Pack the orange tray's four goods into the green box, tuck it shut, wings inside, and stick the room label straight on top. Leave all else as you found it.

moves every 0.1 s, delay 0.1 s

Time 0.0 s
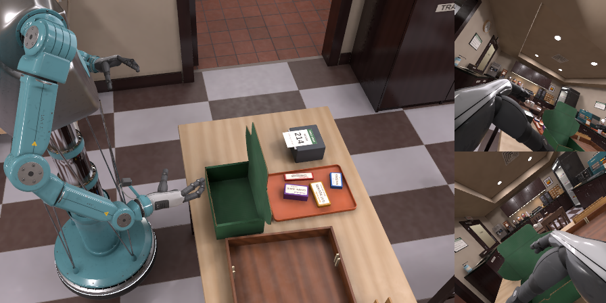C550 R468785464534518593594499466096t515488623i521606624m504606625e380728426 L405791583554516417419539455096t515512623i521394624m504394625e312745603

hold
Lm500502500
Li498500500m500519499
Li496500500m500544485
Li495500500m501556462
Lm502543456
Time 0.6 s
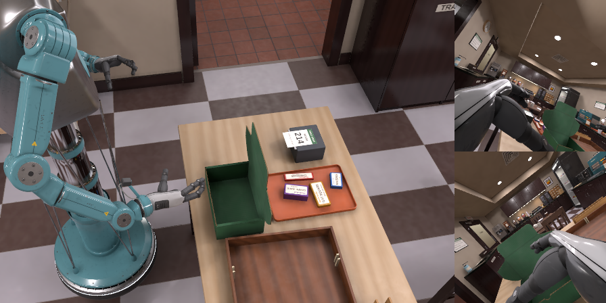C550 R468785464534518593594499466096t515488623i521606624m504606625e380728426 L405791583554516417419539455087t515512623i519395624m504426618e312745603

Li498500500m502520467
Lm501505486
Lm501502493
Lm500500495
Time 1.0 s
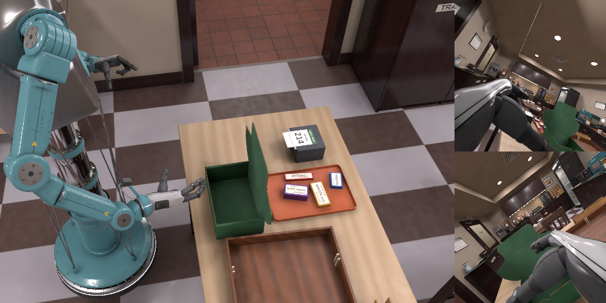C550 R468785464534518593594499466096t515488623i521606624m504606625e380728426 L405791583554516417419539455071t515512623i516395624m506457579e312745603

Rm500498500
Ri498500500m500481499
Ri496500500m500456485
Ri495500500m501444462
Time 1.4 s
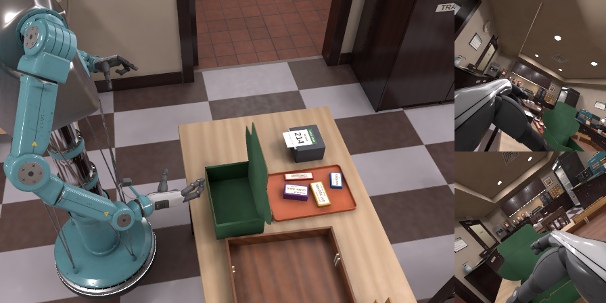C550 R468785464534518593594499466096t515488623i520606624m504595625e380728426 L405791583554516417419539455072t515512623i516395624m506457574e312745603

Rm502457456
Ri498500500m502480467
Rm501495486
Rm501498493
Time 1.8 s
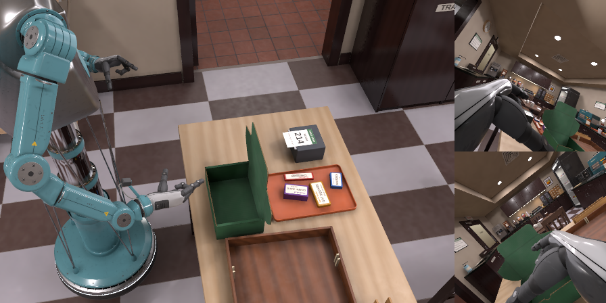C550 R468785464534518593594499466071t515488623i516604624m506544580e380728426 L405791583554516417419539455072t515512623i516395624m506457574e312745603

Rm500500495
L499488506
L498471515
L497459521
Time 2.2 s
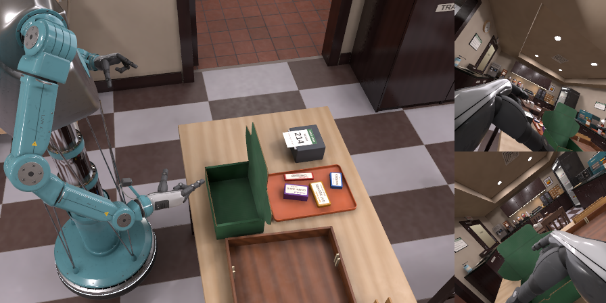C550 R468785464534518593594499466072t515488623i516605624m506543574e380728426 L405787584554517417419539455072t515512623i516395624m506457574e311744604

L496455522
L497455522
L497456522
L497456522
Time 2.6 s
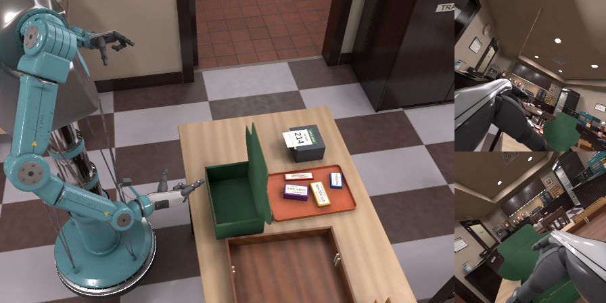C550 R468785464534518593594499466072t515488623i516605624m506544574e380728426 L403768594553517417419538456072t515512623i516395624m506457574e301735614

L497456522
L497462519
L498472514
L499483508
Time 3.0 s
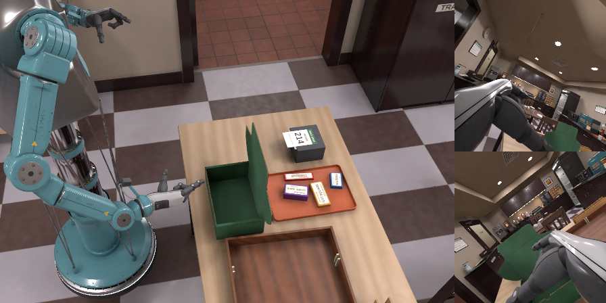C550 R468785464534518593594499466072t515488623i516605624m506544574e380728426 L402751602553517417419538456072t515512623i516395624m506457574e295725624

L500493503
hold
hold
hold
B500502497
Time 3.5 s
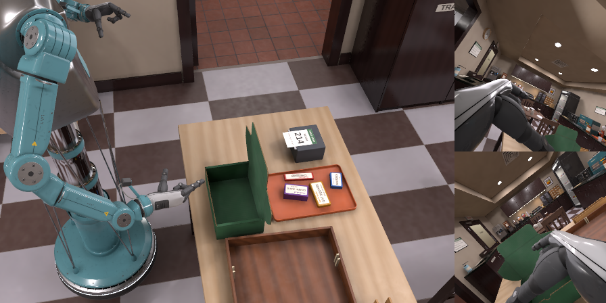C550 R468785464534518593594499466072t515488623i516605624m506544574e380728426 L402748604554516417419539455072t515512623i516395624m506457574e294722626

B501505493
B501508488
B501511483
B502514478
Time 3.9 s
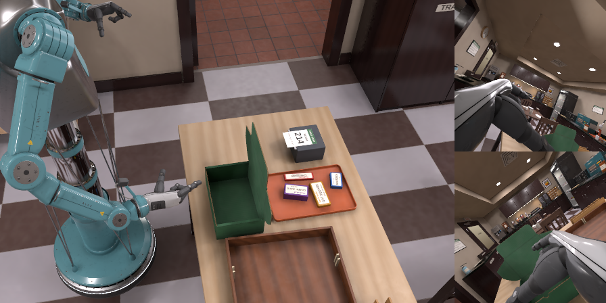C550 R465785463536518592593499464072t515488623i516605624m506544574e377728428 L403748605551516416418539458072t515512623i516395624m506457574e295722629

B503516474
L500500501 B503519470
B503522465
B504525460
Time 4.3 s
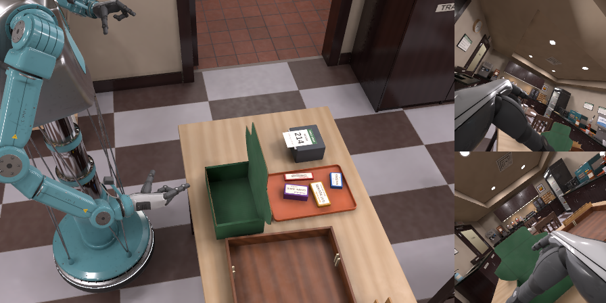C550 R456785461544518588590499456072t515488623i516605624m506544574e366728433 L406748608544516412415539465072t515512623i516395624m506457574e300722640

B504528456
B505531453
B505533449
B506535445
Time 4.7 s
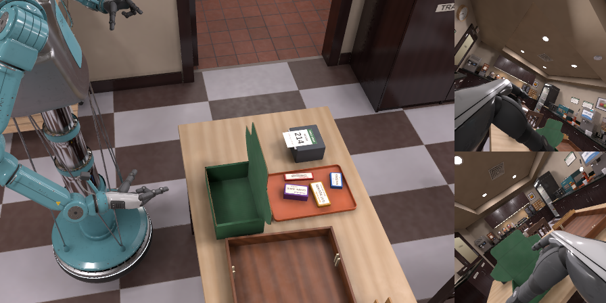C550 R441785460556518581583499444072t515488623i516605624m506544574e349728444 L412748612531516406411539477072t515512623i516395624m506457574e311722658

B506537441
B507539438
B508541434
B508544431
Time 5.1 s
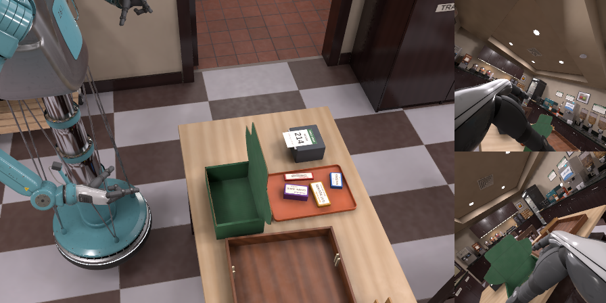C550 R421785461570518569571499429072t515488623i516605624m506544574e328728463 L421748616513516402408539494072t515512623i516395624m506457574e330722680

B508545429
B508546427
B509548425
B510550422
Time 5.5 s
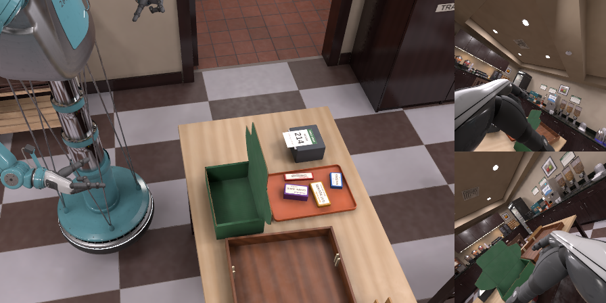C550 R398785469584518552553499415072t515488623i516605624m506544574e308728490 L432748620491516402409539515072t515512623i516395624m506457574e357722701

B510551420
B510551419
B510552418
B510552417
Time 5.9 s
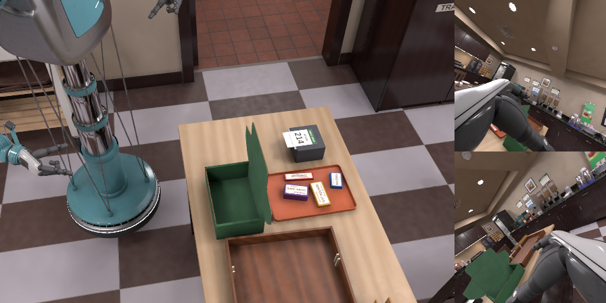C550 R375785482594518530530499405072t515488623i516605624m506544574e293728525 L445748620467516407416539537072t515512623i516395624m506457574e392722718

B510553416
B511553415
B511554415
B510554415
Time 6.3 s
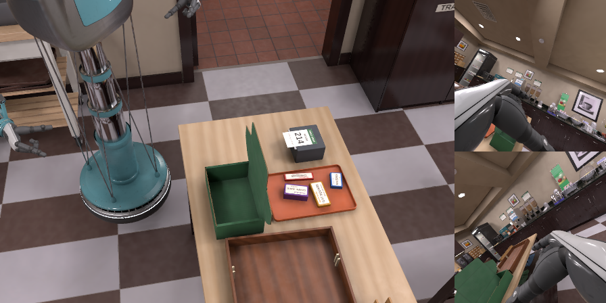C550 R355785502598518504505499400072t515488623i516605624m506544574e287728564 L459748617444516419428539558072t515512623i516395624m506457574e433722725

B510553416
B511553416
B510552417
B510551418
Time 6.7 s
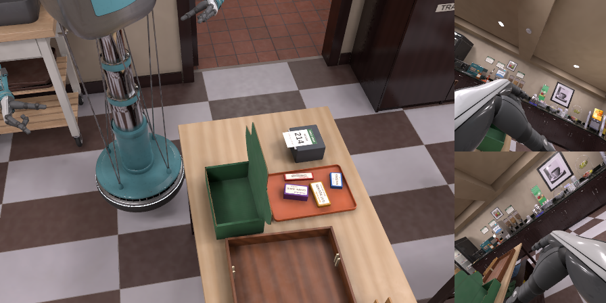C550 R341785527596518479478499402072t515488623i516605624m506544574e291728604 L471748610425516436446539574072t515512623i516395624m506457574e474722721

B510551420
B509550422
B509548423
B509547425
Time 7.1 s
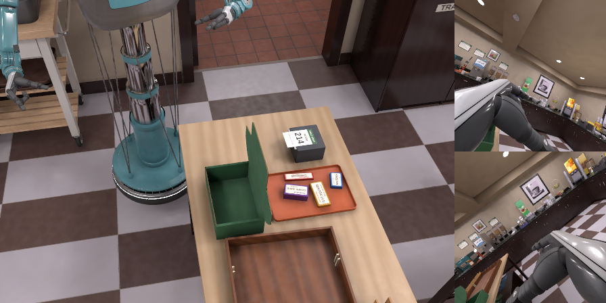C550 R334785553588518456455499411072t515488623i516605624m506544574e305728640 L481748602411516457465539585072t515512623i516395624m506457574e511722708

B509546428
B508544431
B507542433
B507540436
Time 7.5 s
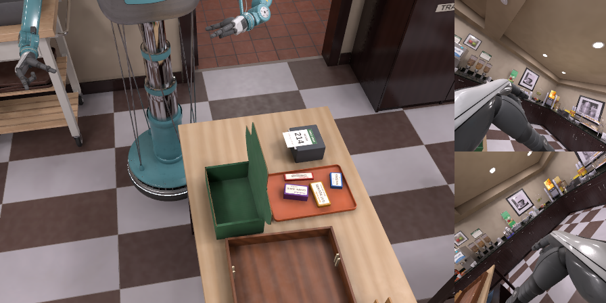C550 R333785576576518437436499423072t515488623i516605624m506544574e325728668 L487748592404516477485539591072t515512623i516395624m506457574e541722689

B507538440
B506536444
B505534447
B505532450
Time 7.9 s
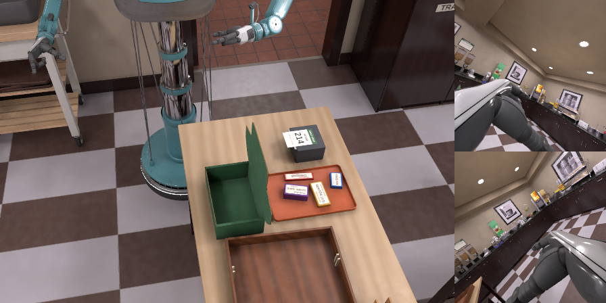C550 R337785596563518424423499436072t515488623i516605624m506544574e346728688 L491748582401516495502539592072t515512623i516395624m506457574e562722667

B505529454
B504526459
B503523463
B503521468
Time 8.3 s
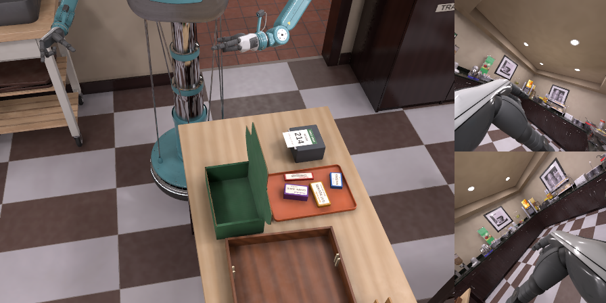C550 R341785610552518417415499447072t515488623i516605624m506544574e364728701 L493748575402516509515539591072t515512623i516395624m506457574e575722649

B503518472
B502515476
B501512481
B501509486
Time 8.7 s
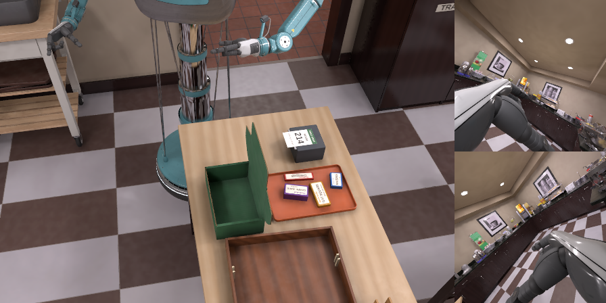C550 R345785618545518412411499454072t515488623i516605624m506544574e377728707 L493748571403516517522539589072t515512623i516395624m506457574e582722636

B501506491
B501503495
hold
hold
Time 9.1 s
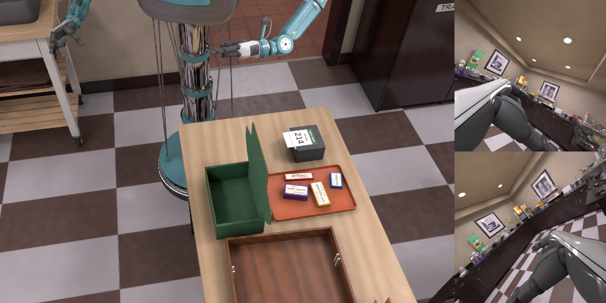C550 R347785620543518411410499456072t515488623i516605624m506544574e381728709 L493748570403516520525539589072t515512623i516395624m506457574e584722632

hold
hold
hold
hold
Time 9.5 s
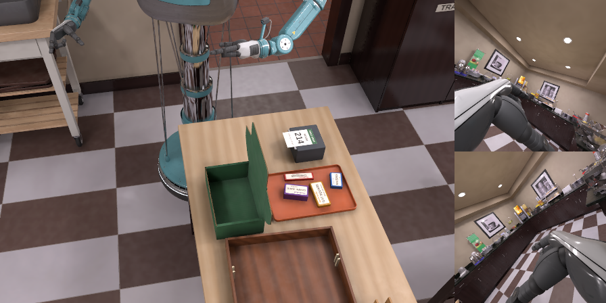C550 R346785620543518411410499456072t515488623i516605624m506544574e381728709 L493748570403516519524539589072t515512623i516395624m506457574e584722632

hold
hold
R500501500 L500501500
R500504500e498503500 L500504500e501502498
R500508500e496506501 L500508500e502506497
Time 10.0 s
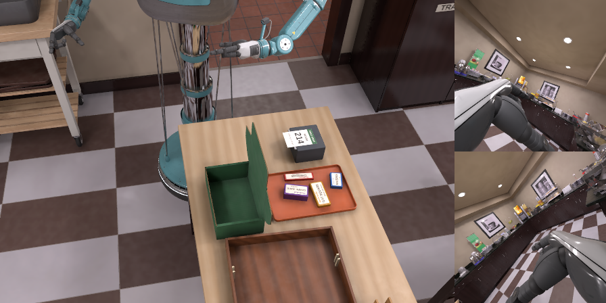C550 R346785620543518411410499456072t515488623i516605624m506544574e381728709 L493749570403516519524539589072t515512623i516395624m506457574e584722632

R500513500e495510501 L500513500e502510497
R500516500e496514500 L500516500e502514496
R500520500e497518500 L500520500e501517496
R500524500e496520498 L500523500e501520497
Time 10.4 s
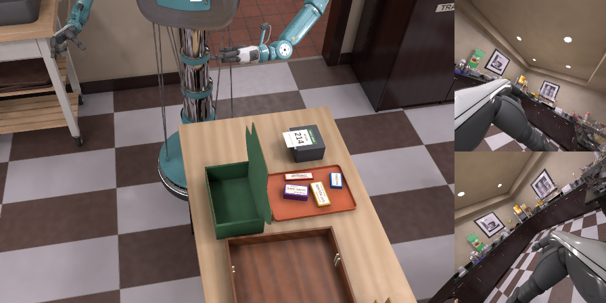C550 R346792620543518411410499456072t515488623i516605624m506544574e379733709 L493755570403516519525539589072t515512623i516395624m506457574e585726630

R500527500e496522496 L500527500e499522497
R500526500e497522497 L500526500e499521497
R500522500e498520499 L500522499e500520497
R500520500e498519500 L500520500e501519498
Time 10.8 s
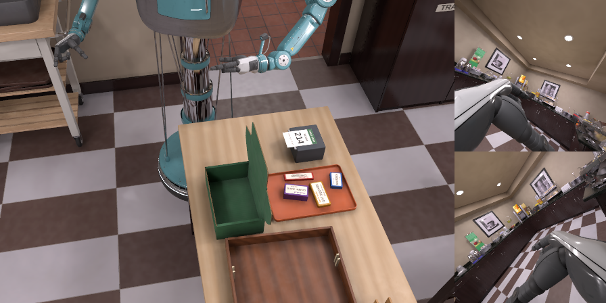C550 R346802620543518411410499456072t515488623i516605624m506544574e378742707 L493766570403516519524539589072t515512623i516395624m506457574e585735629

R500520500e498519500 L500521500e501519498
R500522500e498520499 L500522500e501520498
R500522500e498520499 L500522500e501520498
R500521500e498519500 L500521500e501519498
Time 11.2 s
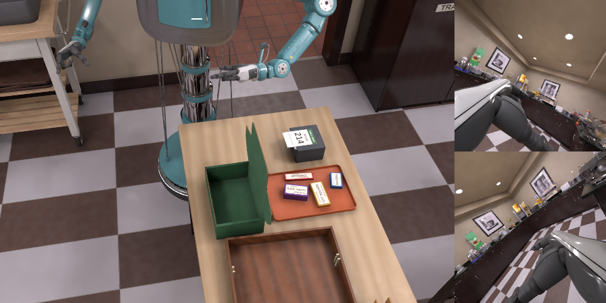C550 R346811620543518411410499456072t515488623i516605624m506544574e377750707 L493775570403516519524539589072t515512623i516395624m506457574e585743628

R500521500e499519499 L500521500e501520498
R500521500e499519499 L500521500e501520498
R500520500e499519500 L500520500e501519498
R500521500e499519499 L500521500e501520498
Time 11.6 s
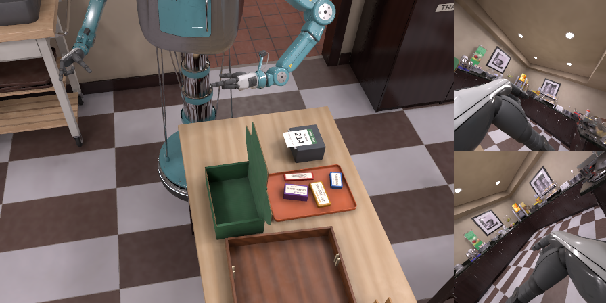C550 R346820620543518411410499456072t515488623i516605624m506544574e376759707 L493784570403516519524539589072t515512623i516395624m506457574e585752627

R500522500e498519499 L500521500e501520498
R500522500e498520498 L500522500e501520498
R500521500e499519499 L500521500e501519498
R500521500e499519498 L500522500e501519498
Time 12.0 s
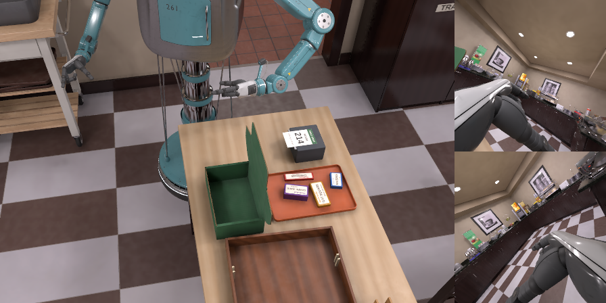C550 R346830620543518411410499456072t515488623i516605624m506544574e376767706 L493793570403516519524539589072t515512623i516395624m506457574e586760627

R500521500e499518499 L500521500e501519498
R500521500e498519499 L500521500e501519498
R500522500e498520498 L500522500e501520497
R500522500e499520498 L500523500e501520497
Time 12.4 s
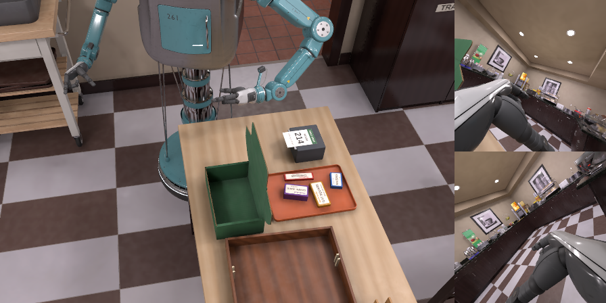C550 R346839620543518411410499456072t515488623i516605624m506544574e375775705 L493802570403517519524539589072t515512623i516395624m506457574e586769626

R500522500e499520497 L500522500e501520497
R500522500e498519497 L500521500e501519497
R500521500e498519497 L500521500e501519497
R500521499e498518498 L500521500e501519497
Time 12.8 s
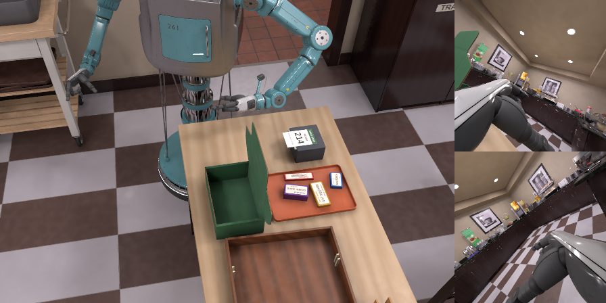C550 R346848620543518411410499456072t515488623i516605624m506544574e374784704 L493811570403516519524539589072t515512623i516395624m506457574e587777624

R500521499e498519498 L500521500e501519497
R500521500e498518498 L500520500e502518497
R500518500e498516499 L500518500e502517496
R500515500e498513500 L500515500e503514496
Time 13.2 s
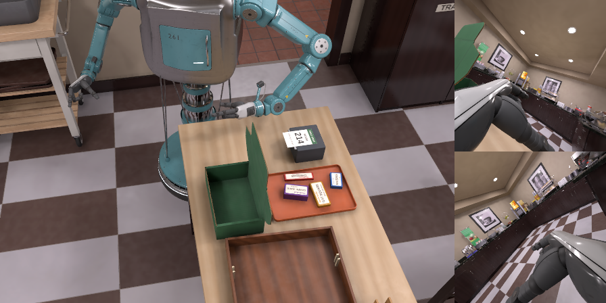C550 R346857620543518411410499456072t515488623i516605624m506544574e373792703 L493820570403516519524539589072t515512623i516395624m506457574e587785623

R500511500e498509500 L500511500e502510497
R500506500e498505499 L500506500e501505498
Le500501498
hold
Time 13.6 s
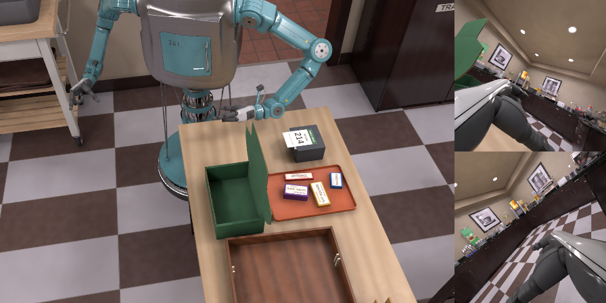C550 R346860620543518411410499456072t515488623i516605624m506544574e373796703 L493824570403516519524539589072t515512623i516395624m506457574e588789622

hold
hold
L519502491501498495500t500499500i499501500
L538503481502496489500t500494501i499506501
L546503476503496487500t500489501i500511501
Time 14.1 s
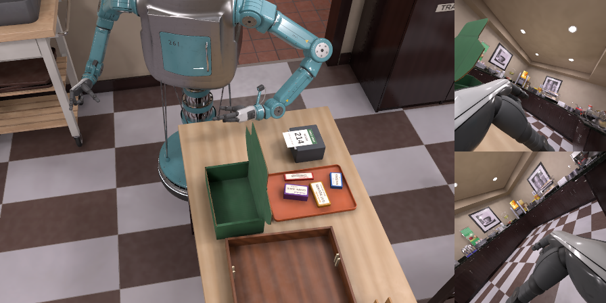C550 R346861620543518411410499456072t515488623i516605624m506544574e372796703 L496824568404519518524538589071t515512623i516395624m506457574e589787621

L545503475503496487500t500485501i500514501
L544504473503495487500t500495501i500505501
L542504472503495488500t500483501i500517501m500500498
L539504469503496488500t500496500i500504500m500500501
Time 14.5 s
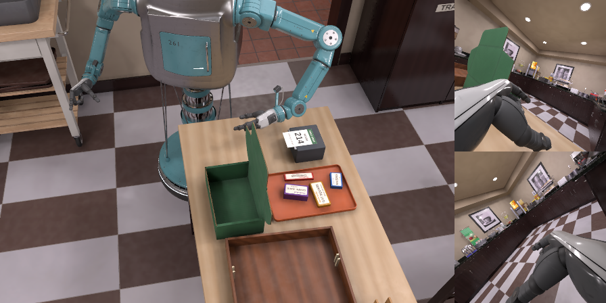C550 R346860620543518411410499456072t515488623i516605624m506544574e373796703 L515826558408536514525529592051t515499625i515408625m506457574e595771617

L537504465503496488500t500499499i500501499m500500501
L533504461503496488500t500501499i500500499m500500501
L530504459503496488500t500501500i500498500
L528504457503496488500
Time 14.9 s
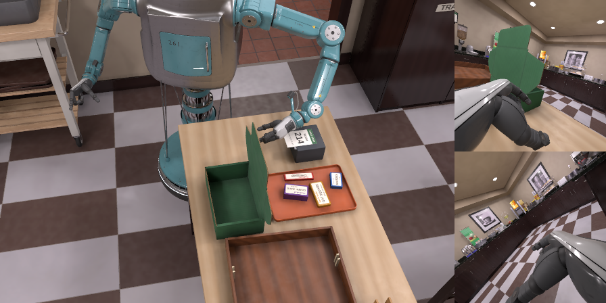C550 R346860620543518411410499456072t515488623i516605624m506544574e372796703 L532828543415551511524520595045t515495624i515413625m506457575e595766613

L527504456503496488500i500498500
L526504456503496488500
L526504456503496488500
L526504456503495488500
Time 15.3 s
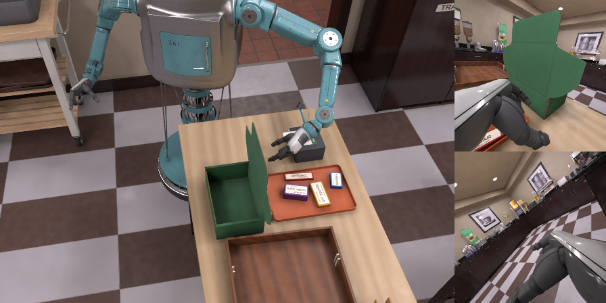C550 R346860620543518411410499456072t515488623i516605624m506544574e373796703 L544830525424564509522512597045t516494625i515412625m506457574e592772606

L525505455502495488500
L525505455502496488500
L525505457502497489500
L520504465502497490500
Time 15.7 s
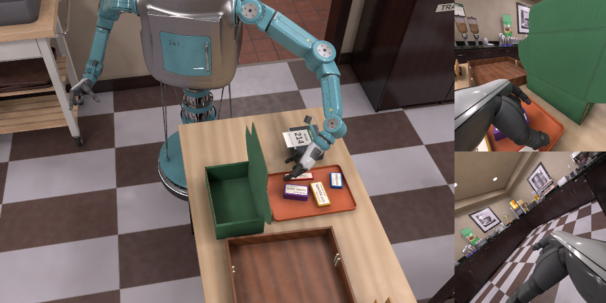C550 R346860620543518411410499456072t515488623i516605624m506544574e373796703 L556833506435576508517504598045t516494625i515412625m506457574e584777593

L514503474501498492500
L508502486
L503501495500499498500
L501501500
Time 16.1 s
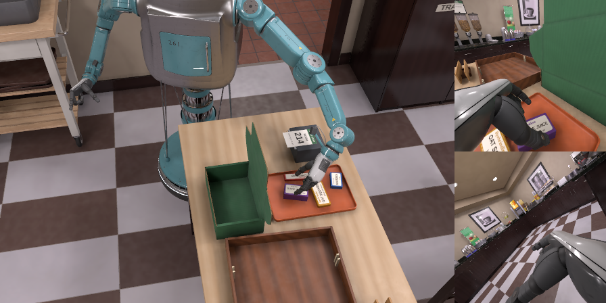C550 R346861620543518411410499456072t515488623i516605624m506544574e373796703 L562834495443582508515500599045t516494625i515412625m506457574e573777579

L500500501500500500500
hold
hold
L501514500
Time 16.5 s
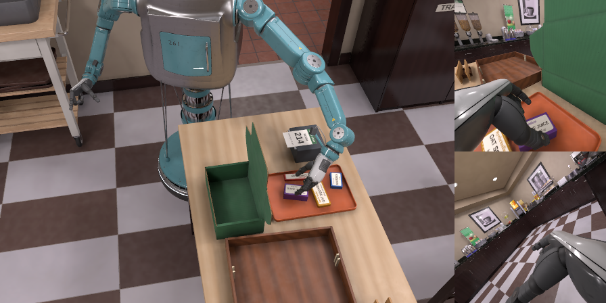C550 R346861620543518411410499456072t515488623i516605624m506544574e373796703 L563834495443582508514500599045t516494625i515412625m506457574e574777579

L502527500500499500500
L500528500
L499520501
L499510501
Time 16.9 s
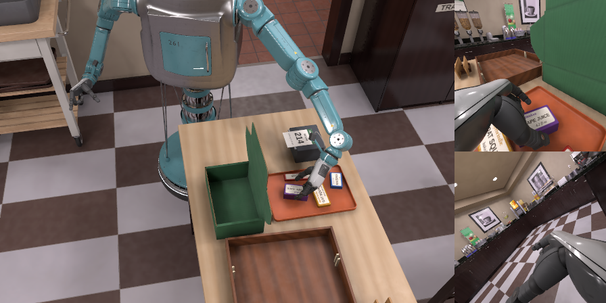C550 R346861620543518411410499456072t515488623i516605624m506544574e373796703 L563843495443582508513500599045t515494625i515412625m506457574e566780574

hold
hold
hold
L500500499500500500500t500497500i500505500
hold
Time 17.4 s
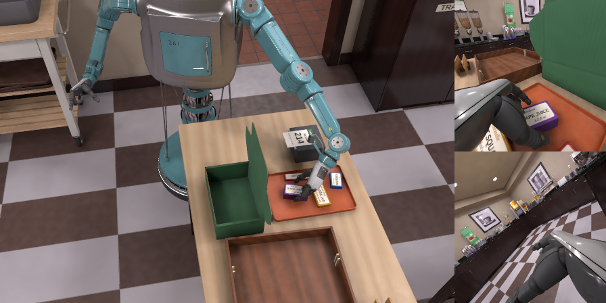C550 R346861620543518411410499456072t515488623i516605624m506544574e373796703 L563845495443582508513500599045t516494625i515412625m506457574e562781572

L500500500i500505500
Lt500498500i500505500
Lt500498500i500505500
Lt500498500i500505500
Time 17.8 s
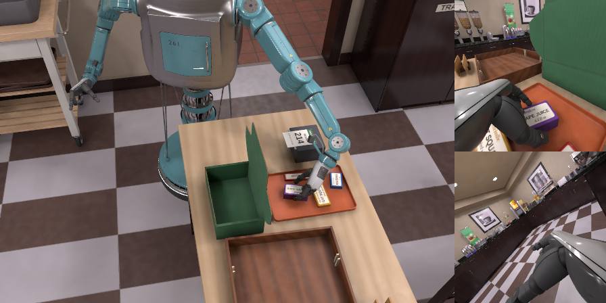C550 R346861620543518411410499456072t515488623i516605624m506544574e373796703 L563845495443582507513500599039t516492625i515418625m506457574e562781571

Lt500498500i500505500
Lt500497500i500505500
Lt500497500i500505500
Lt500496500i500499500
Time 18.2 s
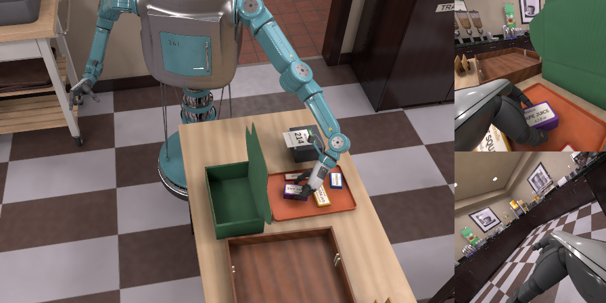C550 R346861620543518411410499456072t515488623i516605624m506544574e373796703 L563845495443582507513500599034t515489625i515424625m506457574e562781571

Lt500496500
Lt500495500
Lt500496499i500506499
Lt500490499i501514498m500500497
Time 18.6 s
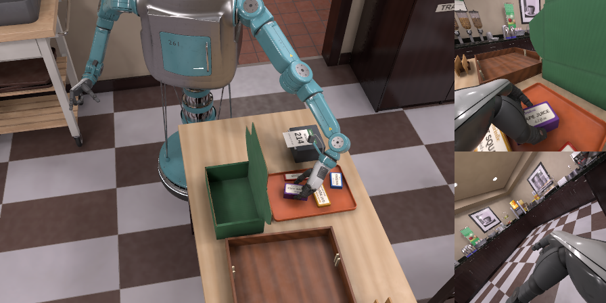C550 R346861620543518411410499456072t515488623i516605624m506544574e373796703 L563845495443582507513500599030t515485625i515423625m506457574e562781571

Lt501483497i502521496
Lt501481497i502520496m500500497
Lt501479496i502520495m500500497
Lm500500497
Lm500500497
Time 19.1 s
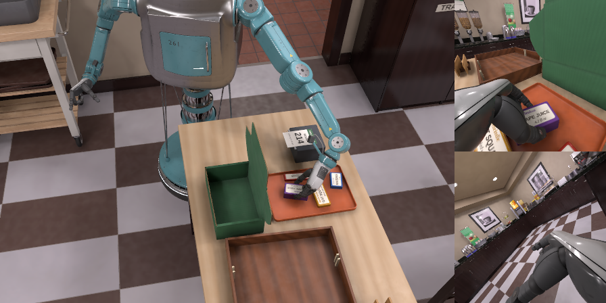C550 R346861620543518411410499456072t515488623i516605624m506544574e373796703 L563845495443582507513500599027t515484624i515427625m506457570e562781571

Lm500500497
hold
Lm500500497e505501504
L501495500499499500500
L499488503m500500497
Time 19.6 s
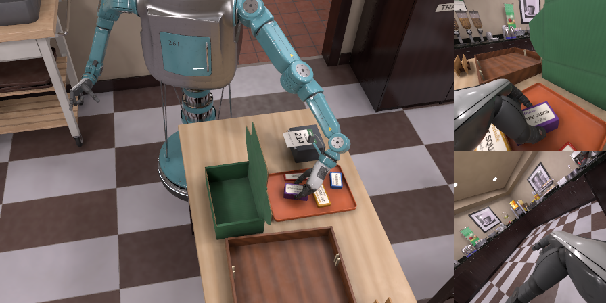C550 R346861620543518411410499456072t515488623i516605624m506544574e373796703 L563845495443582507513500599027t515484624i514427625m506456566e562781572

L497483505
L496483505498500501500e522496520
L496484504m500499499e516497517
L497484504498499501500
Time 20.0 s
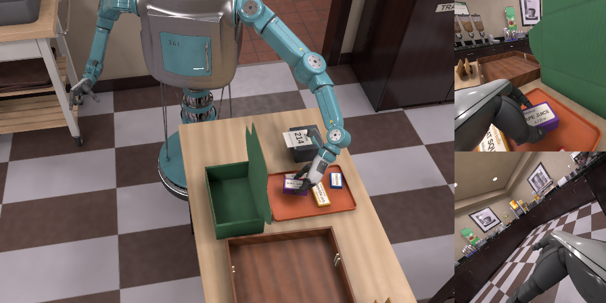C550 R346861620543518411410499456072t515488623i516605624m506544574e372796703 L562839497443582505512502599027t515484624i514427625m506456564e575780582

L494476509496498501500
L488466517494498502500
L483459524493497503500
L480456527492497505500
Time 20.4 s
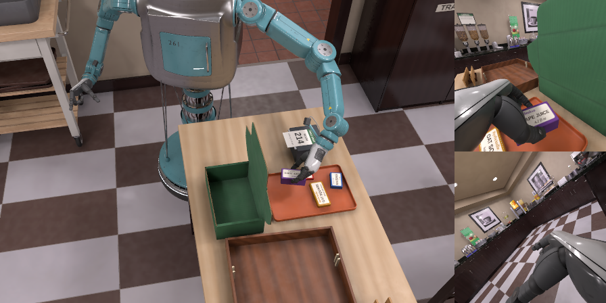C550 R346860620543518411410499456072t515488623i516605624m506544574e372796703 L558827501442581498509509599028t515484624i514427625m506456563e585775593

L478455529491497506500
L476455530491497506500
L475456530491498506500
L474458529491498507500
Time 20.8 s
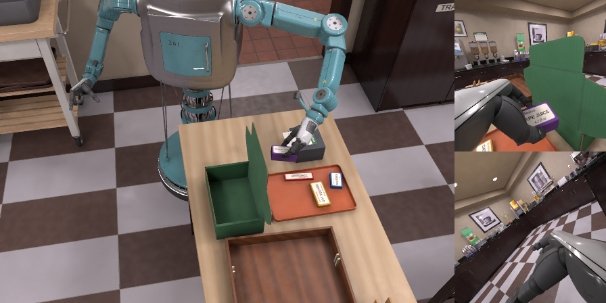C550 R346861620543518411410499456072t515488623i516605624m506544574e373796703 L548808513437576484503522597028t515484624i514427625m506456563e596757608

L475463526492497507500
L476468523494497507500
L476472520494497506500
L476476517494497506500
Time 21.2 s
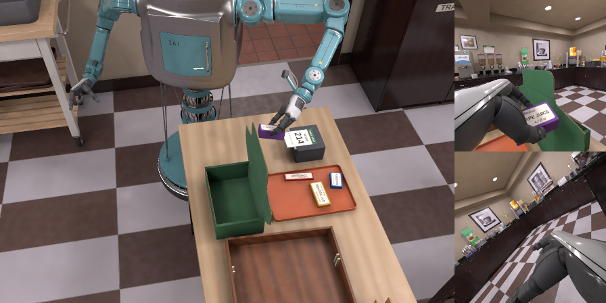C550 R346861620543518411410499456072t515488623i516605624m506544574e373796703 L538793523432568473496533594028t515484624i514427625m506456563e598745619

L474480513495497506500e503518514
L472483511495497505500e501516505
L467486507495495506500
L457492501496492507500
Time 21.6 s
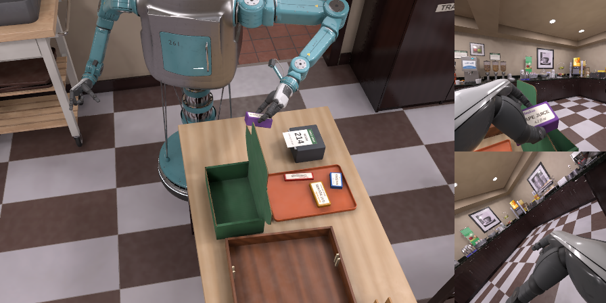C550 R346861620543518411410499456072t515488623i516605624m506544574e373796703 L526785528429560464488540591028t515484624i514427625m506456563e599751625

L451500492497489507500
L452512484498486506500
L458521478500484505500
L466528474503483504500e461507425
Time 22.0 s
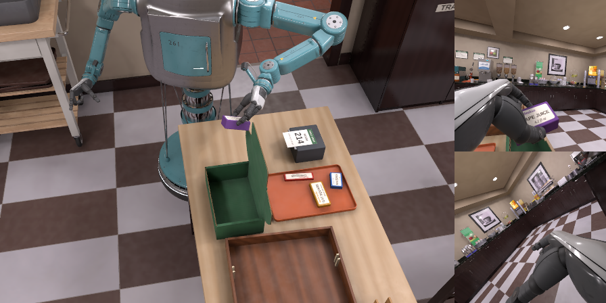C550 R346861620543518411410499456072t515488623i516605624m506544574e373796703 L507787523431552450469541586028t515484624i514427625m506456563e595754606

L473530472506482503500e457515437
L480529471508482502500e458519451
L486526469509482501500e462520463
L491525468510483501500e466521473
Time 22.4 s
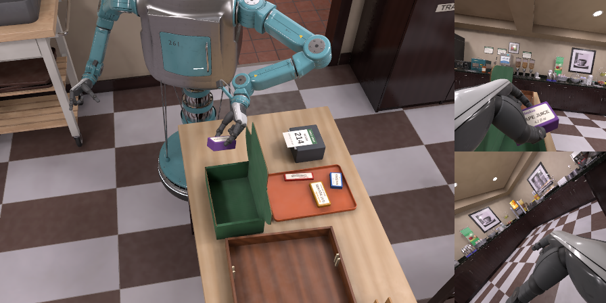C550 R346861620543518411410499456072t515488623i516605624m506544574e373796703 L496799511443554438446532578028t515484624i514427625m506456563e578758578

L496522467511484501500
L501520468512484500500
L505518468512485500500
L507515469512485500500
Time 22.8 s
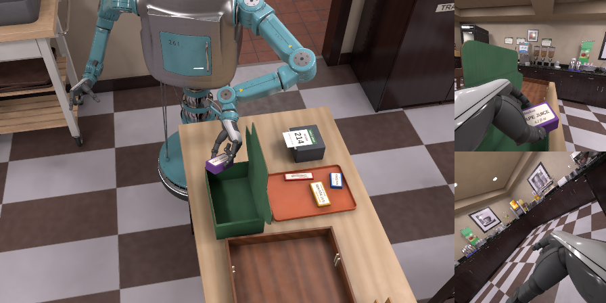C550 R346861620543518411410499456072t515488623i516605624m506544574e373796703 L496808497457564436429519568028t515484624i514427625m506456563e565764568

L509513470512485500500
L509512471513485500500e474497486
L510511472513486500500
L510509472513486499500
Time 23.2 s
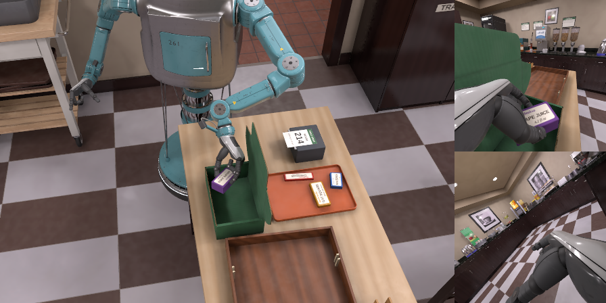C550 R346861620543518411410499456072t515488623i516605624m506544574e373796703 L500815484470575441416508553028t515484624i514427625m506456563e555765562

L510508473513487499500
L510507475512487499500
L509505481509490499500
L504502490505495499500
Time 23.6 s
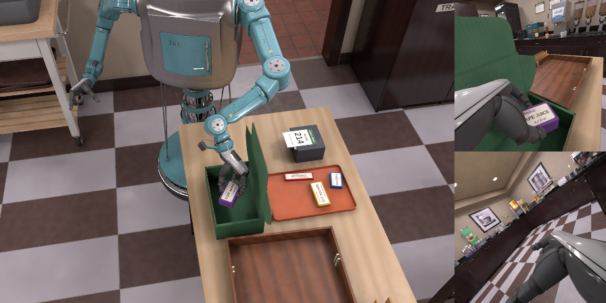C550 R346861620543518411410499456072t515488623i516605624m506544574e373796703 L505819474481585451407500537028t515484624i514427625m506456563e542765557

hold
hold
hold
L502515500499497500500
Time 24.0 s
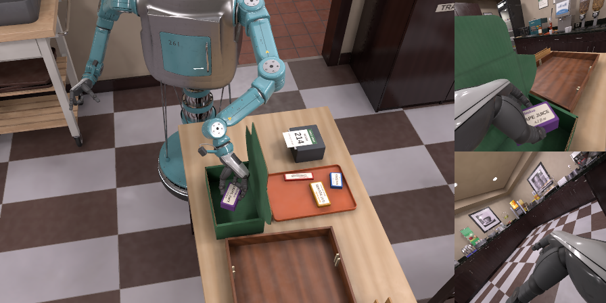C550 R346861620543518411410499456072t515488623i516605624m506544574e373796703 L505819472482587453406500535028t515484624i514427625m506456563e538765556

L502531500500495499500
L501539500500496499500e484518502
L500537500e486516503
L501533501e489516503
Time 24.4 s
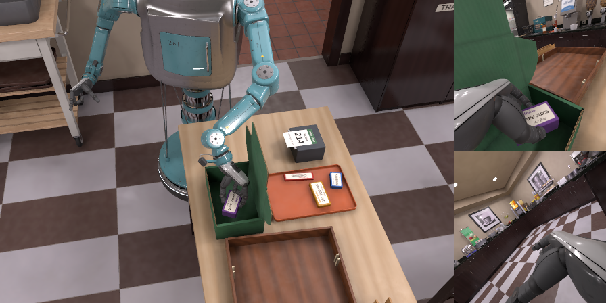C550 R346861620543518411410499456072t515488623i516605624m506544574e373796703 L506832472486587452405501530028t515484624i514427625m506456563e533770557

L501528501e490514504
L500522500
L499516500
L500509500
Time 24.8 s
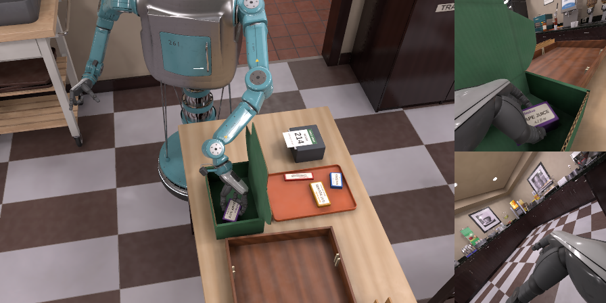C550 R346861620543518411410499456072t515488623i516605624m506544574e372796703 L506843472486587452405501530028t515484624i514427625m506456563e528776558

hold
hold
hold
Lt500490499i501510499
Lt499500500i500501500
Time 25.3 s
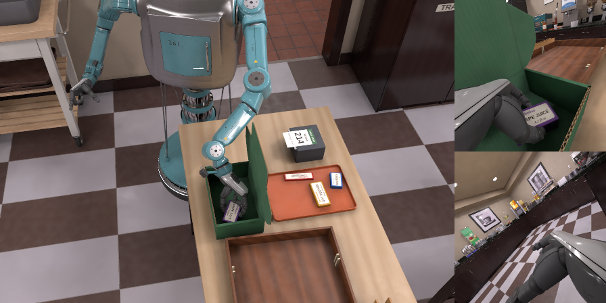C550 R346861620543518411410499456072t515488623i516605624m506544574e372796703 L506845472486587452405501530028t515484624i514427625m506456563e527778559

Lt500501500i500499500
Lt500502500i500499500
Lt500502500i500498500
Lt500502500i500498500
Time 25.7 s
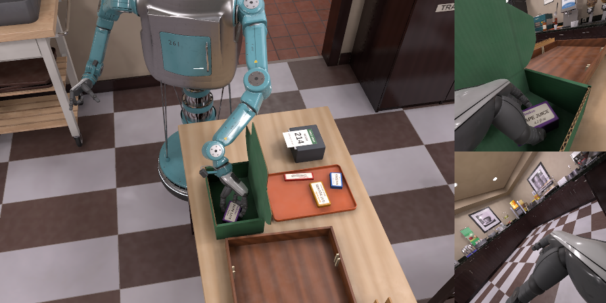C550 R346861620543518411410499456072t515488623i516605624m506544574e372796703 L506845472486587452405501530031t514486625i514425625m506456563e527778559

Lt501507500i501490500m500501504
Lt501506500m500500506
Lt501503500m500499507
Lm500500506
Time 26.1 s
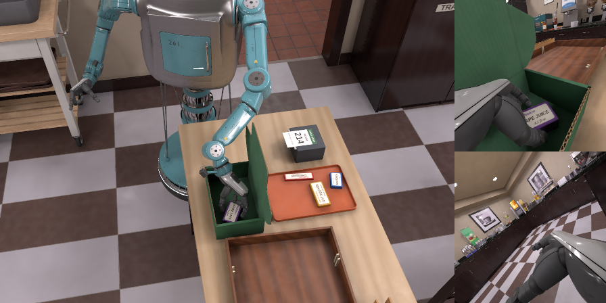C550 R346861620543518411410499456072t515488623i516605624m506544574e372796703 L506845472486587452405501530040t515492625i515417626m506456566e527778559

L500490500m500501505
L499471498m500501504
L499455495499499500500
L500448491498498499500e507474493
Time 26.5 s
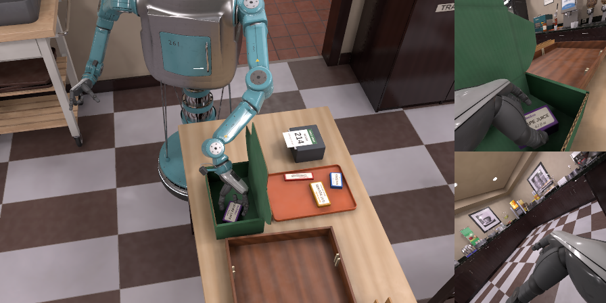C550 R346861620543518411410499456072t515488623i516605624m506544574e372796703 L506839472486586452404501530041t515492625i515415625m506457573e530775558

L500447488498498499500e501472493
L500447486498498499500
L501447485498497500500
L503447485498497500500
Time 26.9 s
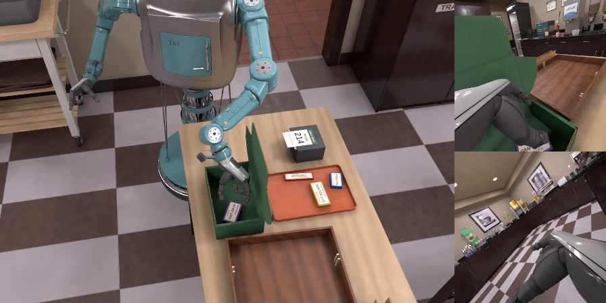C550 R346860620543518411410499456072t515488623i516605624m506544574e372796703 L506817467488585449404503527041t515492625i515415625m506456574e531764555

L505448485498497499500
L507448485497497499500
L510449485497497500500
L515450485497497500500e490474500
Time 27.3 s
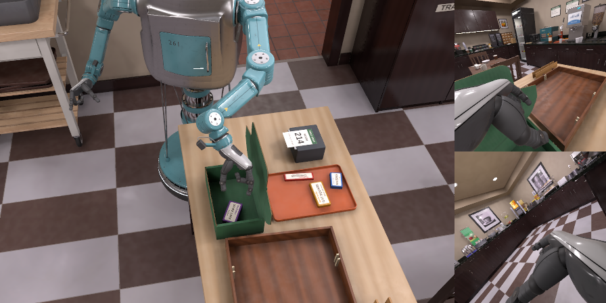C550 R346861620543518411410499456072t515488623i516605624m506544574e372796703 L508794461491584446403504522041t515492625i515415625m506456574e527755554

L522454486497497500500
L532459489497496500500
L541470492497495501500
L549480495497495502500
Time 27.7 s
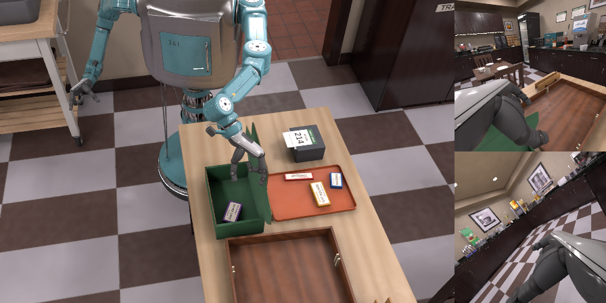C550 R346861620543518411410499456072t515488623i516605624m506544574e373796703 L518775455493581442402505518041t515492625i515415625m506456574e525745554

L553492498499495502500
L554502501500494501500
L550514507500494501500e535505504
L544525513500494501500e542509508
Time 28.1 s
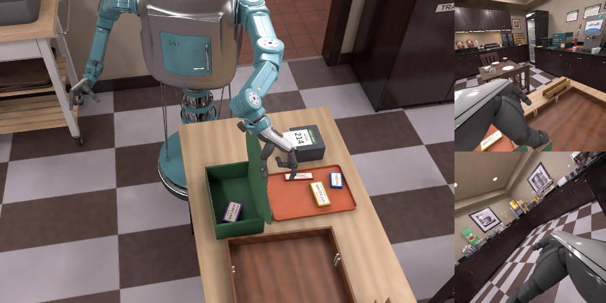C550 R346861620543518411410499456072t515488623i516605624m506544574e373796703 L540770454496580440400502510041t515492625i515415625m506456574e535743555

L539533519501494501500
L533538522502494501500
L529540524502495501500
L526541525502495501500
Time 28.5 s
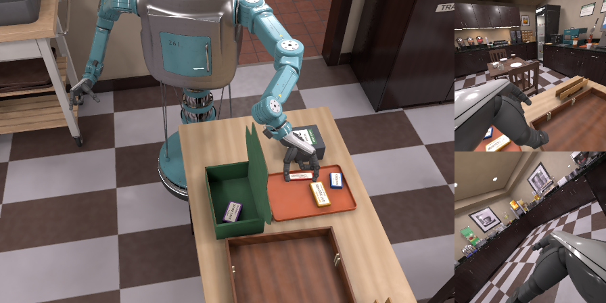C550 R346861620543518411410499456072t515488623i516605624m506544574e372796703 L557783462500581441400501501041t515492625i515415625m506456574e552749560

L524542526503495500500
L522543526503495500500
L521543526503495501500e521513515
L521543526502495501500e519511515
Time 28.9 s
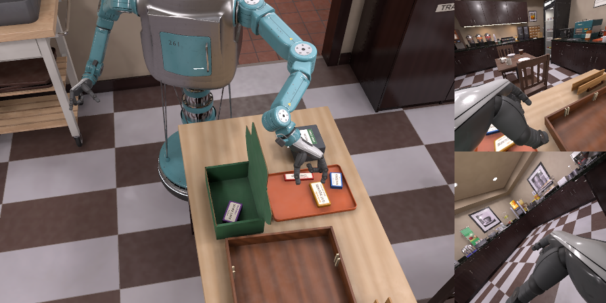C550 R346861620543518411410499456072t515488623i516605624m506544574e372796703 L567801473504583444400501494041t515492625i515415625m506456574e564757566

L520543527503495500500
L520544527503496500500
L520543527503496501500
L519543527503495501500
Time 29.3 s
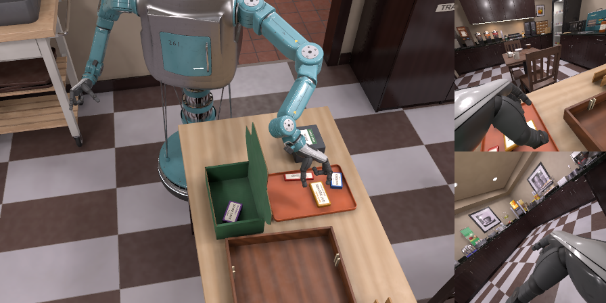C550 R346861620543518411410499456072t515488623i516605624m506544574e372796703 L576819484507585447401500487041t515492625i515415625m506456574e571762572

L517538524502496500500
L513530518502497500500
L508518511
hold
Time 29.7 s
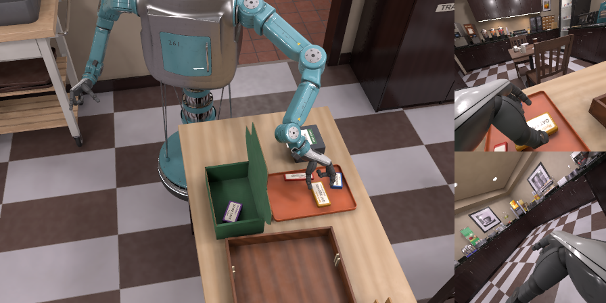C550 R346861620543518411410499456072t515488623i516605624m506544574e372796703 L583835494510586450402500481041t515492625i515415625m506456574e575768577

L501501501
L500500500
hold
L500503500t500503500i500496500
L500514500500499500500e494503495
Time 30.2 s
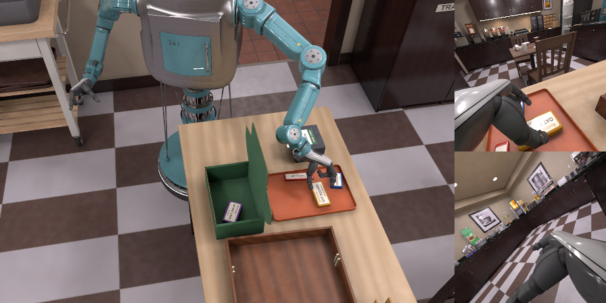C550 R346861620543518411410499456072t515488623i516605624m506544574e372796703 L584837496510586451402500481041t515492625i515415625m506456574e575768577

L500526500t500503500i500497500
L500528500500499500500
L500523501
L500513500
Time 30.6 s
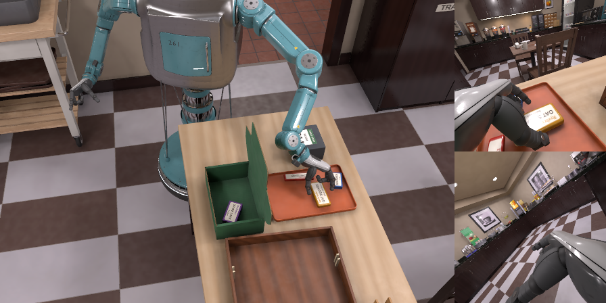C550 R346861620543518411410499456072t515488623i516605624m506544574e372796703 L584846496510587451402500480045t515495625i515411626m506456574e572772575

hold
hold
Lt499498500i500502500
Lt499496500i500504500
hold
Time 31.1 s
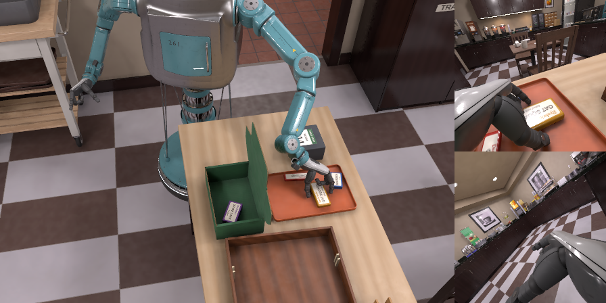C550 R346861620543518411410499456072t515488623i516605624m506544574e372796703 L584849496510586451402500479045t516495625i515412626m506456574e571774575

R500500500 Li500504500
Lt499496500i500504500
Li500505500
Li500505500
Lt499497500i500505500
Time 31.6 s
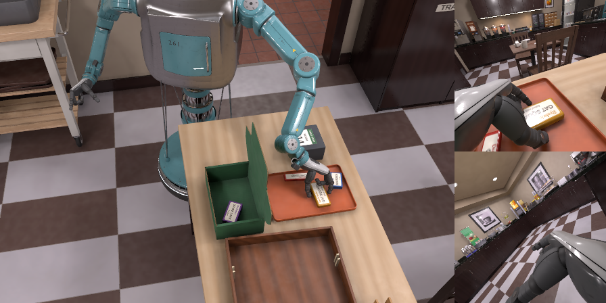C550 R346861620543518411410499456072t515488623i516605624m506544574e372796703 L584849496510586451402500479039t516491625i515417626m506456574e571774575

Lt499496500i500505500
Li500505500
Lt499496500i500505500
Lt499496500i500505500
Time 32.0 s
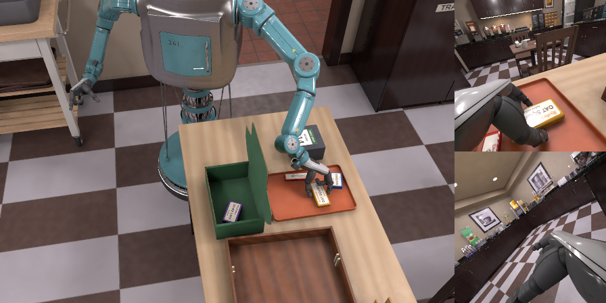C550 R346861620543518411410499456072t515488623i516605624m506544574e372796703 L584849496510586451402500479034t516489625i515423626m506456574e571774575

Lt500496500i500506500
Lt499500500i500501500
Lt500492499i501508498m500500499
Lt500484498i501515497m500500497
Lt501479497i502520495
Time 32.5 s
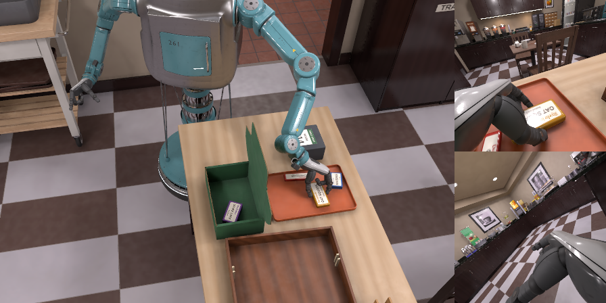C550 R346861620543518411410499456072t515488623i516605624m506544574e372796703 L584849496510586451402500479031t516488625i515427625m506456574e571774575

Li502518496m500500497
Lt501478496i503520495m500500497
Lm500500497
Li502520495m500500497
Lm500500497
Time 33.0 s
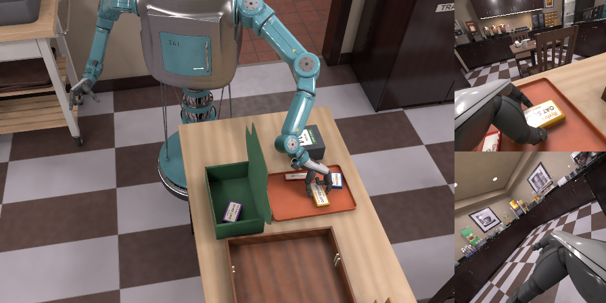C550 R346861620543518411410499456072t515488623i516605624m506544574e372796703 L584849496510586451402500479029t516487624i516428625m506456569e571774575

L498490503500501500500
L492472507501504500500m500500497
L485458513501507501500
L479456519502509502500
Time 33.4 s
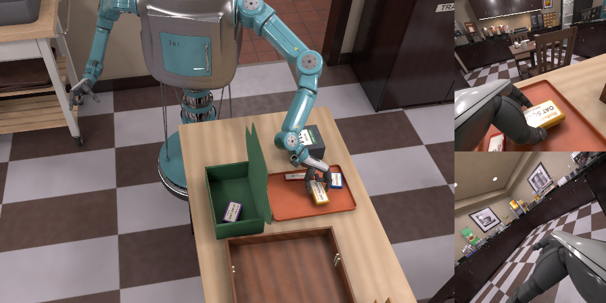C550 R346861620543518411410499456072t515488623i516605624m506544574e372796703 L582844497509587451402500482029t516486624i515427625m506456566e574771577

L475457523502511502500t500479497m500499498e523476520
L472458524502513502500
L471459525503513502500
L470461525503513502500
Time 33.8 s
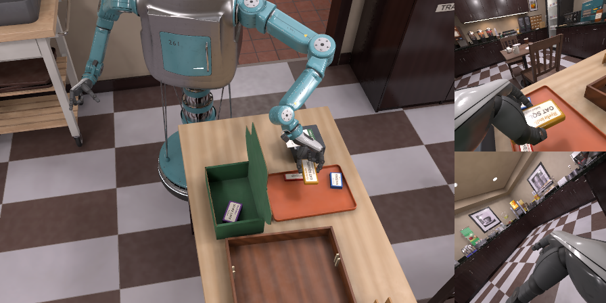C550 R346860620543518411410499456072t515488623i516605624m506544574e372796703 L572826506500588452400498497030t515487624i515428625m506456563e584761586

L468461524503513502500
L467462524503514502500
L466463524504514502500
L465464523504514501500
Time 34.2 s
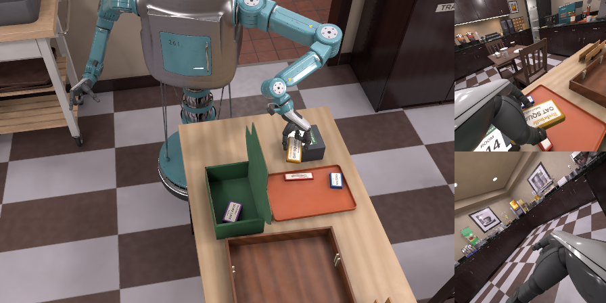C550 R346861620543518411410499456072t515488623i516605624m506544574e373796703 L558810517489589457401495516030t515487624i515428625m506455563e589756592

L462465522503515501500
L460467521504515501500
L457470518504515500500e490488484
L453474514504515499500
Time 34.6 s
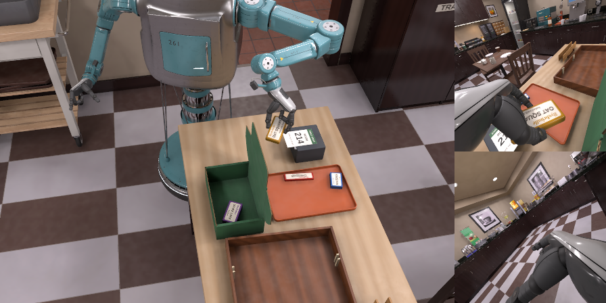C550 R346861620543518411410499456072t515488623i516605624m506544574e373796703 L542795526479591464407493536030t515487624i515428625m506455563e589753592

L449482508505515498500
L446491502506515496500
L447501491506514495500
L451511481505512494500e457498462
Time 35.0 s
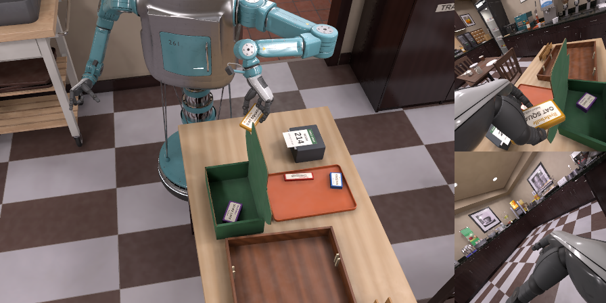C550 R346861620543518411410499456072t515488623i516605624m506544574e373796703 L521787530476594476416493555030t515487624i515428625m506455563e579749579

L459521472505511492500e459501468
L470528465506510492500
L481534460506508492500
L491537459505507492500
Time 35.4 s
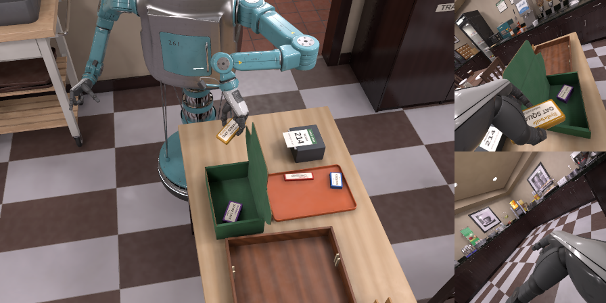C550 R346861620543518411410499456072t515488623i516605624m506544574e373796703 L504795520484598488426496567030t515487624i515428625m506455563e562750565

L499538459504507492500
L504538459504506492500
L506534464503505493500e479510492
L506526472502504495500
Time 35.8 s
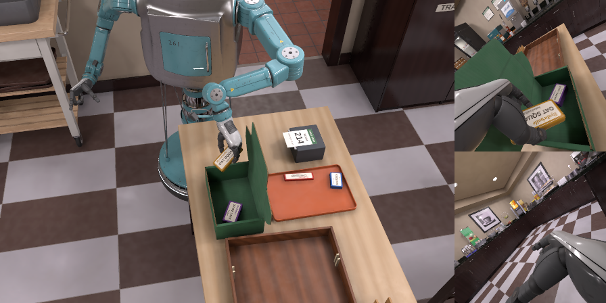C550 R346861620543518411410499456072t515488623i516605624m506544574e372796703 L503811503495600497432499574030t515487624i515428625m506455563e551756559

L505516482501502497500
L503507492
hold
hold
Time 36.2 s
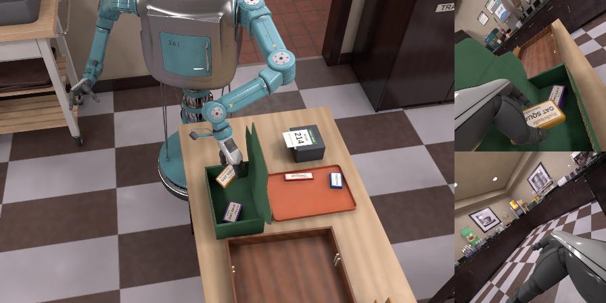C550 R346861620543518411410499456072t515488623i516605624m506544574e372796703 L504819495500600501435500576030t515487624i515428625m506455563e546758558

hold
L500514500499496500500
L500529500499492500500
L500541500500494500500t502478496
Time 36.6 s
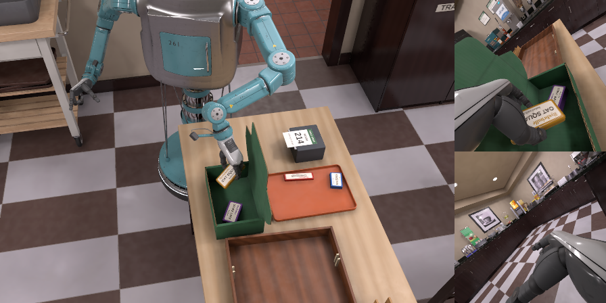C550 R346861620543518411410499456072t515488623i516605624m506544574e372796703 L505821495500600500433500575030t515487624i515428625m506455563e545759558

L501543499e489520501
L500542500e490518502
L500538500e490518502
L500531501
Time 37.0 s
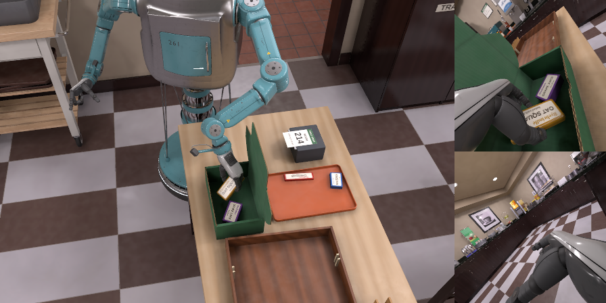C550 R346860620543518411410499456072t515488623i516605624m506544574e372796703 L505838494500600500429500571030t515486624i515427625m506455563e540768558

L500521500
L500511500
hold
L500500500
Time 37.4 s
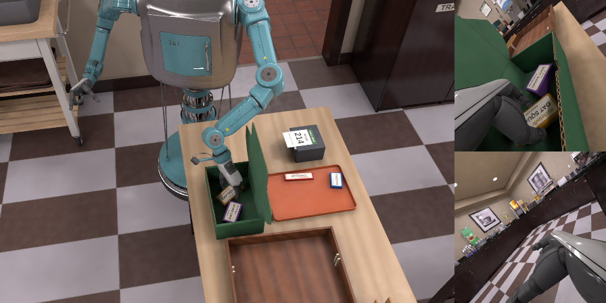C550 R346861620543518411410499456072t515488623i516605624m506544574e372796703 L505848495500600500430500571030t516486624i515427625m506455563e538773558

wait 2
Lt500489499i501510498
Lt499500500i500501500
Lt500501500i500499500
Lt500502500i500499500
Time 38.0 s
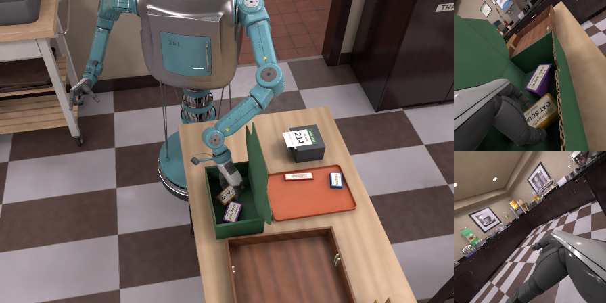C550 R346861620543518411410499456072t515488623i516605624m506544574e372796703 L504848495500600499430500571032t515488624i515426625m506455563e538773558

L500500500i500498500
Lt500502500i500498500
Lt500507500i500489500m500501504
Lm500502507
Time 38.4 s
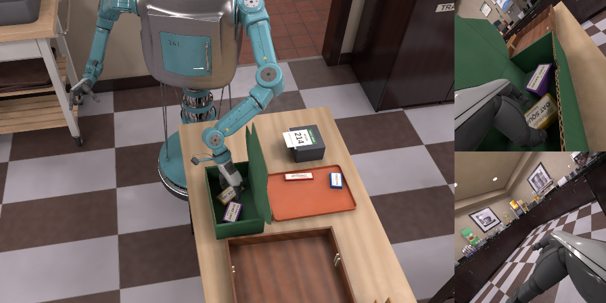C550 R346861620543518411410499456072t515488623i516605624m506544574e372796703 L505848495500600500430500571035t515490624i514424625m506455563e538773558

Lt500504500m500502508
Lt500499500i501497500m500500506
L500490500m500499504
L499472501500499501500m500499503
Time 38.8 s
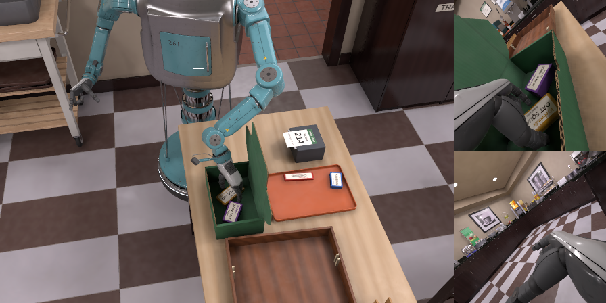C550 R346861620543518411410499456072t515488623i516605624m506544574e372796703 L505848495500600500430500571043t515494624i515414625m506457572e538773558

L497457505500498504500
L494452512500496506500e519475499
L492457523500495507500e520478501
L490467535500494508500e521486504
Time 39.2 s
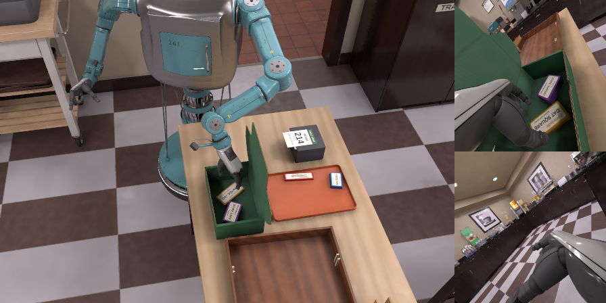C550 R346861620543518411410499456072t515488623i516605624m506544574e372796703 L502830498494600498427497568042t515493624i515414626m506456574e544766558

L489479545500494508500e520493506
L489489551500494508500
L491498554500494507500
L494505555500494507500
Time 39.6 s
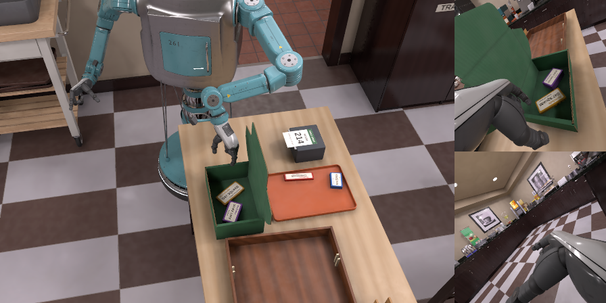C550 R346861620543518411410499456072t515488623i516605624m506544574e372796703 L497822517482598496422489562042t515493624i515414626m506456574e552762561

L501509554499493507500
L509512553499492507500e521510513
L522513545498492506500
L536513532498491505500
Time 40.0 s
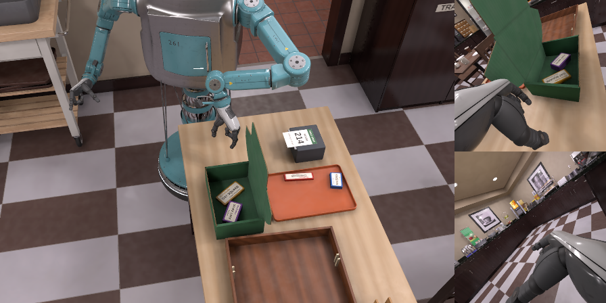C550 R346861620543518411410499456072t515488623i516605624m506544574e372796703 L499825539473596491418482554042t515493624i515414626m506456574e560767565

L546511516497490504500
L551507500496491502500
L551504488495492501500
L550502483495492500500
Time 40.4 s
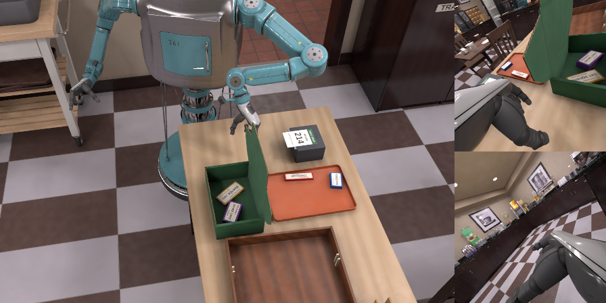C550 R346861620543518411410499456072t515488623i516605624m506544574e372796703 L518829543471594481412481544042t515493624i515414626m506456574e576767578

L550501480494492500500e525486529
L550502480494493499500
L549502479494493499500
L549503478493493499500
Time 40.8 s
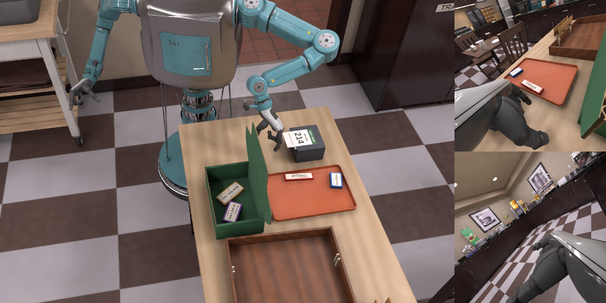C550 R346861620543518411410499456072t515488623i516605624m506544574e372796703 L539830535474592471408485536042t515493624i515414626m506456574e587762591

L549504478493493498500
L548505478494493498500
L548506478494493498500
L548506478493493497500
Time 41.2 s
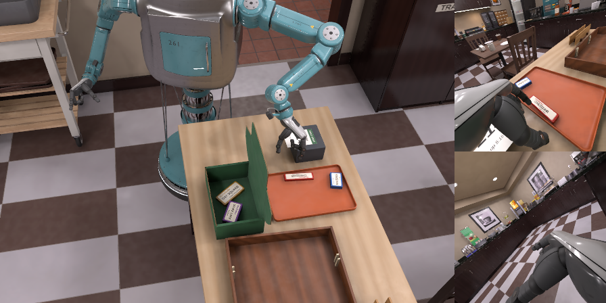C550 R346861620543518411410499456072t515488623i516605624m506544574e372796703 L560832525479589460404490527042t515493624i515414626m506456574e592760599

L548507479493493497500
L548508479493492497500
L548508479494492497500
L547508479494493497500
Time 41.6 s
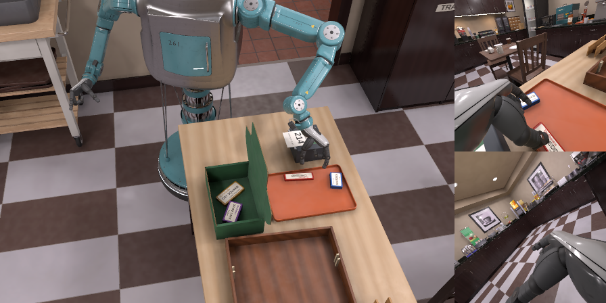C550 R346861620543518411410499456072t515488623i516605624m506544574e372796703 L581835516488586450402496517042t515493624i515414626m506456574e593760601

L541508482494494498500e496502492
L531506485495495498500
L520502490497496499500
L508502497
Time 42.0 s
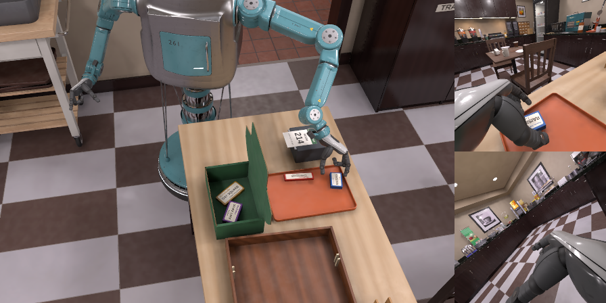C550 R346861620543518411410499456072t515488623i516605624m506544574e372796703 L598837509494582443400500509042t515493624i515414626m506456574e591761599

hold
L500500500
hold
Lt500498500i500502500
hold
Lt500492500i500508500m500500499
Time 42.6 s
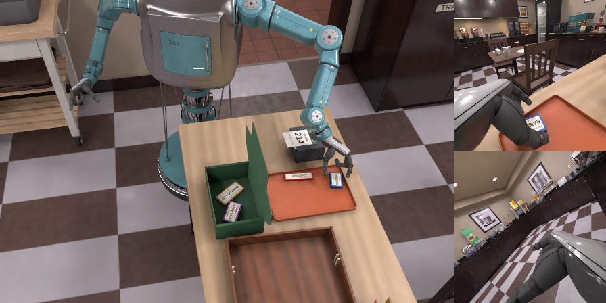C550 R346861620543518411410499456072t515488623i516605624m506544574e372796703 L599837508495582443400500508041t515492624i515415626m506456574e591762598

Lt500497500i500503500m500500501
Lt500493500i500507500m500500499
Lt500501500i500498500m500500501
L500502500
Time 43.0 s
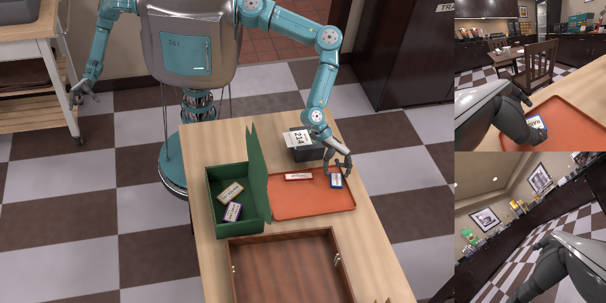C550 R346861620543518411410499456072t515488623i516605624m506544574e373796703 L599837508495582443400500508033t515486624i515421626m506456574e591762598

L500511500
L500520500
L500520500
L500516500
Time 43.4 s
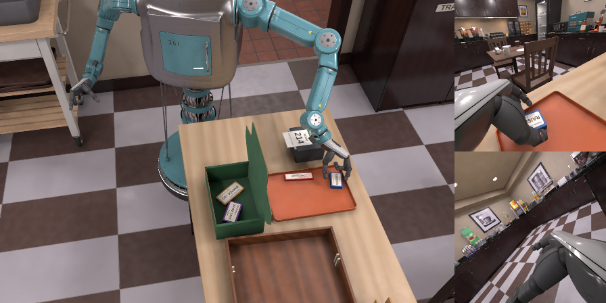C550 R346861620543518411410499456072t515488623i516605624m506544574e372796703 L599843508495582443400500509036t515489625i515418626m506456574e590763596

L500509501
L499504501
L495500501
L492501500
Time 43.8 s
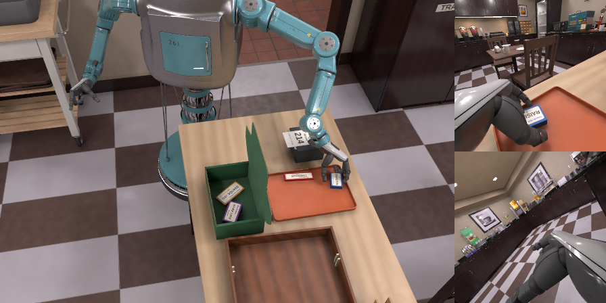C550 R346861620543518411410499456072t515488623i516605624m506544574e372796703 L598846508495582443400500508036t515489625i515418626m506456574e589765595

L494506500
L499510500
L501508500
L501503500
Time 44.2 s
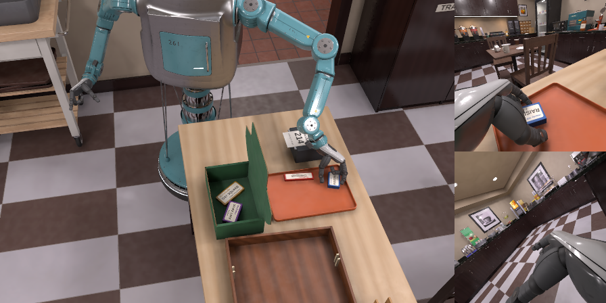C550 R346861620543518411410499456072t515488623i516605624m506544574e372796703 L597849508495582443400500508036t515489625i515418626m506456574e588767594

hold
Lt499500500
hold
Lt499495500i499505500
Li500505500
Li500505500
Lt500496500i500505500
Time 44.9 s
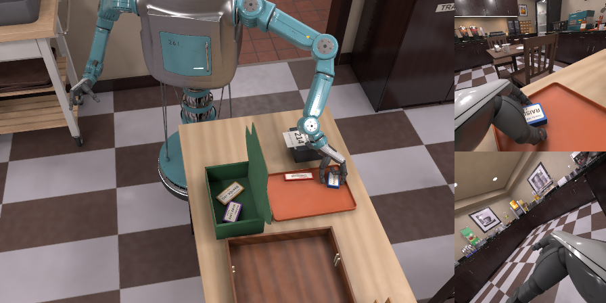C550 R346861620543518411410499456072t515488623i516605624m506544574e372796703 L597849508495582443400500508032t515486625i515421626m506456574e588767594

Lt500496500i500505500
Li500505500
Lt500496500i500506500
Lt500496500i500506500
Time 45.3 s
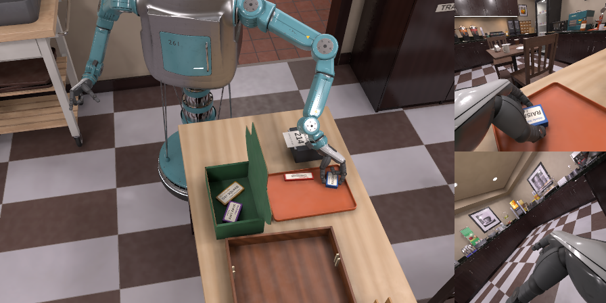C550 R346861620543518411410499456072t515488623i516605624m506544574e372796703 L597849508495582443400500508026t516482625i515426626m506456574e588767594

Lt499500500i500501500
Lt500493498i501508498m500500499
Lt500485497i501515496m500500497
Lt501482496i502517495
Lt500489498i501509498m500500497
Lt500491499i501507499m500500497
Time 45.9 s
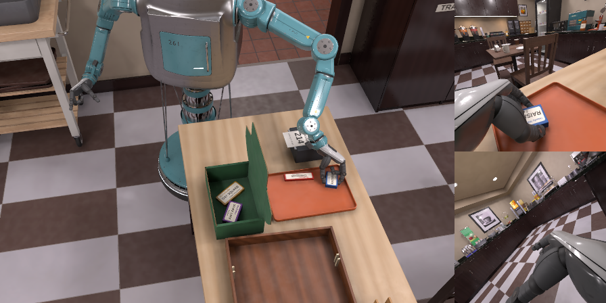C550 R346861620543518411410499456072t515488623i516605624m506544574e372796703 L597849508495582443400500508023t516481624i515429625m506456572e588767594

Lm500500497
Lm500500497
Lm500500497
L499498500
L494482502500501500500m500500497
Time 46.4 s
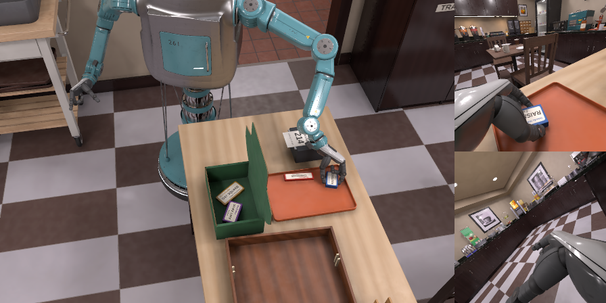C550 R346861620543518411410499456072t515488623i516605624m506544574e372796703 L597849508495582443400500508023t516481624i515428625m506456568e588767594

L487465504500502500500
L476457508501503501500i501510498m500500497
L468459510501505502500t500489498i501512498m500499498
L463461511501506503500t501487497i502513497m500499498
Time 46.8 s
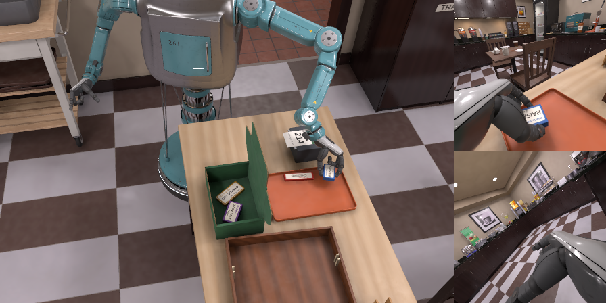C550 R346861620543518411410499456072t515488623i516605624m506544574e373796703 L591837510493582443401499511023t516481624i515428625m506456565e591762599

L460462512502506503500t501484497i502515497
L459463512502506502500t501482497i502517496
L458464511502507502500t502481496i502519495
L457466510502507503500
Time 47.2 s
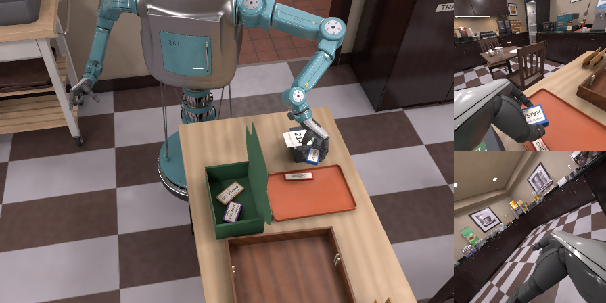C550 R346861620543518411410499456072t515488623i516605624m506544574e373796703 L574821515486583446402496519023t516480624i516429625m506455563e594757603

L456466510502507503500
L455467510503506503500t501481496
L455467510503506503500
L454468509502507503500e492494481
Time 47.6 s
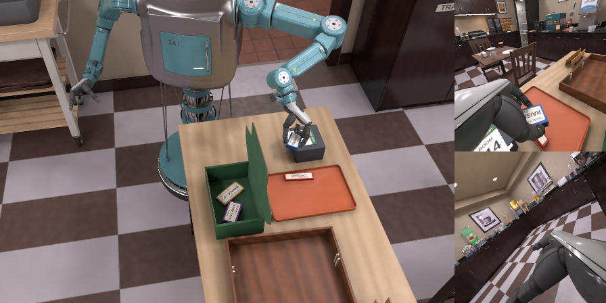C550 R346861620543518411410499456072t515488623i516605624m506544574e373796703 L556806520478584450404492528023t516480624i516429625m506455563e593755602

L453470510502507503500
L452472510501506503500
L451476510501506503500
L449482507501506503500
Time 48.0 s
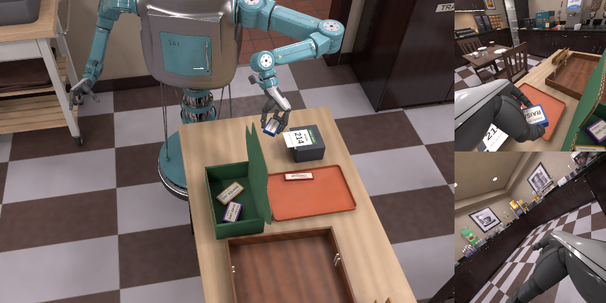C550 R346861620543518411410499456072t515488623i516605624m506544574e372796703 L536793524470584454408487536023t516480624i516429625m506455563e589753592

L447488504500506503500t501484497i501516496e471496463
L447498496499505502500t501486497i501514497e467499462
L449508488498504501500t501492499i501508499e462504463
L457519476498502500500t500492499
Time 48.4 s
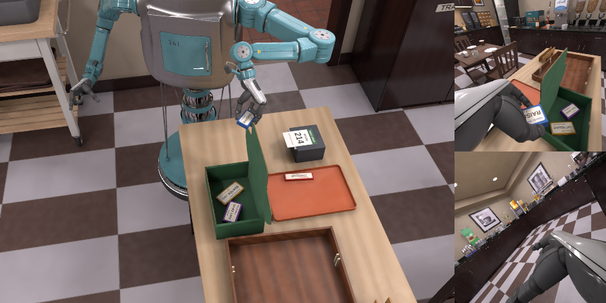C550 R346861620543518411410499456072t515488623i516605624m506544574e372796703 L514788525463582456412484544023t516480624i515429625m506455563e577752577

L467526466497500499500t500490498i501510498
L479529459497499498500t500488498i501513497
L488531456497498496500t501486497i502515496e473512485
L496531454498496496500t501484497i502516496e476511488
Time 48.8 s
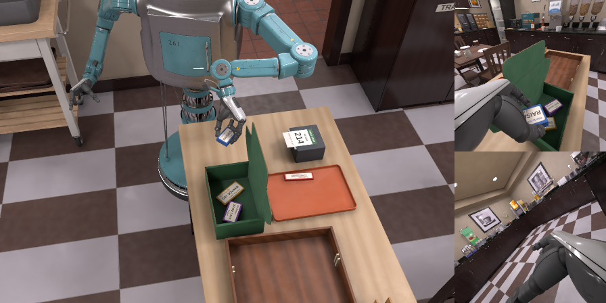C550 R346861620543518411410499456072t515488623i516605624m506544574e372796703 L499798512465582454412487545023t516480624i515428625m506455563e562758565

L501530453497496497500t501482496i502518496e478512491
L507530453497496497500t501480495i502518495e479512493
L510531453498496496500e477513493
L512530453498496496500e475513493
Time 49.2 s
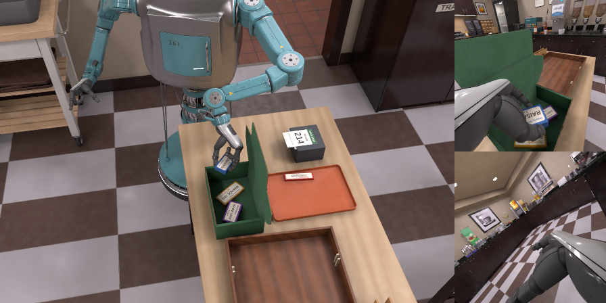C550 R346861620543518411410499456072t515488623i516605624m506544574e372796703 L499811492472582450409493541023t516480624i515429625m506455563e552763561

L513529455497496496500e473514494
L513523463497496497500e475511496
L510517474498497498500
L507509486
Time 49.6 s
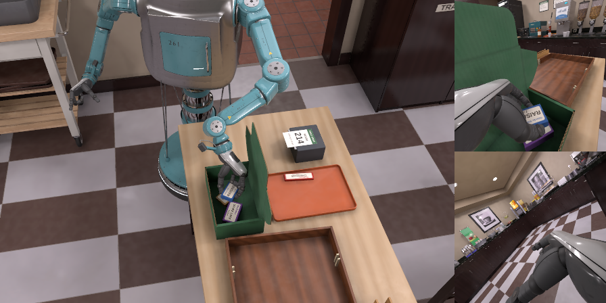C550 R346861620543518411410499456072t515488623i516605624m506544574e372796703 L504823474479582447406499535023t516480624i515429625m506455563e541768558

L504503495
Lt500484497i502516496
Lt500491498i501510498
Lt500493499i501508499
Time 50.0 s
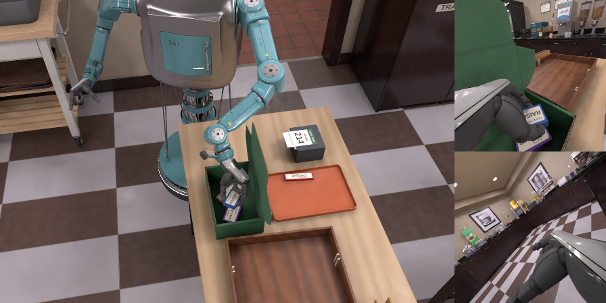C550 R346861620543518411410499456072t515488623i516605624m506544574e372796703 L505825471480582446406500534023t516480624i515429625m506455563e538769557

Lt500492499
L500503500500499500500
L500514499500497499500
L500526498500495499500
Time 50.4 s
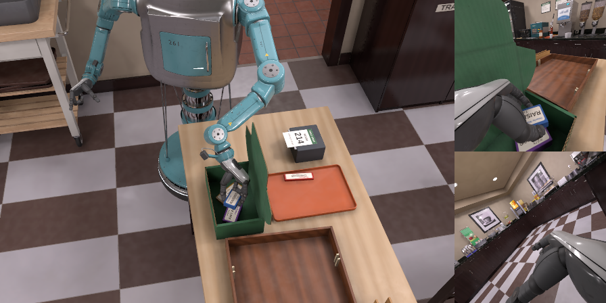C550 R346861620543518411410499456072t515488623i516605624m506544574e372796703 L505825470481582446406500534024t515481624i515428625m506455563e538769557

L499531499500496500500
L500529500
L501523500
L500517500
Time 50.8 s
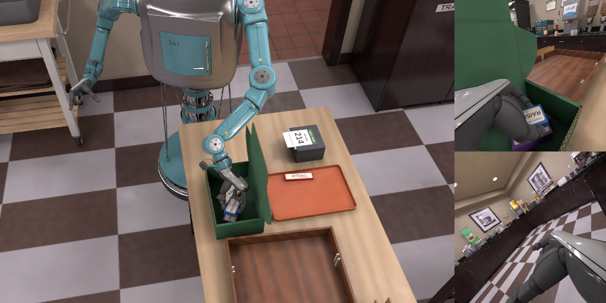C550 R346861620543518411410499456072t515488623i516605624m506544574e372796703 L505837470484582445404500529024t515481624i515428626m506455563e531776558

L499509500
hold
hold
Lt500494499i501506499
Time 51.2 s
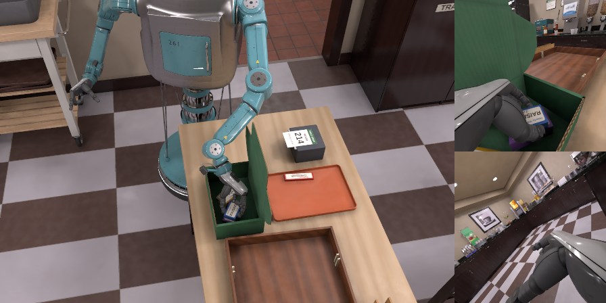C550 R346861620543518411410499456072t515488623i516605624m506544574e372796703 L505841470484582445404500529024t515481624i515428626m506455563e529778559

Lt500498500i500502500
Lt500501500i500499500
Lt500501500i500499500
L500501500t500502500i500498500
Lt500502500i500498500
Lt500506500i500493500m500500502
Lt500507500i500492500m500501506
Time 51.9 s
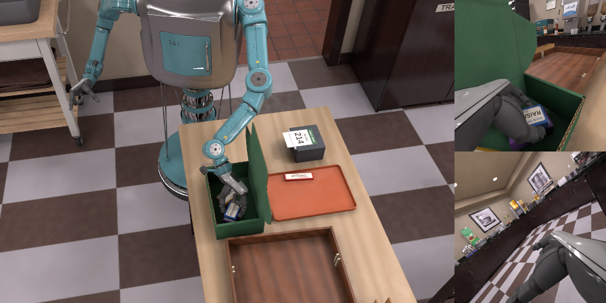C550 R346861620543518411410499456072t515488623i516605624m506544574e372796703 L505842470484582445404500529028t515484624i515425626m506455563e529778559

Lt500505500
Lt500502500m500500506
Lm500500506
hold
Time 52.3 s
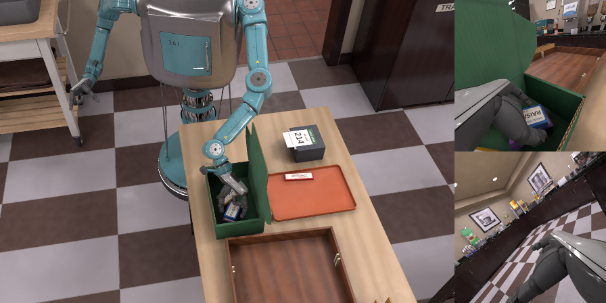C550 R346861620543518411410499456072t515488623i516605624m506544574e372796703 L505842470484582445404500529037t515489624i515418626m506456570e529779559

L500496500
L500480500m500500502e510487496
L500462500501501500500e517478494
L498450500501504500500e521473494
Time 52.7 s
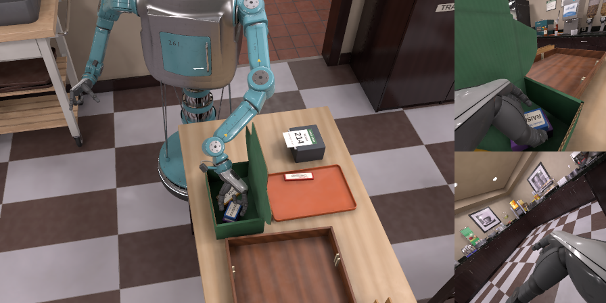C550 R346861620543518411410499456072t515488623i516605624m506544574e372796703 L505836470484582445404500529037t515489624i515418626m506456574e530776558

L496446500501506500500e521472496
L496445500502507500500e518472497
L496445501502507500500e517472499
L498444501502508501500e517472500
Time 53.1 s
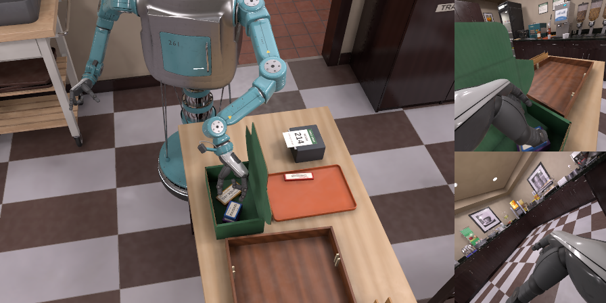C550 R346861620543518411410499456072t515488623i516605624m506544574e372796703 L504813470479583448407500537037t515489624i515418626m506456575e539765557

L500445502502509501500e517473502
L504445502501510501500e519474504
L508446503501511501500e522476507
L516448505501512502500e529478511
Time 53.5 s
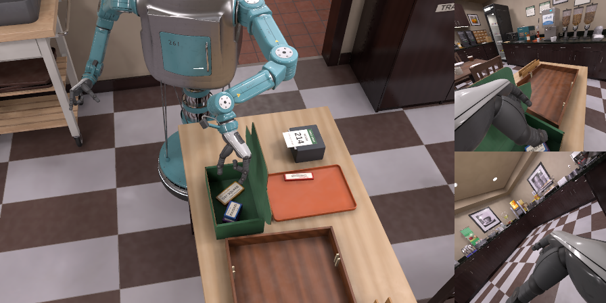C550 R346861620543518411410499456072t515488623i516605624m506544574e372796703 L504790471471583453413498549037t515489624i515418626m506456575e546753558

L525452507501513502500e535481516
L534458508500514503500
L541465509500515504500
L548479511500516504500
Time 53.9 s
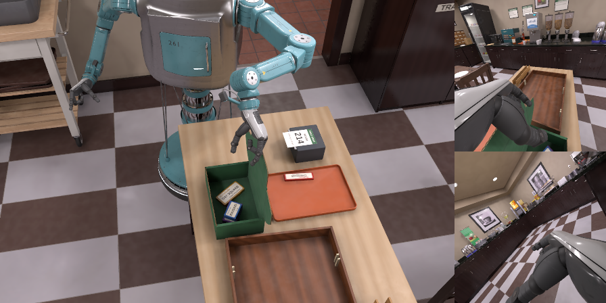C550 R346861620543518411410499456072t515488623i516605624m506544574e372796703 L515770475460582460424495565037t515489624i515418626m506456575e560745564

L551493512500517504500
L550511512500516504500
L545526512499515503500
L538538511499514502500e526512529
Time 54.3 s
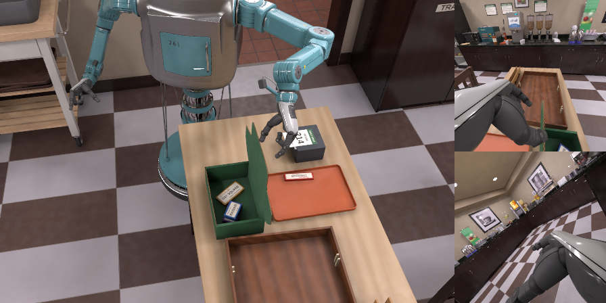C550 R346861620543518411410499456072t515488623i516605624m506544574e372796703 L535770481447580471442491581037t515489624i515418626m506456575e577748577

L532544511498513502500
L527547511498512502500
L524549512498512502500
L522549513498511501500
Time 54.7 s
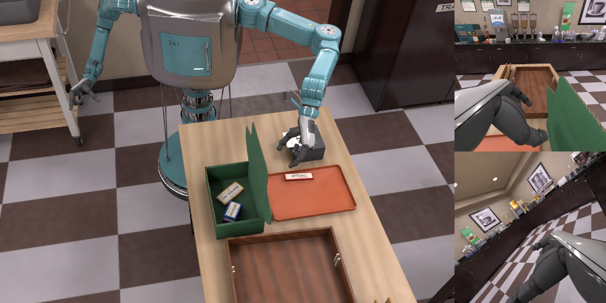C550 R346861620543518411410499456072t515488623i516605624m506544574e372796703 L548789486440578480459492591037t515489624i515418626m506456575e586754588

L521550514498510500500
L520550515498510500500
L520549517498510500500
L519548519498510500500
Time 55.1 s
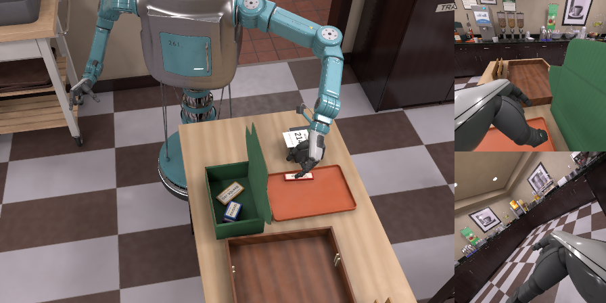C550 R346861620543518411410499456072t515488623i516605624m506544574e372796703 L557810492437577487473495596037t515489624i515418626m506456575e589759593

L519548520498510500500
L519547522497510499500
L518545522497509499500
L515536519498508499500
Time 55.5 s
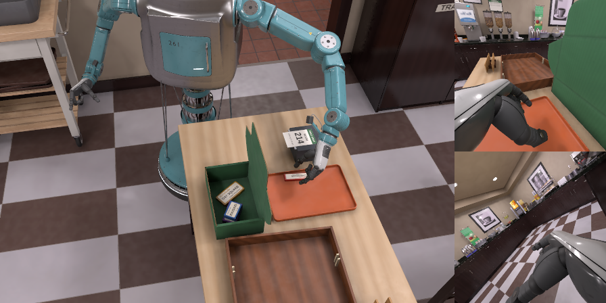C550 R346861620543518411410499456072t515488623i516605624m506544574e372796703 L565830502436577493487498599037t515489624i515418626m506456575e589767596

L510526514498506500500
L505513508499503500500
L501505503
L500500501
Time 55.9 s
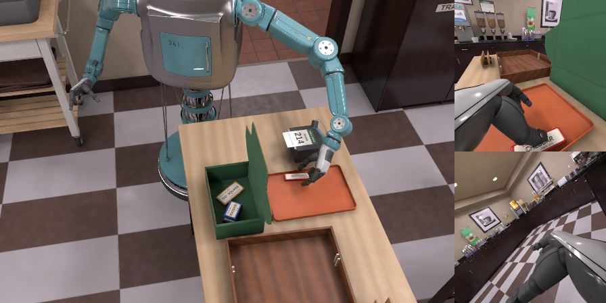C550 R346861620543518411410499456072t515488623i516605624m506544574e372796703 L568839507436577496494500600037t515489624i515418626m506456575e588773597

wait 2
Lt500495500i500504500
hold
Li500504500
Lt500497500i501503500m500500499
Lt500491499i501510499m500500497
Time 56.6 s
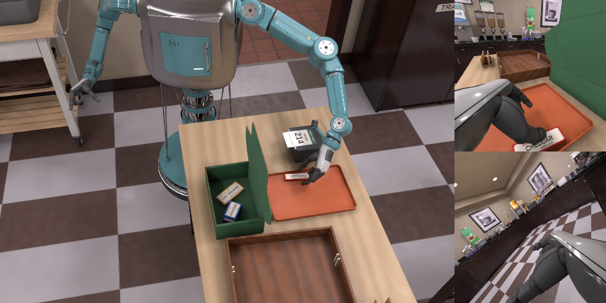C550 R346861620543518411410499456072t515488623i516605624m506544574e372796703 L568839507436577496494500600031t515485625i515422626m506456575e588773597

Lt500499500i500501500m499500500
L500506499i500498500m500500501
L500516499
L500521500e490518496
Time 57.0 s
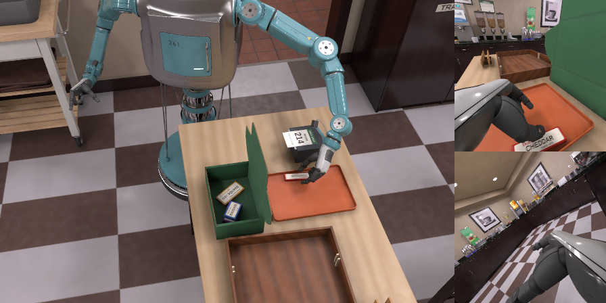C550 R346861620543518411410499456072t515488623i516605624m506544574e372796703 L568840507436577496494500600026t515482624i515425626m506456574e587774596

L500518500e491517497
L501512498e492513496
L500506492e491510492
L500504489e489508489
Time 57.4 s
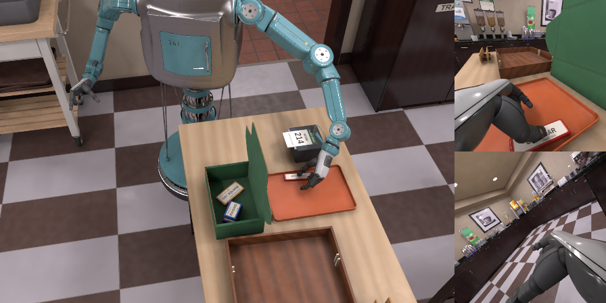C550 R346861620543518411410499456072t515488623i516605624m506544574e372796703 L569846506436576496494500600029t517484625i515423626m506456574e584780595

L500503488t496499500
L500498491500500499500t495498500
L500488498t494497500
L500483508t495497499
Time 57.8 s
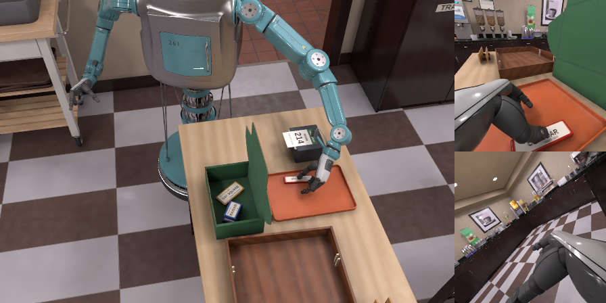C550 R346861620543518411410499456072t515488623i516605624m506544574e372796703 L569846502436577496494500600031t518486625i515423626m506456574e580782590

L499484521t499499500
L499490522t502500500
L499495512t502501500
hold
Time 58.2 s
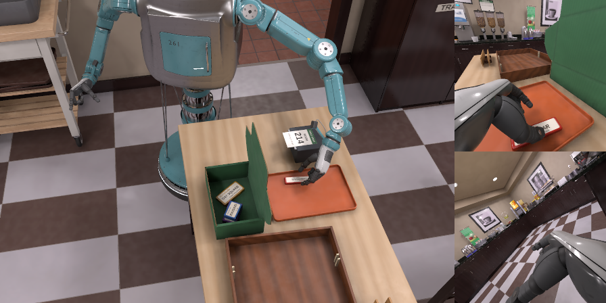C550 R346861620543518411410499456072t515488623i516605624m506544574e372796703 L569841509436577496493500600028t514483624i515423626m506456574e588775599

L500500499
hold
hold
L499504502500500495500
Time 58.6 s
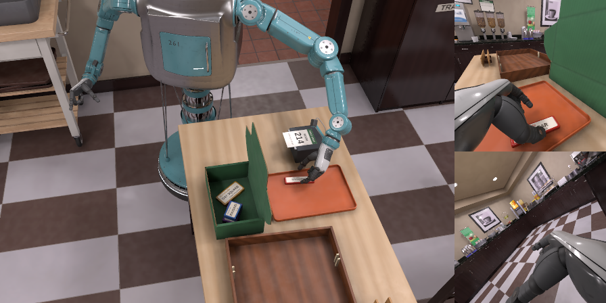C550 R346861620543518411410499456072t515488623i516605624m506544574e372796703 L568840509436577496494500600029t515484624i515423626m506456574e588775599

L498509503501499489500
L498512503501499488500
L498513502500499490500
L499515502500499494500
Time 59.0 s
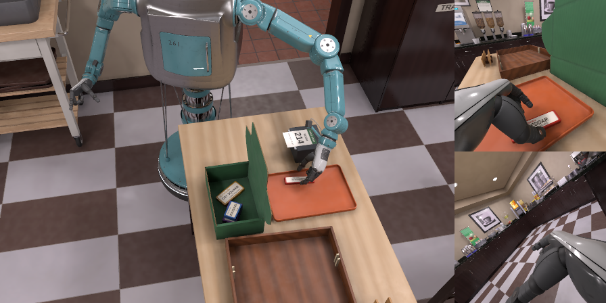C550 R346861620543518411410499456072t515488623i516605624m506544574e372796703 L568844510446584496493500600029t515484624i515423626m506456574e589773600

L500514501
L500510500
L500504500
hold
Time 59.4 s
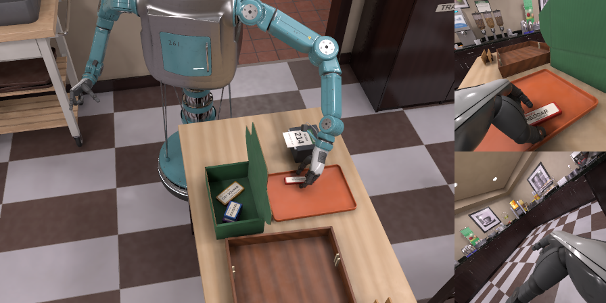C550 R346861620543518411410499456072t515488623i516605624m506544574e372796703 L568849510450587496492500600029t515484624i515423626m506456574e589775600

hold
Lt500497500i500503500
Lt500495500i500505500
Li500505500
Lt499496500i499505500
Lt499496500i500506500
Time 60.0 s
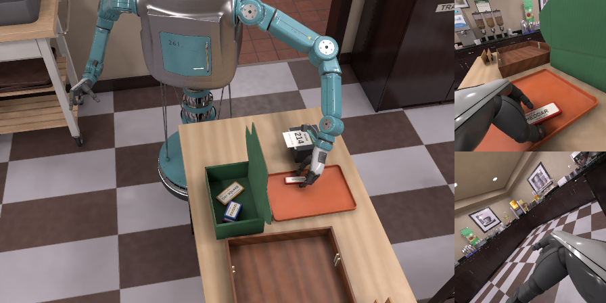C550 R346861620543518411410499456072t515488623i516605624m506544574e372796703 L568849510450587496492500600024t516481624i516426626m506456574e589775600

Lt499496500i500506500
Lt499496500i500507500
Lt499496500i500506500
Lt499495500i500506500
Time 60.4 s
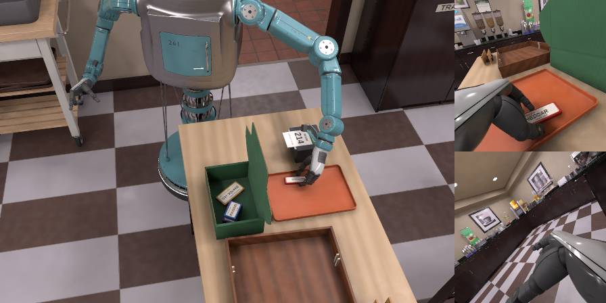C550 R346861620543518411410499456072t515488623i516605624m506544574e372796703 L568849510450587496492500600018t516478624i515432626m506456574e589775600

Lt499500500i500503499
Lt500493498i501509497m500500499
Lt500485496i502516495m500500497
Lt501479494i503520493
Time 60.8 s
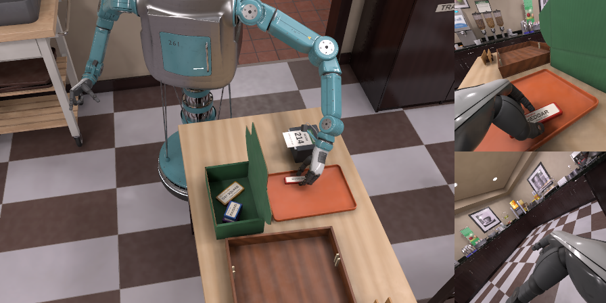C550 R346861620543518411410499456072t515488623i516605624m506544574e372796703 L568849510450587496492500600015t516476624i515436625m506456574e589775600

Lm500500497
Lm500500497
Lm500500497
Lm500500497
hold
L499491502m500500497
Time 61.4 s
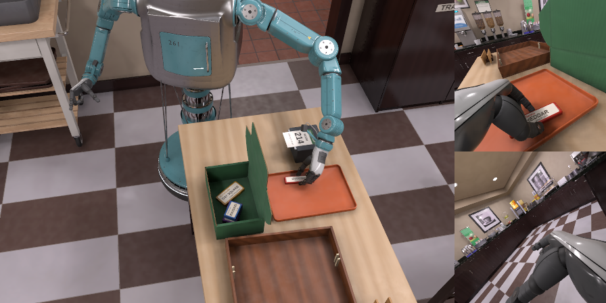C550 R346861620543518411410499456072t515488623i516605624m506544574e372796703 L568849510450587496492500600014t516476624i515437625m507456568e589775600

L497474505
L494458509500498501500t500486497i502513496m500500497
L490452515500496502500t500488497i502511497m500500497
L486451518500495502500t500486497i502513496
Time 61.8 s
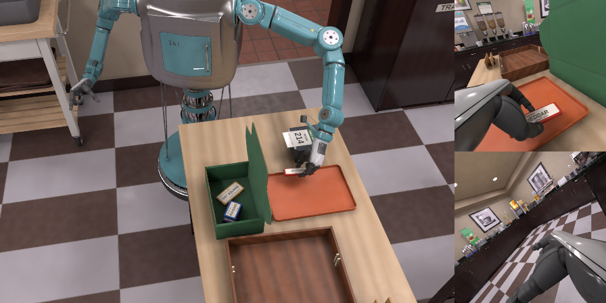C550 R346861620543518411410499456072t515488623i516605624m506544574e372796703 L566837513450586495490500599014t516476624i515436625m507456565e592767603

L483452518501495502500t501484496i503515495m500499498
L480453517501494502500t501482495i503517494
L477453516502493502500t502480495i503519494
L473455516502493501500
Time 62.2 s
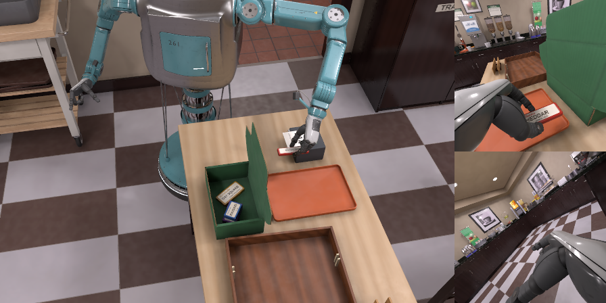C550 R346861620543518411410499456072t515488623i516605624m506544574e372796703 L559817521449585491482500598015t515476624i516436625m507455563e597751613

L471456514502493500500e501485513
L468458512502492500500i503519493
L464461511503492500500
L460466510503492499500
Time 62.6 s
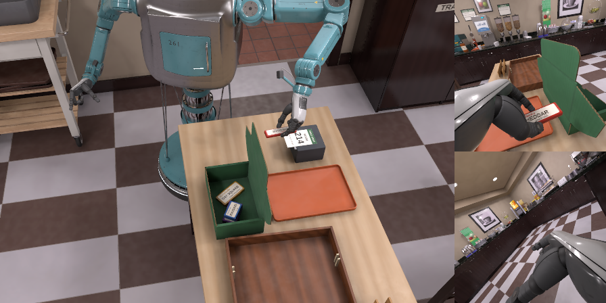C550 R346861620543518411410499456072t515488623i516605624m506544574e372796703 L546798526450586487471497596014t515475624i516436625m507455563e598743619

L455471508502491499500
L451479506502491499500
L449488503502491498500
L448496497501490498500
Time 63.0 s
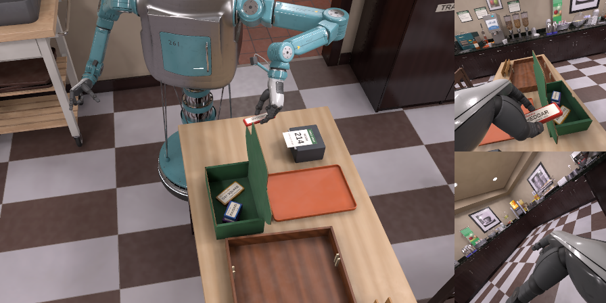C550 R346861620543518411410499456072t515488623i516605624m506544574e372796703 L527787529454587484459495591014t515475624i516436625m507455563e596751609

L448503491500489498500e455543432
L451513485500489497500e448534439
L457521478500489497500
L466530473500489498500
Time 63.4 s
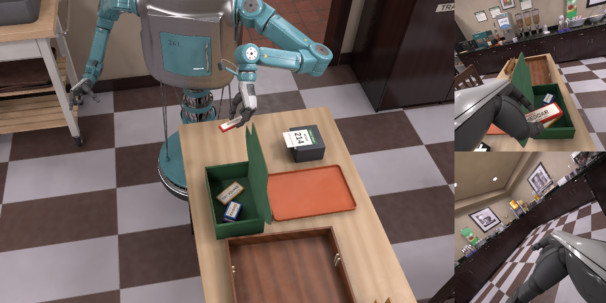C550 R346861620543518411410499456072t515488623i516605624m506544574e372796703 L506790524460589477445496583014t515475624i516436625m507455563e579769582

L476536470499489498500
L486540468499488498500
L494542467500487498500
L502542466500487498500e479513494
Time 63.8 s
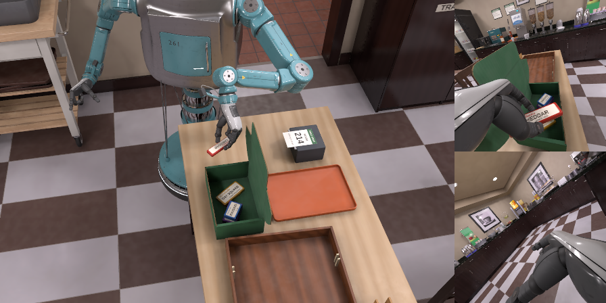C550 R346861620543518411410499456072t515488623i516605624m506544574e372796703 L497805511467590470431498572014t515475624i516436625m507455563e562779571

L510542467500488498500
L513537471500489498500
L513529478500491498500
L509518486500495499500
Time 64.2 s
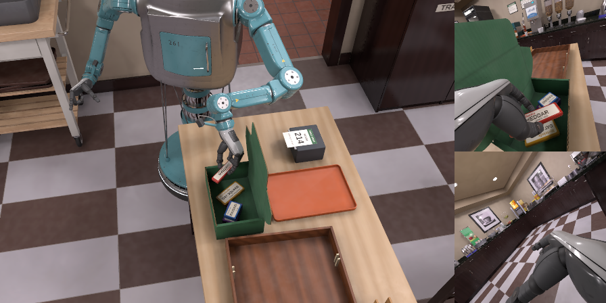C550 R346861620543518411410499456072t515488623i516605624m506544574e372796703 L500820498475591466420500560014t515475624i516436625m507455563e554785569

L506509494t503480495
Lt503483495i502516495
Lt502489497i501510497
Lt501491498i500508498
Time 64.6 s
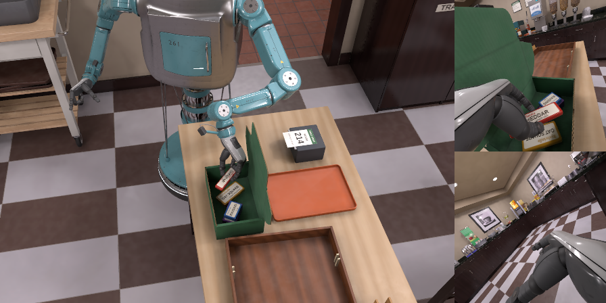C550 R346861620543518411410499456072t515488623i516605624m506544574e372796703 L502824495476591465418500557015t517475624i516436625m507455563e552786569

L500503500500499500500
L500517501500496500500
L500532501500494500500
L500539501500495500500e492513504
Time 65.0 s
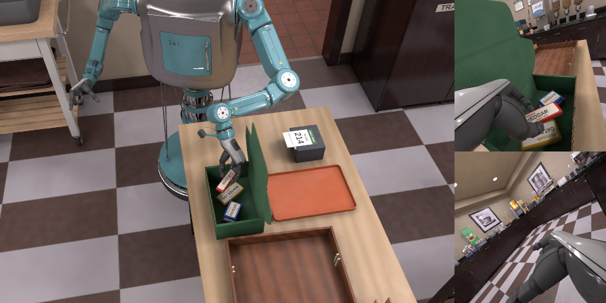C550 R346861620543518411410499456072t515488623i516605624m506544574e372796703 L502829495477591465416500554015t517476624i515436626m507455563e551787569

L500538500
L501530500t500490498i501510497
L500522501
L500511500t500491498i501509498
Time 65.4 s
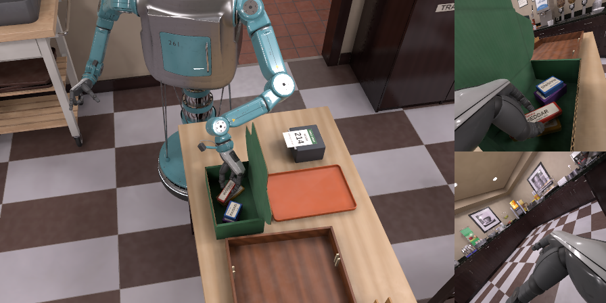C550 R346861620543518411410499456072t515488623i516605624m506544574e372796703 L503843495479591464414500552015t517476624i515436625m507455563e548793571

L500504500
hold
hold
hold
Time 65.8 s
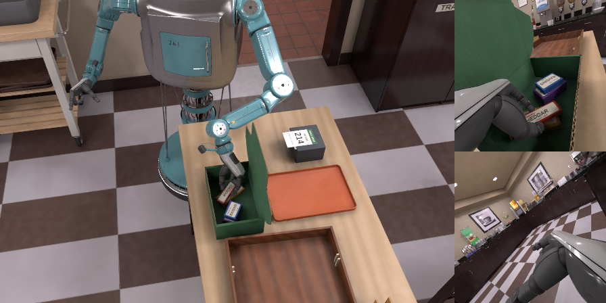C550 R346861620543518411410499456072t515488623i516605624m506544574e372796703 L502845495479591464414500552015t516476624i515435626m507455563e547794572

Lt500495499i501505499
Lt500501500i500501500
Li500499500
Lt500502500i500498500
Lt500502500i500498500
Lt500503500i500497500
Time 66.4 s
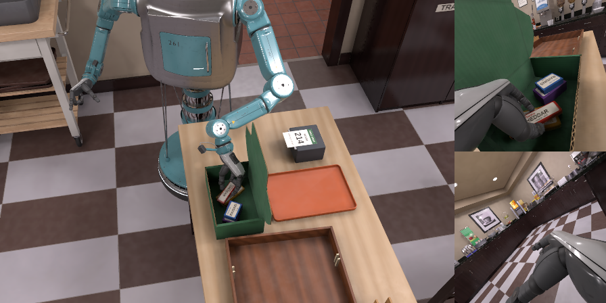C550 R346861620543518411410499456072t515488623i516605624m506544574e372796703 L503845495479591464414500552018t516478624i515433626m507455563e547794572

Lt500508500i500490499m500502503
Lt499505500m500501506
Lt499502500m499500507
Li500498500m499500506
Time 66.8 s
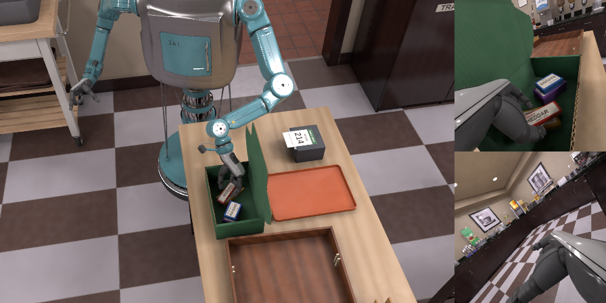C550 R346861620543518411410499456072t515488623i516605624m506544574e372796703 L503845495479591464414500552028t516484624i515425625m507456567e547794572

L499490500500500501500m500500506
L496472501
L493457505498502502500e509486495
L489451510497505504500m500500501e514484496
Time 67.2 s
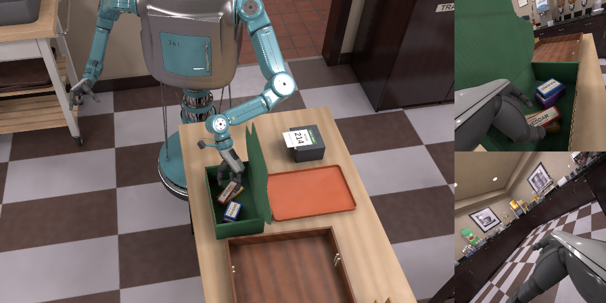C550 R346861620543518411410499456072t515488623i516605624m506544574e372796703 L501837496477590463414500552027t515483624i515424625m507456574e548793571

L488450516496508506500e518486500
L488450521495510507500e522488504
L491451523494512508500e525487506
L493451524494512509500e526486507
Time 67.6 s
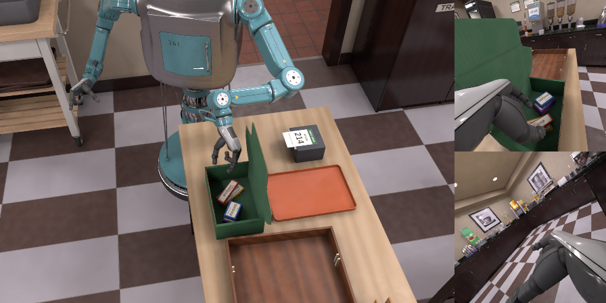C550 R346861620543518411410499456072t515488623i516605624m506544574e372796703 L496816503465585461422497562027t515483624i515424625m506456574e556786571

L495450522494513509500e526485508
L497449520494514509500e526483509
L499449516493515509500e526481511
L501449511493515509500e526480512
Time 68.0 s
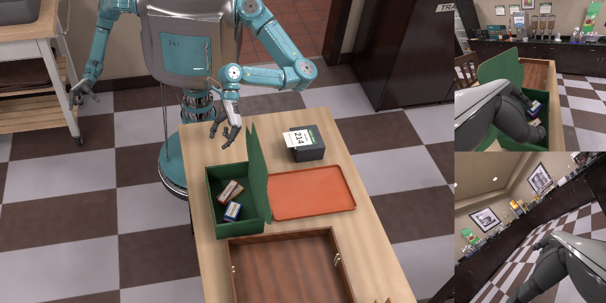C550 R346861620543518411410499456072t515488623i516605624m506544574e372796703 L494794512447576461436494576027t515483624i515424625m506456574e566780574

L505454504493515509500e526480515
L509461496492515509500
L513468490493515508500
L514473487493514508500
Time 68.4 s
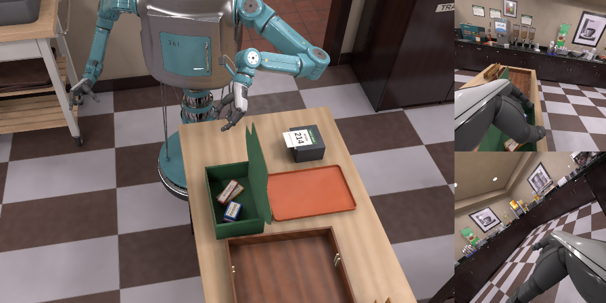C550 R346861620543518411410499456072t515488623i516605624m506544574e372796703 L496775513431564467454497589027t515483624i515424625m506456574e577772580

L511481489494510506500
L506491494
hold
hold
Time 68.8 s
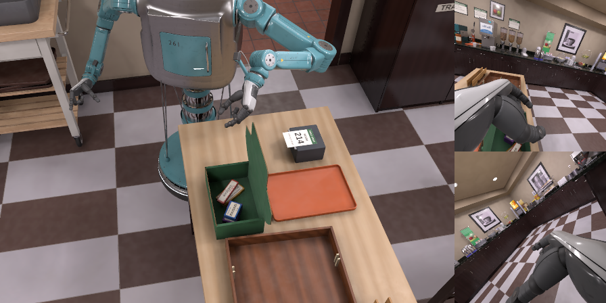C550 R346861620543518411410499456072t515488623i516605624m506544574e372796703 L499768510423558472465500594027t515483624i515424625m506456574e583768586

hold
B501497502
B502487508
B504474517
B507462525
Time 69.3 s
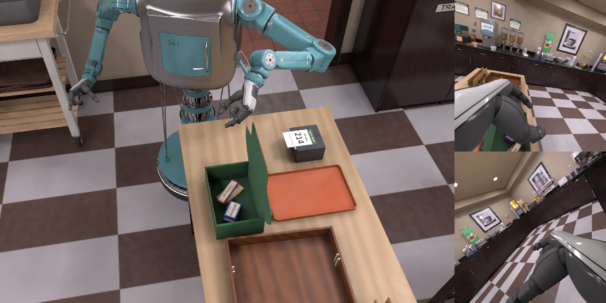C550 R345860619544518412410499455072t515488623i516605624m506544574e370796702 L499769510424557471464500593027t515483624i515424625m506456574e581768587

B510452532
B512445536
B512441539
B512441539
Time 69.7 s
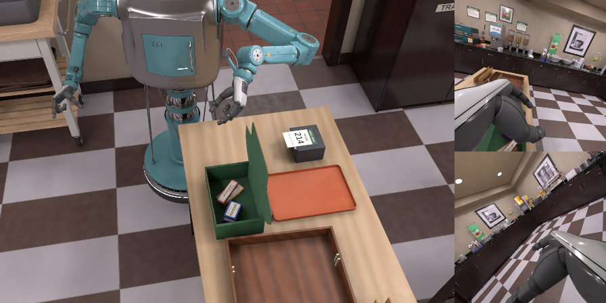C550 R328860607552518416415499447072t515488623i516605624m506544574e345796692 L491769513427557464456500590027t515483624i515424625m506456574e567768597

B512444537
B510450533
B508459528
B506470520
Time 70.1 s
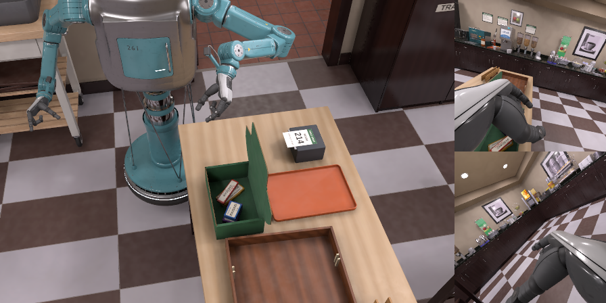C550 R309861590561518423422499438072t515488623i516605624m506544574e316796676 L481769515431558456446500584027t515483624i515424625m506456574e547768608

B504483511
B501494505
B502497505
B504493511
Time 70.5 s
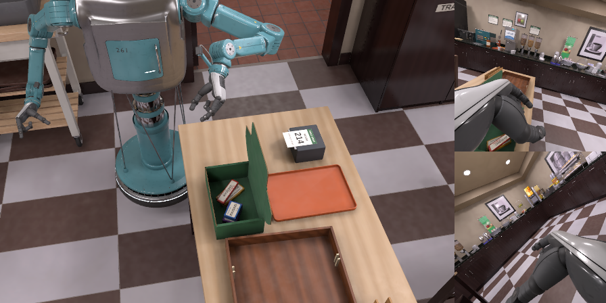C550 R302861583564518426424499435072t515488623i516605624m506544574e306796670 L478769515433558453442500582027t515483624i515424625m506456574e540768611

B508486519
B511480526
B513475533
B516470540
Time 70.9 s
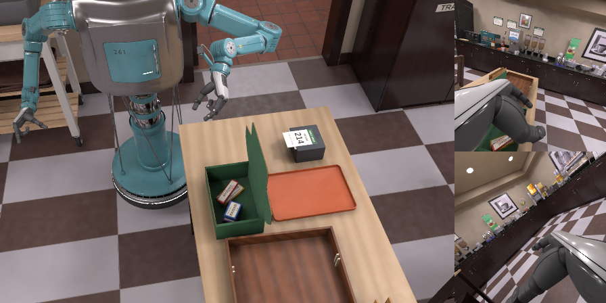C550 R301861574568518429428499431072t515488623i516605624m506544574e301796660 L481768516436558449438500578027t515483624i515424625m506456574e537768615

L499500500 B519466546
B522462551
B524458556
B526455561
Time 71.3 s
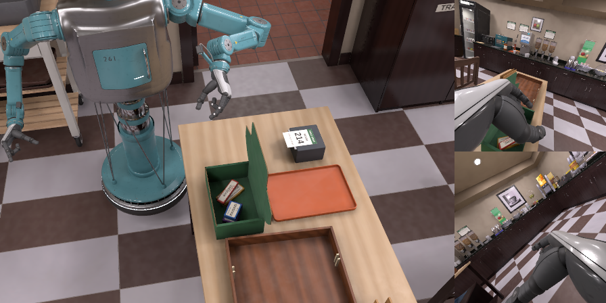C550 R299861550577518439438499421072t515488623i516605624m506544574e286796635 L485768517444557441428500569027t515483624i515424625m506456574e526768623

B528452565
B530450569
B532447573
B534445577
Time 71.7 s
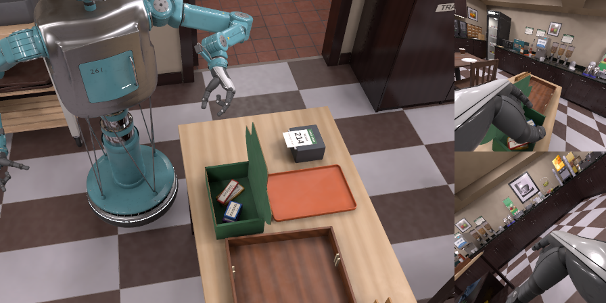C550 R302861514588518456455499411072t515488623i516605624m506544574e272796596 L490768520457557431415500553027t515483624i515424625m506456574e510768631

B535443579
B535442580
B536441581
B536441582
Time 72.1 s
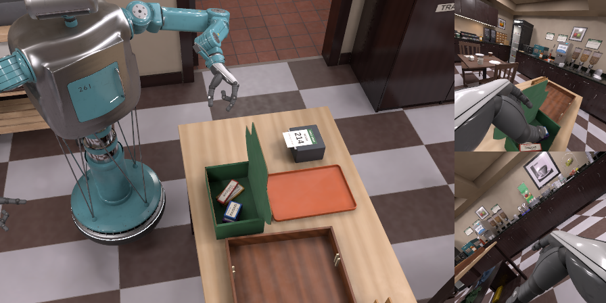C550 R314861473596518478478499402072t515488623i516605624m506544574e266796545 L496768524475557422405500531027t515483624i515424625m506456574e488768638

B536441582
B536442581
B536442580
B535443578
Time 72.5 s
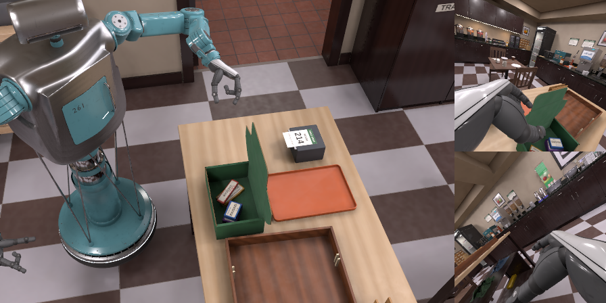C550 R338861435598518503504499400072t515488623i516605624m506544574e273796493 L500768530495557418400500506027t515483624i515424625m506456574e465768638

B533445576
B531448573
B530450569
B528453565
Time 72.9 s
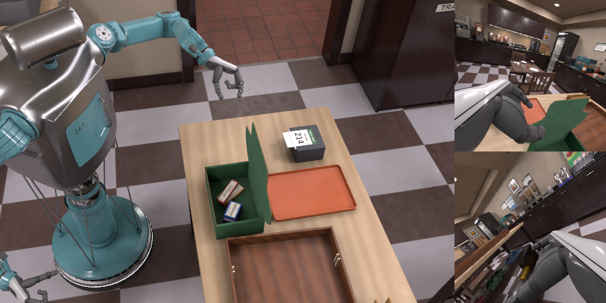C550 R368861406595518526527499404072t515488623i516605624m506544574e291796447 L503768537515558420402500482027t515483624i515424625m506456574e443768633

B526456560
B523459555
B521463550
B518468544
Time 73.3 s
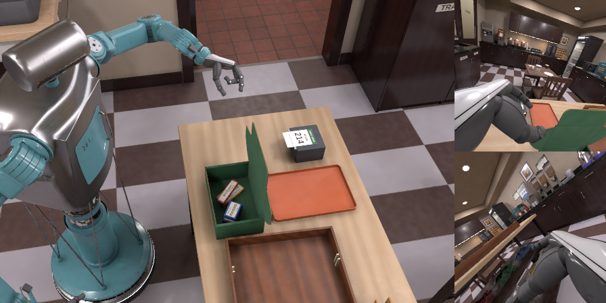C550 R396861389588518544545499411072t515488623i516605624m506544574e313796414 L505769542529558424407500464027t515483624i515424625m506456574e427768625

B516472538
B513477532
B510482525
B507486518
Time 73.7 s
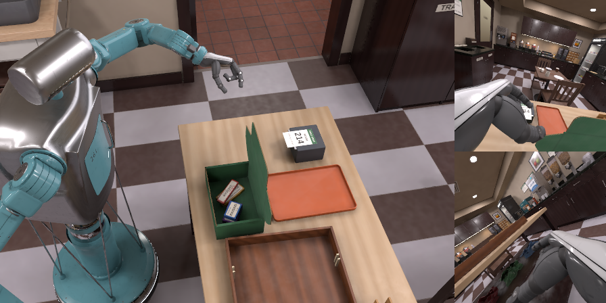C550 R416861380582518554555499417072t515488623i516605624m506544574e330796395 L505769546539558428412500453027t515483624i515424625m506456574e418768619

B504491511
hold
hold
hold
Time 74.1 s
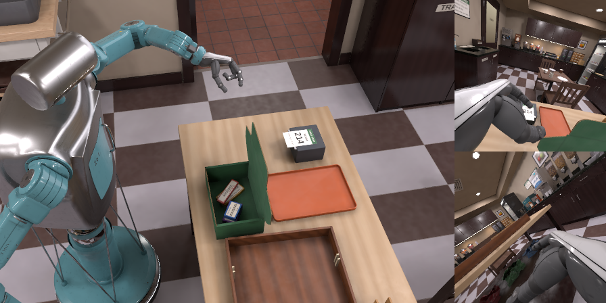C550 R422861378580518557558499419072t515488623i516605624m506544574e336796390 L505769547541558429414500450027t515483624i515424625m506456574e415768617

hold
hold
hold
hold
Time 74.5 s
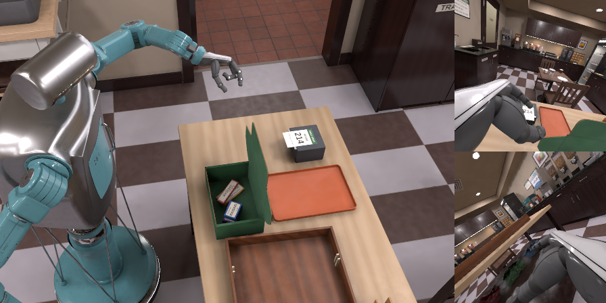C550 R422861378580518557558499419072t515488623i516605624m506544574e336796390 L505769547541558429414500450027t515483624i515424625m506456574e415768617

R513488514494499498500t500505501i499496501 L508519499500502500500t500495500i500505500
R527476529488498497500 L515538498500504501500t500493500i500507500
R533470536485497496500t500505501i500496501 L517547497499504500500t500495500i501505500m500500499
R532470536485497496500t500503501i500496501 L515547495t500499500i500501500m499500500
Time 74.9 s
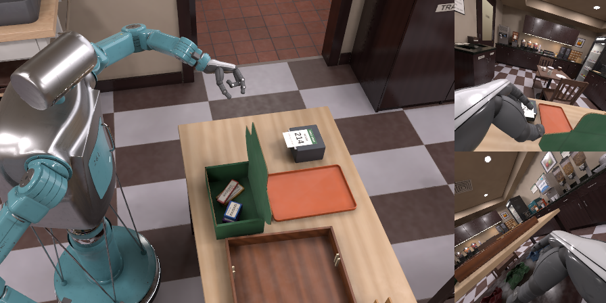C550 R429854386580522557560488421066t515492624i515602625m506544574e334796392 L509779547538558428412499453020t515478624i515429625m506456574e415772616

R532471535485497495500t500511502i500488502m500500499 L513547491t500497500i500504500
R532471535486497495500t500503500i500497500m501500500 L512545490m500500501
R533471535486497495500t500509501i500491501m500500499 L509538491500498500500t500496500i500504500
R533471535486496495500t500521501i501480501m500500497 L506528492t500495499i500505499e503515490
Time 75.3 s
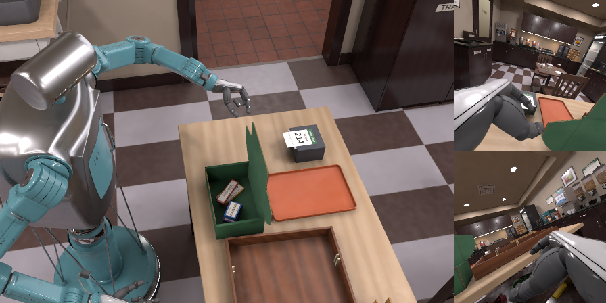C550 R443842401579528555561468428055t515499625i515594626m507544574e331799400 L514798543538557427411500454016t515475624i515432625m506457574e417781612

R532471535486496495500t500498499i500503499m500500501 L503515495t500488497i501512497m500500497e502507495
R532471535486497495500 Lt500499500i500501500m499500500e501502499
R532471536486497494500t500486498m500500502 Lt500494499i501506499m500500499
R532471536486497494500 Lt499505502i499494502m500500502
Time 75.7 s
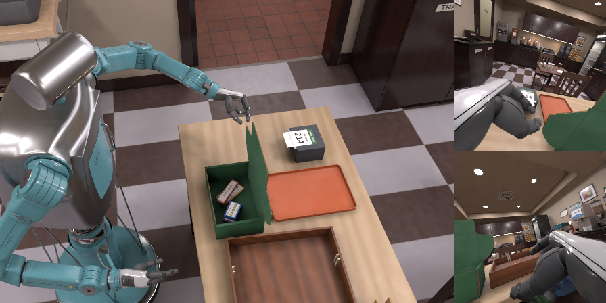C550 R457830417579534552561449440053t515501625i515594626m507543574e335806406 L515804541539557428412500453006t515468623i516438624m506457573e418786609

R532471535486497495500 Lt500504501
R532471535487497495500
R531471535487497494500
R531471535486496494500
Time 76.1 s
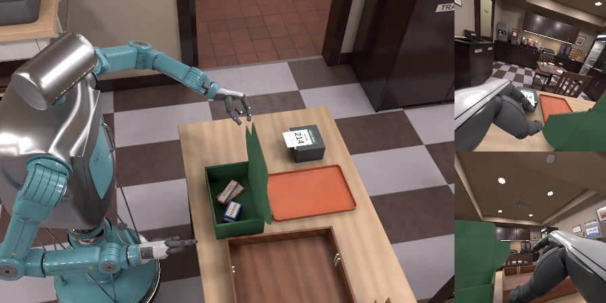C550 R470818432580537548559433454059t515497624i515597625m506544574e345816412 L515803541539557428412500453012t515472624i515434626m506457574e418786609

R532471536486496494500
R532472536487497494500
R532472536487497494500
R532472535487497494500
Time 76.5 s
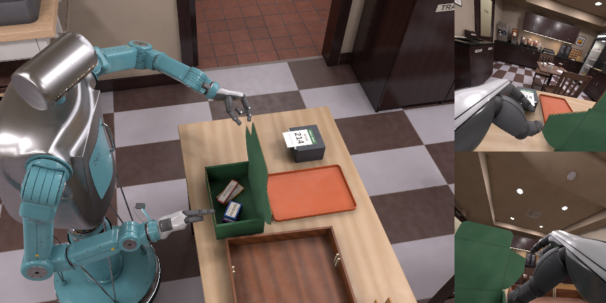C550 R484806447581539544554421471059t515497624i515597625m506544574e362823416 L515803541539557428412500453012t515473624i515434626m506457575e418786609

R532472535487496494500
R532472535487496494500
R532472536487497493500
R532472536487497493500e556493503
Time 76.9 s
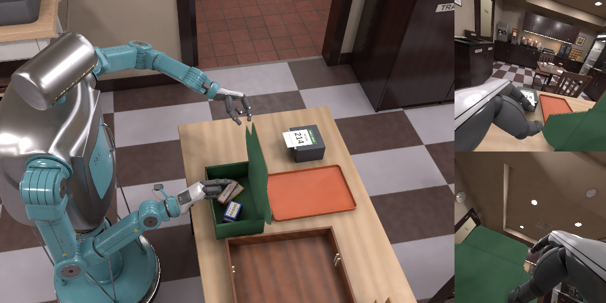C550 R497793462583539540546412490059t515497624i515597625m506544574e383827418 L515803541539557428412500453012t515473624i515434626m506457575e418786609

R533473536487496494500e557488501
R532474534487496494500e554485502
R526478529490497495500e544486504
R519484521492498496500
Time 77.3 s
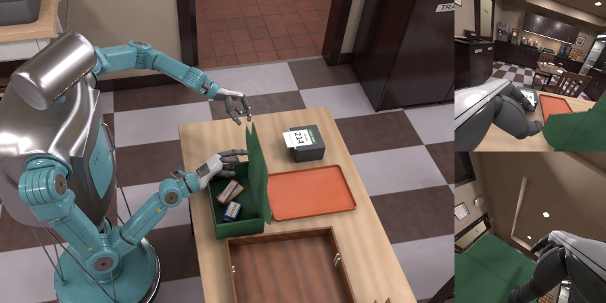C550 R510782477585538536537408509059t515497624i515597625m506544574e407823421 L515803541539557428412500453012t515473624i515434626m506457575e417785609

R510492511
hold
R501500500
hold
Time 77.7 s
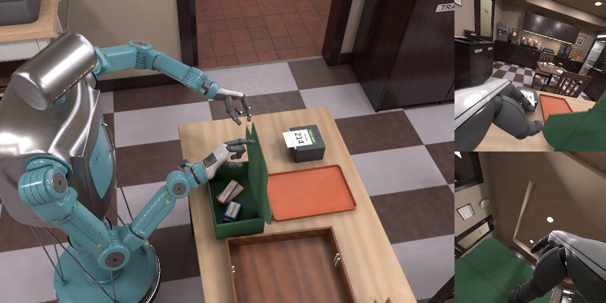C550 R514779481586538535535407514059t515497624i515597625m506544574e415819422 L515803541539557428412500453012t515473624i515434626m506457575e418785609

L500500500
R507503501
R521507504
R526511505
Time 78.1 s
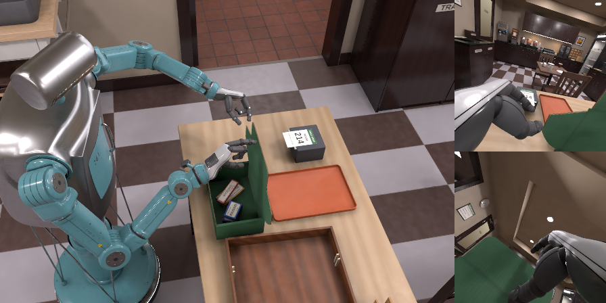C550 R516779481586538535535407514059t515497624i515597625m506544574e416819422 L515803541539557428412500453012t515473624i515434626m506457575e418785609

R520516503
R506516500
R490511498
R480509497
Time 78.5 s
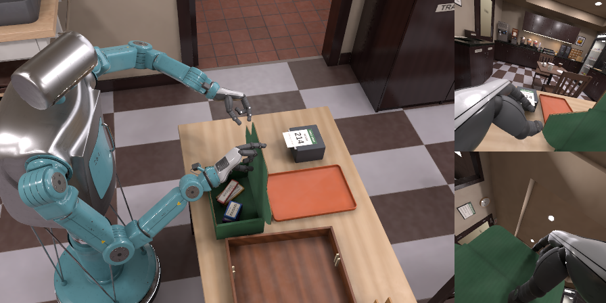C550 R522785482586538536535407514059t515497624i515598625m506544574e418818426 L515803541539557428412500453012t515473624i515434626m506457575e418785609

R477510496i500498501
R479513496499501500500
R481516496i500493502
R483520497i500489503
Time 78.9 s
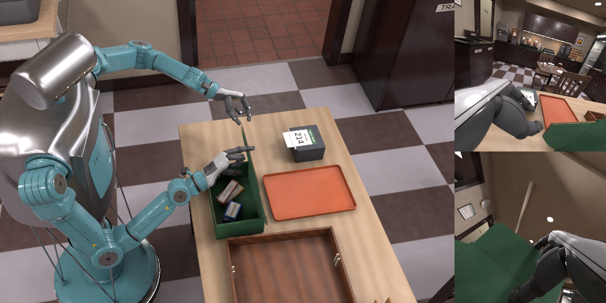C550 R513788481586536535534407514063t515497624i515606623m506544574e409822424 L515803541539557428412500453012t515473624i515434626m506457575e418785609

R486525497i501486504
R489529496499500503500i501481505
R493533496499500505500i501476506
R497537496498501507500i501470507
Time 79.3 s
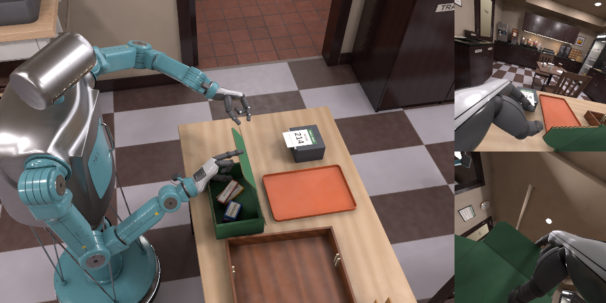C550 R506794479587535536533406514066t515497624i515612621m506544574e400825425 L515803541539557428412500453012t515473624i515434626m506457575e417785609

R500532498497500507500i500474504
R502527499497500508500
R506526500497500508500
R511525500497501508500i499494500
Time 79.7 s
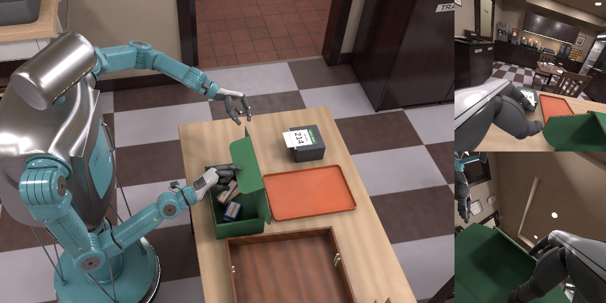C550 R505807479583544534541410517054t515496624i516587627m506544574e395826423 L515803541539557428412500453012t515473624i515434626m506457575e418785609

R515522501497501508500i499497500
R514517501498500506500i499499500
R508509500499500504500i500502500
R497499499500500500500i500503500
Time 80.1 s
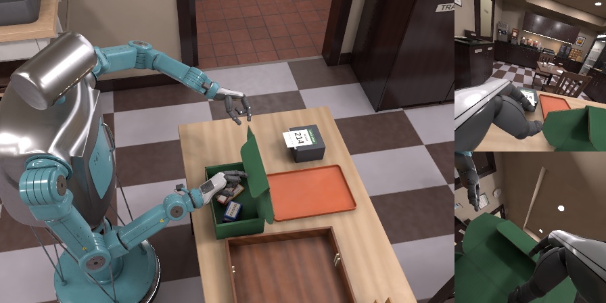C550 R510815479579552532548415520054t515496624i515588627m506544574e399825423 L515803541539557428412500453012t515473624i515434626m506457575e418785609

R485488498501500497500i500504500
R473484496501500496500i500504500
R465484495i500504499
R470488495501500499500i500503499
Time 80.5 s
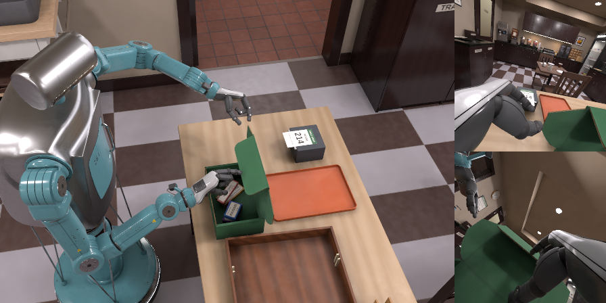C550 R502810478581549533545413519057t515496624i515594626m506544574e395826422 L515803541539557428412500453012t515473624i515434626m506457575e418785609

R485494498
Ri500502500
hold
hold
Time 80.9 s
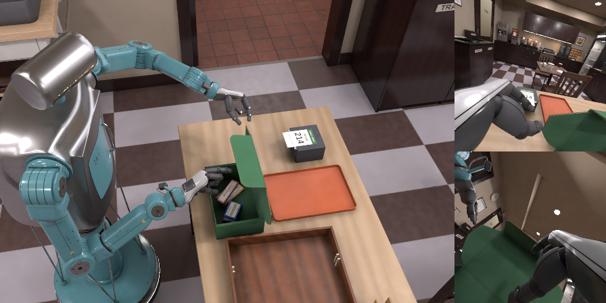C550 R496808477581548533545412518059t515496624i515596625m506544574e388827420 L515803542539557428412500453012t515473624i515434626m506457575e418785609

hold
hold
R506499487504500506500t500503500i500498500
R512498475508500512500t500509500i500493500 L500500500501500500500
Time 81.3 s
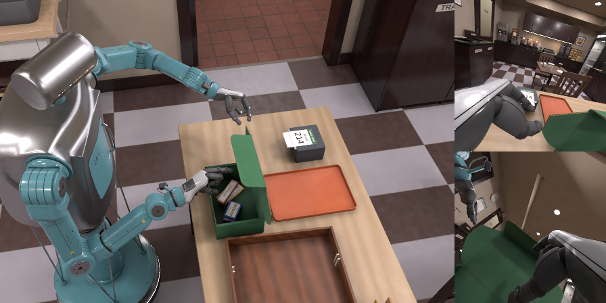C550 R497808476581549534546413517059t515496624i515597626m506544574e388827420 L515803542539557428412500453012t515473624i515434626m506457575e418785609

R515497469510499514500t500512500i500489500e522487461
R515497470511499514500t500512500i500490500e521484461
R514497470510499515500t500512500i500490500e519483464
R515498470510499515500t500511500i500490500e518482466
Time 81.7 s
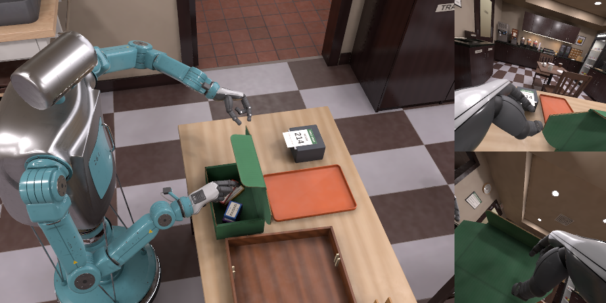C550 R503807464569559542562422506041t515509624i515585626m506544574e396822406 L515803541539558428412500453012t515473624i515434626m506457575e418785609

R515498470510500514500t500510500i500489500e517479467
R516498470510500514500t500509500i500488500e516477469 L501500500
R516498471510499514500t500509500
R516498472510499515500t500508500i500493500
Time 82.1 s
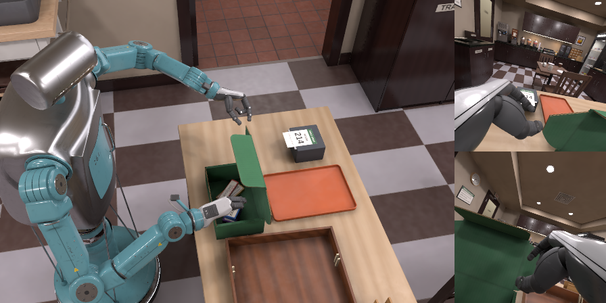C550 R509806452555565552578437496022t515521624i515572626m506544574e404813392 L516803542539558428412500453012t515473624i515434626m506457575e418785609

R517498473510499515500t500502499i501493498
R517498474510499514500t501513496i502482495m500500498
R518498476510499514500t500499500i500498500m499500500
R520498478510500515500t501510498i501491498m500500499
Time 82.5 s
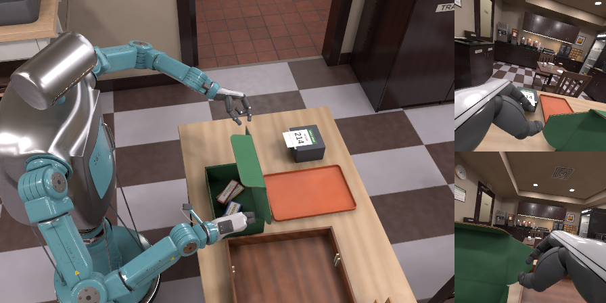C550 R515805441540567562589456489006t516530623i516559623m506544573e411801381 L516803541539558428412500453012t515473624i515434626m506457575e418785609

R522498481510500515500t499495502i499509502m500500501
R524498484510499515500t499497501i499506501
R526498489510499514500
R527498493510499514500
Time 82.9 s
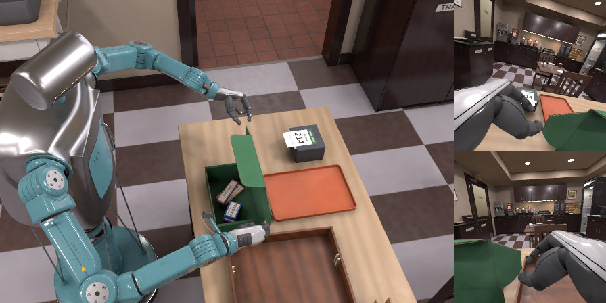C550 R525804434525564572597479486011t515528624i515565625m506544574e420792379 L516803541539558428412500453012t515473624i515434626m506457575e418785609

R526499496510499514500
R523498498509499512500
R514499500505499507500
hold
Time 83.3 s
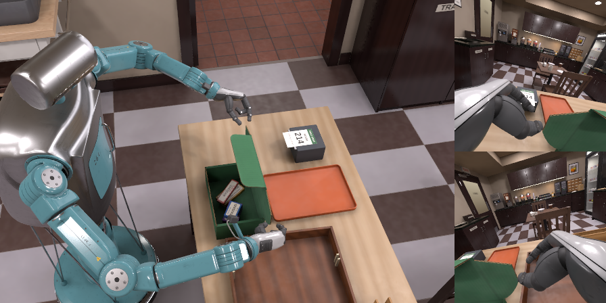C550 R534803433512557581599499486013t515527624i515566625m506544574e432788387 L516804542539558428412500452012t515473624i515434626m506457575e418785609

R501500500
hold
hold
R498500512 L502500487
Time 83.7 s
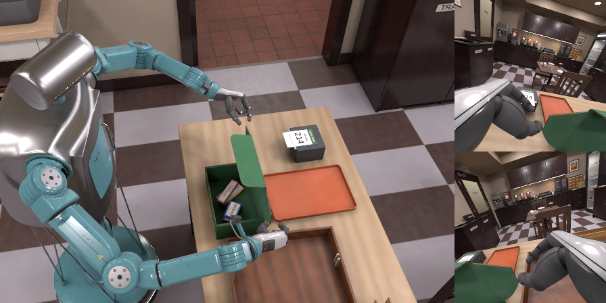C550 R535803433511557581599500486013t515527624i515566625m506544574e434787388 L516803541539558428412500453012t515473624i515434626m506457575e418785609

R495500524 L504500475
R495501528 L505500471
R496501524 L505500476
R498500515 L503499485
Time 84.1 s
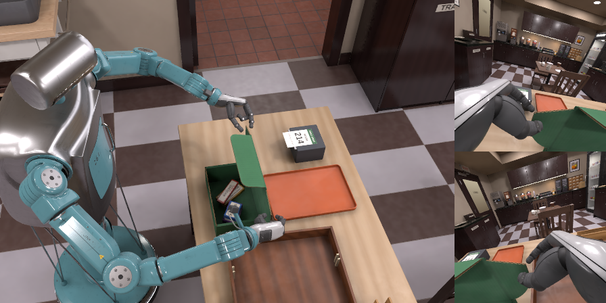C550 R533804442511557581599500486013t515527624i515566625m506544574e434788389 L517803532539558428412500453012t515473624i515434626m506457575e422789604

hold
hold
L500500500499501500500
hold
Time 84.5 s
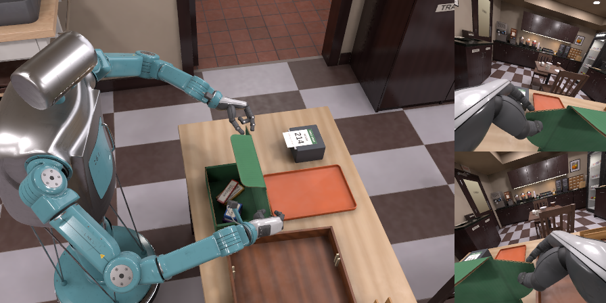C550 R533804445511557581599500486013t515527624i515566625m506544574e434789390 L518803530539558428412500453012t515473624i515434626m506457575e424791601

hold
hold
Rt500506500i500496500 Lt500495500i501506500
hold
Ri500496500 Lt500495500i501506500
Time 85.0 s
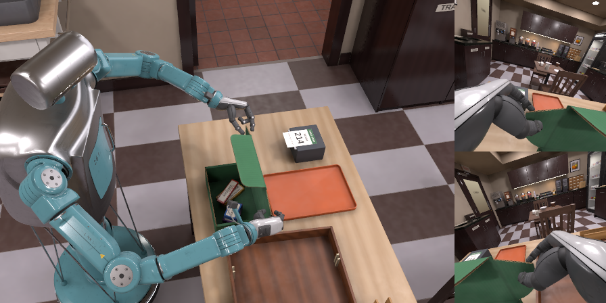C550 R533804444511557581599500486010t515529624i515564625m506544574e434789390 L518803530538557427412500453009t515471624i516437626m506457575e424790601

Rt500504500i500496500 Lt500496500i500506500
Rt500504500i500496500 Lt500496500i500506500
Rt500504500i500495500 Lt499496500i500506500
Rt500504500i500495500 Lt500496500i501507499
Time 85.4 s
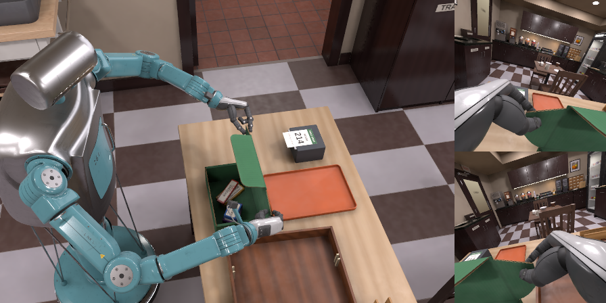C550 R533804444511557581599500486002t515535624i516559625m506544574e434789390 L518803530538557427412500453000t515466624i516444626m506457575e424790601

Rt500504500i501495500 Lt500496500
Rt500504500i501495500 Lt500496500
Rt500504500i501495500 Lt500497499i500504499
Rt500503499i500497499 Lt501490496i502512496m500500497
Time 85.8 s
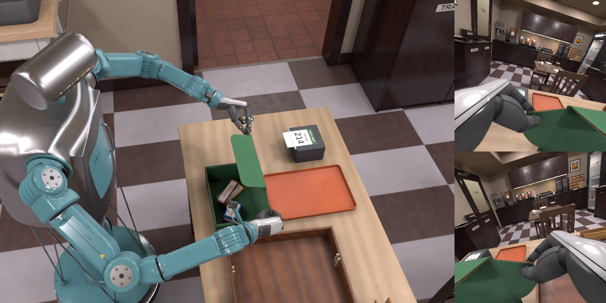C550 R533804444511557581599500486000t515538625i516555626m506544574e434789390 L518803530538557427412500453000t515463625i517447626m506457575e424790601

Rt501510496i501490495m500500498 Lt502483493i504519492
Rt502517493i503482492m500500497 Lt502481493i504520491m500500497
Rt502520492i503483491m500500497 Lt503480492i504519491m500500497
R498500500500505501500t502520492i503482492m500500497 L497500499501496500500m500500497
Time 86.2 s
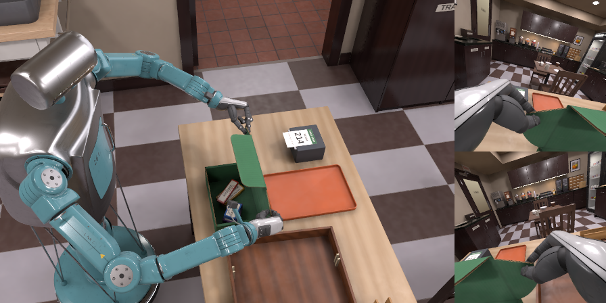C550 R533804445511557581599500486000t515540624i517552625m506544572e434789390 L518803530538557427412499453000t515462624i517450625m506456571e424790601

R494500500500512501500t502519493m500500497e489501487 L493501498501489500500m500500497
R490499500500516500500t501518493m500500497 L491501496500483500500m500500497
R488499501500517499500i500480491m500500497 L491500496500481500500e502517482
R489499502500518499500 L491500495500481499500m500500497e504515479
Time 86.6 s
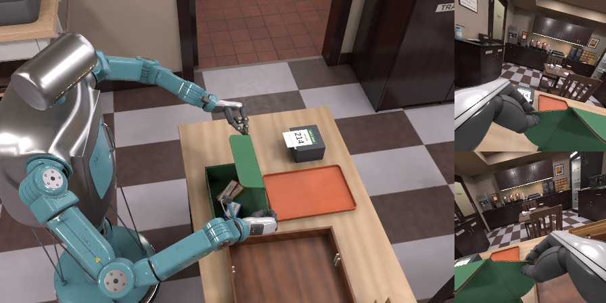C550 R531804444525558578595500469000t516542624i520553626m506544568e430790386 L515803529550558435421500439000t515461624i517449625m506456568e424795598

R489500503500519500500t503516493m500500497 L490501494500481499500
R489501504501519500500 L490500493500481500500m500500497
R489500504501518500500i504481491m500500497 L491500492500481500500
R487500507500517500500 L490500489500482500500
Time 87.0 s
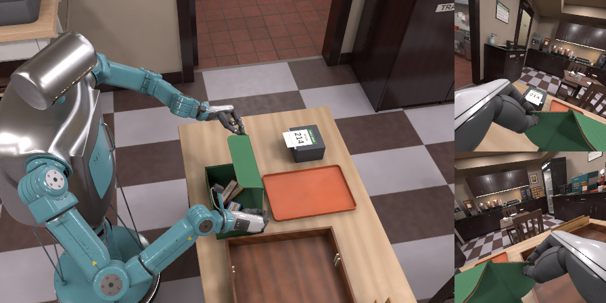C550 R527804445545557568584500445000t513542623i516553626m506544565e425797388 L512803528565557451440500420000t514461624i517449625m506456565e426801588

R484500511500516500500 L487500485500484500500t504482493m500499499
R482500515500512500500t506516494m500501498 L487500480500488500500e510508469
R482500518500506500500 L488500477500494500500e508505474
R485501522 L492500475e507503477
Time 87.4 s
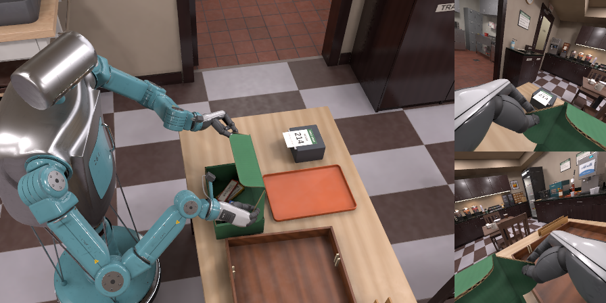C550 R520803448558557558571499429000t515542623i516554625m506544563e423805394 L507803522574557465457500410000t515460623i517449625m506455563e429806575

R489501524 L496500474e507501478
R490503523 L497502475
R488505520t501518493 L494506477
R483510515501498500500e492507503 L488510480499501499500
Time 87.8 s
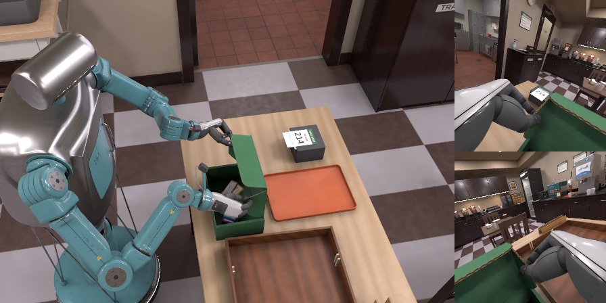C550 R516804456559557556569499428000t519540624i516555625m506545562e422808399 L506804513575557467459500409000t518462624i516448626m506455563e432807567

R480515510502498500500e484508496 L483515485499502498500t498481493i504522491
R479520506503497499500e478509493 L481520489498503498500
R480523503504497499500e474510491 L481523491497503498500
R482526502505497499500t498519492i504477490 L483526493497503497500
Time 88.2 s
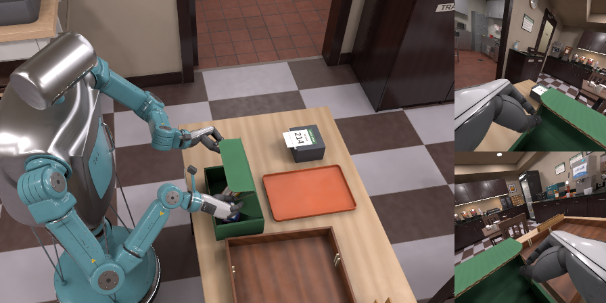C550 R508809457562554557569498427000t518539625i516557626m506545562e416811399 L498808510578554467460501408000t518464625i516446626m506455563e428810564

R485528501505497498500 L486528494497503497500
R487529500504497498500 L487529496497503497500e475514506
R489529500504497498500 L489529497497503497500e474514506
R492530499504497498500 L491530499498503496500
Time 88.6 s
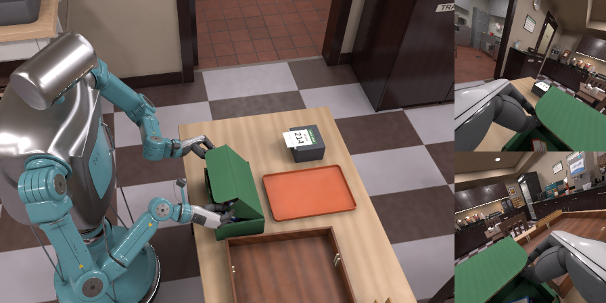C550 R501818455564547560569498428000t517538625i518556626m506545562e404815396 L492818509581547465460500408000t516464625i517446626m506455563e420816566

R494531498504498498500 L493530500498502496500
R496525499503498499500 L496525500498502498500
R498514501 L498514499
hold
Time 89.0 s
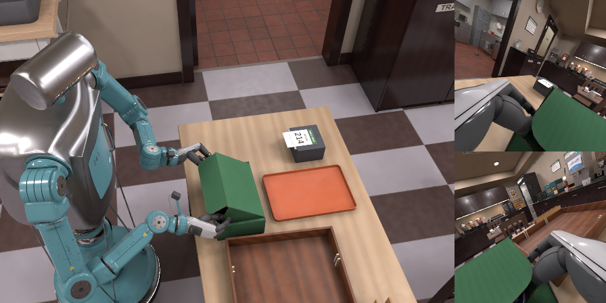C550 R499827453566542563569499428000t515538625i518555626m506545562e395818396 L489827510584541464460501408000t514465625i517447626m506455563e412819569

R500504503 L501504498
Rt503521492i502478491
Rt502516494i501483493 Lt502483494i502517493
Rt501506498i501494498 Lt501494498i501506498
Rt500499500i501501500 Lt500501500i500499500
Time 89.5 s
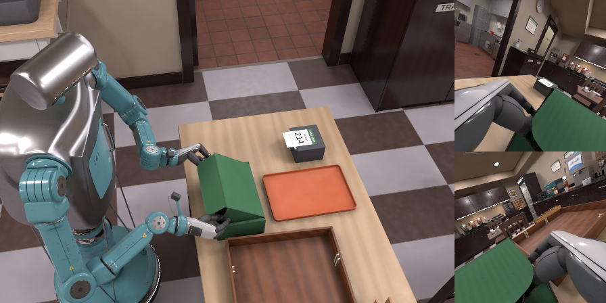C550 R499827454566541563570499428000t514537625i517555626m506545562e394818396 L489827510583541463460501409000t513465625i516447626m506455563e411820569

Rt500499500i501502500 Li500498500
Rt500499500i501502500 L501502499500502501500t500501500i500498500
Rt500498500i501502500 Lt500501500i500498500
Rt500495500i500505500m500500502 Lt500505500i500494500m500500502
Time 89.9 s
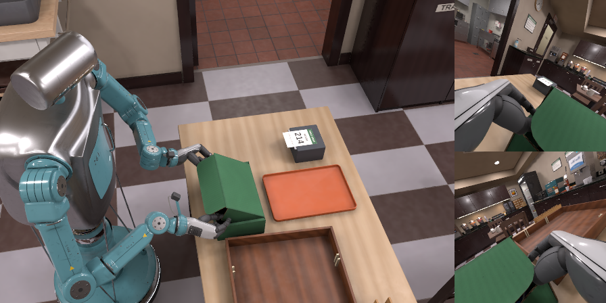C550 R499828454565542564570499429002t515535625i518558626m506545562e395818396 L489828509583542462458500409003t514468625i517444626m506455563e411819569

Rt500494499i499507499m500499506 Lt501507499i499490499m500501505
Rt500496499i496506499m500499509 Lt501504499i498490498m500501504
Rt500499500m500498508 Lt501500499m500501507
R498500500i497501500m500500506e501497496 L498500499t500497500i499499500
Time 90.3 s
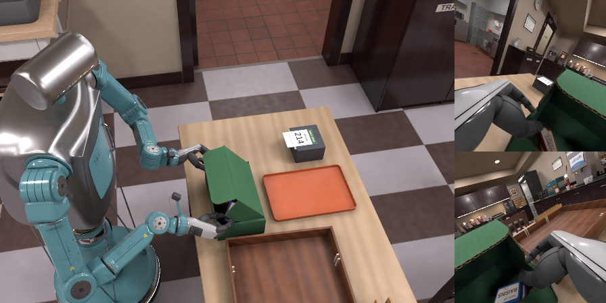C550 R499828454564542564571500429010t515529624i516565625m506543569e395818396 L489828509582542462458500409012t515473624i515435625m506456568e411819569

R489499498i500498500m500500502 L489499498i500502501m500500505
R480498496m500501502 L479498497t500498500
R474498496 L474498496i500503500m500500502
R475498496 L476498496e481508495
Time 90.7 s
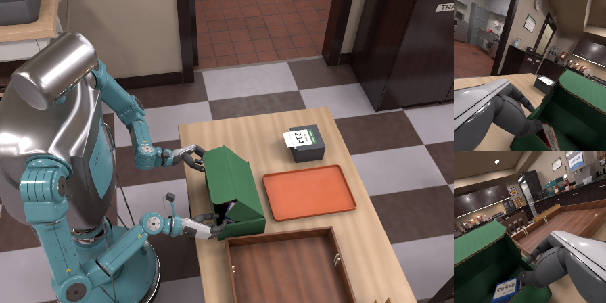C550 R493828453564542564571500429009t515530625i516564625m506543573e392817393 L483828508582542461457500409009t515470624i515435626m506457573e409820569

R485499497 L485499497m500500501e484507495
hold
hold
hold
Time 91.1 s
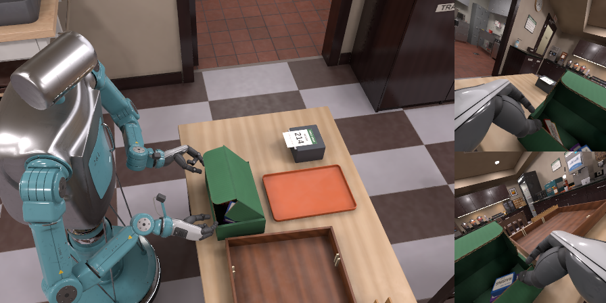C550 R488827452564542564571500429009t515530625i516564625m506544574e386816391 L478827507582542462458500409008t515470624i515436625m506457574e403823568

hold
R501491495495495500500t500495499i499505500 L506492513507501499500t500504500i500497500
R503481490490490499500t500489499i499511500 L512485526514502498500
R504476488488487499500 L516485531517502498500i500497500
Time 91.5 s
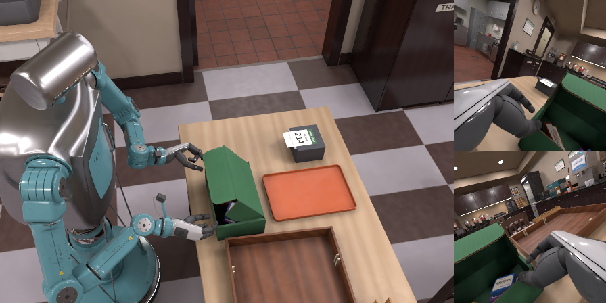C550 R488825451561545565574496433012t515528625i515566625m506544574e387815389 L480825511582544464457507410010t515471624i515435625m506457574e404822569

R503477489488487499500e518465464 L517489531518502497500e512485528
R503477490488487498500i500502500 L518493532518502497500e511483529
R503476492488487497500 L518495533517502497500e508483529
R501476495489487497500 L518496533517502498500e506483528
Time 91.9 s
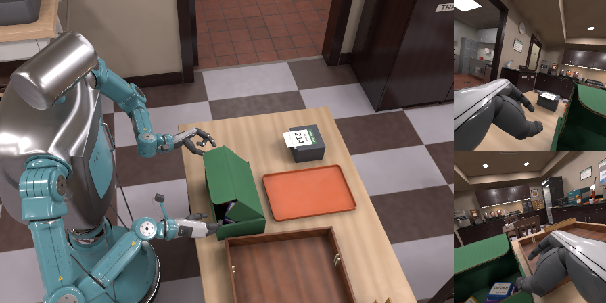C550 R489815446550555566585483449025t514519624i515574625m506544574e395801375 L487821525583549473455531416013t515473624i515434625m506457574e409816581

R501476497489487497500 L518497532518502498500e505482527
R501475500488487497500 L518498532518502497500e503481525
R501474504488488496500 L518499533517502497500e502481524
R502474510487489496500 L519499533517502497500
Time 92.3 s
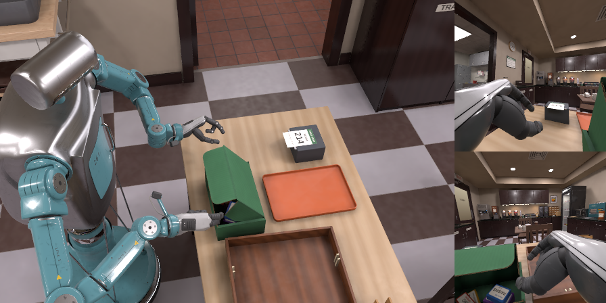C550 R489805446541564564591472470025t514519624i515574625m506544574e400788366 L494820539584552484454553429013t515473624i515434625m506457574e411808593

R505476515487489495500 L519499533517502498500
R509480522487490494500 L518499533517502497500
R511485527486491494500 L518500532518502497500
R510488531486493493500 L519500532518503497500
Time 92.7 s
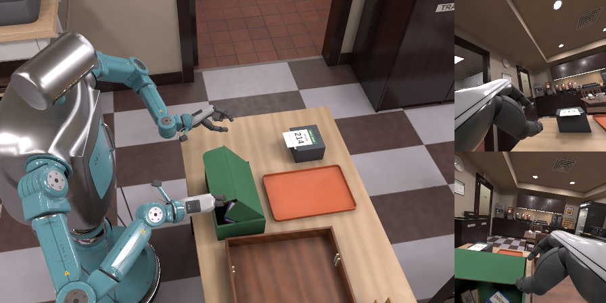C550 R492796453537573557591461490025t514519624i515574625m506544574e409783367 L502820553586551495454571446013t515473624i515434625m506457574e410801601

R508491533486494493500 L519500533517503497500e501482515
R505494535485495493500 L518500533517502497500e502483513
R504496535485495492500 L518500532517502498500
R502499532487496493500 L516500528515502498500
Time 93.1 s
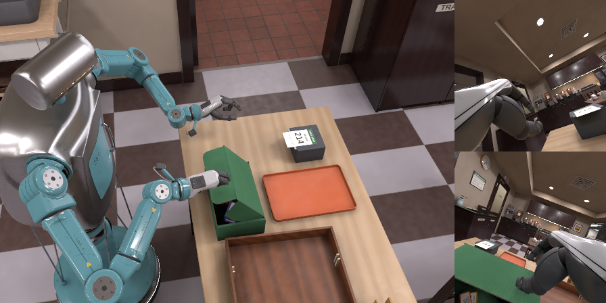C550 R495793467541580544587451508025t514519624i515574625m506544574e423786377 L510819568588548505456584468013t515473624i515434625m506457574e411794607

R500500527489497494500e521502523 L512500523512502498500
R499500516493498497500 L507500514507501499500
hold
R500500500
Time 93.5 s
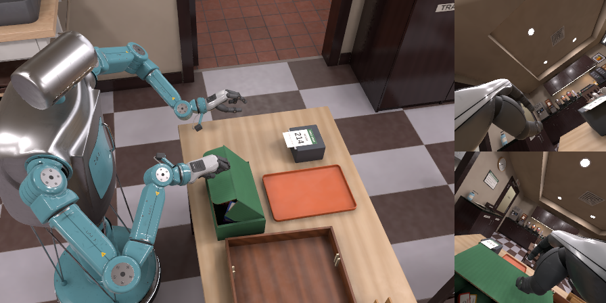C550 R495793476545582534583447518025t514519624i515574625m506544574e432787387 L515820576589546510457588482013t515473624i515433625m506457574e411790610

hold
hold
R503511500
R505522500501499499500
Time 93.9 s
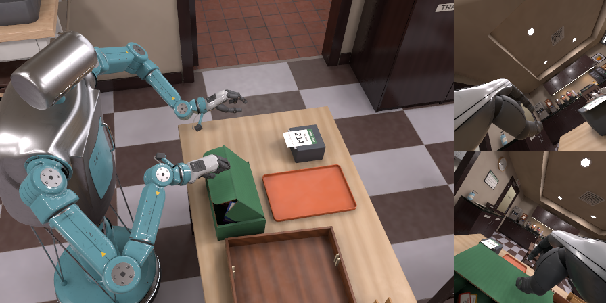C550 R495793476545582535583447518025t514519624i515574625m506544574e433787387 L515819576588546510457588482013t515473624i515433625m506457574e411790610

R506526501501499498500
R507524501
R507523501500500496500
R505523501501500493500t500499501
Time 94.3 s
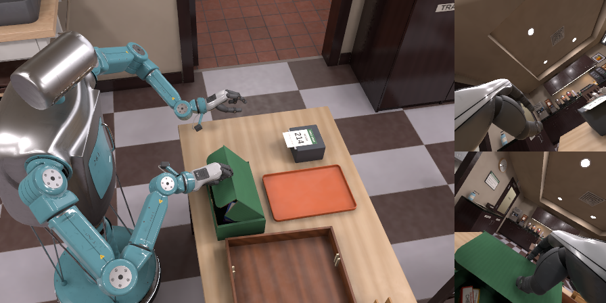C550 R498803476547581536581445518025t515519624i515575625m506544574e429792387 L514819576588546510457588481013t515473624i515433625m506457574e411790610

R499525500501499492500
R493524499501499490500t500500501e479518498
R489524498501500487500e472522499
R488524498502500485500t500501500i500498500
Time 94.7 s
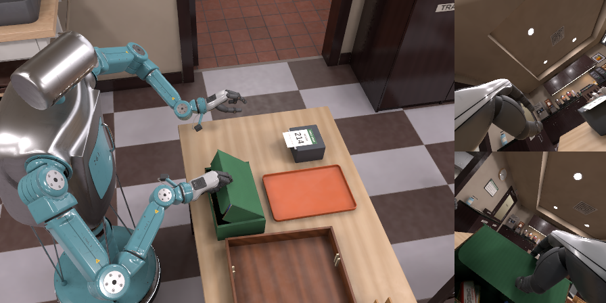C550 R497812476557573537573434518026t515519625i515575625m506544574e422799387 L514820576588546510457588481013t515473624i515433625m506457574e411790610

R489524498503500484500
R491524498502499485500
R493518498498498495500i501497500
R495510497494498505500
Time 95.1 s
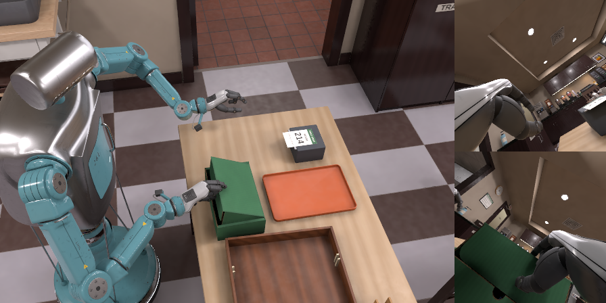C550 R493821475570560540558420517026t515519625i515576625m506544574e407811390 L514819576588546510457588481013t515473624i515433625m506457574e411790610

R496506496493498510500i501496500
R495509496492499511500
R494515497492499507500
R494520498493499503500i500495499
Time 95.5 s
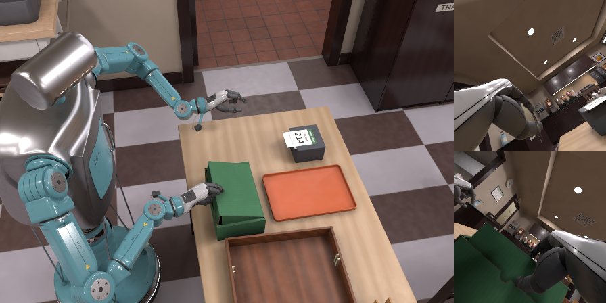C550 R491825474561572534567431527026t515519625i516576626m506544574e410806386 L514819576588546510457588481013t515473624i515433625m506457574e411790610

R495523498495499501500
R497522499496499499500
R498519500
R499517500
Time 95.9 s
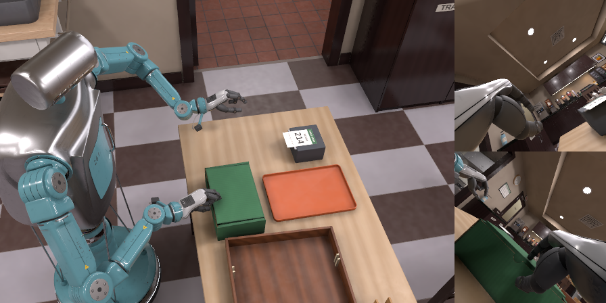C550 R489834473560574530566433533025t515519625i515575625m506544574e409807386 L514820576588546510457588481013t515473624i515433625m506457574e411790610

R500510500
R499505499
R496496499i501492500e503494495
R492486498 L501500500
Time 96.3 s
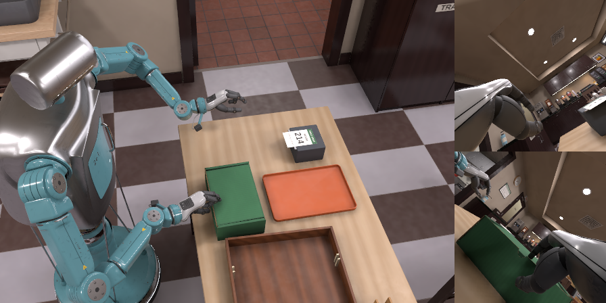C550 R488836473561573530566432532027t515519625i515578625m506544574e407809387 L514819576588546510457588481013t515473624i515434625m506457574e411790610

R489478498i501492500
R489476498i500499500
R493485499i499503500
Ri499504500
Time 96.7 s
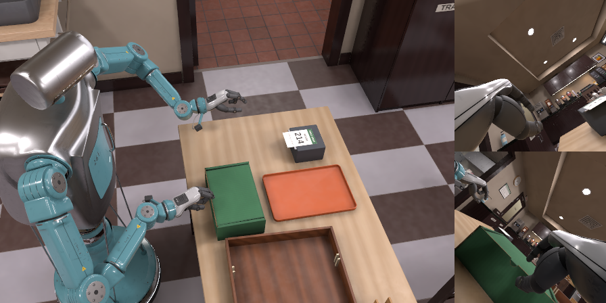C550 R484828472560574530567433533023t515519625i516570625m506544574e408805383 L515819576588546510457588481013t515473624i515434625m506457574e411790610

hold
Ri500502500
hold
R503496488503501501500t500506500i500495500
R506489466509503502500i500495500
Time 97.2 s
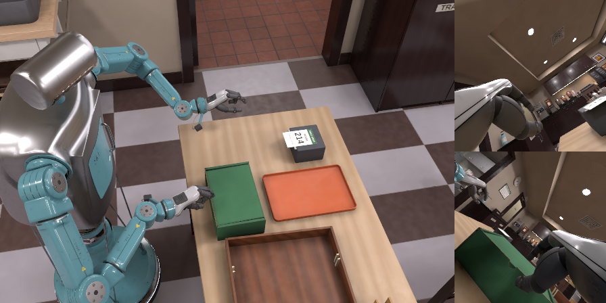C550 R484827472560574530567433533024t515520625i515574625m506544574e408805383 L515819576588546510457588481013t515473624i515433625m506457574e411790610

R511486450514505503500t500506500i500495500e480478470
R515487446516505503500t500505500i500495500e480477472
R519489447515505503500t500505500i500495500 L500500500
R520490447515505503500t500505500i500495500
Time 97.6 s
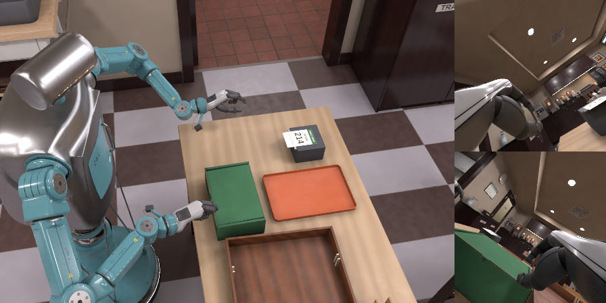C550 R488822454559571539571431517015t515526625i515569625m506544574e401797372 L514819576588546510457588482013t515473624i515433625m506457574e411790610

R520490447515505504500t500505500i500495500
R520490447514505504500t499505500i500495500
R520490447514505504500t499505500i500495500
R520491447514506504500t500505500i501494500
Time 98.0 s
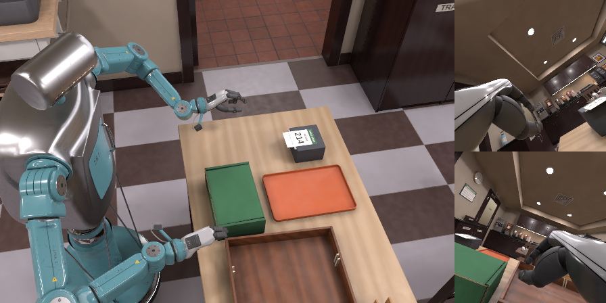C550 R497818432558565549575434497006t515532625i515563626m506544574e394792367 L514819576588546510457588481013t515473624i515433625m506457574e411790610

R518492452513505504500t500506500i501494500
R515493461510504503500t500506500i501494500
R510495474507503502500t500506500i501494500
Rt500503499
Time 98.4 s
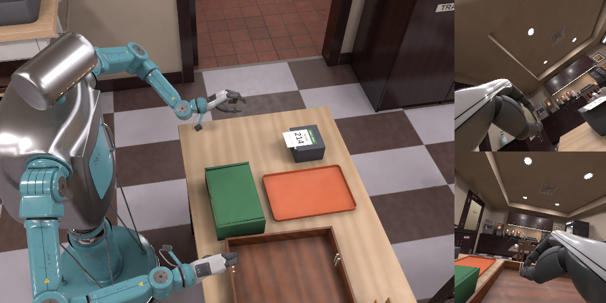C550 R505814413558558557578441481000t515538625i516556626m506544574e391791366 L515819576588546510457588481013t515473624i515434625m506457574e411790610

Rt501507498i501493498
Rt501514495i502486495m500500497
R500500500t501515495i502486494
Rt500506498i500495498m500500497 B500501499
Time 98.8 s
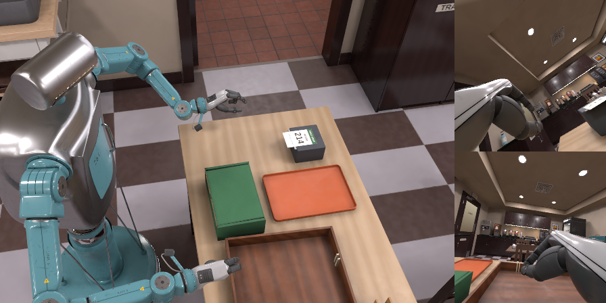C550 R506813410558557558579442478000t515542624i517552626m506544573e391791366 L514819576588546510457588481013t515473624i515434625m506457574e411790610

Rt501503499i501496499m500500497 B501503489
Ri501497499m500500497 B502507473
Rm500500497 B504511456
B505514446
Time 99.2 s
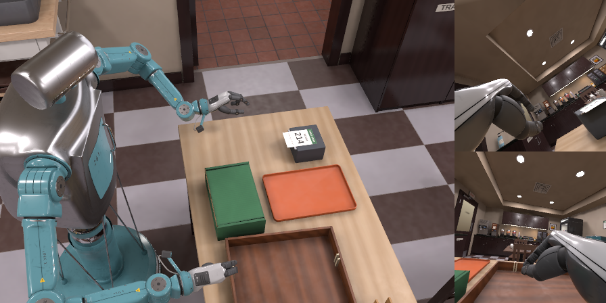C550 R503813406561557556578442475000t515542624i517553626m507544569e387791367 L518819572589546506456588483013t515473624i515434625m506457574e416790610

Rt500502499i500499500m500500501 B505514444
Rt500501499i500501500m500500503 B504513451
Rt500502499m500500504 B503509465
Rt501506498i501497499m500500502 B501504484
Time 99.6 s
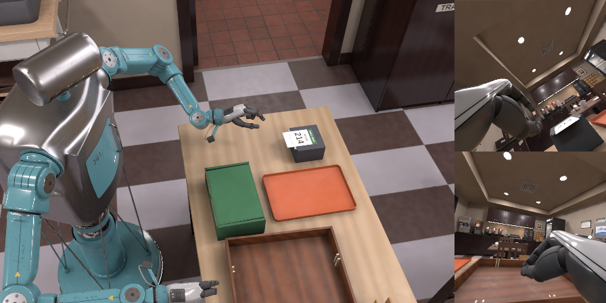C550 R490813391569557545572442463000t515540625i517551626m507544569e368791371 L532819552589546492454588491013t515473624i515434625m506457574e437790606

Rt500505499i500499500
Rt501504499i500501500
Ri500501500m500500501
Rt500505498i500498499m500500499
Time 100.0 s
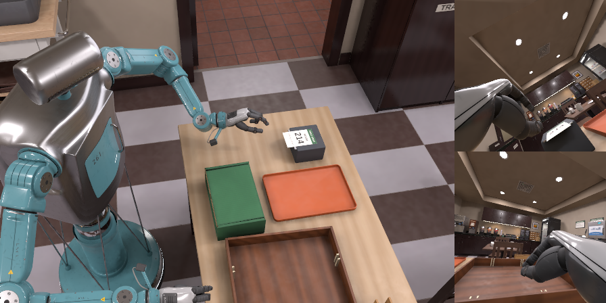C550 R487813388570557543571442461000t515540625i517551626m507544571e365791372 L533819548588546489454588492013t515473624i515433625m506457574e440790605

Rt500503499i500501500m499500500
Rt500503499m500500501
hold
hold
Rm500500501
hold
Rt501503499
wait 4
L518512495
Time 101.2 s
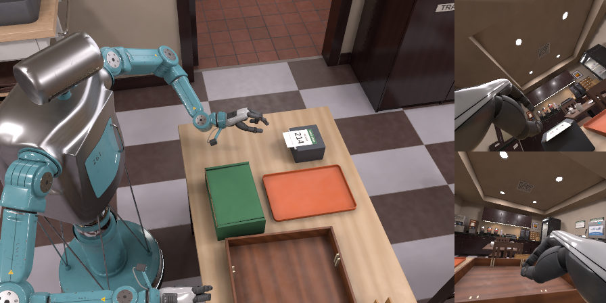C550 R487813388570557543571442461000t515539624i518550625m506544573e365791372 L533819548588546489453588492013t515473624i515433625m506457574e440790605

L535524491
L536525490
L527518492
L514509496
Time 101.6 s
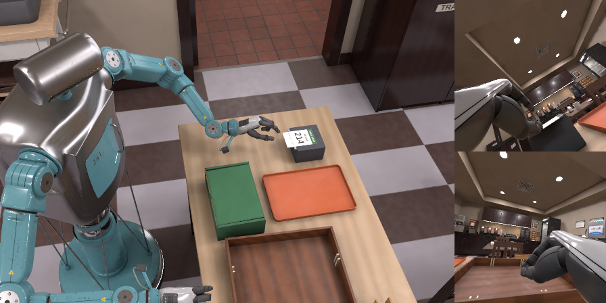C550 R487813388570557543571442461000t515539624i518550625m506544573e365791372 L546828545588546489454588492013t515473624i515434625m506457574e445796596

hold
Ri500502500
L500500500
hold
hold
Rt500503498
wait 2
Rt500505499i500500499m500500498
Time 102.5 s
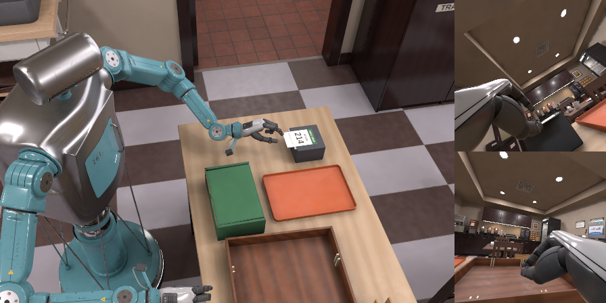C550 R487813388570557543571442461000t514539624i518550625m506544573e365791372 L548829544588546489453588492013t515473624i515434625m506457574e447797592

Rm500500497
Rm500500497 L504506501
Rt500504498i500502500m500500498 L509514501500499499500
Rt500503498 L513513501
L515507502500500500500
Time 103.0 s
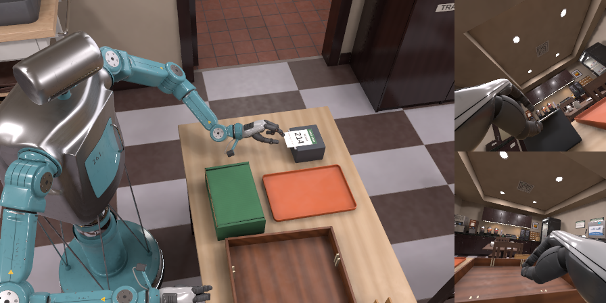C550 R487813389570557543571442461000t514539624i518550625m506544570e365791372 L550832545589545490454588492013t515473624i515433625m506457574e447799589

Rt501504499 L515502503
L514501503
Rm500500499 L510499502
Ri500501500
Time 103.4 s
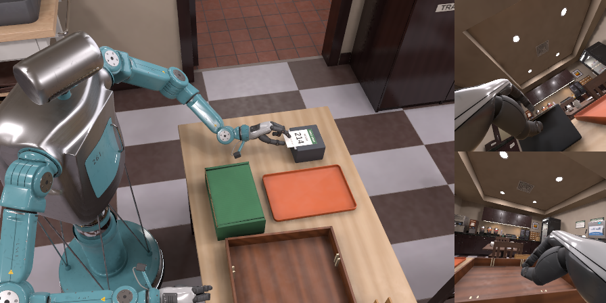C550 R487813389570557543571442461000t514539624i518550625m506544569e365791372 L556834546589545490454588492013t515473624i515434625m506457574e450799584

hold
hold
Ri500502500 Lt500495500i500504500
Lt500494500i500505500
Li500505500
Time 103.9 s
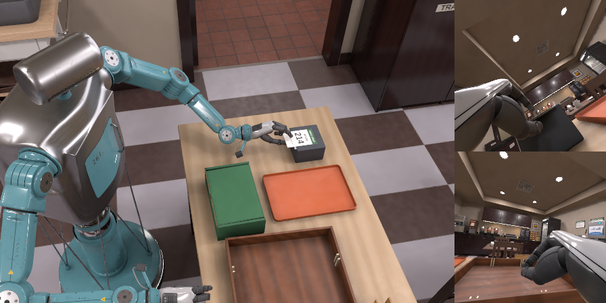C550 R487813388570557543571442461000t514539624i518550625m506544568e365791372 L557834546589545490454588492012t515473624i515434625m506457574e451799584

Lt500495500i500505500
Lt500496500i500505500
Lt500496500i500505500
Lt500496500i501505500
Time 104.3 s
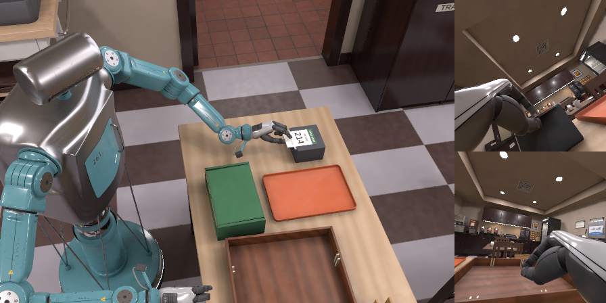C550 R487813388570557543571442461000t514539624i518550625m506544568e365791372 L557834546589545490454588492002t515466624i516440626m506457574e451799584

Rt500503498 Lt500496500i501506500
Lt500495500i501506500
Lt500495500
Lt500499499
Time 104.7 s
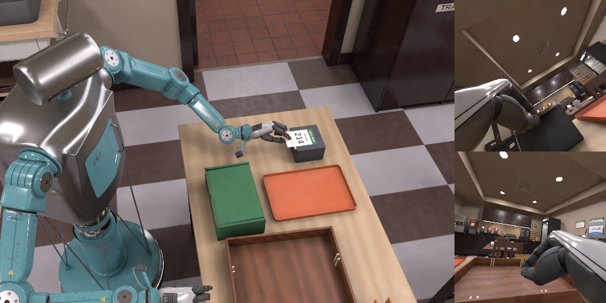C550 R487813388570557543571442461000t514538623i518550625m506544568e365791372 L557834546589545490454588492000t515462625i516446626m506457574e451799584

Lt501494498i501508497m500500499
Lt501490496i502512495m500500497
Lt501487495i502514494
Lm500500497
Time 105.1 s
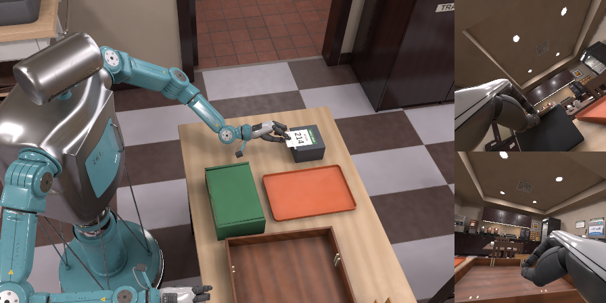C550 R487813388570557543571442461000t514538623i518550625m506544568e365791372 L557833546589545490454588492000t515461624i517448626m506457573e451799584

Lm500500497
L498489499m500500497
L495473499m500500497e499487520
L490458498m500500497
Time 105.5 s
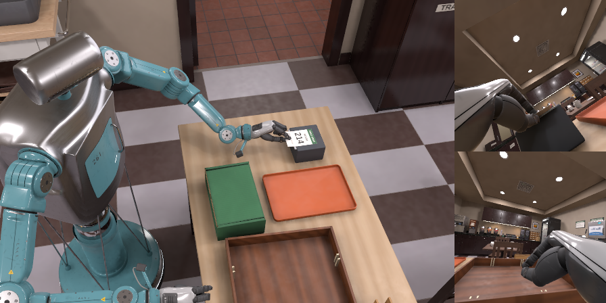C550 R487813388570557543571442461000t514538623i518550625m506544568e365791372 L557832546589545490454588492000t515459624i517448625m506457569e451798585

L487450498
L482457487499500498500m500500497
L477467474499499497500
L473478464498499496500e501504495
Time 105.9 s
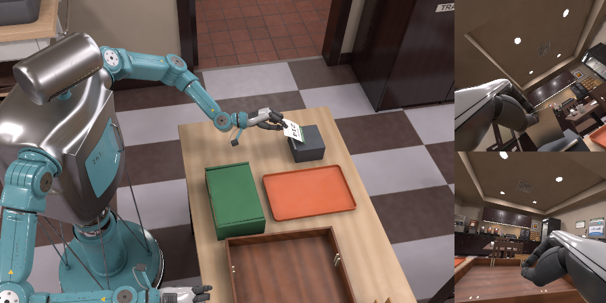C550 R487813389570557543571442461000t514538623i518550625m506544568e365791372 L551814544589544490455589491000t515459623i517449625m506457566e449792595

L470485460497499496500t502490496m500499498e502509488
L468491459497499496500e501514483
L467494459498499497500e500517479
L466496458498499497500e500518476
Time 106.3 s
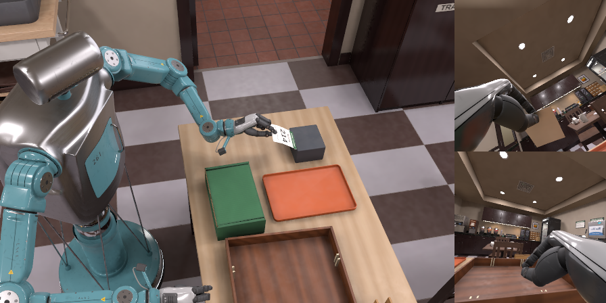C550 R487813389570557543571442461000t514538623i518550625m506544568e365791372 L539806527591539490459591487000t515459623i517449625m506456564e449795591

L466496458498499498500e499518473
L465498459497499498500e498519470
L465500460497498498500e497519467
L465502459498498499500
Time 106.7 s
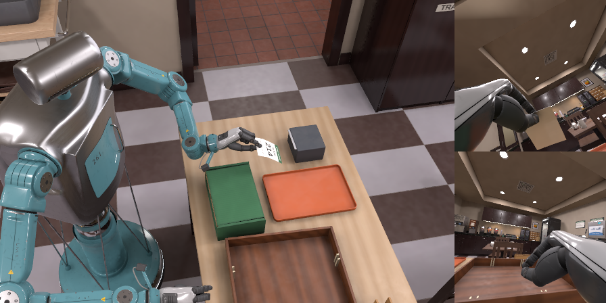C550 R487813388570557543571442461000t514538623i518550625m506544568e365791372 L525805510593536490463591484000t515459623i517449625m506455563e449803580

L466503459498498500500
L466507460497499500500
L467511461497499500500e489515461
L472511468498499501500e490510466
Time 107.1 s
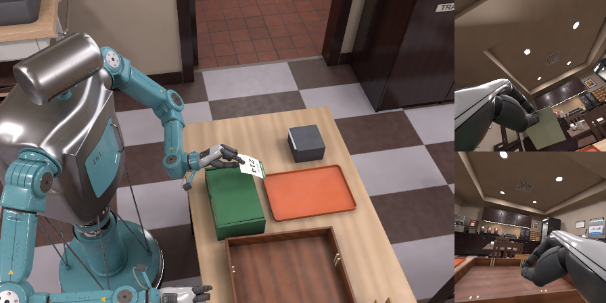C550 R487813388570557543571442461000t514538623i518549625m506544568e365791372 L510806492593535491464591479000t515459623i517449625m506455563e445811564

L480509477499499501500e491507475
Ri500502500 L489506487e494504486
Le498502494
hold
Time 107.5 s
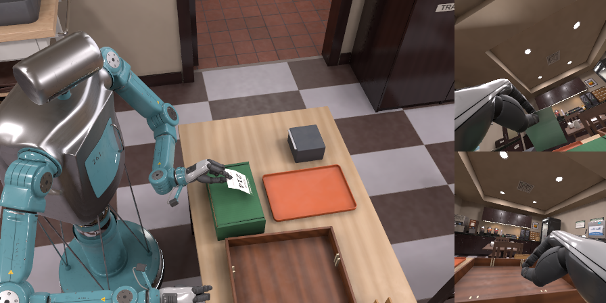C550 R487813388570557543571442461000t514538623i518549625m506544568e365791372 L501810482593536492464590477000t515459623i517449625m506455563e442815553

Ri500502500 L500500500
Ri500502500
Ri500502500
R500500500499500500500i500502500
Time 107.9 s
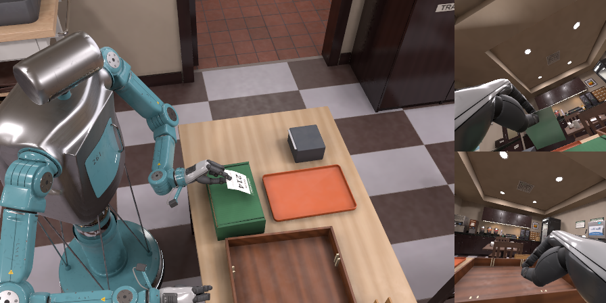C550 R487813388570557543571442461000t514538623i518549625m506544568e365791372 L501810482593536492463590477000t515459623i517449625m506455563e442815553

R501501501497499500500i500502500
R502502501494499499500i500502500
R502503501492498498500i500502500
R502503501490498498500i500502500
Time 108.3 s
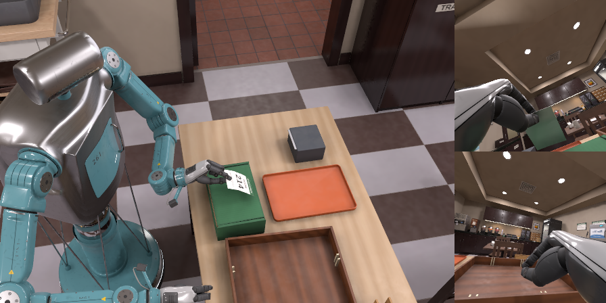C550 R487814389570559541571440464000t514538623i518549625m506544568e366792372 L501810482593536492463590477000t515459623i517449625m506455563e442815553

R503504502487497498500i500502500
R504504502484497498500i500502500
R505505502481496497500i500502500
R506505503479495496500i500502500
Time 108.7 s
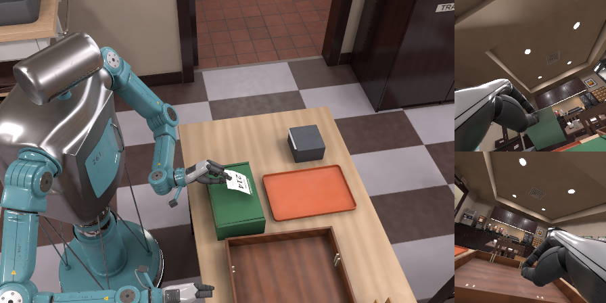C550 R489815389570563532570432479000t514538623i518549625m506544568e367793373 L501810482593536492463590477000t515459623i517449625m506455563e442815553

R507506503477495496500i500502500
R508506503475495495500i500502500e508504503
R509506504472494495500i500502500
R509506503470494494500i500502500 Lt503490497
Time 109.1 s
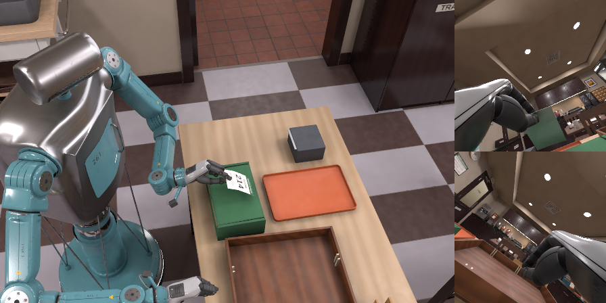C550 R492818390573566516566425508000t514538623i518549625m506544568e370796375 L501810482593536492463590477000t515459623i517449625m506455563e442815553

R510506504468494493500i500502500
R512504504467493492500i500502500e511508506
R513504505465492492500i500502500e513506505
R514503506463492491500i500502500e513506505
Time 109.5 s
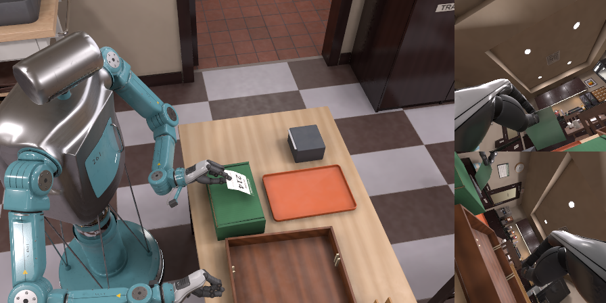C550 R496820391580560493556432548000t514538623i519549625m506544568e375799377 L501810482593536492463590477000t515459624i517449625m506455563e442815553

R514502507461492490500i500502500e514506506
R515499508460491488500i500502500e515505506
R516498510460491487500i500502500e516505507
R517497512459491487500t501504499i500502500e517505508
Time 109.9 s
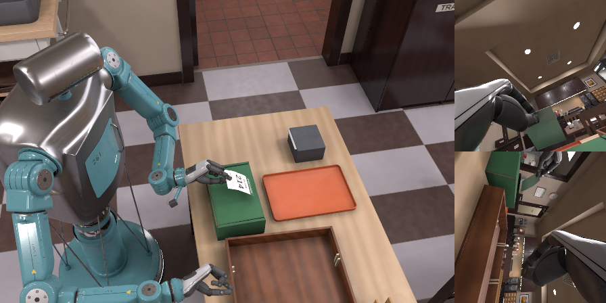C550 R503820393590537476539463584000t514538623i519549625m506544568e380802380 L501810482593536492463590477000t515459624i517449625m506455563e442815553

R518495515458490486500i500502500e517504508
R518494517457490485500i500502500e518503508
R517493519457489484500i500502500e518503508
R516492522457488483500t500504499i500502500e518502508
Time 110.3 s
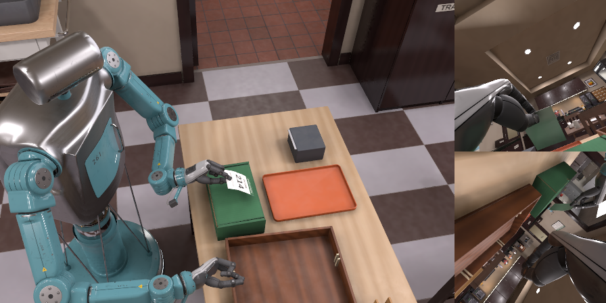C550 R511816399597501477523513597000t514538623i519549625m506544568e388804384 L501810482593536492463590477000t515459624i517449625m506455563e442815553

R516491524457488482500i500502500e519501508
R515491527457488481500i500502500e519500509
R514492529457487480500i500502500e519500509
R512492531458486479500e519499509
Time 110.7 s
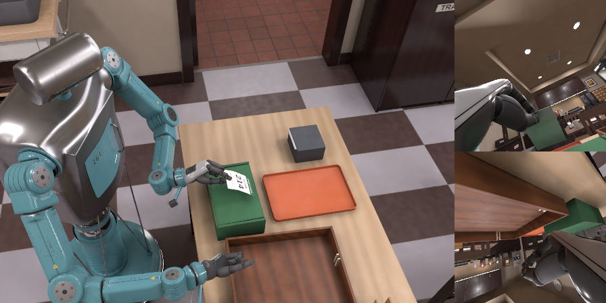C550 R517812410595468505518564575000t514539623i519549625m506544568e396804388 L501810482593536492463590477000t515459624i517449625m506455563e442815553

R511493532459486479500
R509493532460486479500
R507495533461485478500
R506497533462485478500
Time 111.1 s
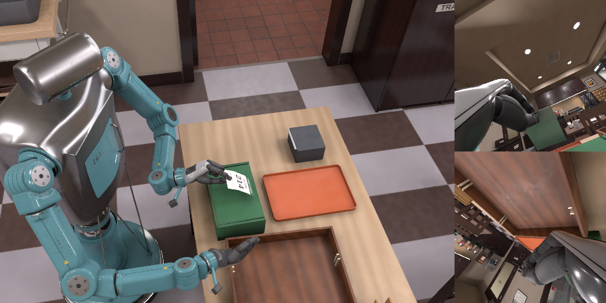C550 R521808426576456547532589532000t514539623i519549625m506544568e404804392 L501810482593536492463590477000t515459624i517449625m506455563e442815553

R505499533463485478500
R504499531465485478500
R502501529467485479500
R501502528468484480500i500503500
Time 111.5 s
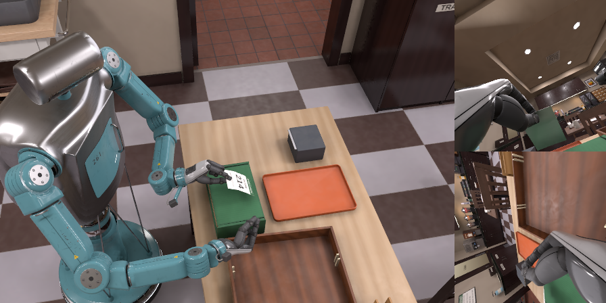C550 R522808441549470582558581495000t514539623i519549625m506544568e411803397 L501810482593536492463590477000t515459624i517449625m506455563e442815553

R500504525469484480500i500503500
R500504523472485480500
R500505520474486482500t500503499i500502500
R500505518475486483500i500502500
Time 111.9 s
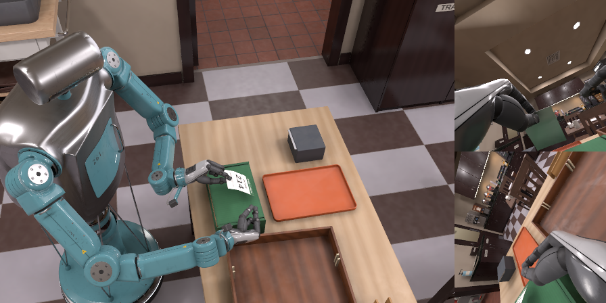C550 R521810452523500597582554480000t514539623i519550625m506544568e417800400 L501810482593536492463590477000t515459624i517449625m506455563e442815553

R500505516477486484500i500502500e511495508
R499505514479487485500i500502500e509497509
R499504511481488487500i500502500
R500504510484489488500i500502500
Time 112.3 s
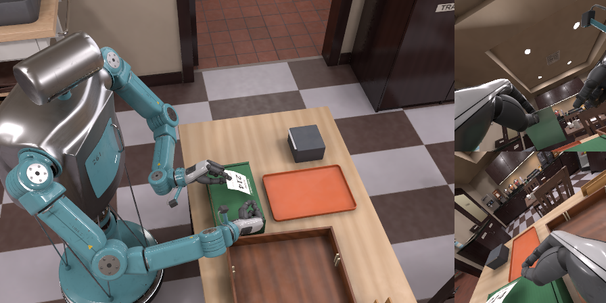C550 R520814459507530595596526485000t514539623i519550625m506544568e422798403 L501810482593536492463590477000t515459624i517449625m506455563e442815553

R500504508486491489500i500502500
R500504506488492491500i500502500
R500502505490493493500i500502500
R500502504492494494500i500502500
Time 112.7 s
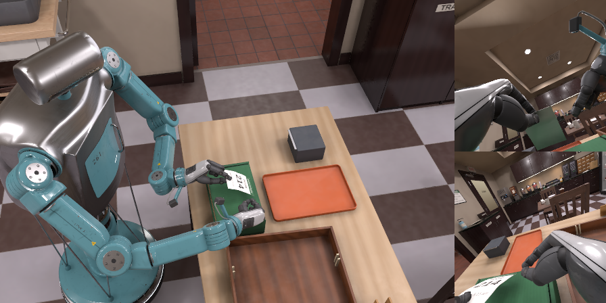C550 R520816463500549587600507495000t514539623i519550625m506544568e425796405 L501810482593536492463590477000t515459624i517449625m506455563e442815553

R500501503494496496500i500502500e502500504
R500501502496498497500i500502500
Ri500502500
Ri500502500
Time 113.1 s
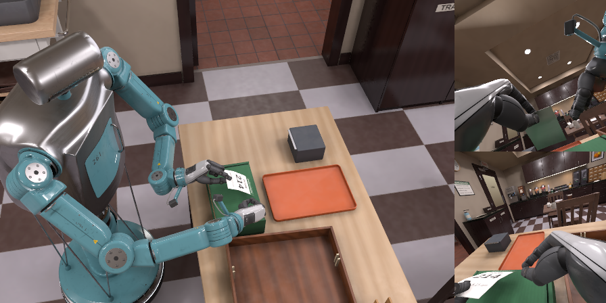C550 R520817464499557582600500501000t514539623i519550625m506544568e426795407 L501810482593536492463590477000t515459624i517449625m506455563e442815553

Ri500502500
Ri500502500
Ri500502500
Ri500502500 L500501501
Ri500502500 L499507501498499501500
L498513502497499501500
L498515501
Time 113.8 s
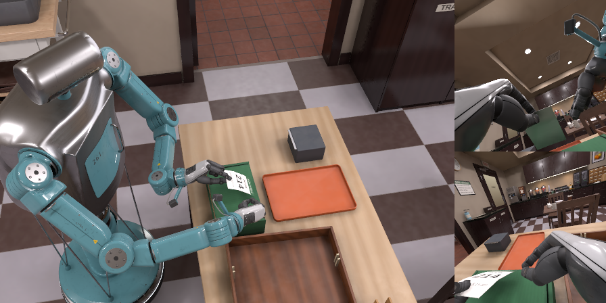C550 R520817464499557582600500501000t514539623i519550625m506544568e426795407 L501811482593536492463590476000t515459624i517449625m506455563e441815553

L498515501499500500500
L497515500
R499500503 L496515499
R496502519500499500500 L494515498
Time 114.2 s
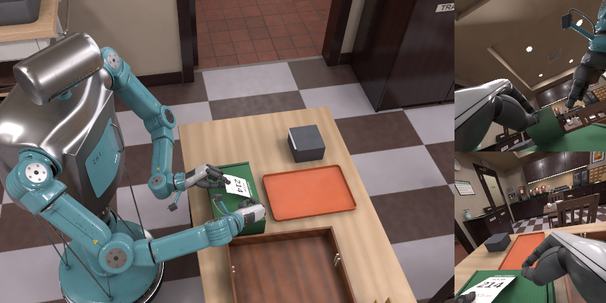C550 R520817464499557582600500501000t514539623i519550625m506544568e426795407 L500818482593536492463589474000t515459624i517449625m506455563e439817552

R493504537 L492514498
R491506546 L492513499
R492509543 L493512499
R495519527 L495508499e499501498
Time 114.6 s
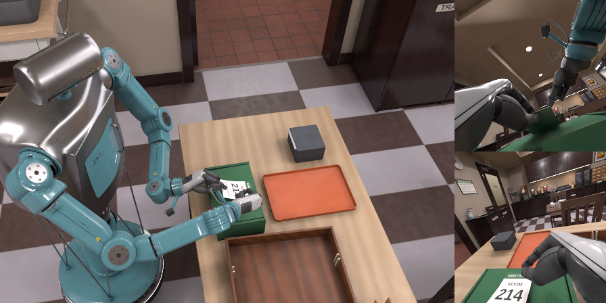C550 R517819476498557582600500502000t514539623i519550625m506544568e426797410 L497824482593536491463589474000t515459624i517449625m506455563e436818551

R498528510
R499530501
R500525500 L500500500
R500514500499500500500
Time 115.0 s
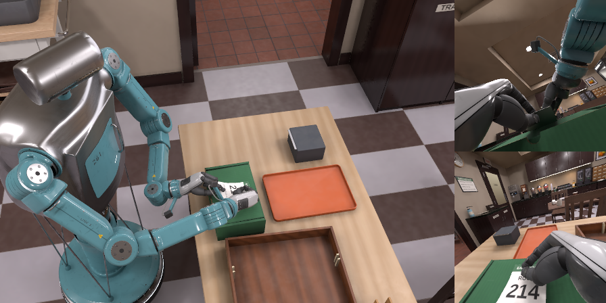C550 R516829483498557582600500502000t514539623i519550625m506544568e425801416 L496826481593536492463589474000t515459624i517449625m506455563e436818551

Rt498506498i500499499
Rt498513495i502492495m500500499
Rt498519492i502486492m500500497
Rt498518492
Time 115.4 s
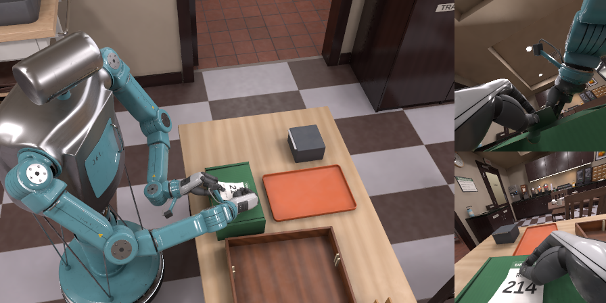C550 R516830483498557582600500502000t519539623i520550625m506544568e425801416 L496826481593536492463589474000t515459624i517449625m506455563e436818551

Ri502488493m500500497 L501500500499500504500t502494498i501506498
R499509498499500501500t499517493i503486494m500501497 L501499500498500510500t499500500i500499500
Rt499518493i503485493 L502499500497500515500t500501500
Rt497517494i496485493 L502499501497500516500t500502500i500499500
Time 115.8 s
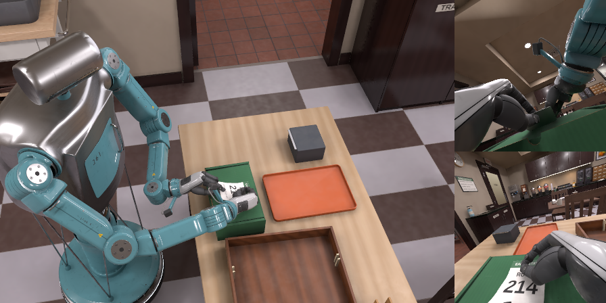C550 R516831483498557582600500503000t520542622i524550624m506544565e425802417 L496826481590542491457586472000t515459624i517448625m506455563e435819551

Rt500518494i503482493 L502499501497500516500t501503500i500498500
L503499501497500516500t500503500i500497500
R500510498t498495501i500502501m500499511 L503499500497500517500t500509500i499490500m500500502e503498499
Rt500505498i502494497m500499509 L503499500497500517500t500511500m500501507
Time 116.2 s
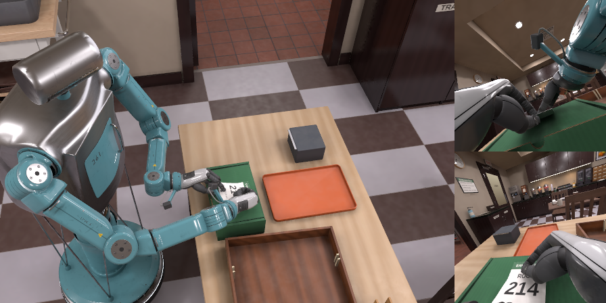C550 R516830484498556583600499503000t516542623i517550625m506545563e425801417 L496826482578561488438572468000t515462624i517446625m506455563e435819552

Rt500513495i503487494m500500504 L503499500497500516500t500511500m500500505
Rt500518493i503484492m500500497 L502499500497500516500t500509500i499497500m500500503
Rm500500497 L498498499498500513500t501507501m500501504
Rm500500497 L492498498t501506501
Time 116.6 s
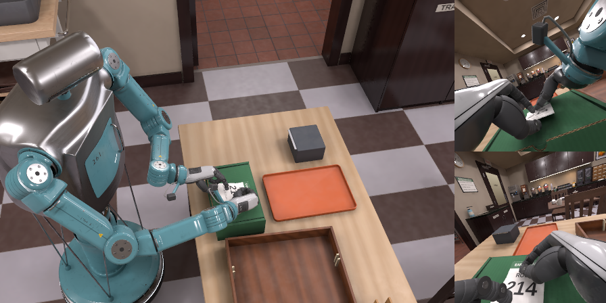C550 R516830483498556583600500502000t520541623i520550625m506544570e425801417 L497826482561578485423554465009t514471623i516437625m507456569e436818551

Rt499518493i502483492m500500497 L489500498t501499501m500501504
L489501497500500500500t500495500
Rm500500497 L490501498m500499502
Rm500500497 L490500498t500496500
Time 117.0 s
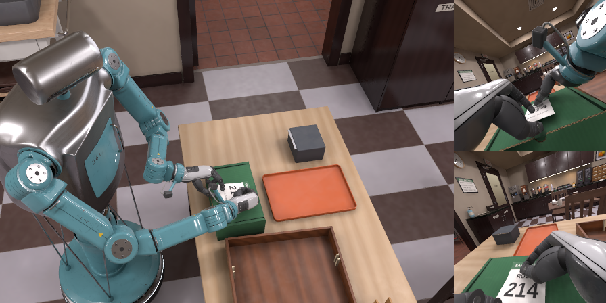C550 R516830484498556583600499502000t519541623i519550625m506544566e425801417 L492826481557581484420549465011t515474625i515437625m507457573e434819550

Rt498517493m500501498 L492500498
Ri501482492m500501498 L496501499
hold
hold
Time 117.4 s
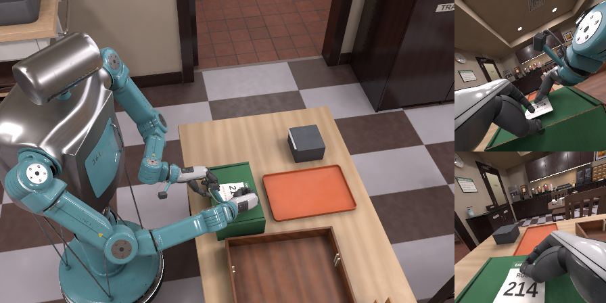C550 R516830484498556583600499502000t519542623i519550625m506545563e425801417 L489826480557581484420549465008t515470625i515437625m507456574e433820549

hold
hold
hold
hold
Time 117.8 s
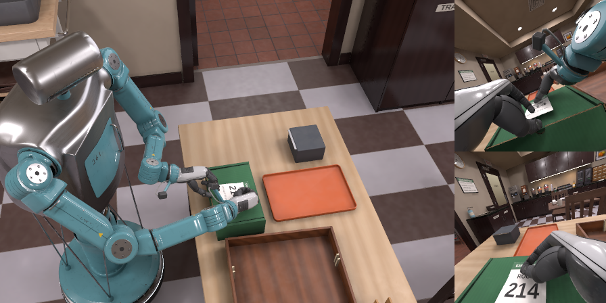C550 R516830484498556583600499502000t517541623i517550625m506545562e425801417 L489826480557581484420549465008t515470625i515437625m507456574e432820549

L502501499
hold
hold
hold
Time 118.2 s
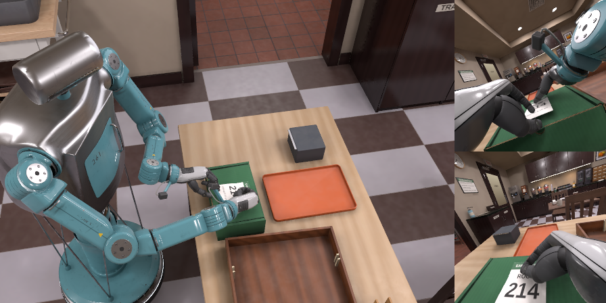C550 R516830484498556583600499502000t517541623i517550625m506545562e425801417 L489826480557581484420549465008t515470625i515437625m507456574e433820549

R498490494t499513495i502487494m500500501 L500498500494495499500t500506500i500494500e499500497
R497472489t498495500i499505500m500499505 L499495500489491498500
R497456484t498475502i498528502m500498508 L497493500487489497500i500495500
R494456479t499470502i498532501m500499507e498489477 L497493501487488496500
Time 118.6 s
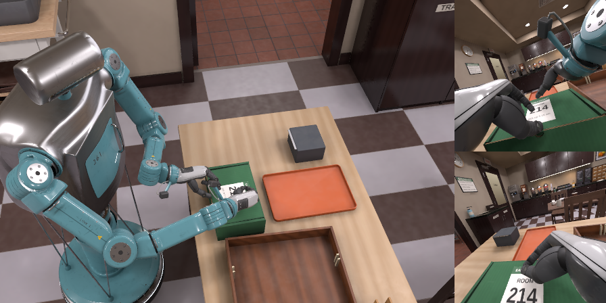C550 R515822481498557582600500502000t516540623i517553625m506544565e425800413 L489825480560578481425547454015t515474625i515432625m507456574e432820548

R494457477t500473501i499528500 L500495500486488496500
R495459477m500500502 L502497501486489497500
R496466481t500494499m500500504 L505498501486489497500
R496475486 L507499502487488496500
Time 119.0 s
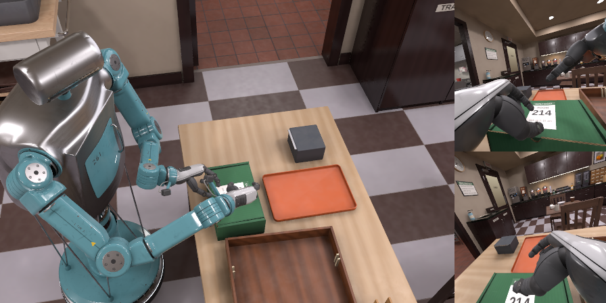C550 R513805471498558582600500502038t515510625i515584626m506543571e425794403 L489822480567570477437539433016t515475625i515431625m507456574e428821543

R498486493 L508501502487488496500e498499490
L507501501487489496500e503497492
L508501501487489497500e508495493
L508500501486489497500e510494493
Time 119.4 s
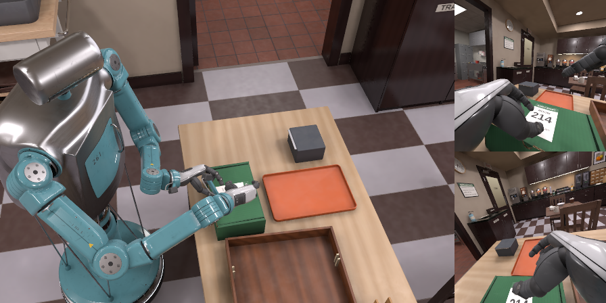C550 R512800469498557582600500502040t515509624i515584626m506543574e425792400 L493822481575561476452527417016t515475625i515431625m507456574e427821539

L508500501486489497500e510494493
L508500501487489497500e510493492
L508501502487488497500e510493492
L511501502487489497500e512492493
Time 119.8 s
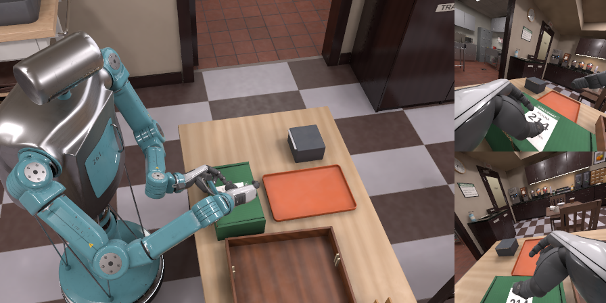C550 R512800469498557582600500502040t515509624i515584626m506543574e425792400 L496822481582553478467511406016t515475625i515431625m507456574e431818536

L525503504490492497500e522488499
L540506507494495498500e527485503
L542511509e520488503
L534515507e511493502
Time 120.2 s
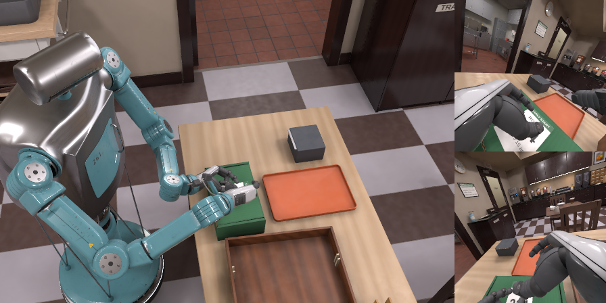C550 R512800469498557582600500502040t515509624i515584626m506543574e425792400 L509824484586546481478500402016t515475625i515431625m507456574e439814535

L518519503
L506521501
L500515500
L499507500t499500500
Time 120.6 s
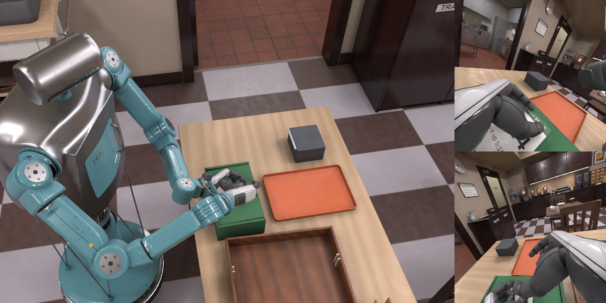C550 R512799469498557582600500502040t515509624i515584626m506543574e425792400 L516830485587545481478500402016t517475625i516432625m507456574e442812535

L497498499500500502500
L493489499t497500500
L480489496i498500500
L470496494t499500500i499500500e492505500
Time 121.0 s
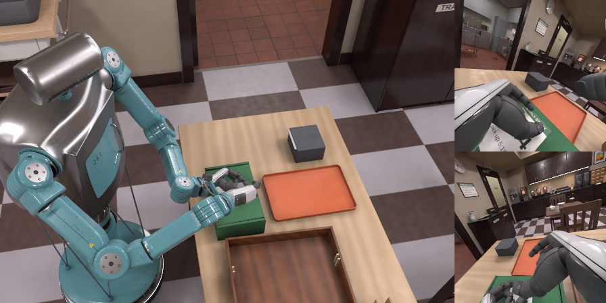C550 R512800469498557582600500502040t515509624i515584626m506543574e425792400 L514827485586547481478500402016t515475625i515431625m507456574e441812535

L477510495e495504501
L492518499e497502501
L499515500
L499508500
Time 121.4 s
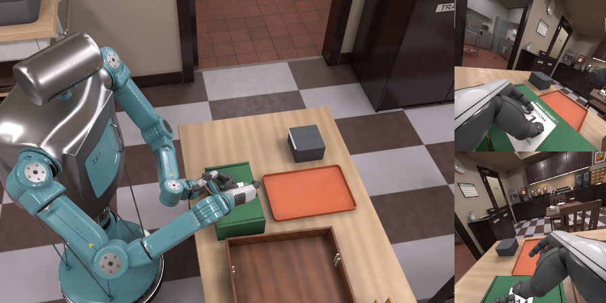C550 R512799469498557582600500502040t515509624i515584626m506543574e425792400 L506830484587545481478500402016t516476625i516432625m507456574e439814535

L498498499
L494489499
L481489496e499500499
L471496494e498501499
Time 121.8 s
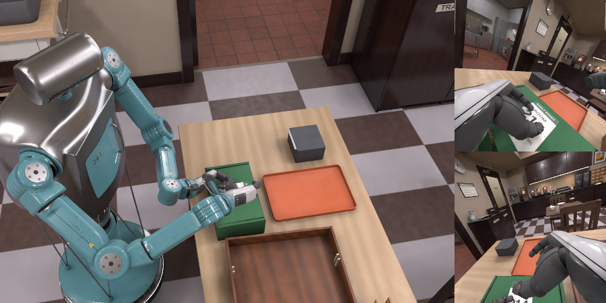C550 R512800469498557582600500502040t515509624i515584626m506543574e425792400 L504828483586547481478500402016t515475625i515431625m507456574e439814535

L478510496e498501500
L492518499e497502500
L499514500e498501500
L500507500
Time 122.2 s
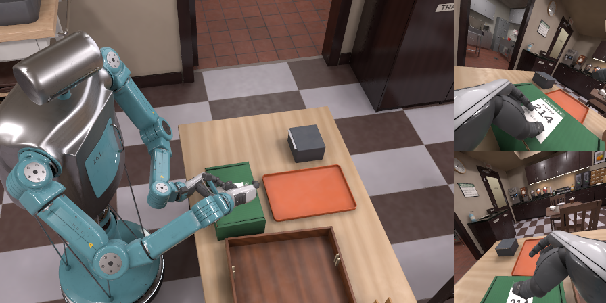C550 R512799469498557582600500502040t515509624i515584626m506543574e425792400 L496830482587545481478500402016t516475625i516431625m507456574e438814535

L501493500
L501480500e497502498
L501480500e495502497
hold
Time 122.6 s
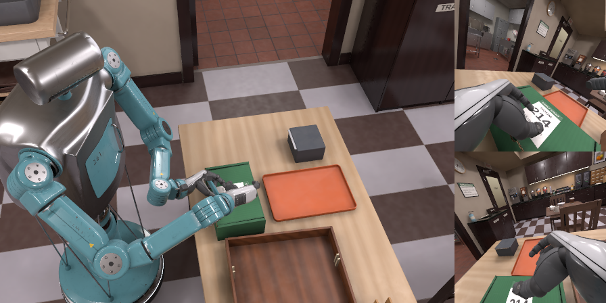C550 R512800469498557582600500502040t515509624i515584626m506543574e425792400 L497826482586547480478500402016t515475625i515431625m507456574e438815535

L500499500
hold
hold
hold
hold
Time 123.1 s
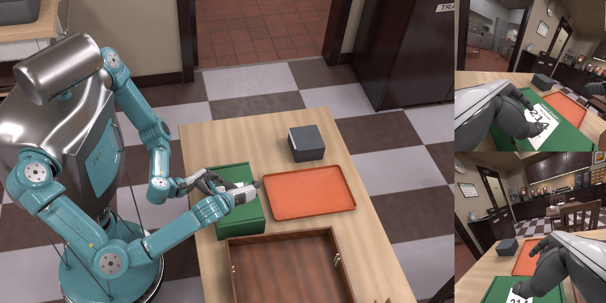C550 R512800469498557582600500502040t515509624i515584626m506543574e425792400 L496825482586547480478500402016t515475625i515431625m507456574e437815535

L500500500
L499500500
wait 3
L503483512t500506500i500495500e497504508
L506466525t500511500i500489500e495507515
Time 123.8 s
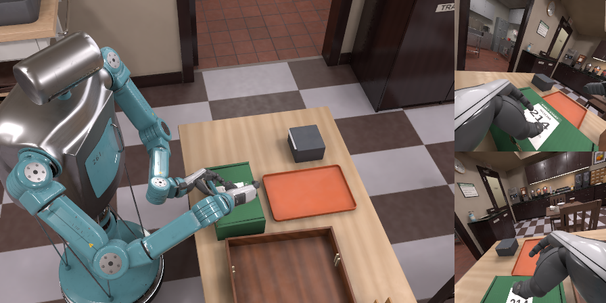C550 R512800469498557582600500502040t515509624i515584626m506543574e425792400 L496825482586547480478500402016t515475625i515431625m507456574e437815535

R500500500 L507458530t500515500i500485500e495506514
L507459527e497504508
L506465520e498502503
L504475514e499501500
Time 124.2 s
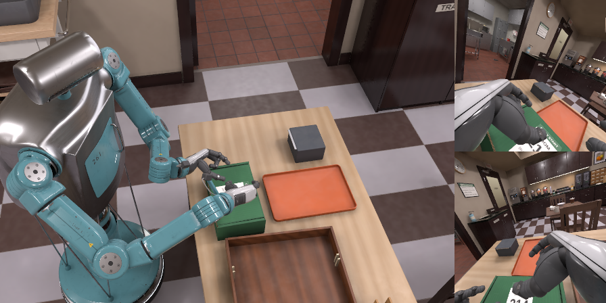C550 R512800469498557582600500502040t515509624i515584626m506543574e425792400 L499809492586547480478499403036t515488625i515417625m507456574e435817540

L502486508e499500499
hold
hold
hold
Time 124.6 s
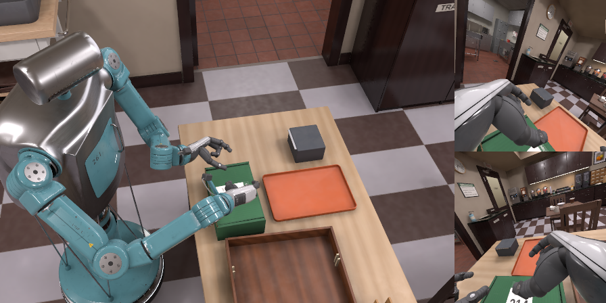C550 R512800469498557582600500502040t515509624i515584626m506543574e425792400 L500802496586547480478500402040t515491625i515416625m507456574e435817539

hold
hold
hold
hold
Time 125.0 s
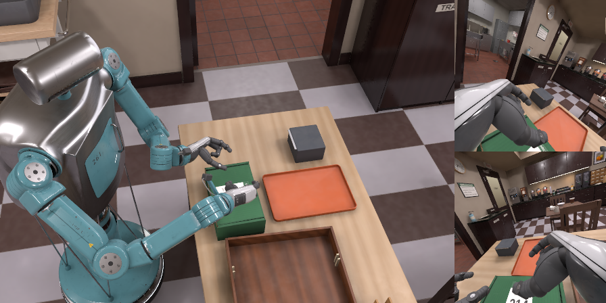C550 R512800469498557582600500502040t515509624i515584626m506543574e425792400 L500802496586547481478500402040t515491625i515416625m507456574e435817539

hold
hold
hold
hold
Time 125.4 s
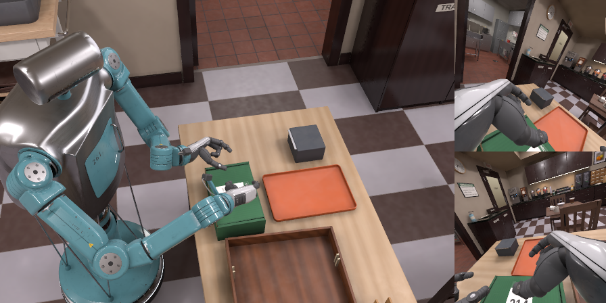C550 R512800469498557582600500502040t515509624i515584626m506543574e425792400 L500802496586547481478500402040t515491625i515416625m507456574e435817539

done
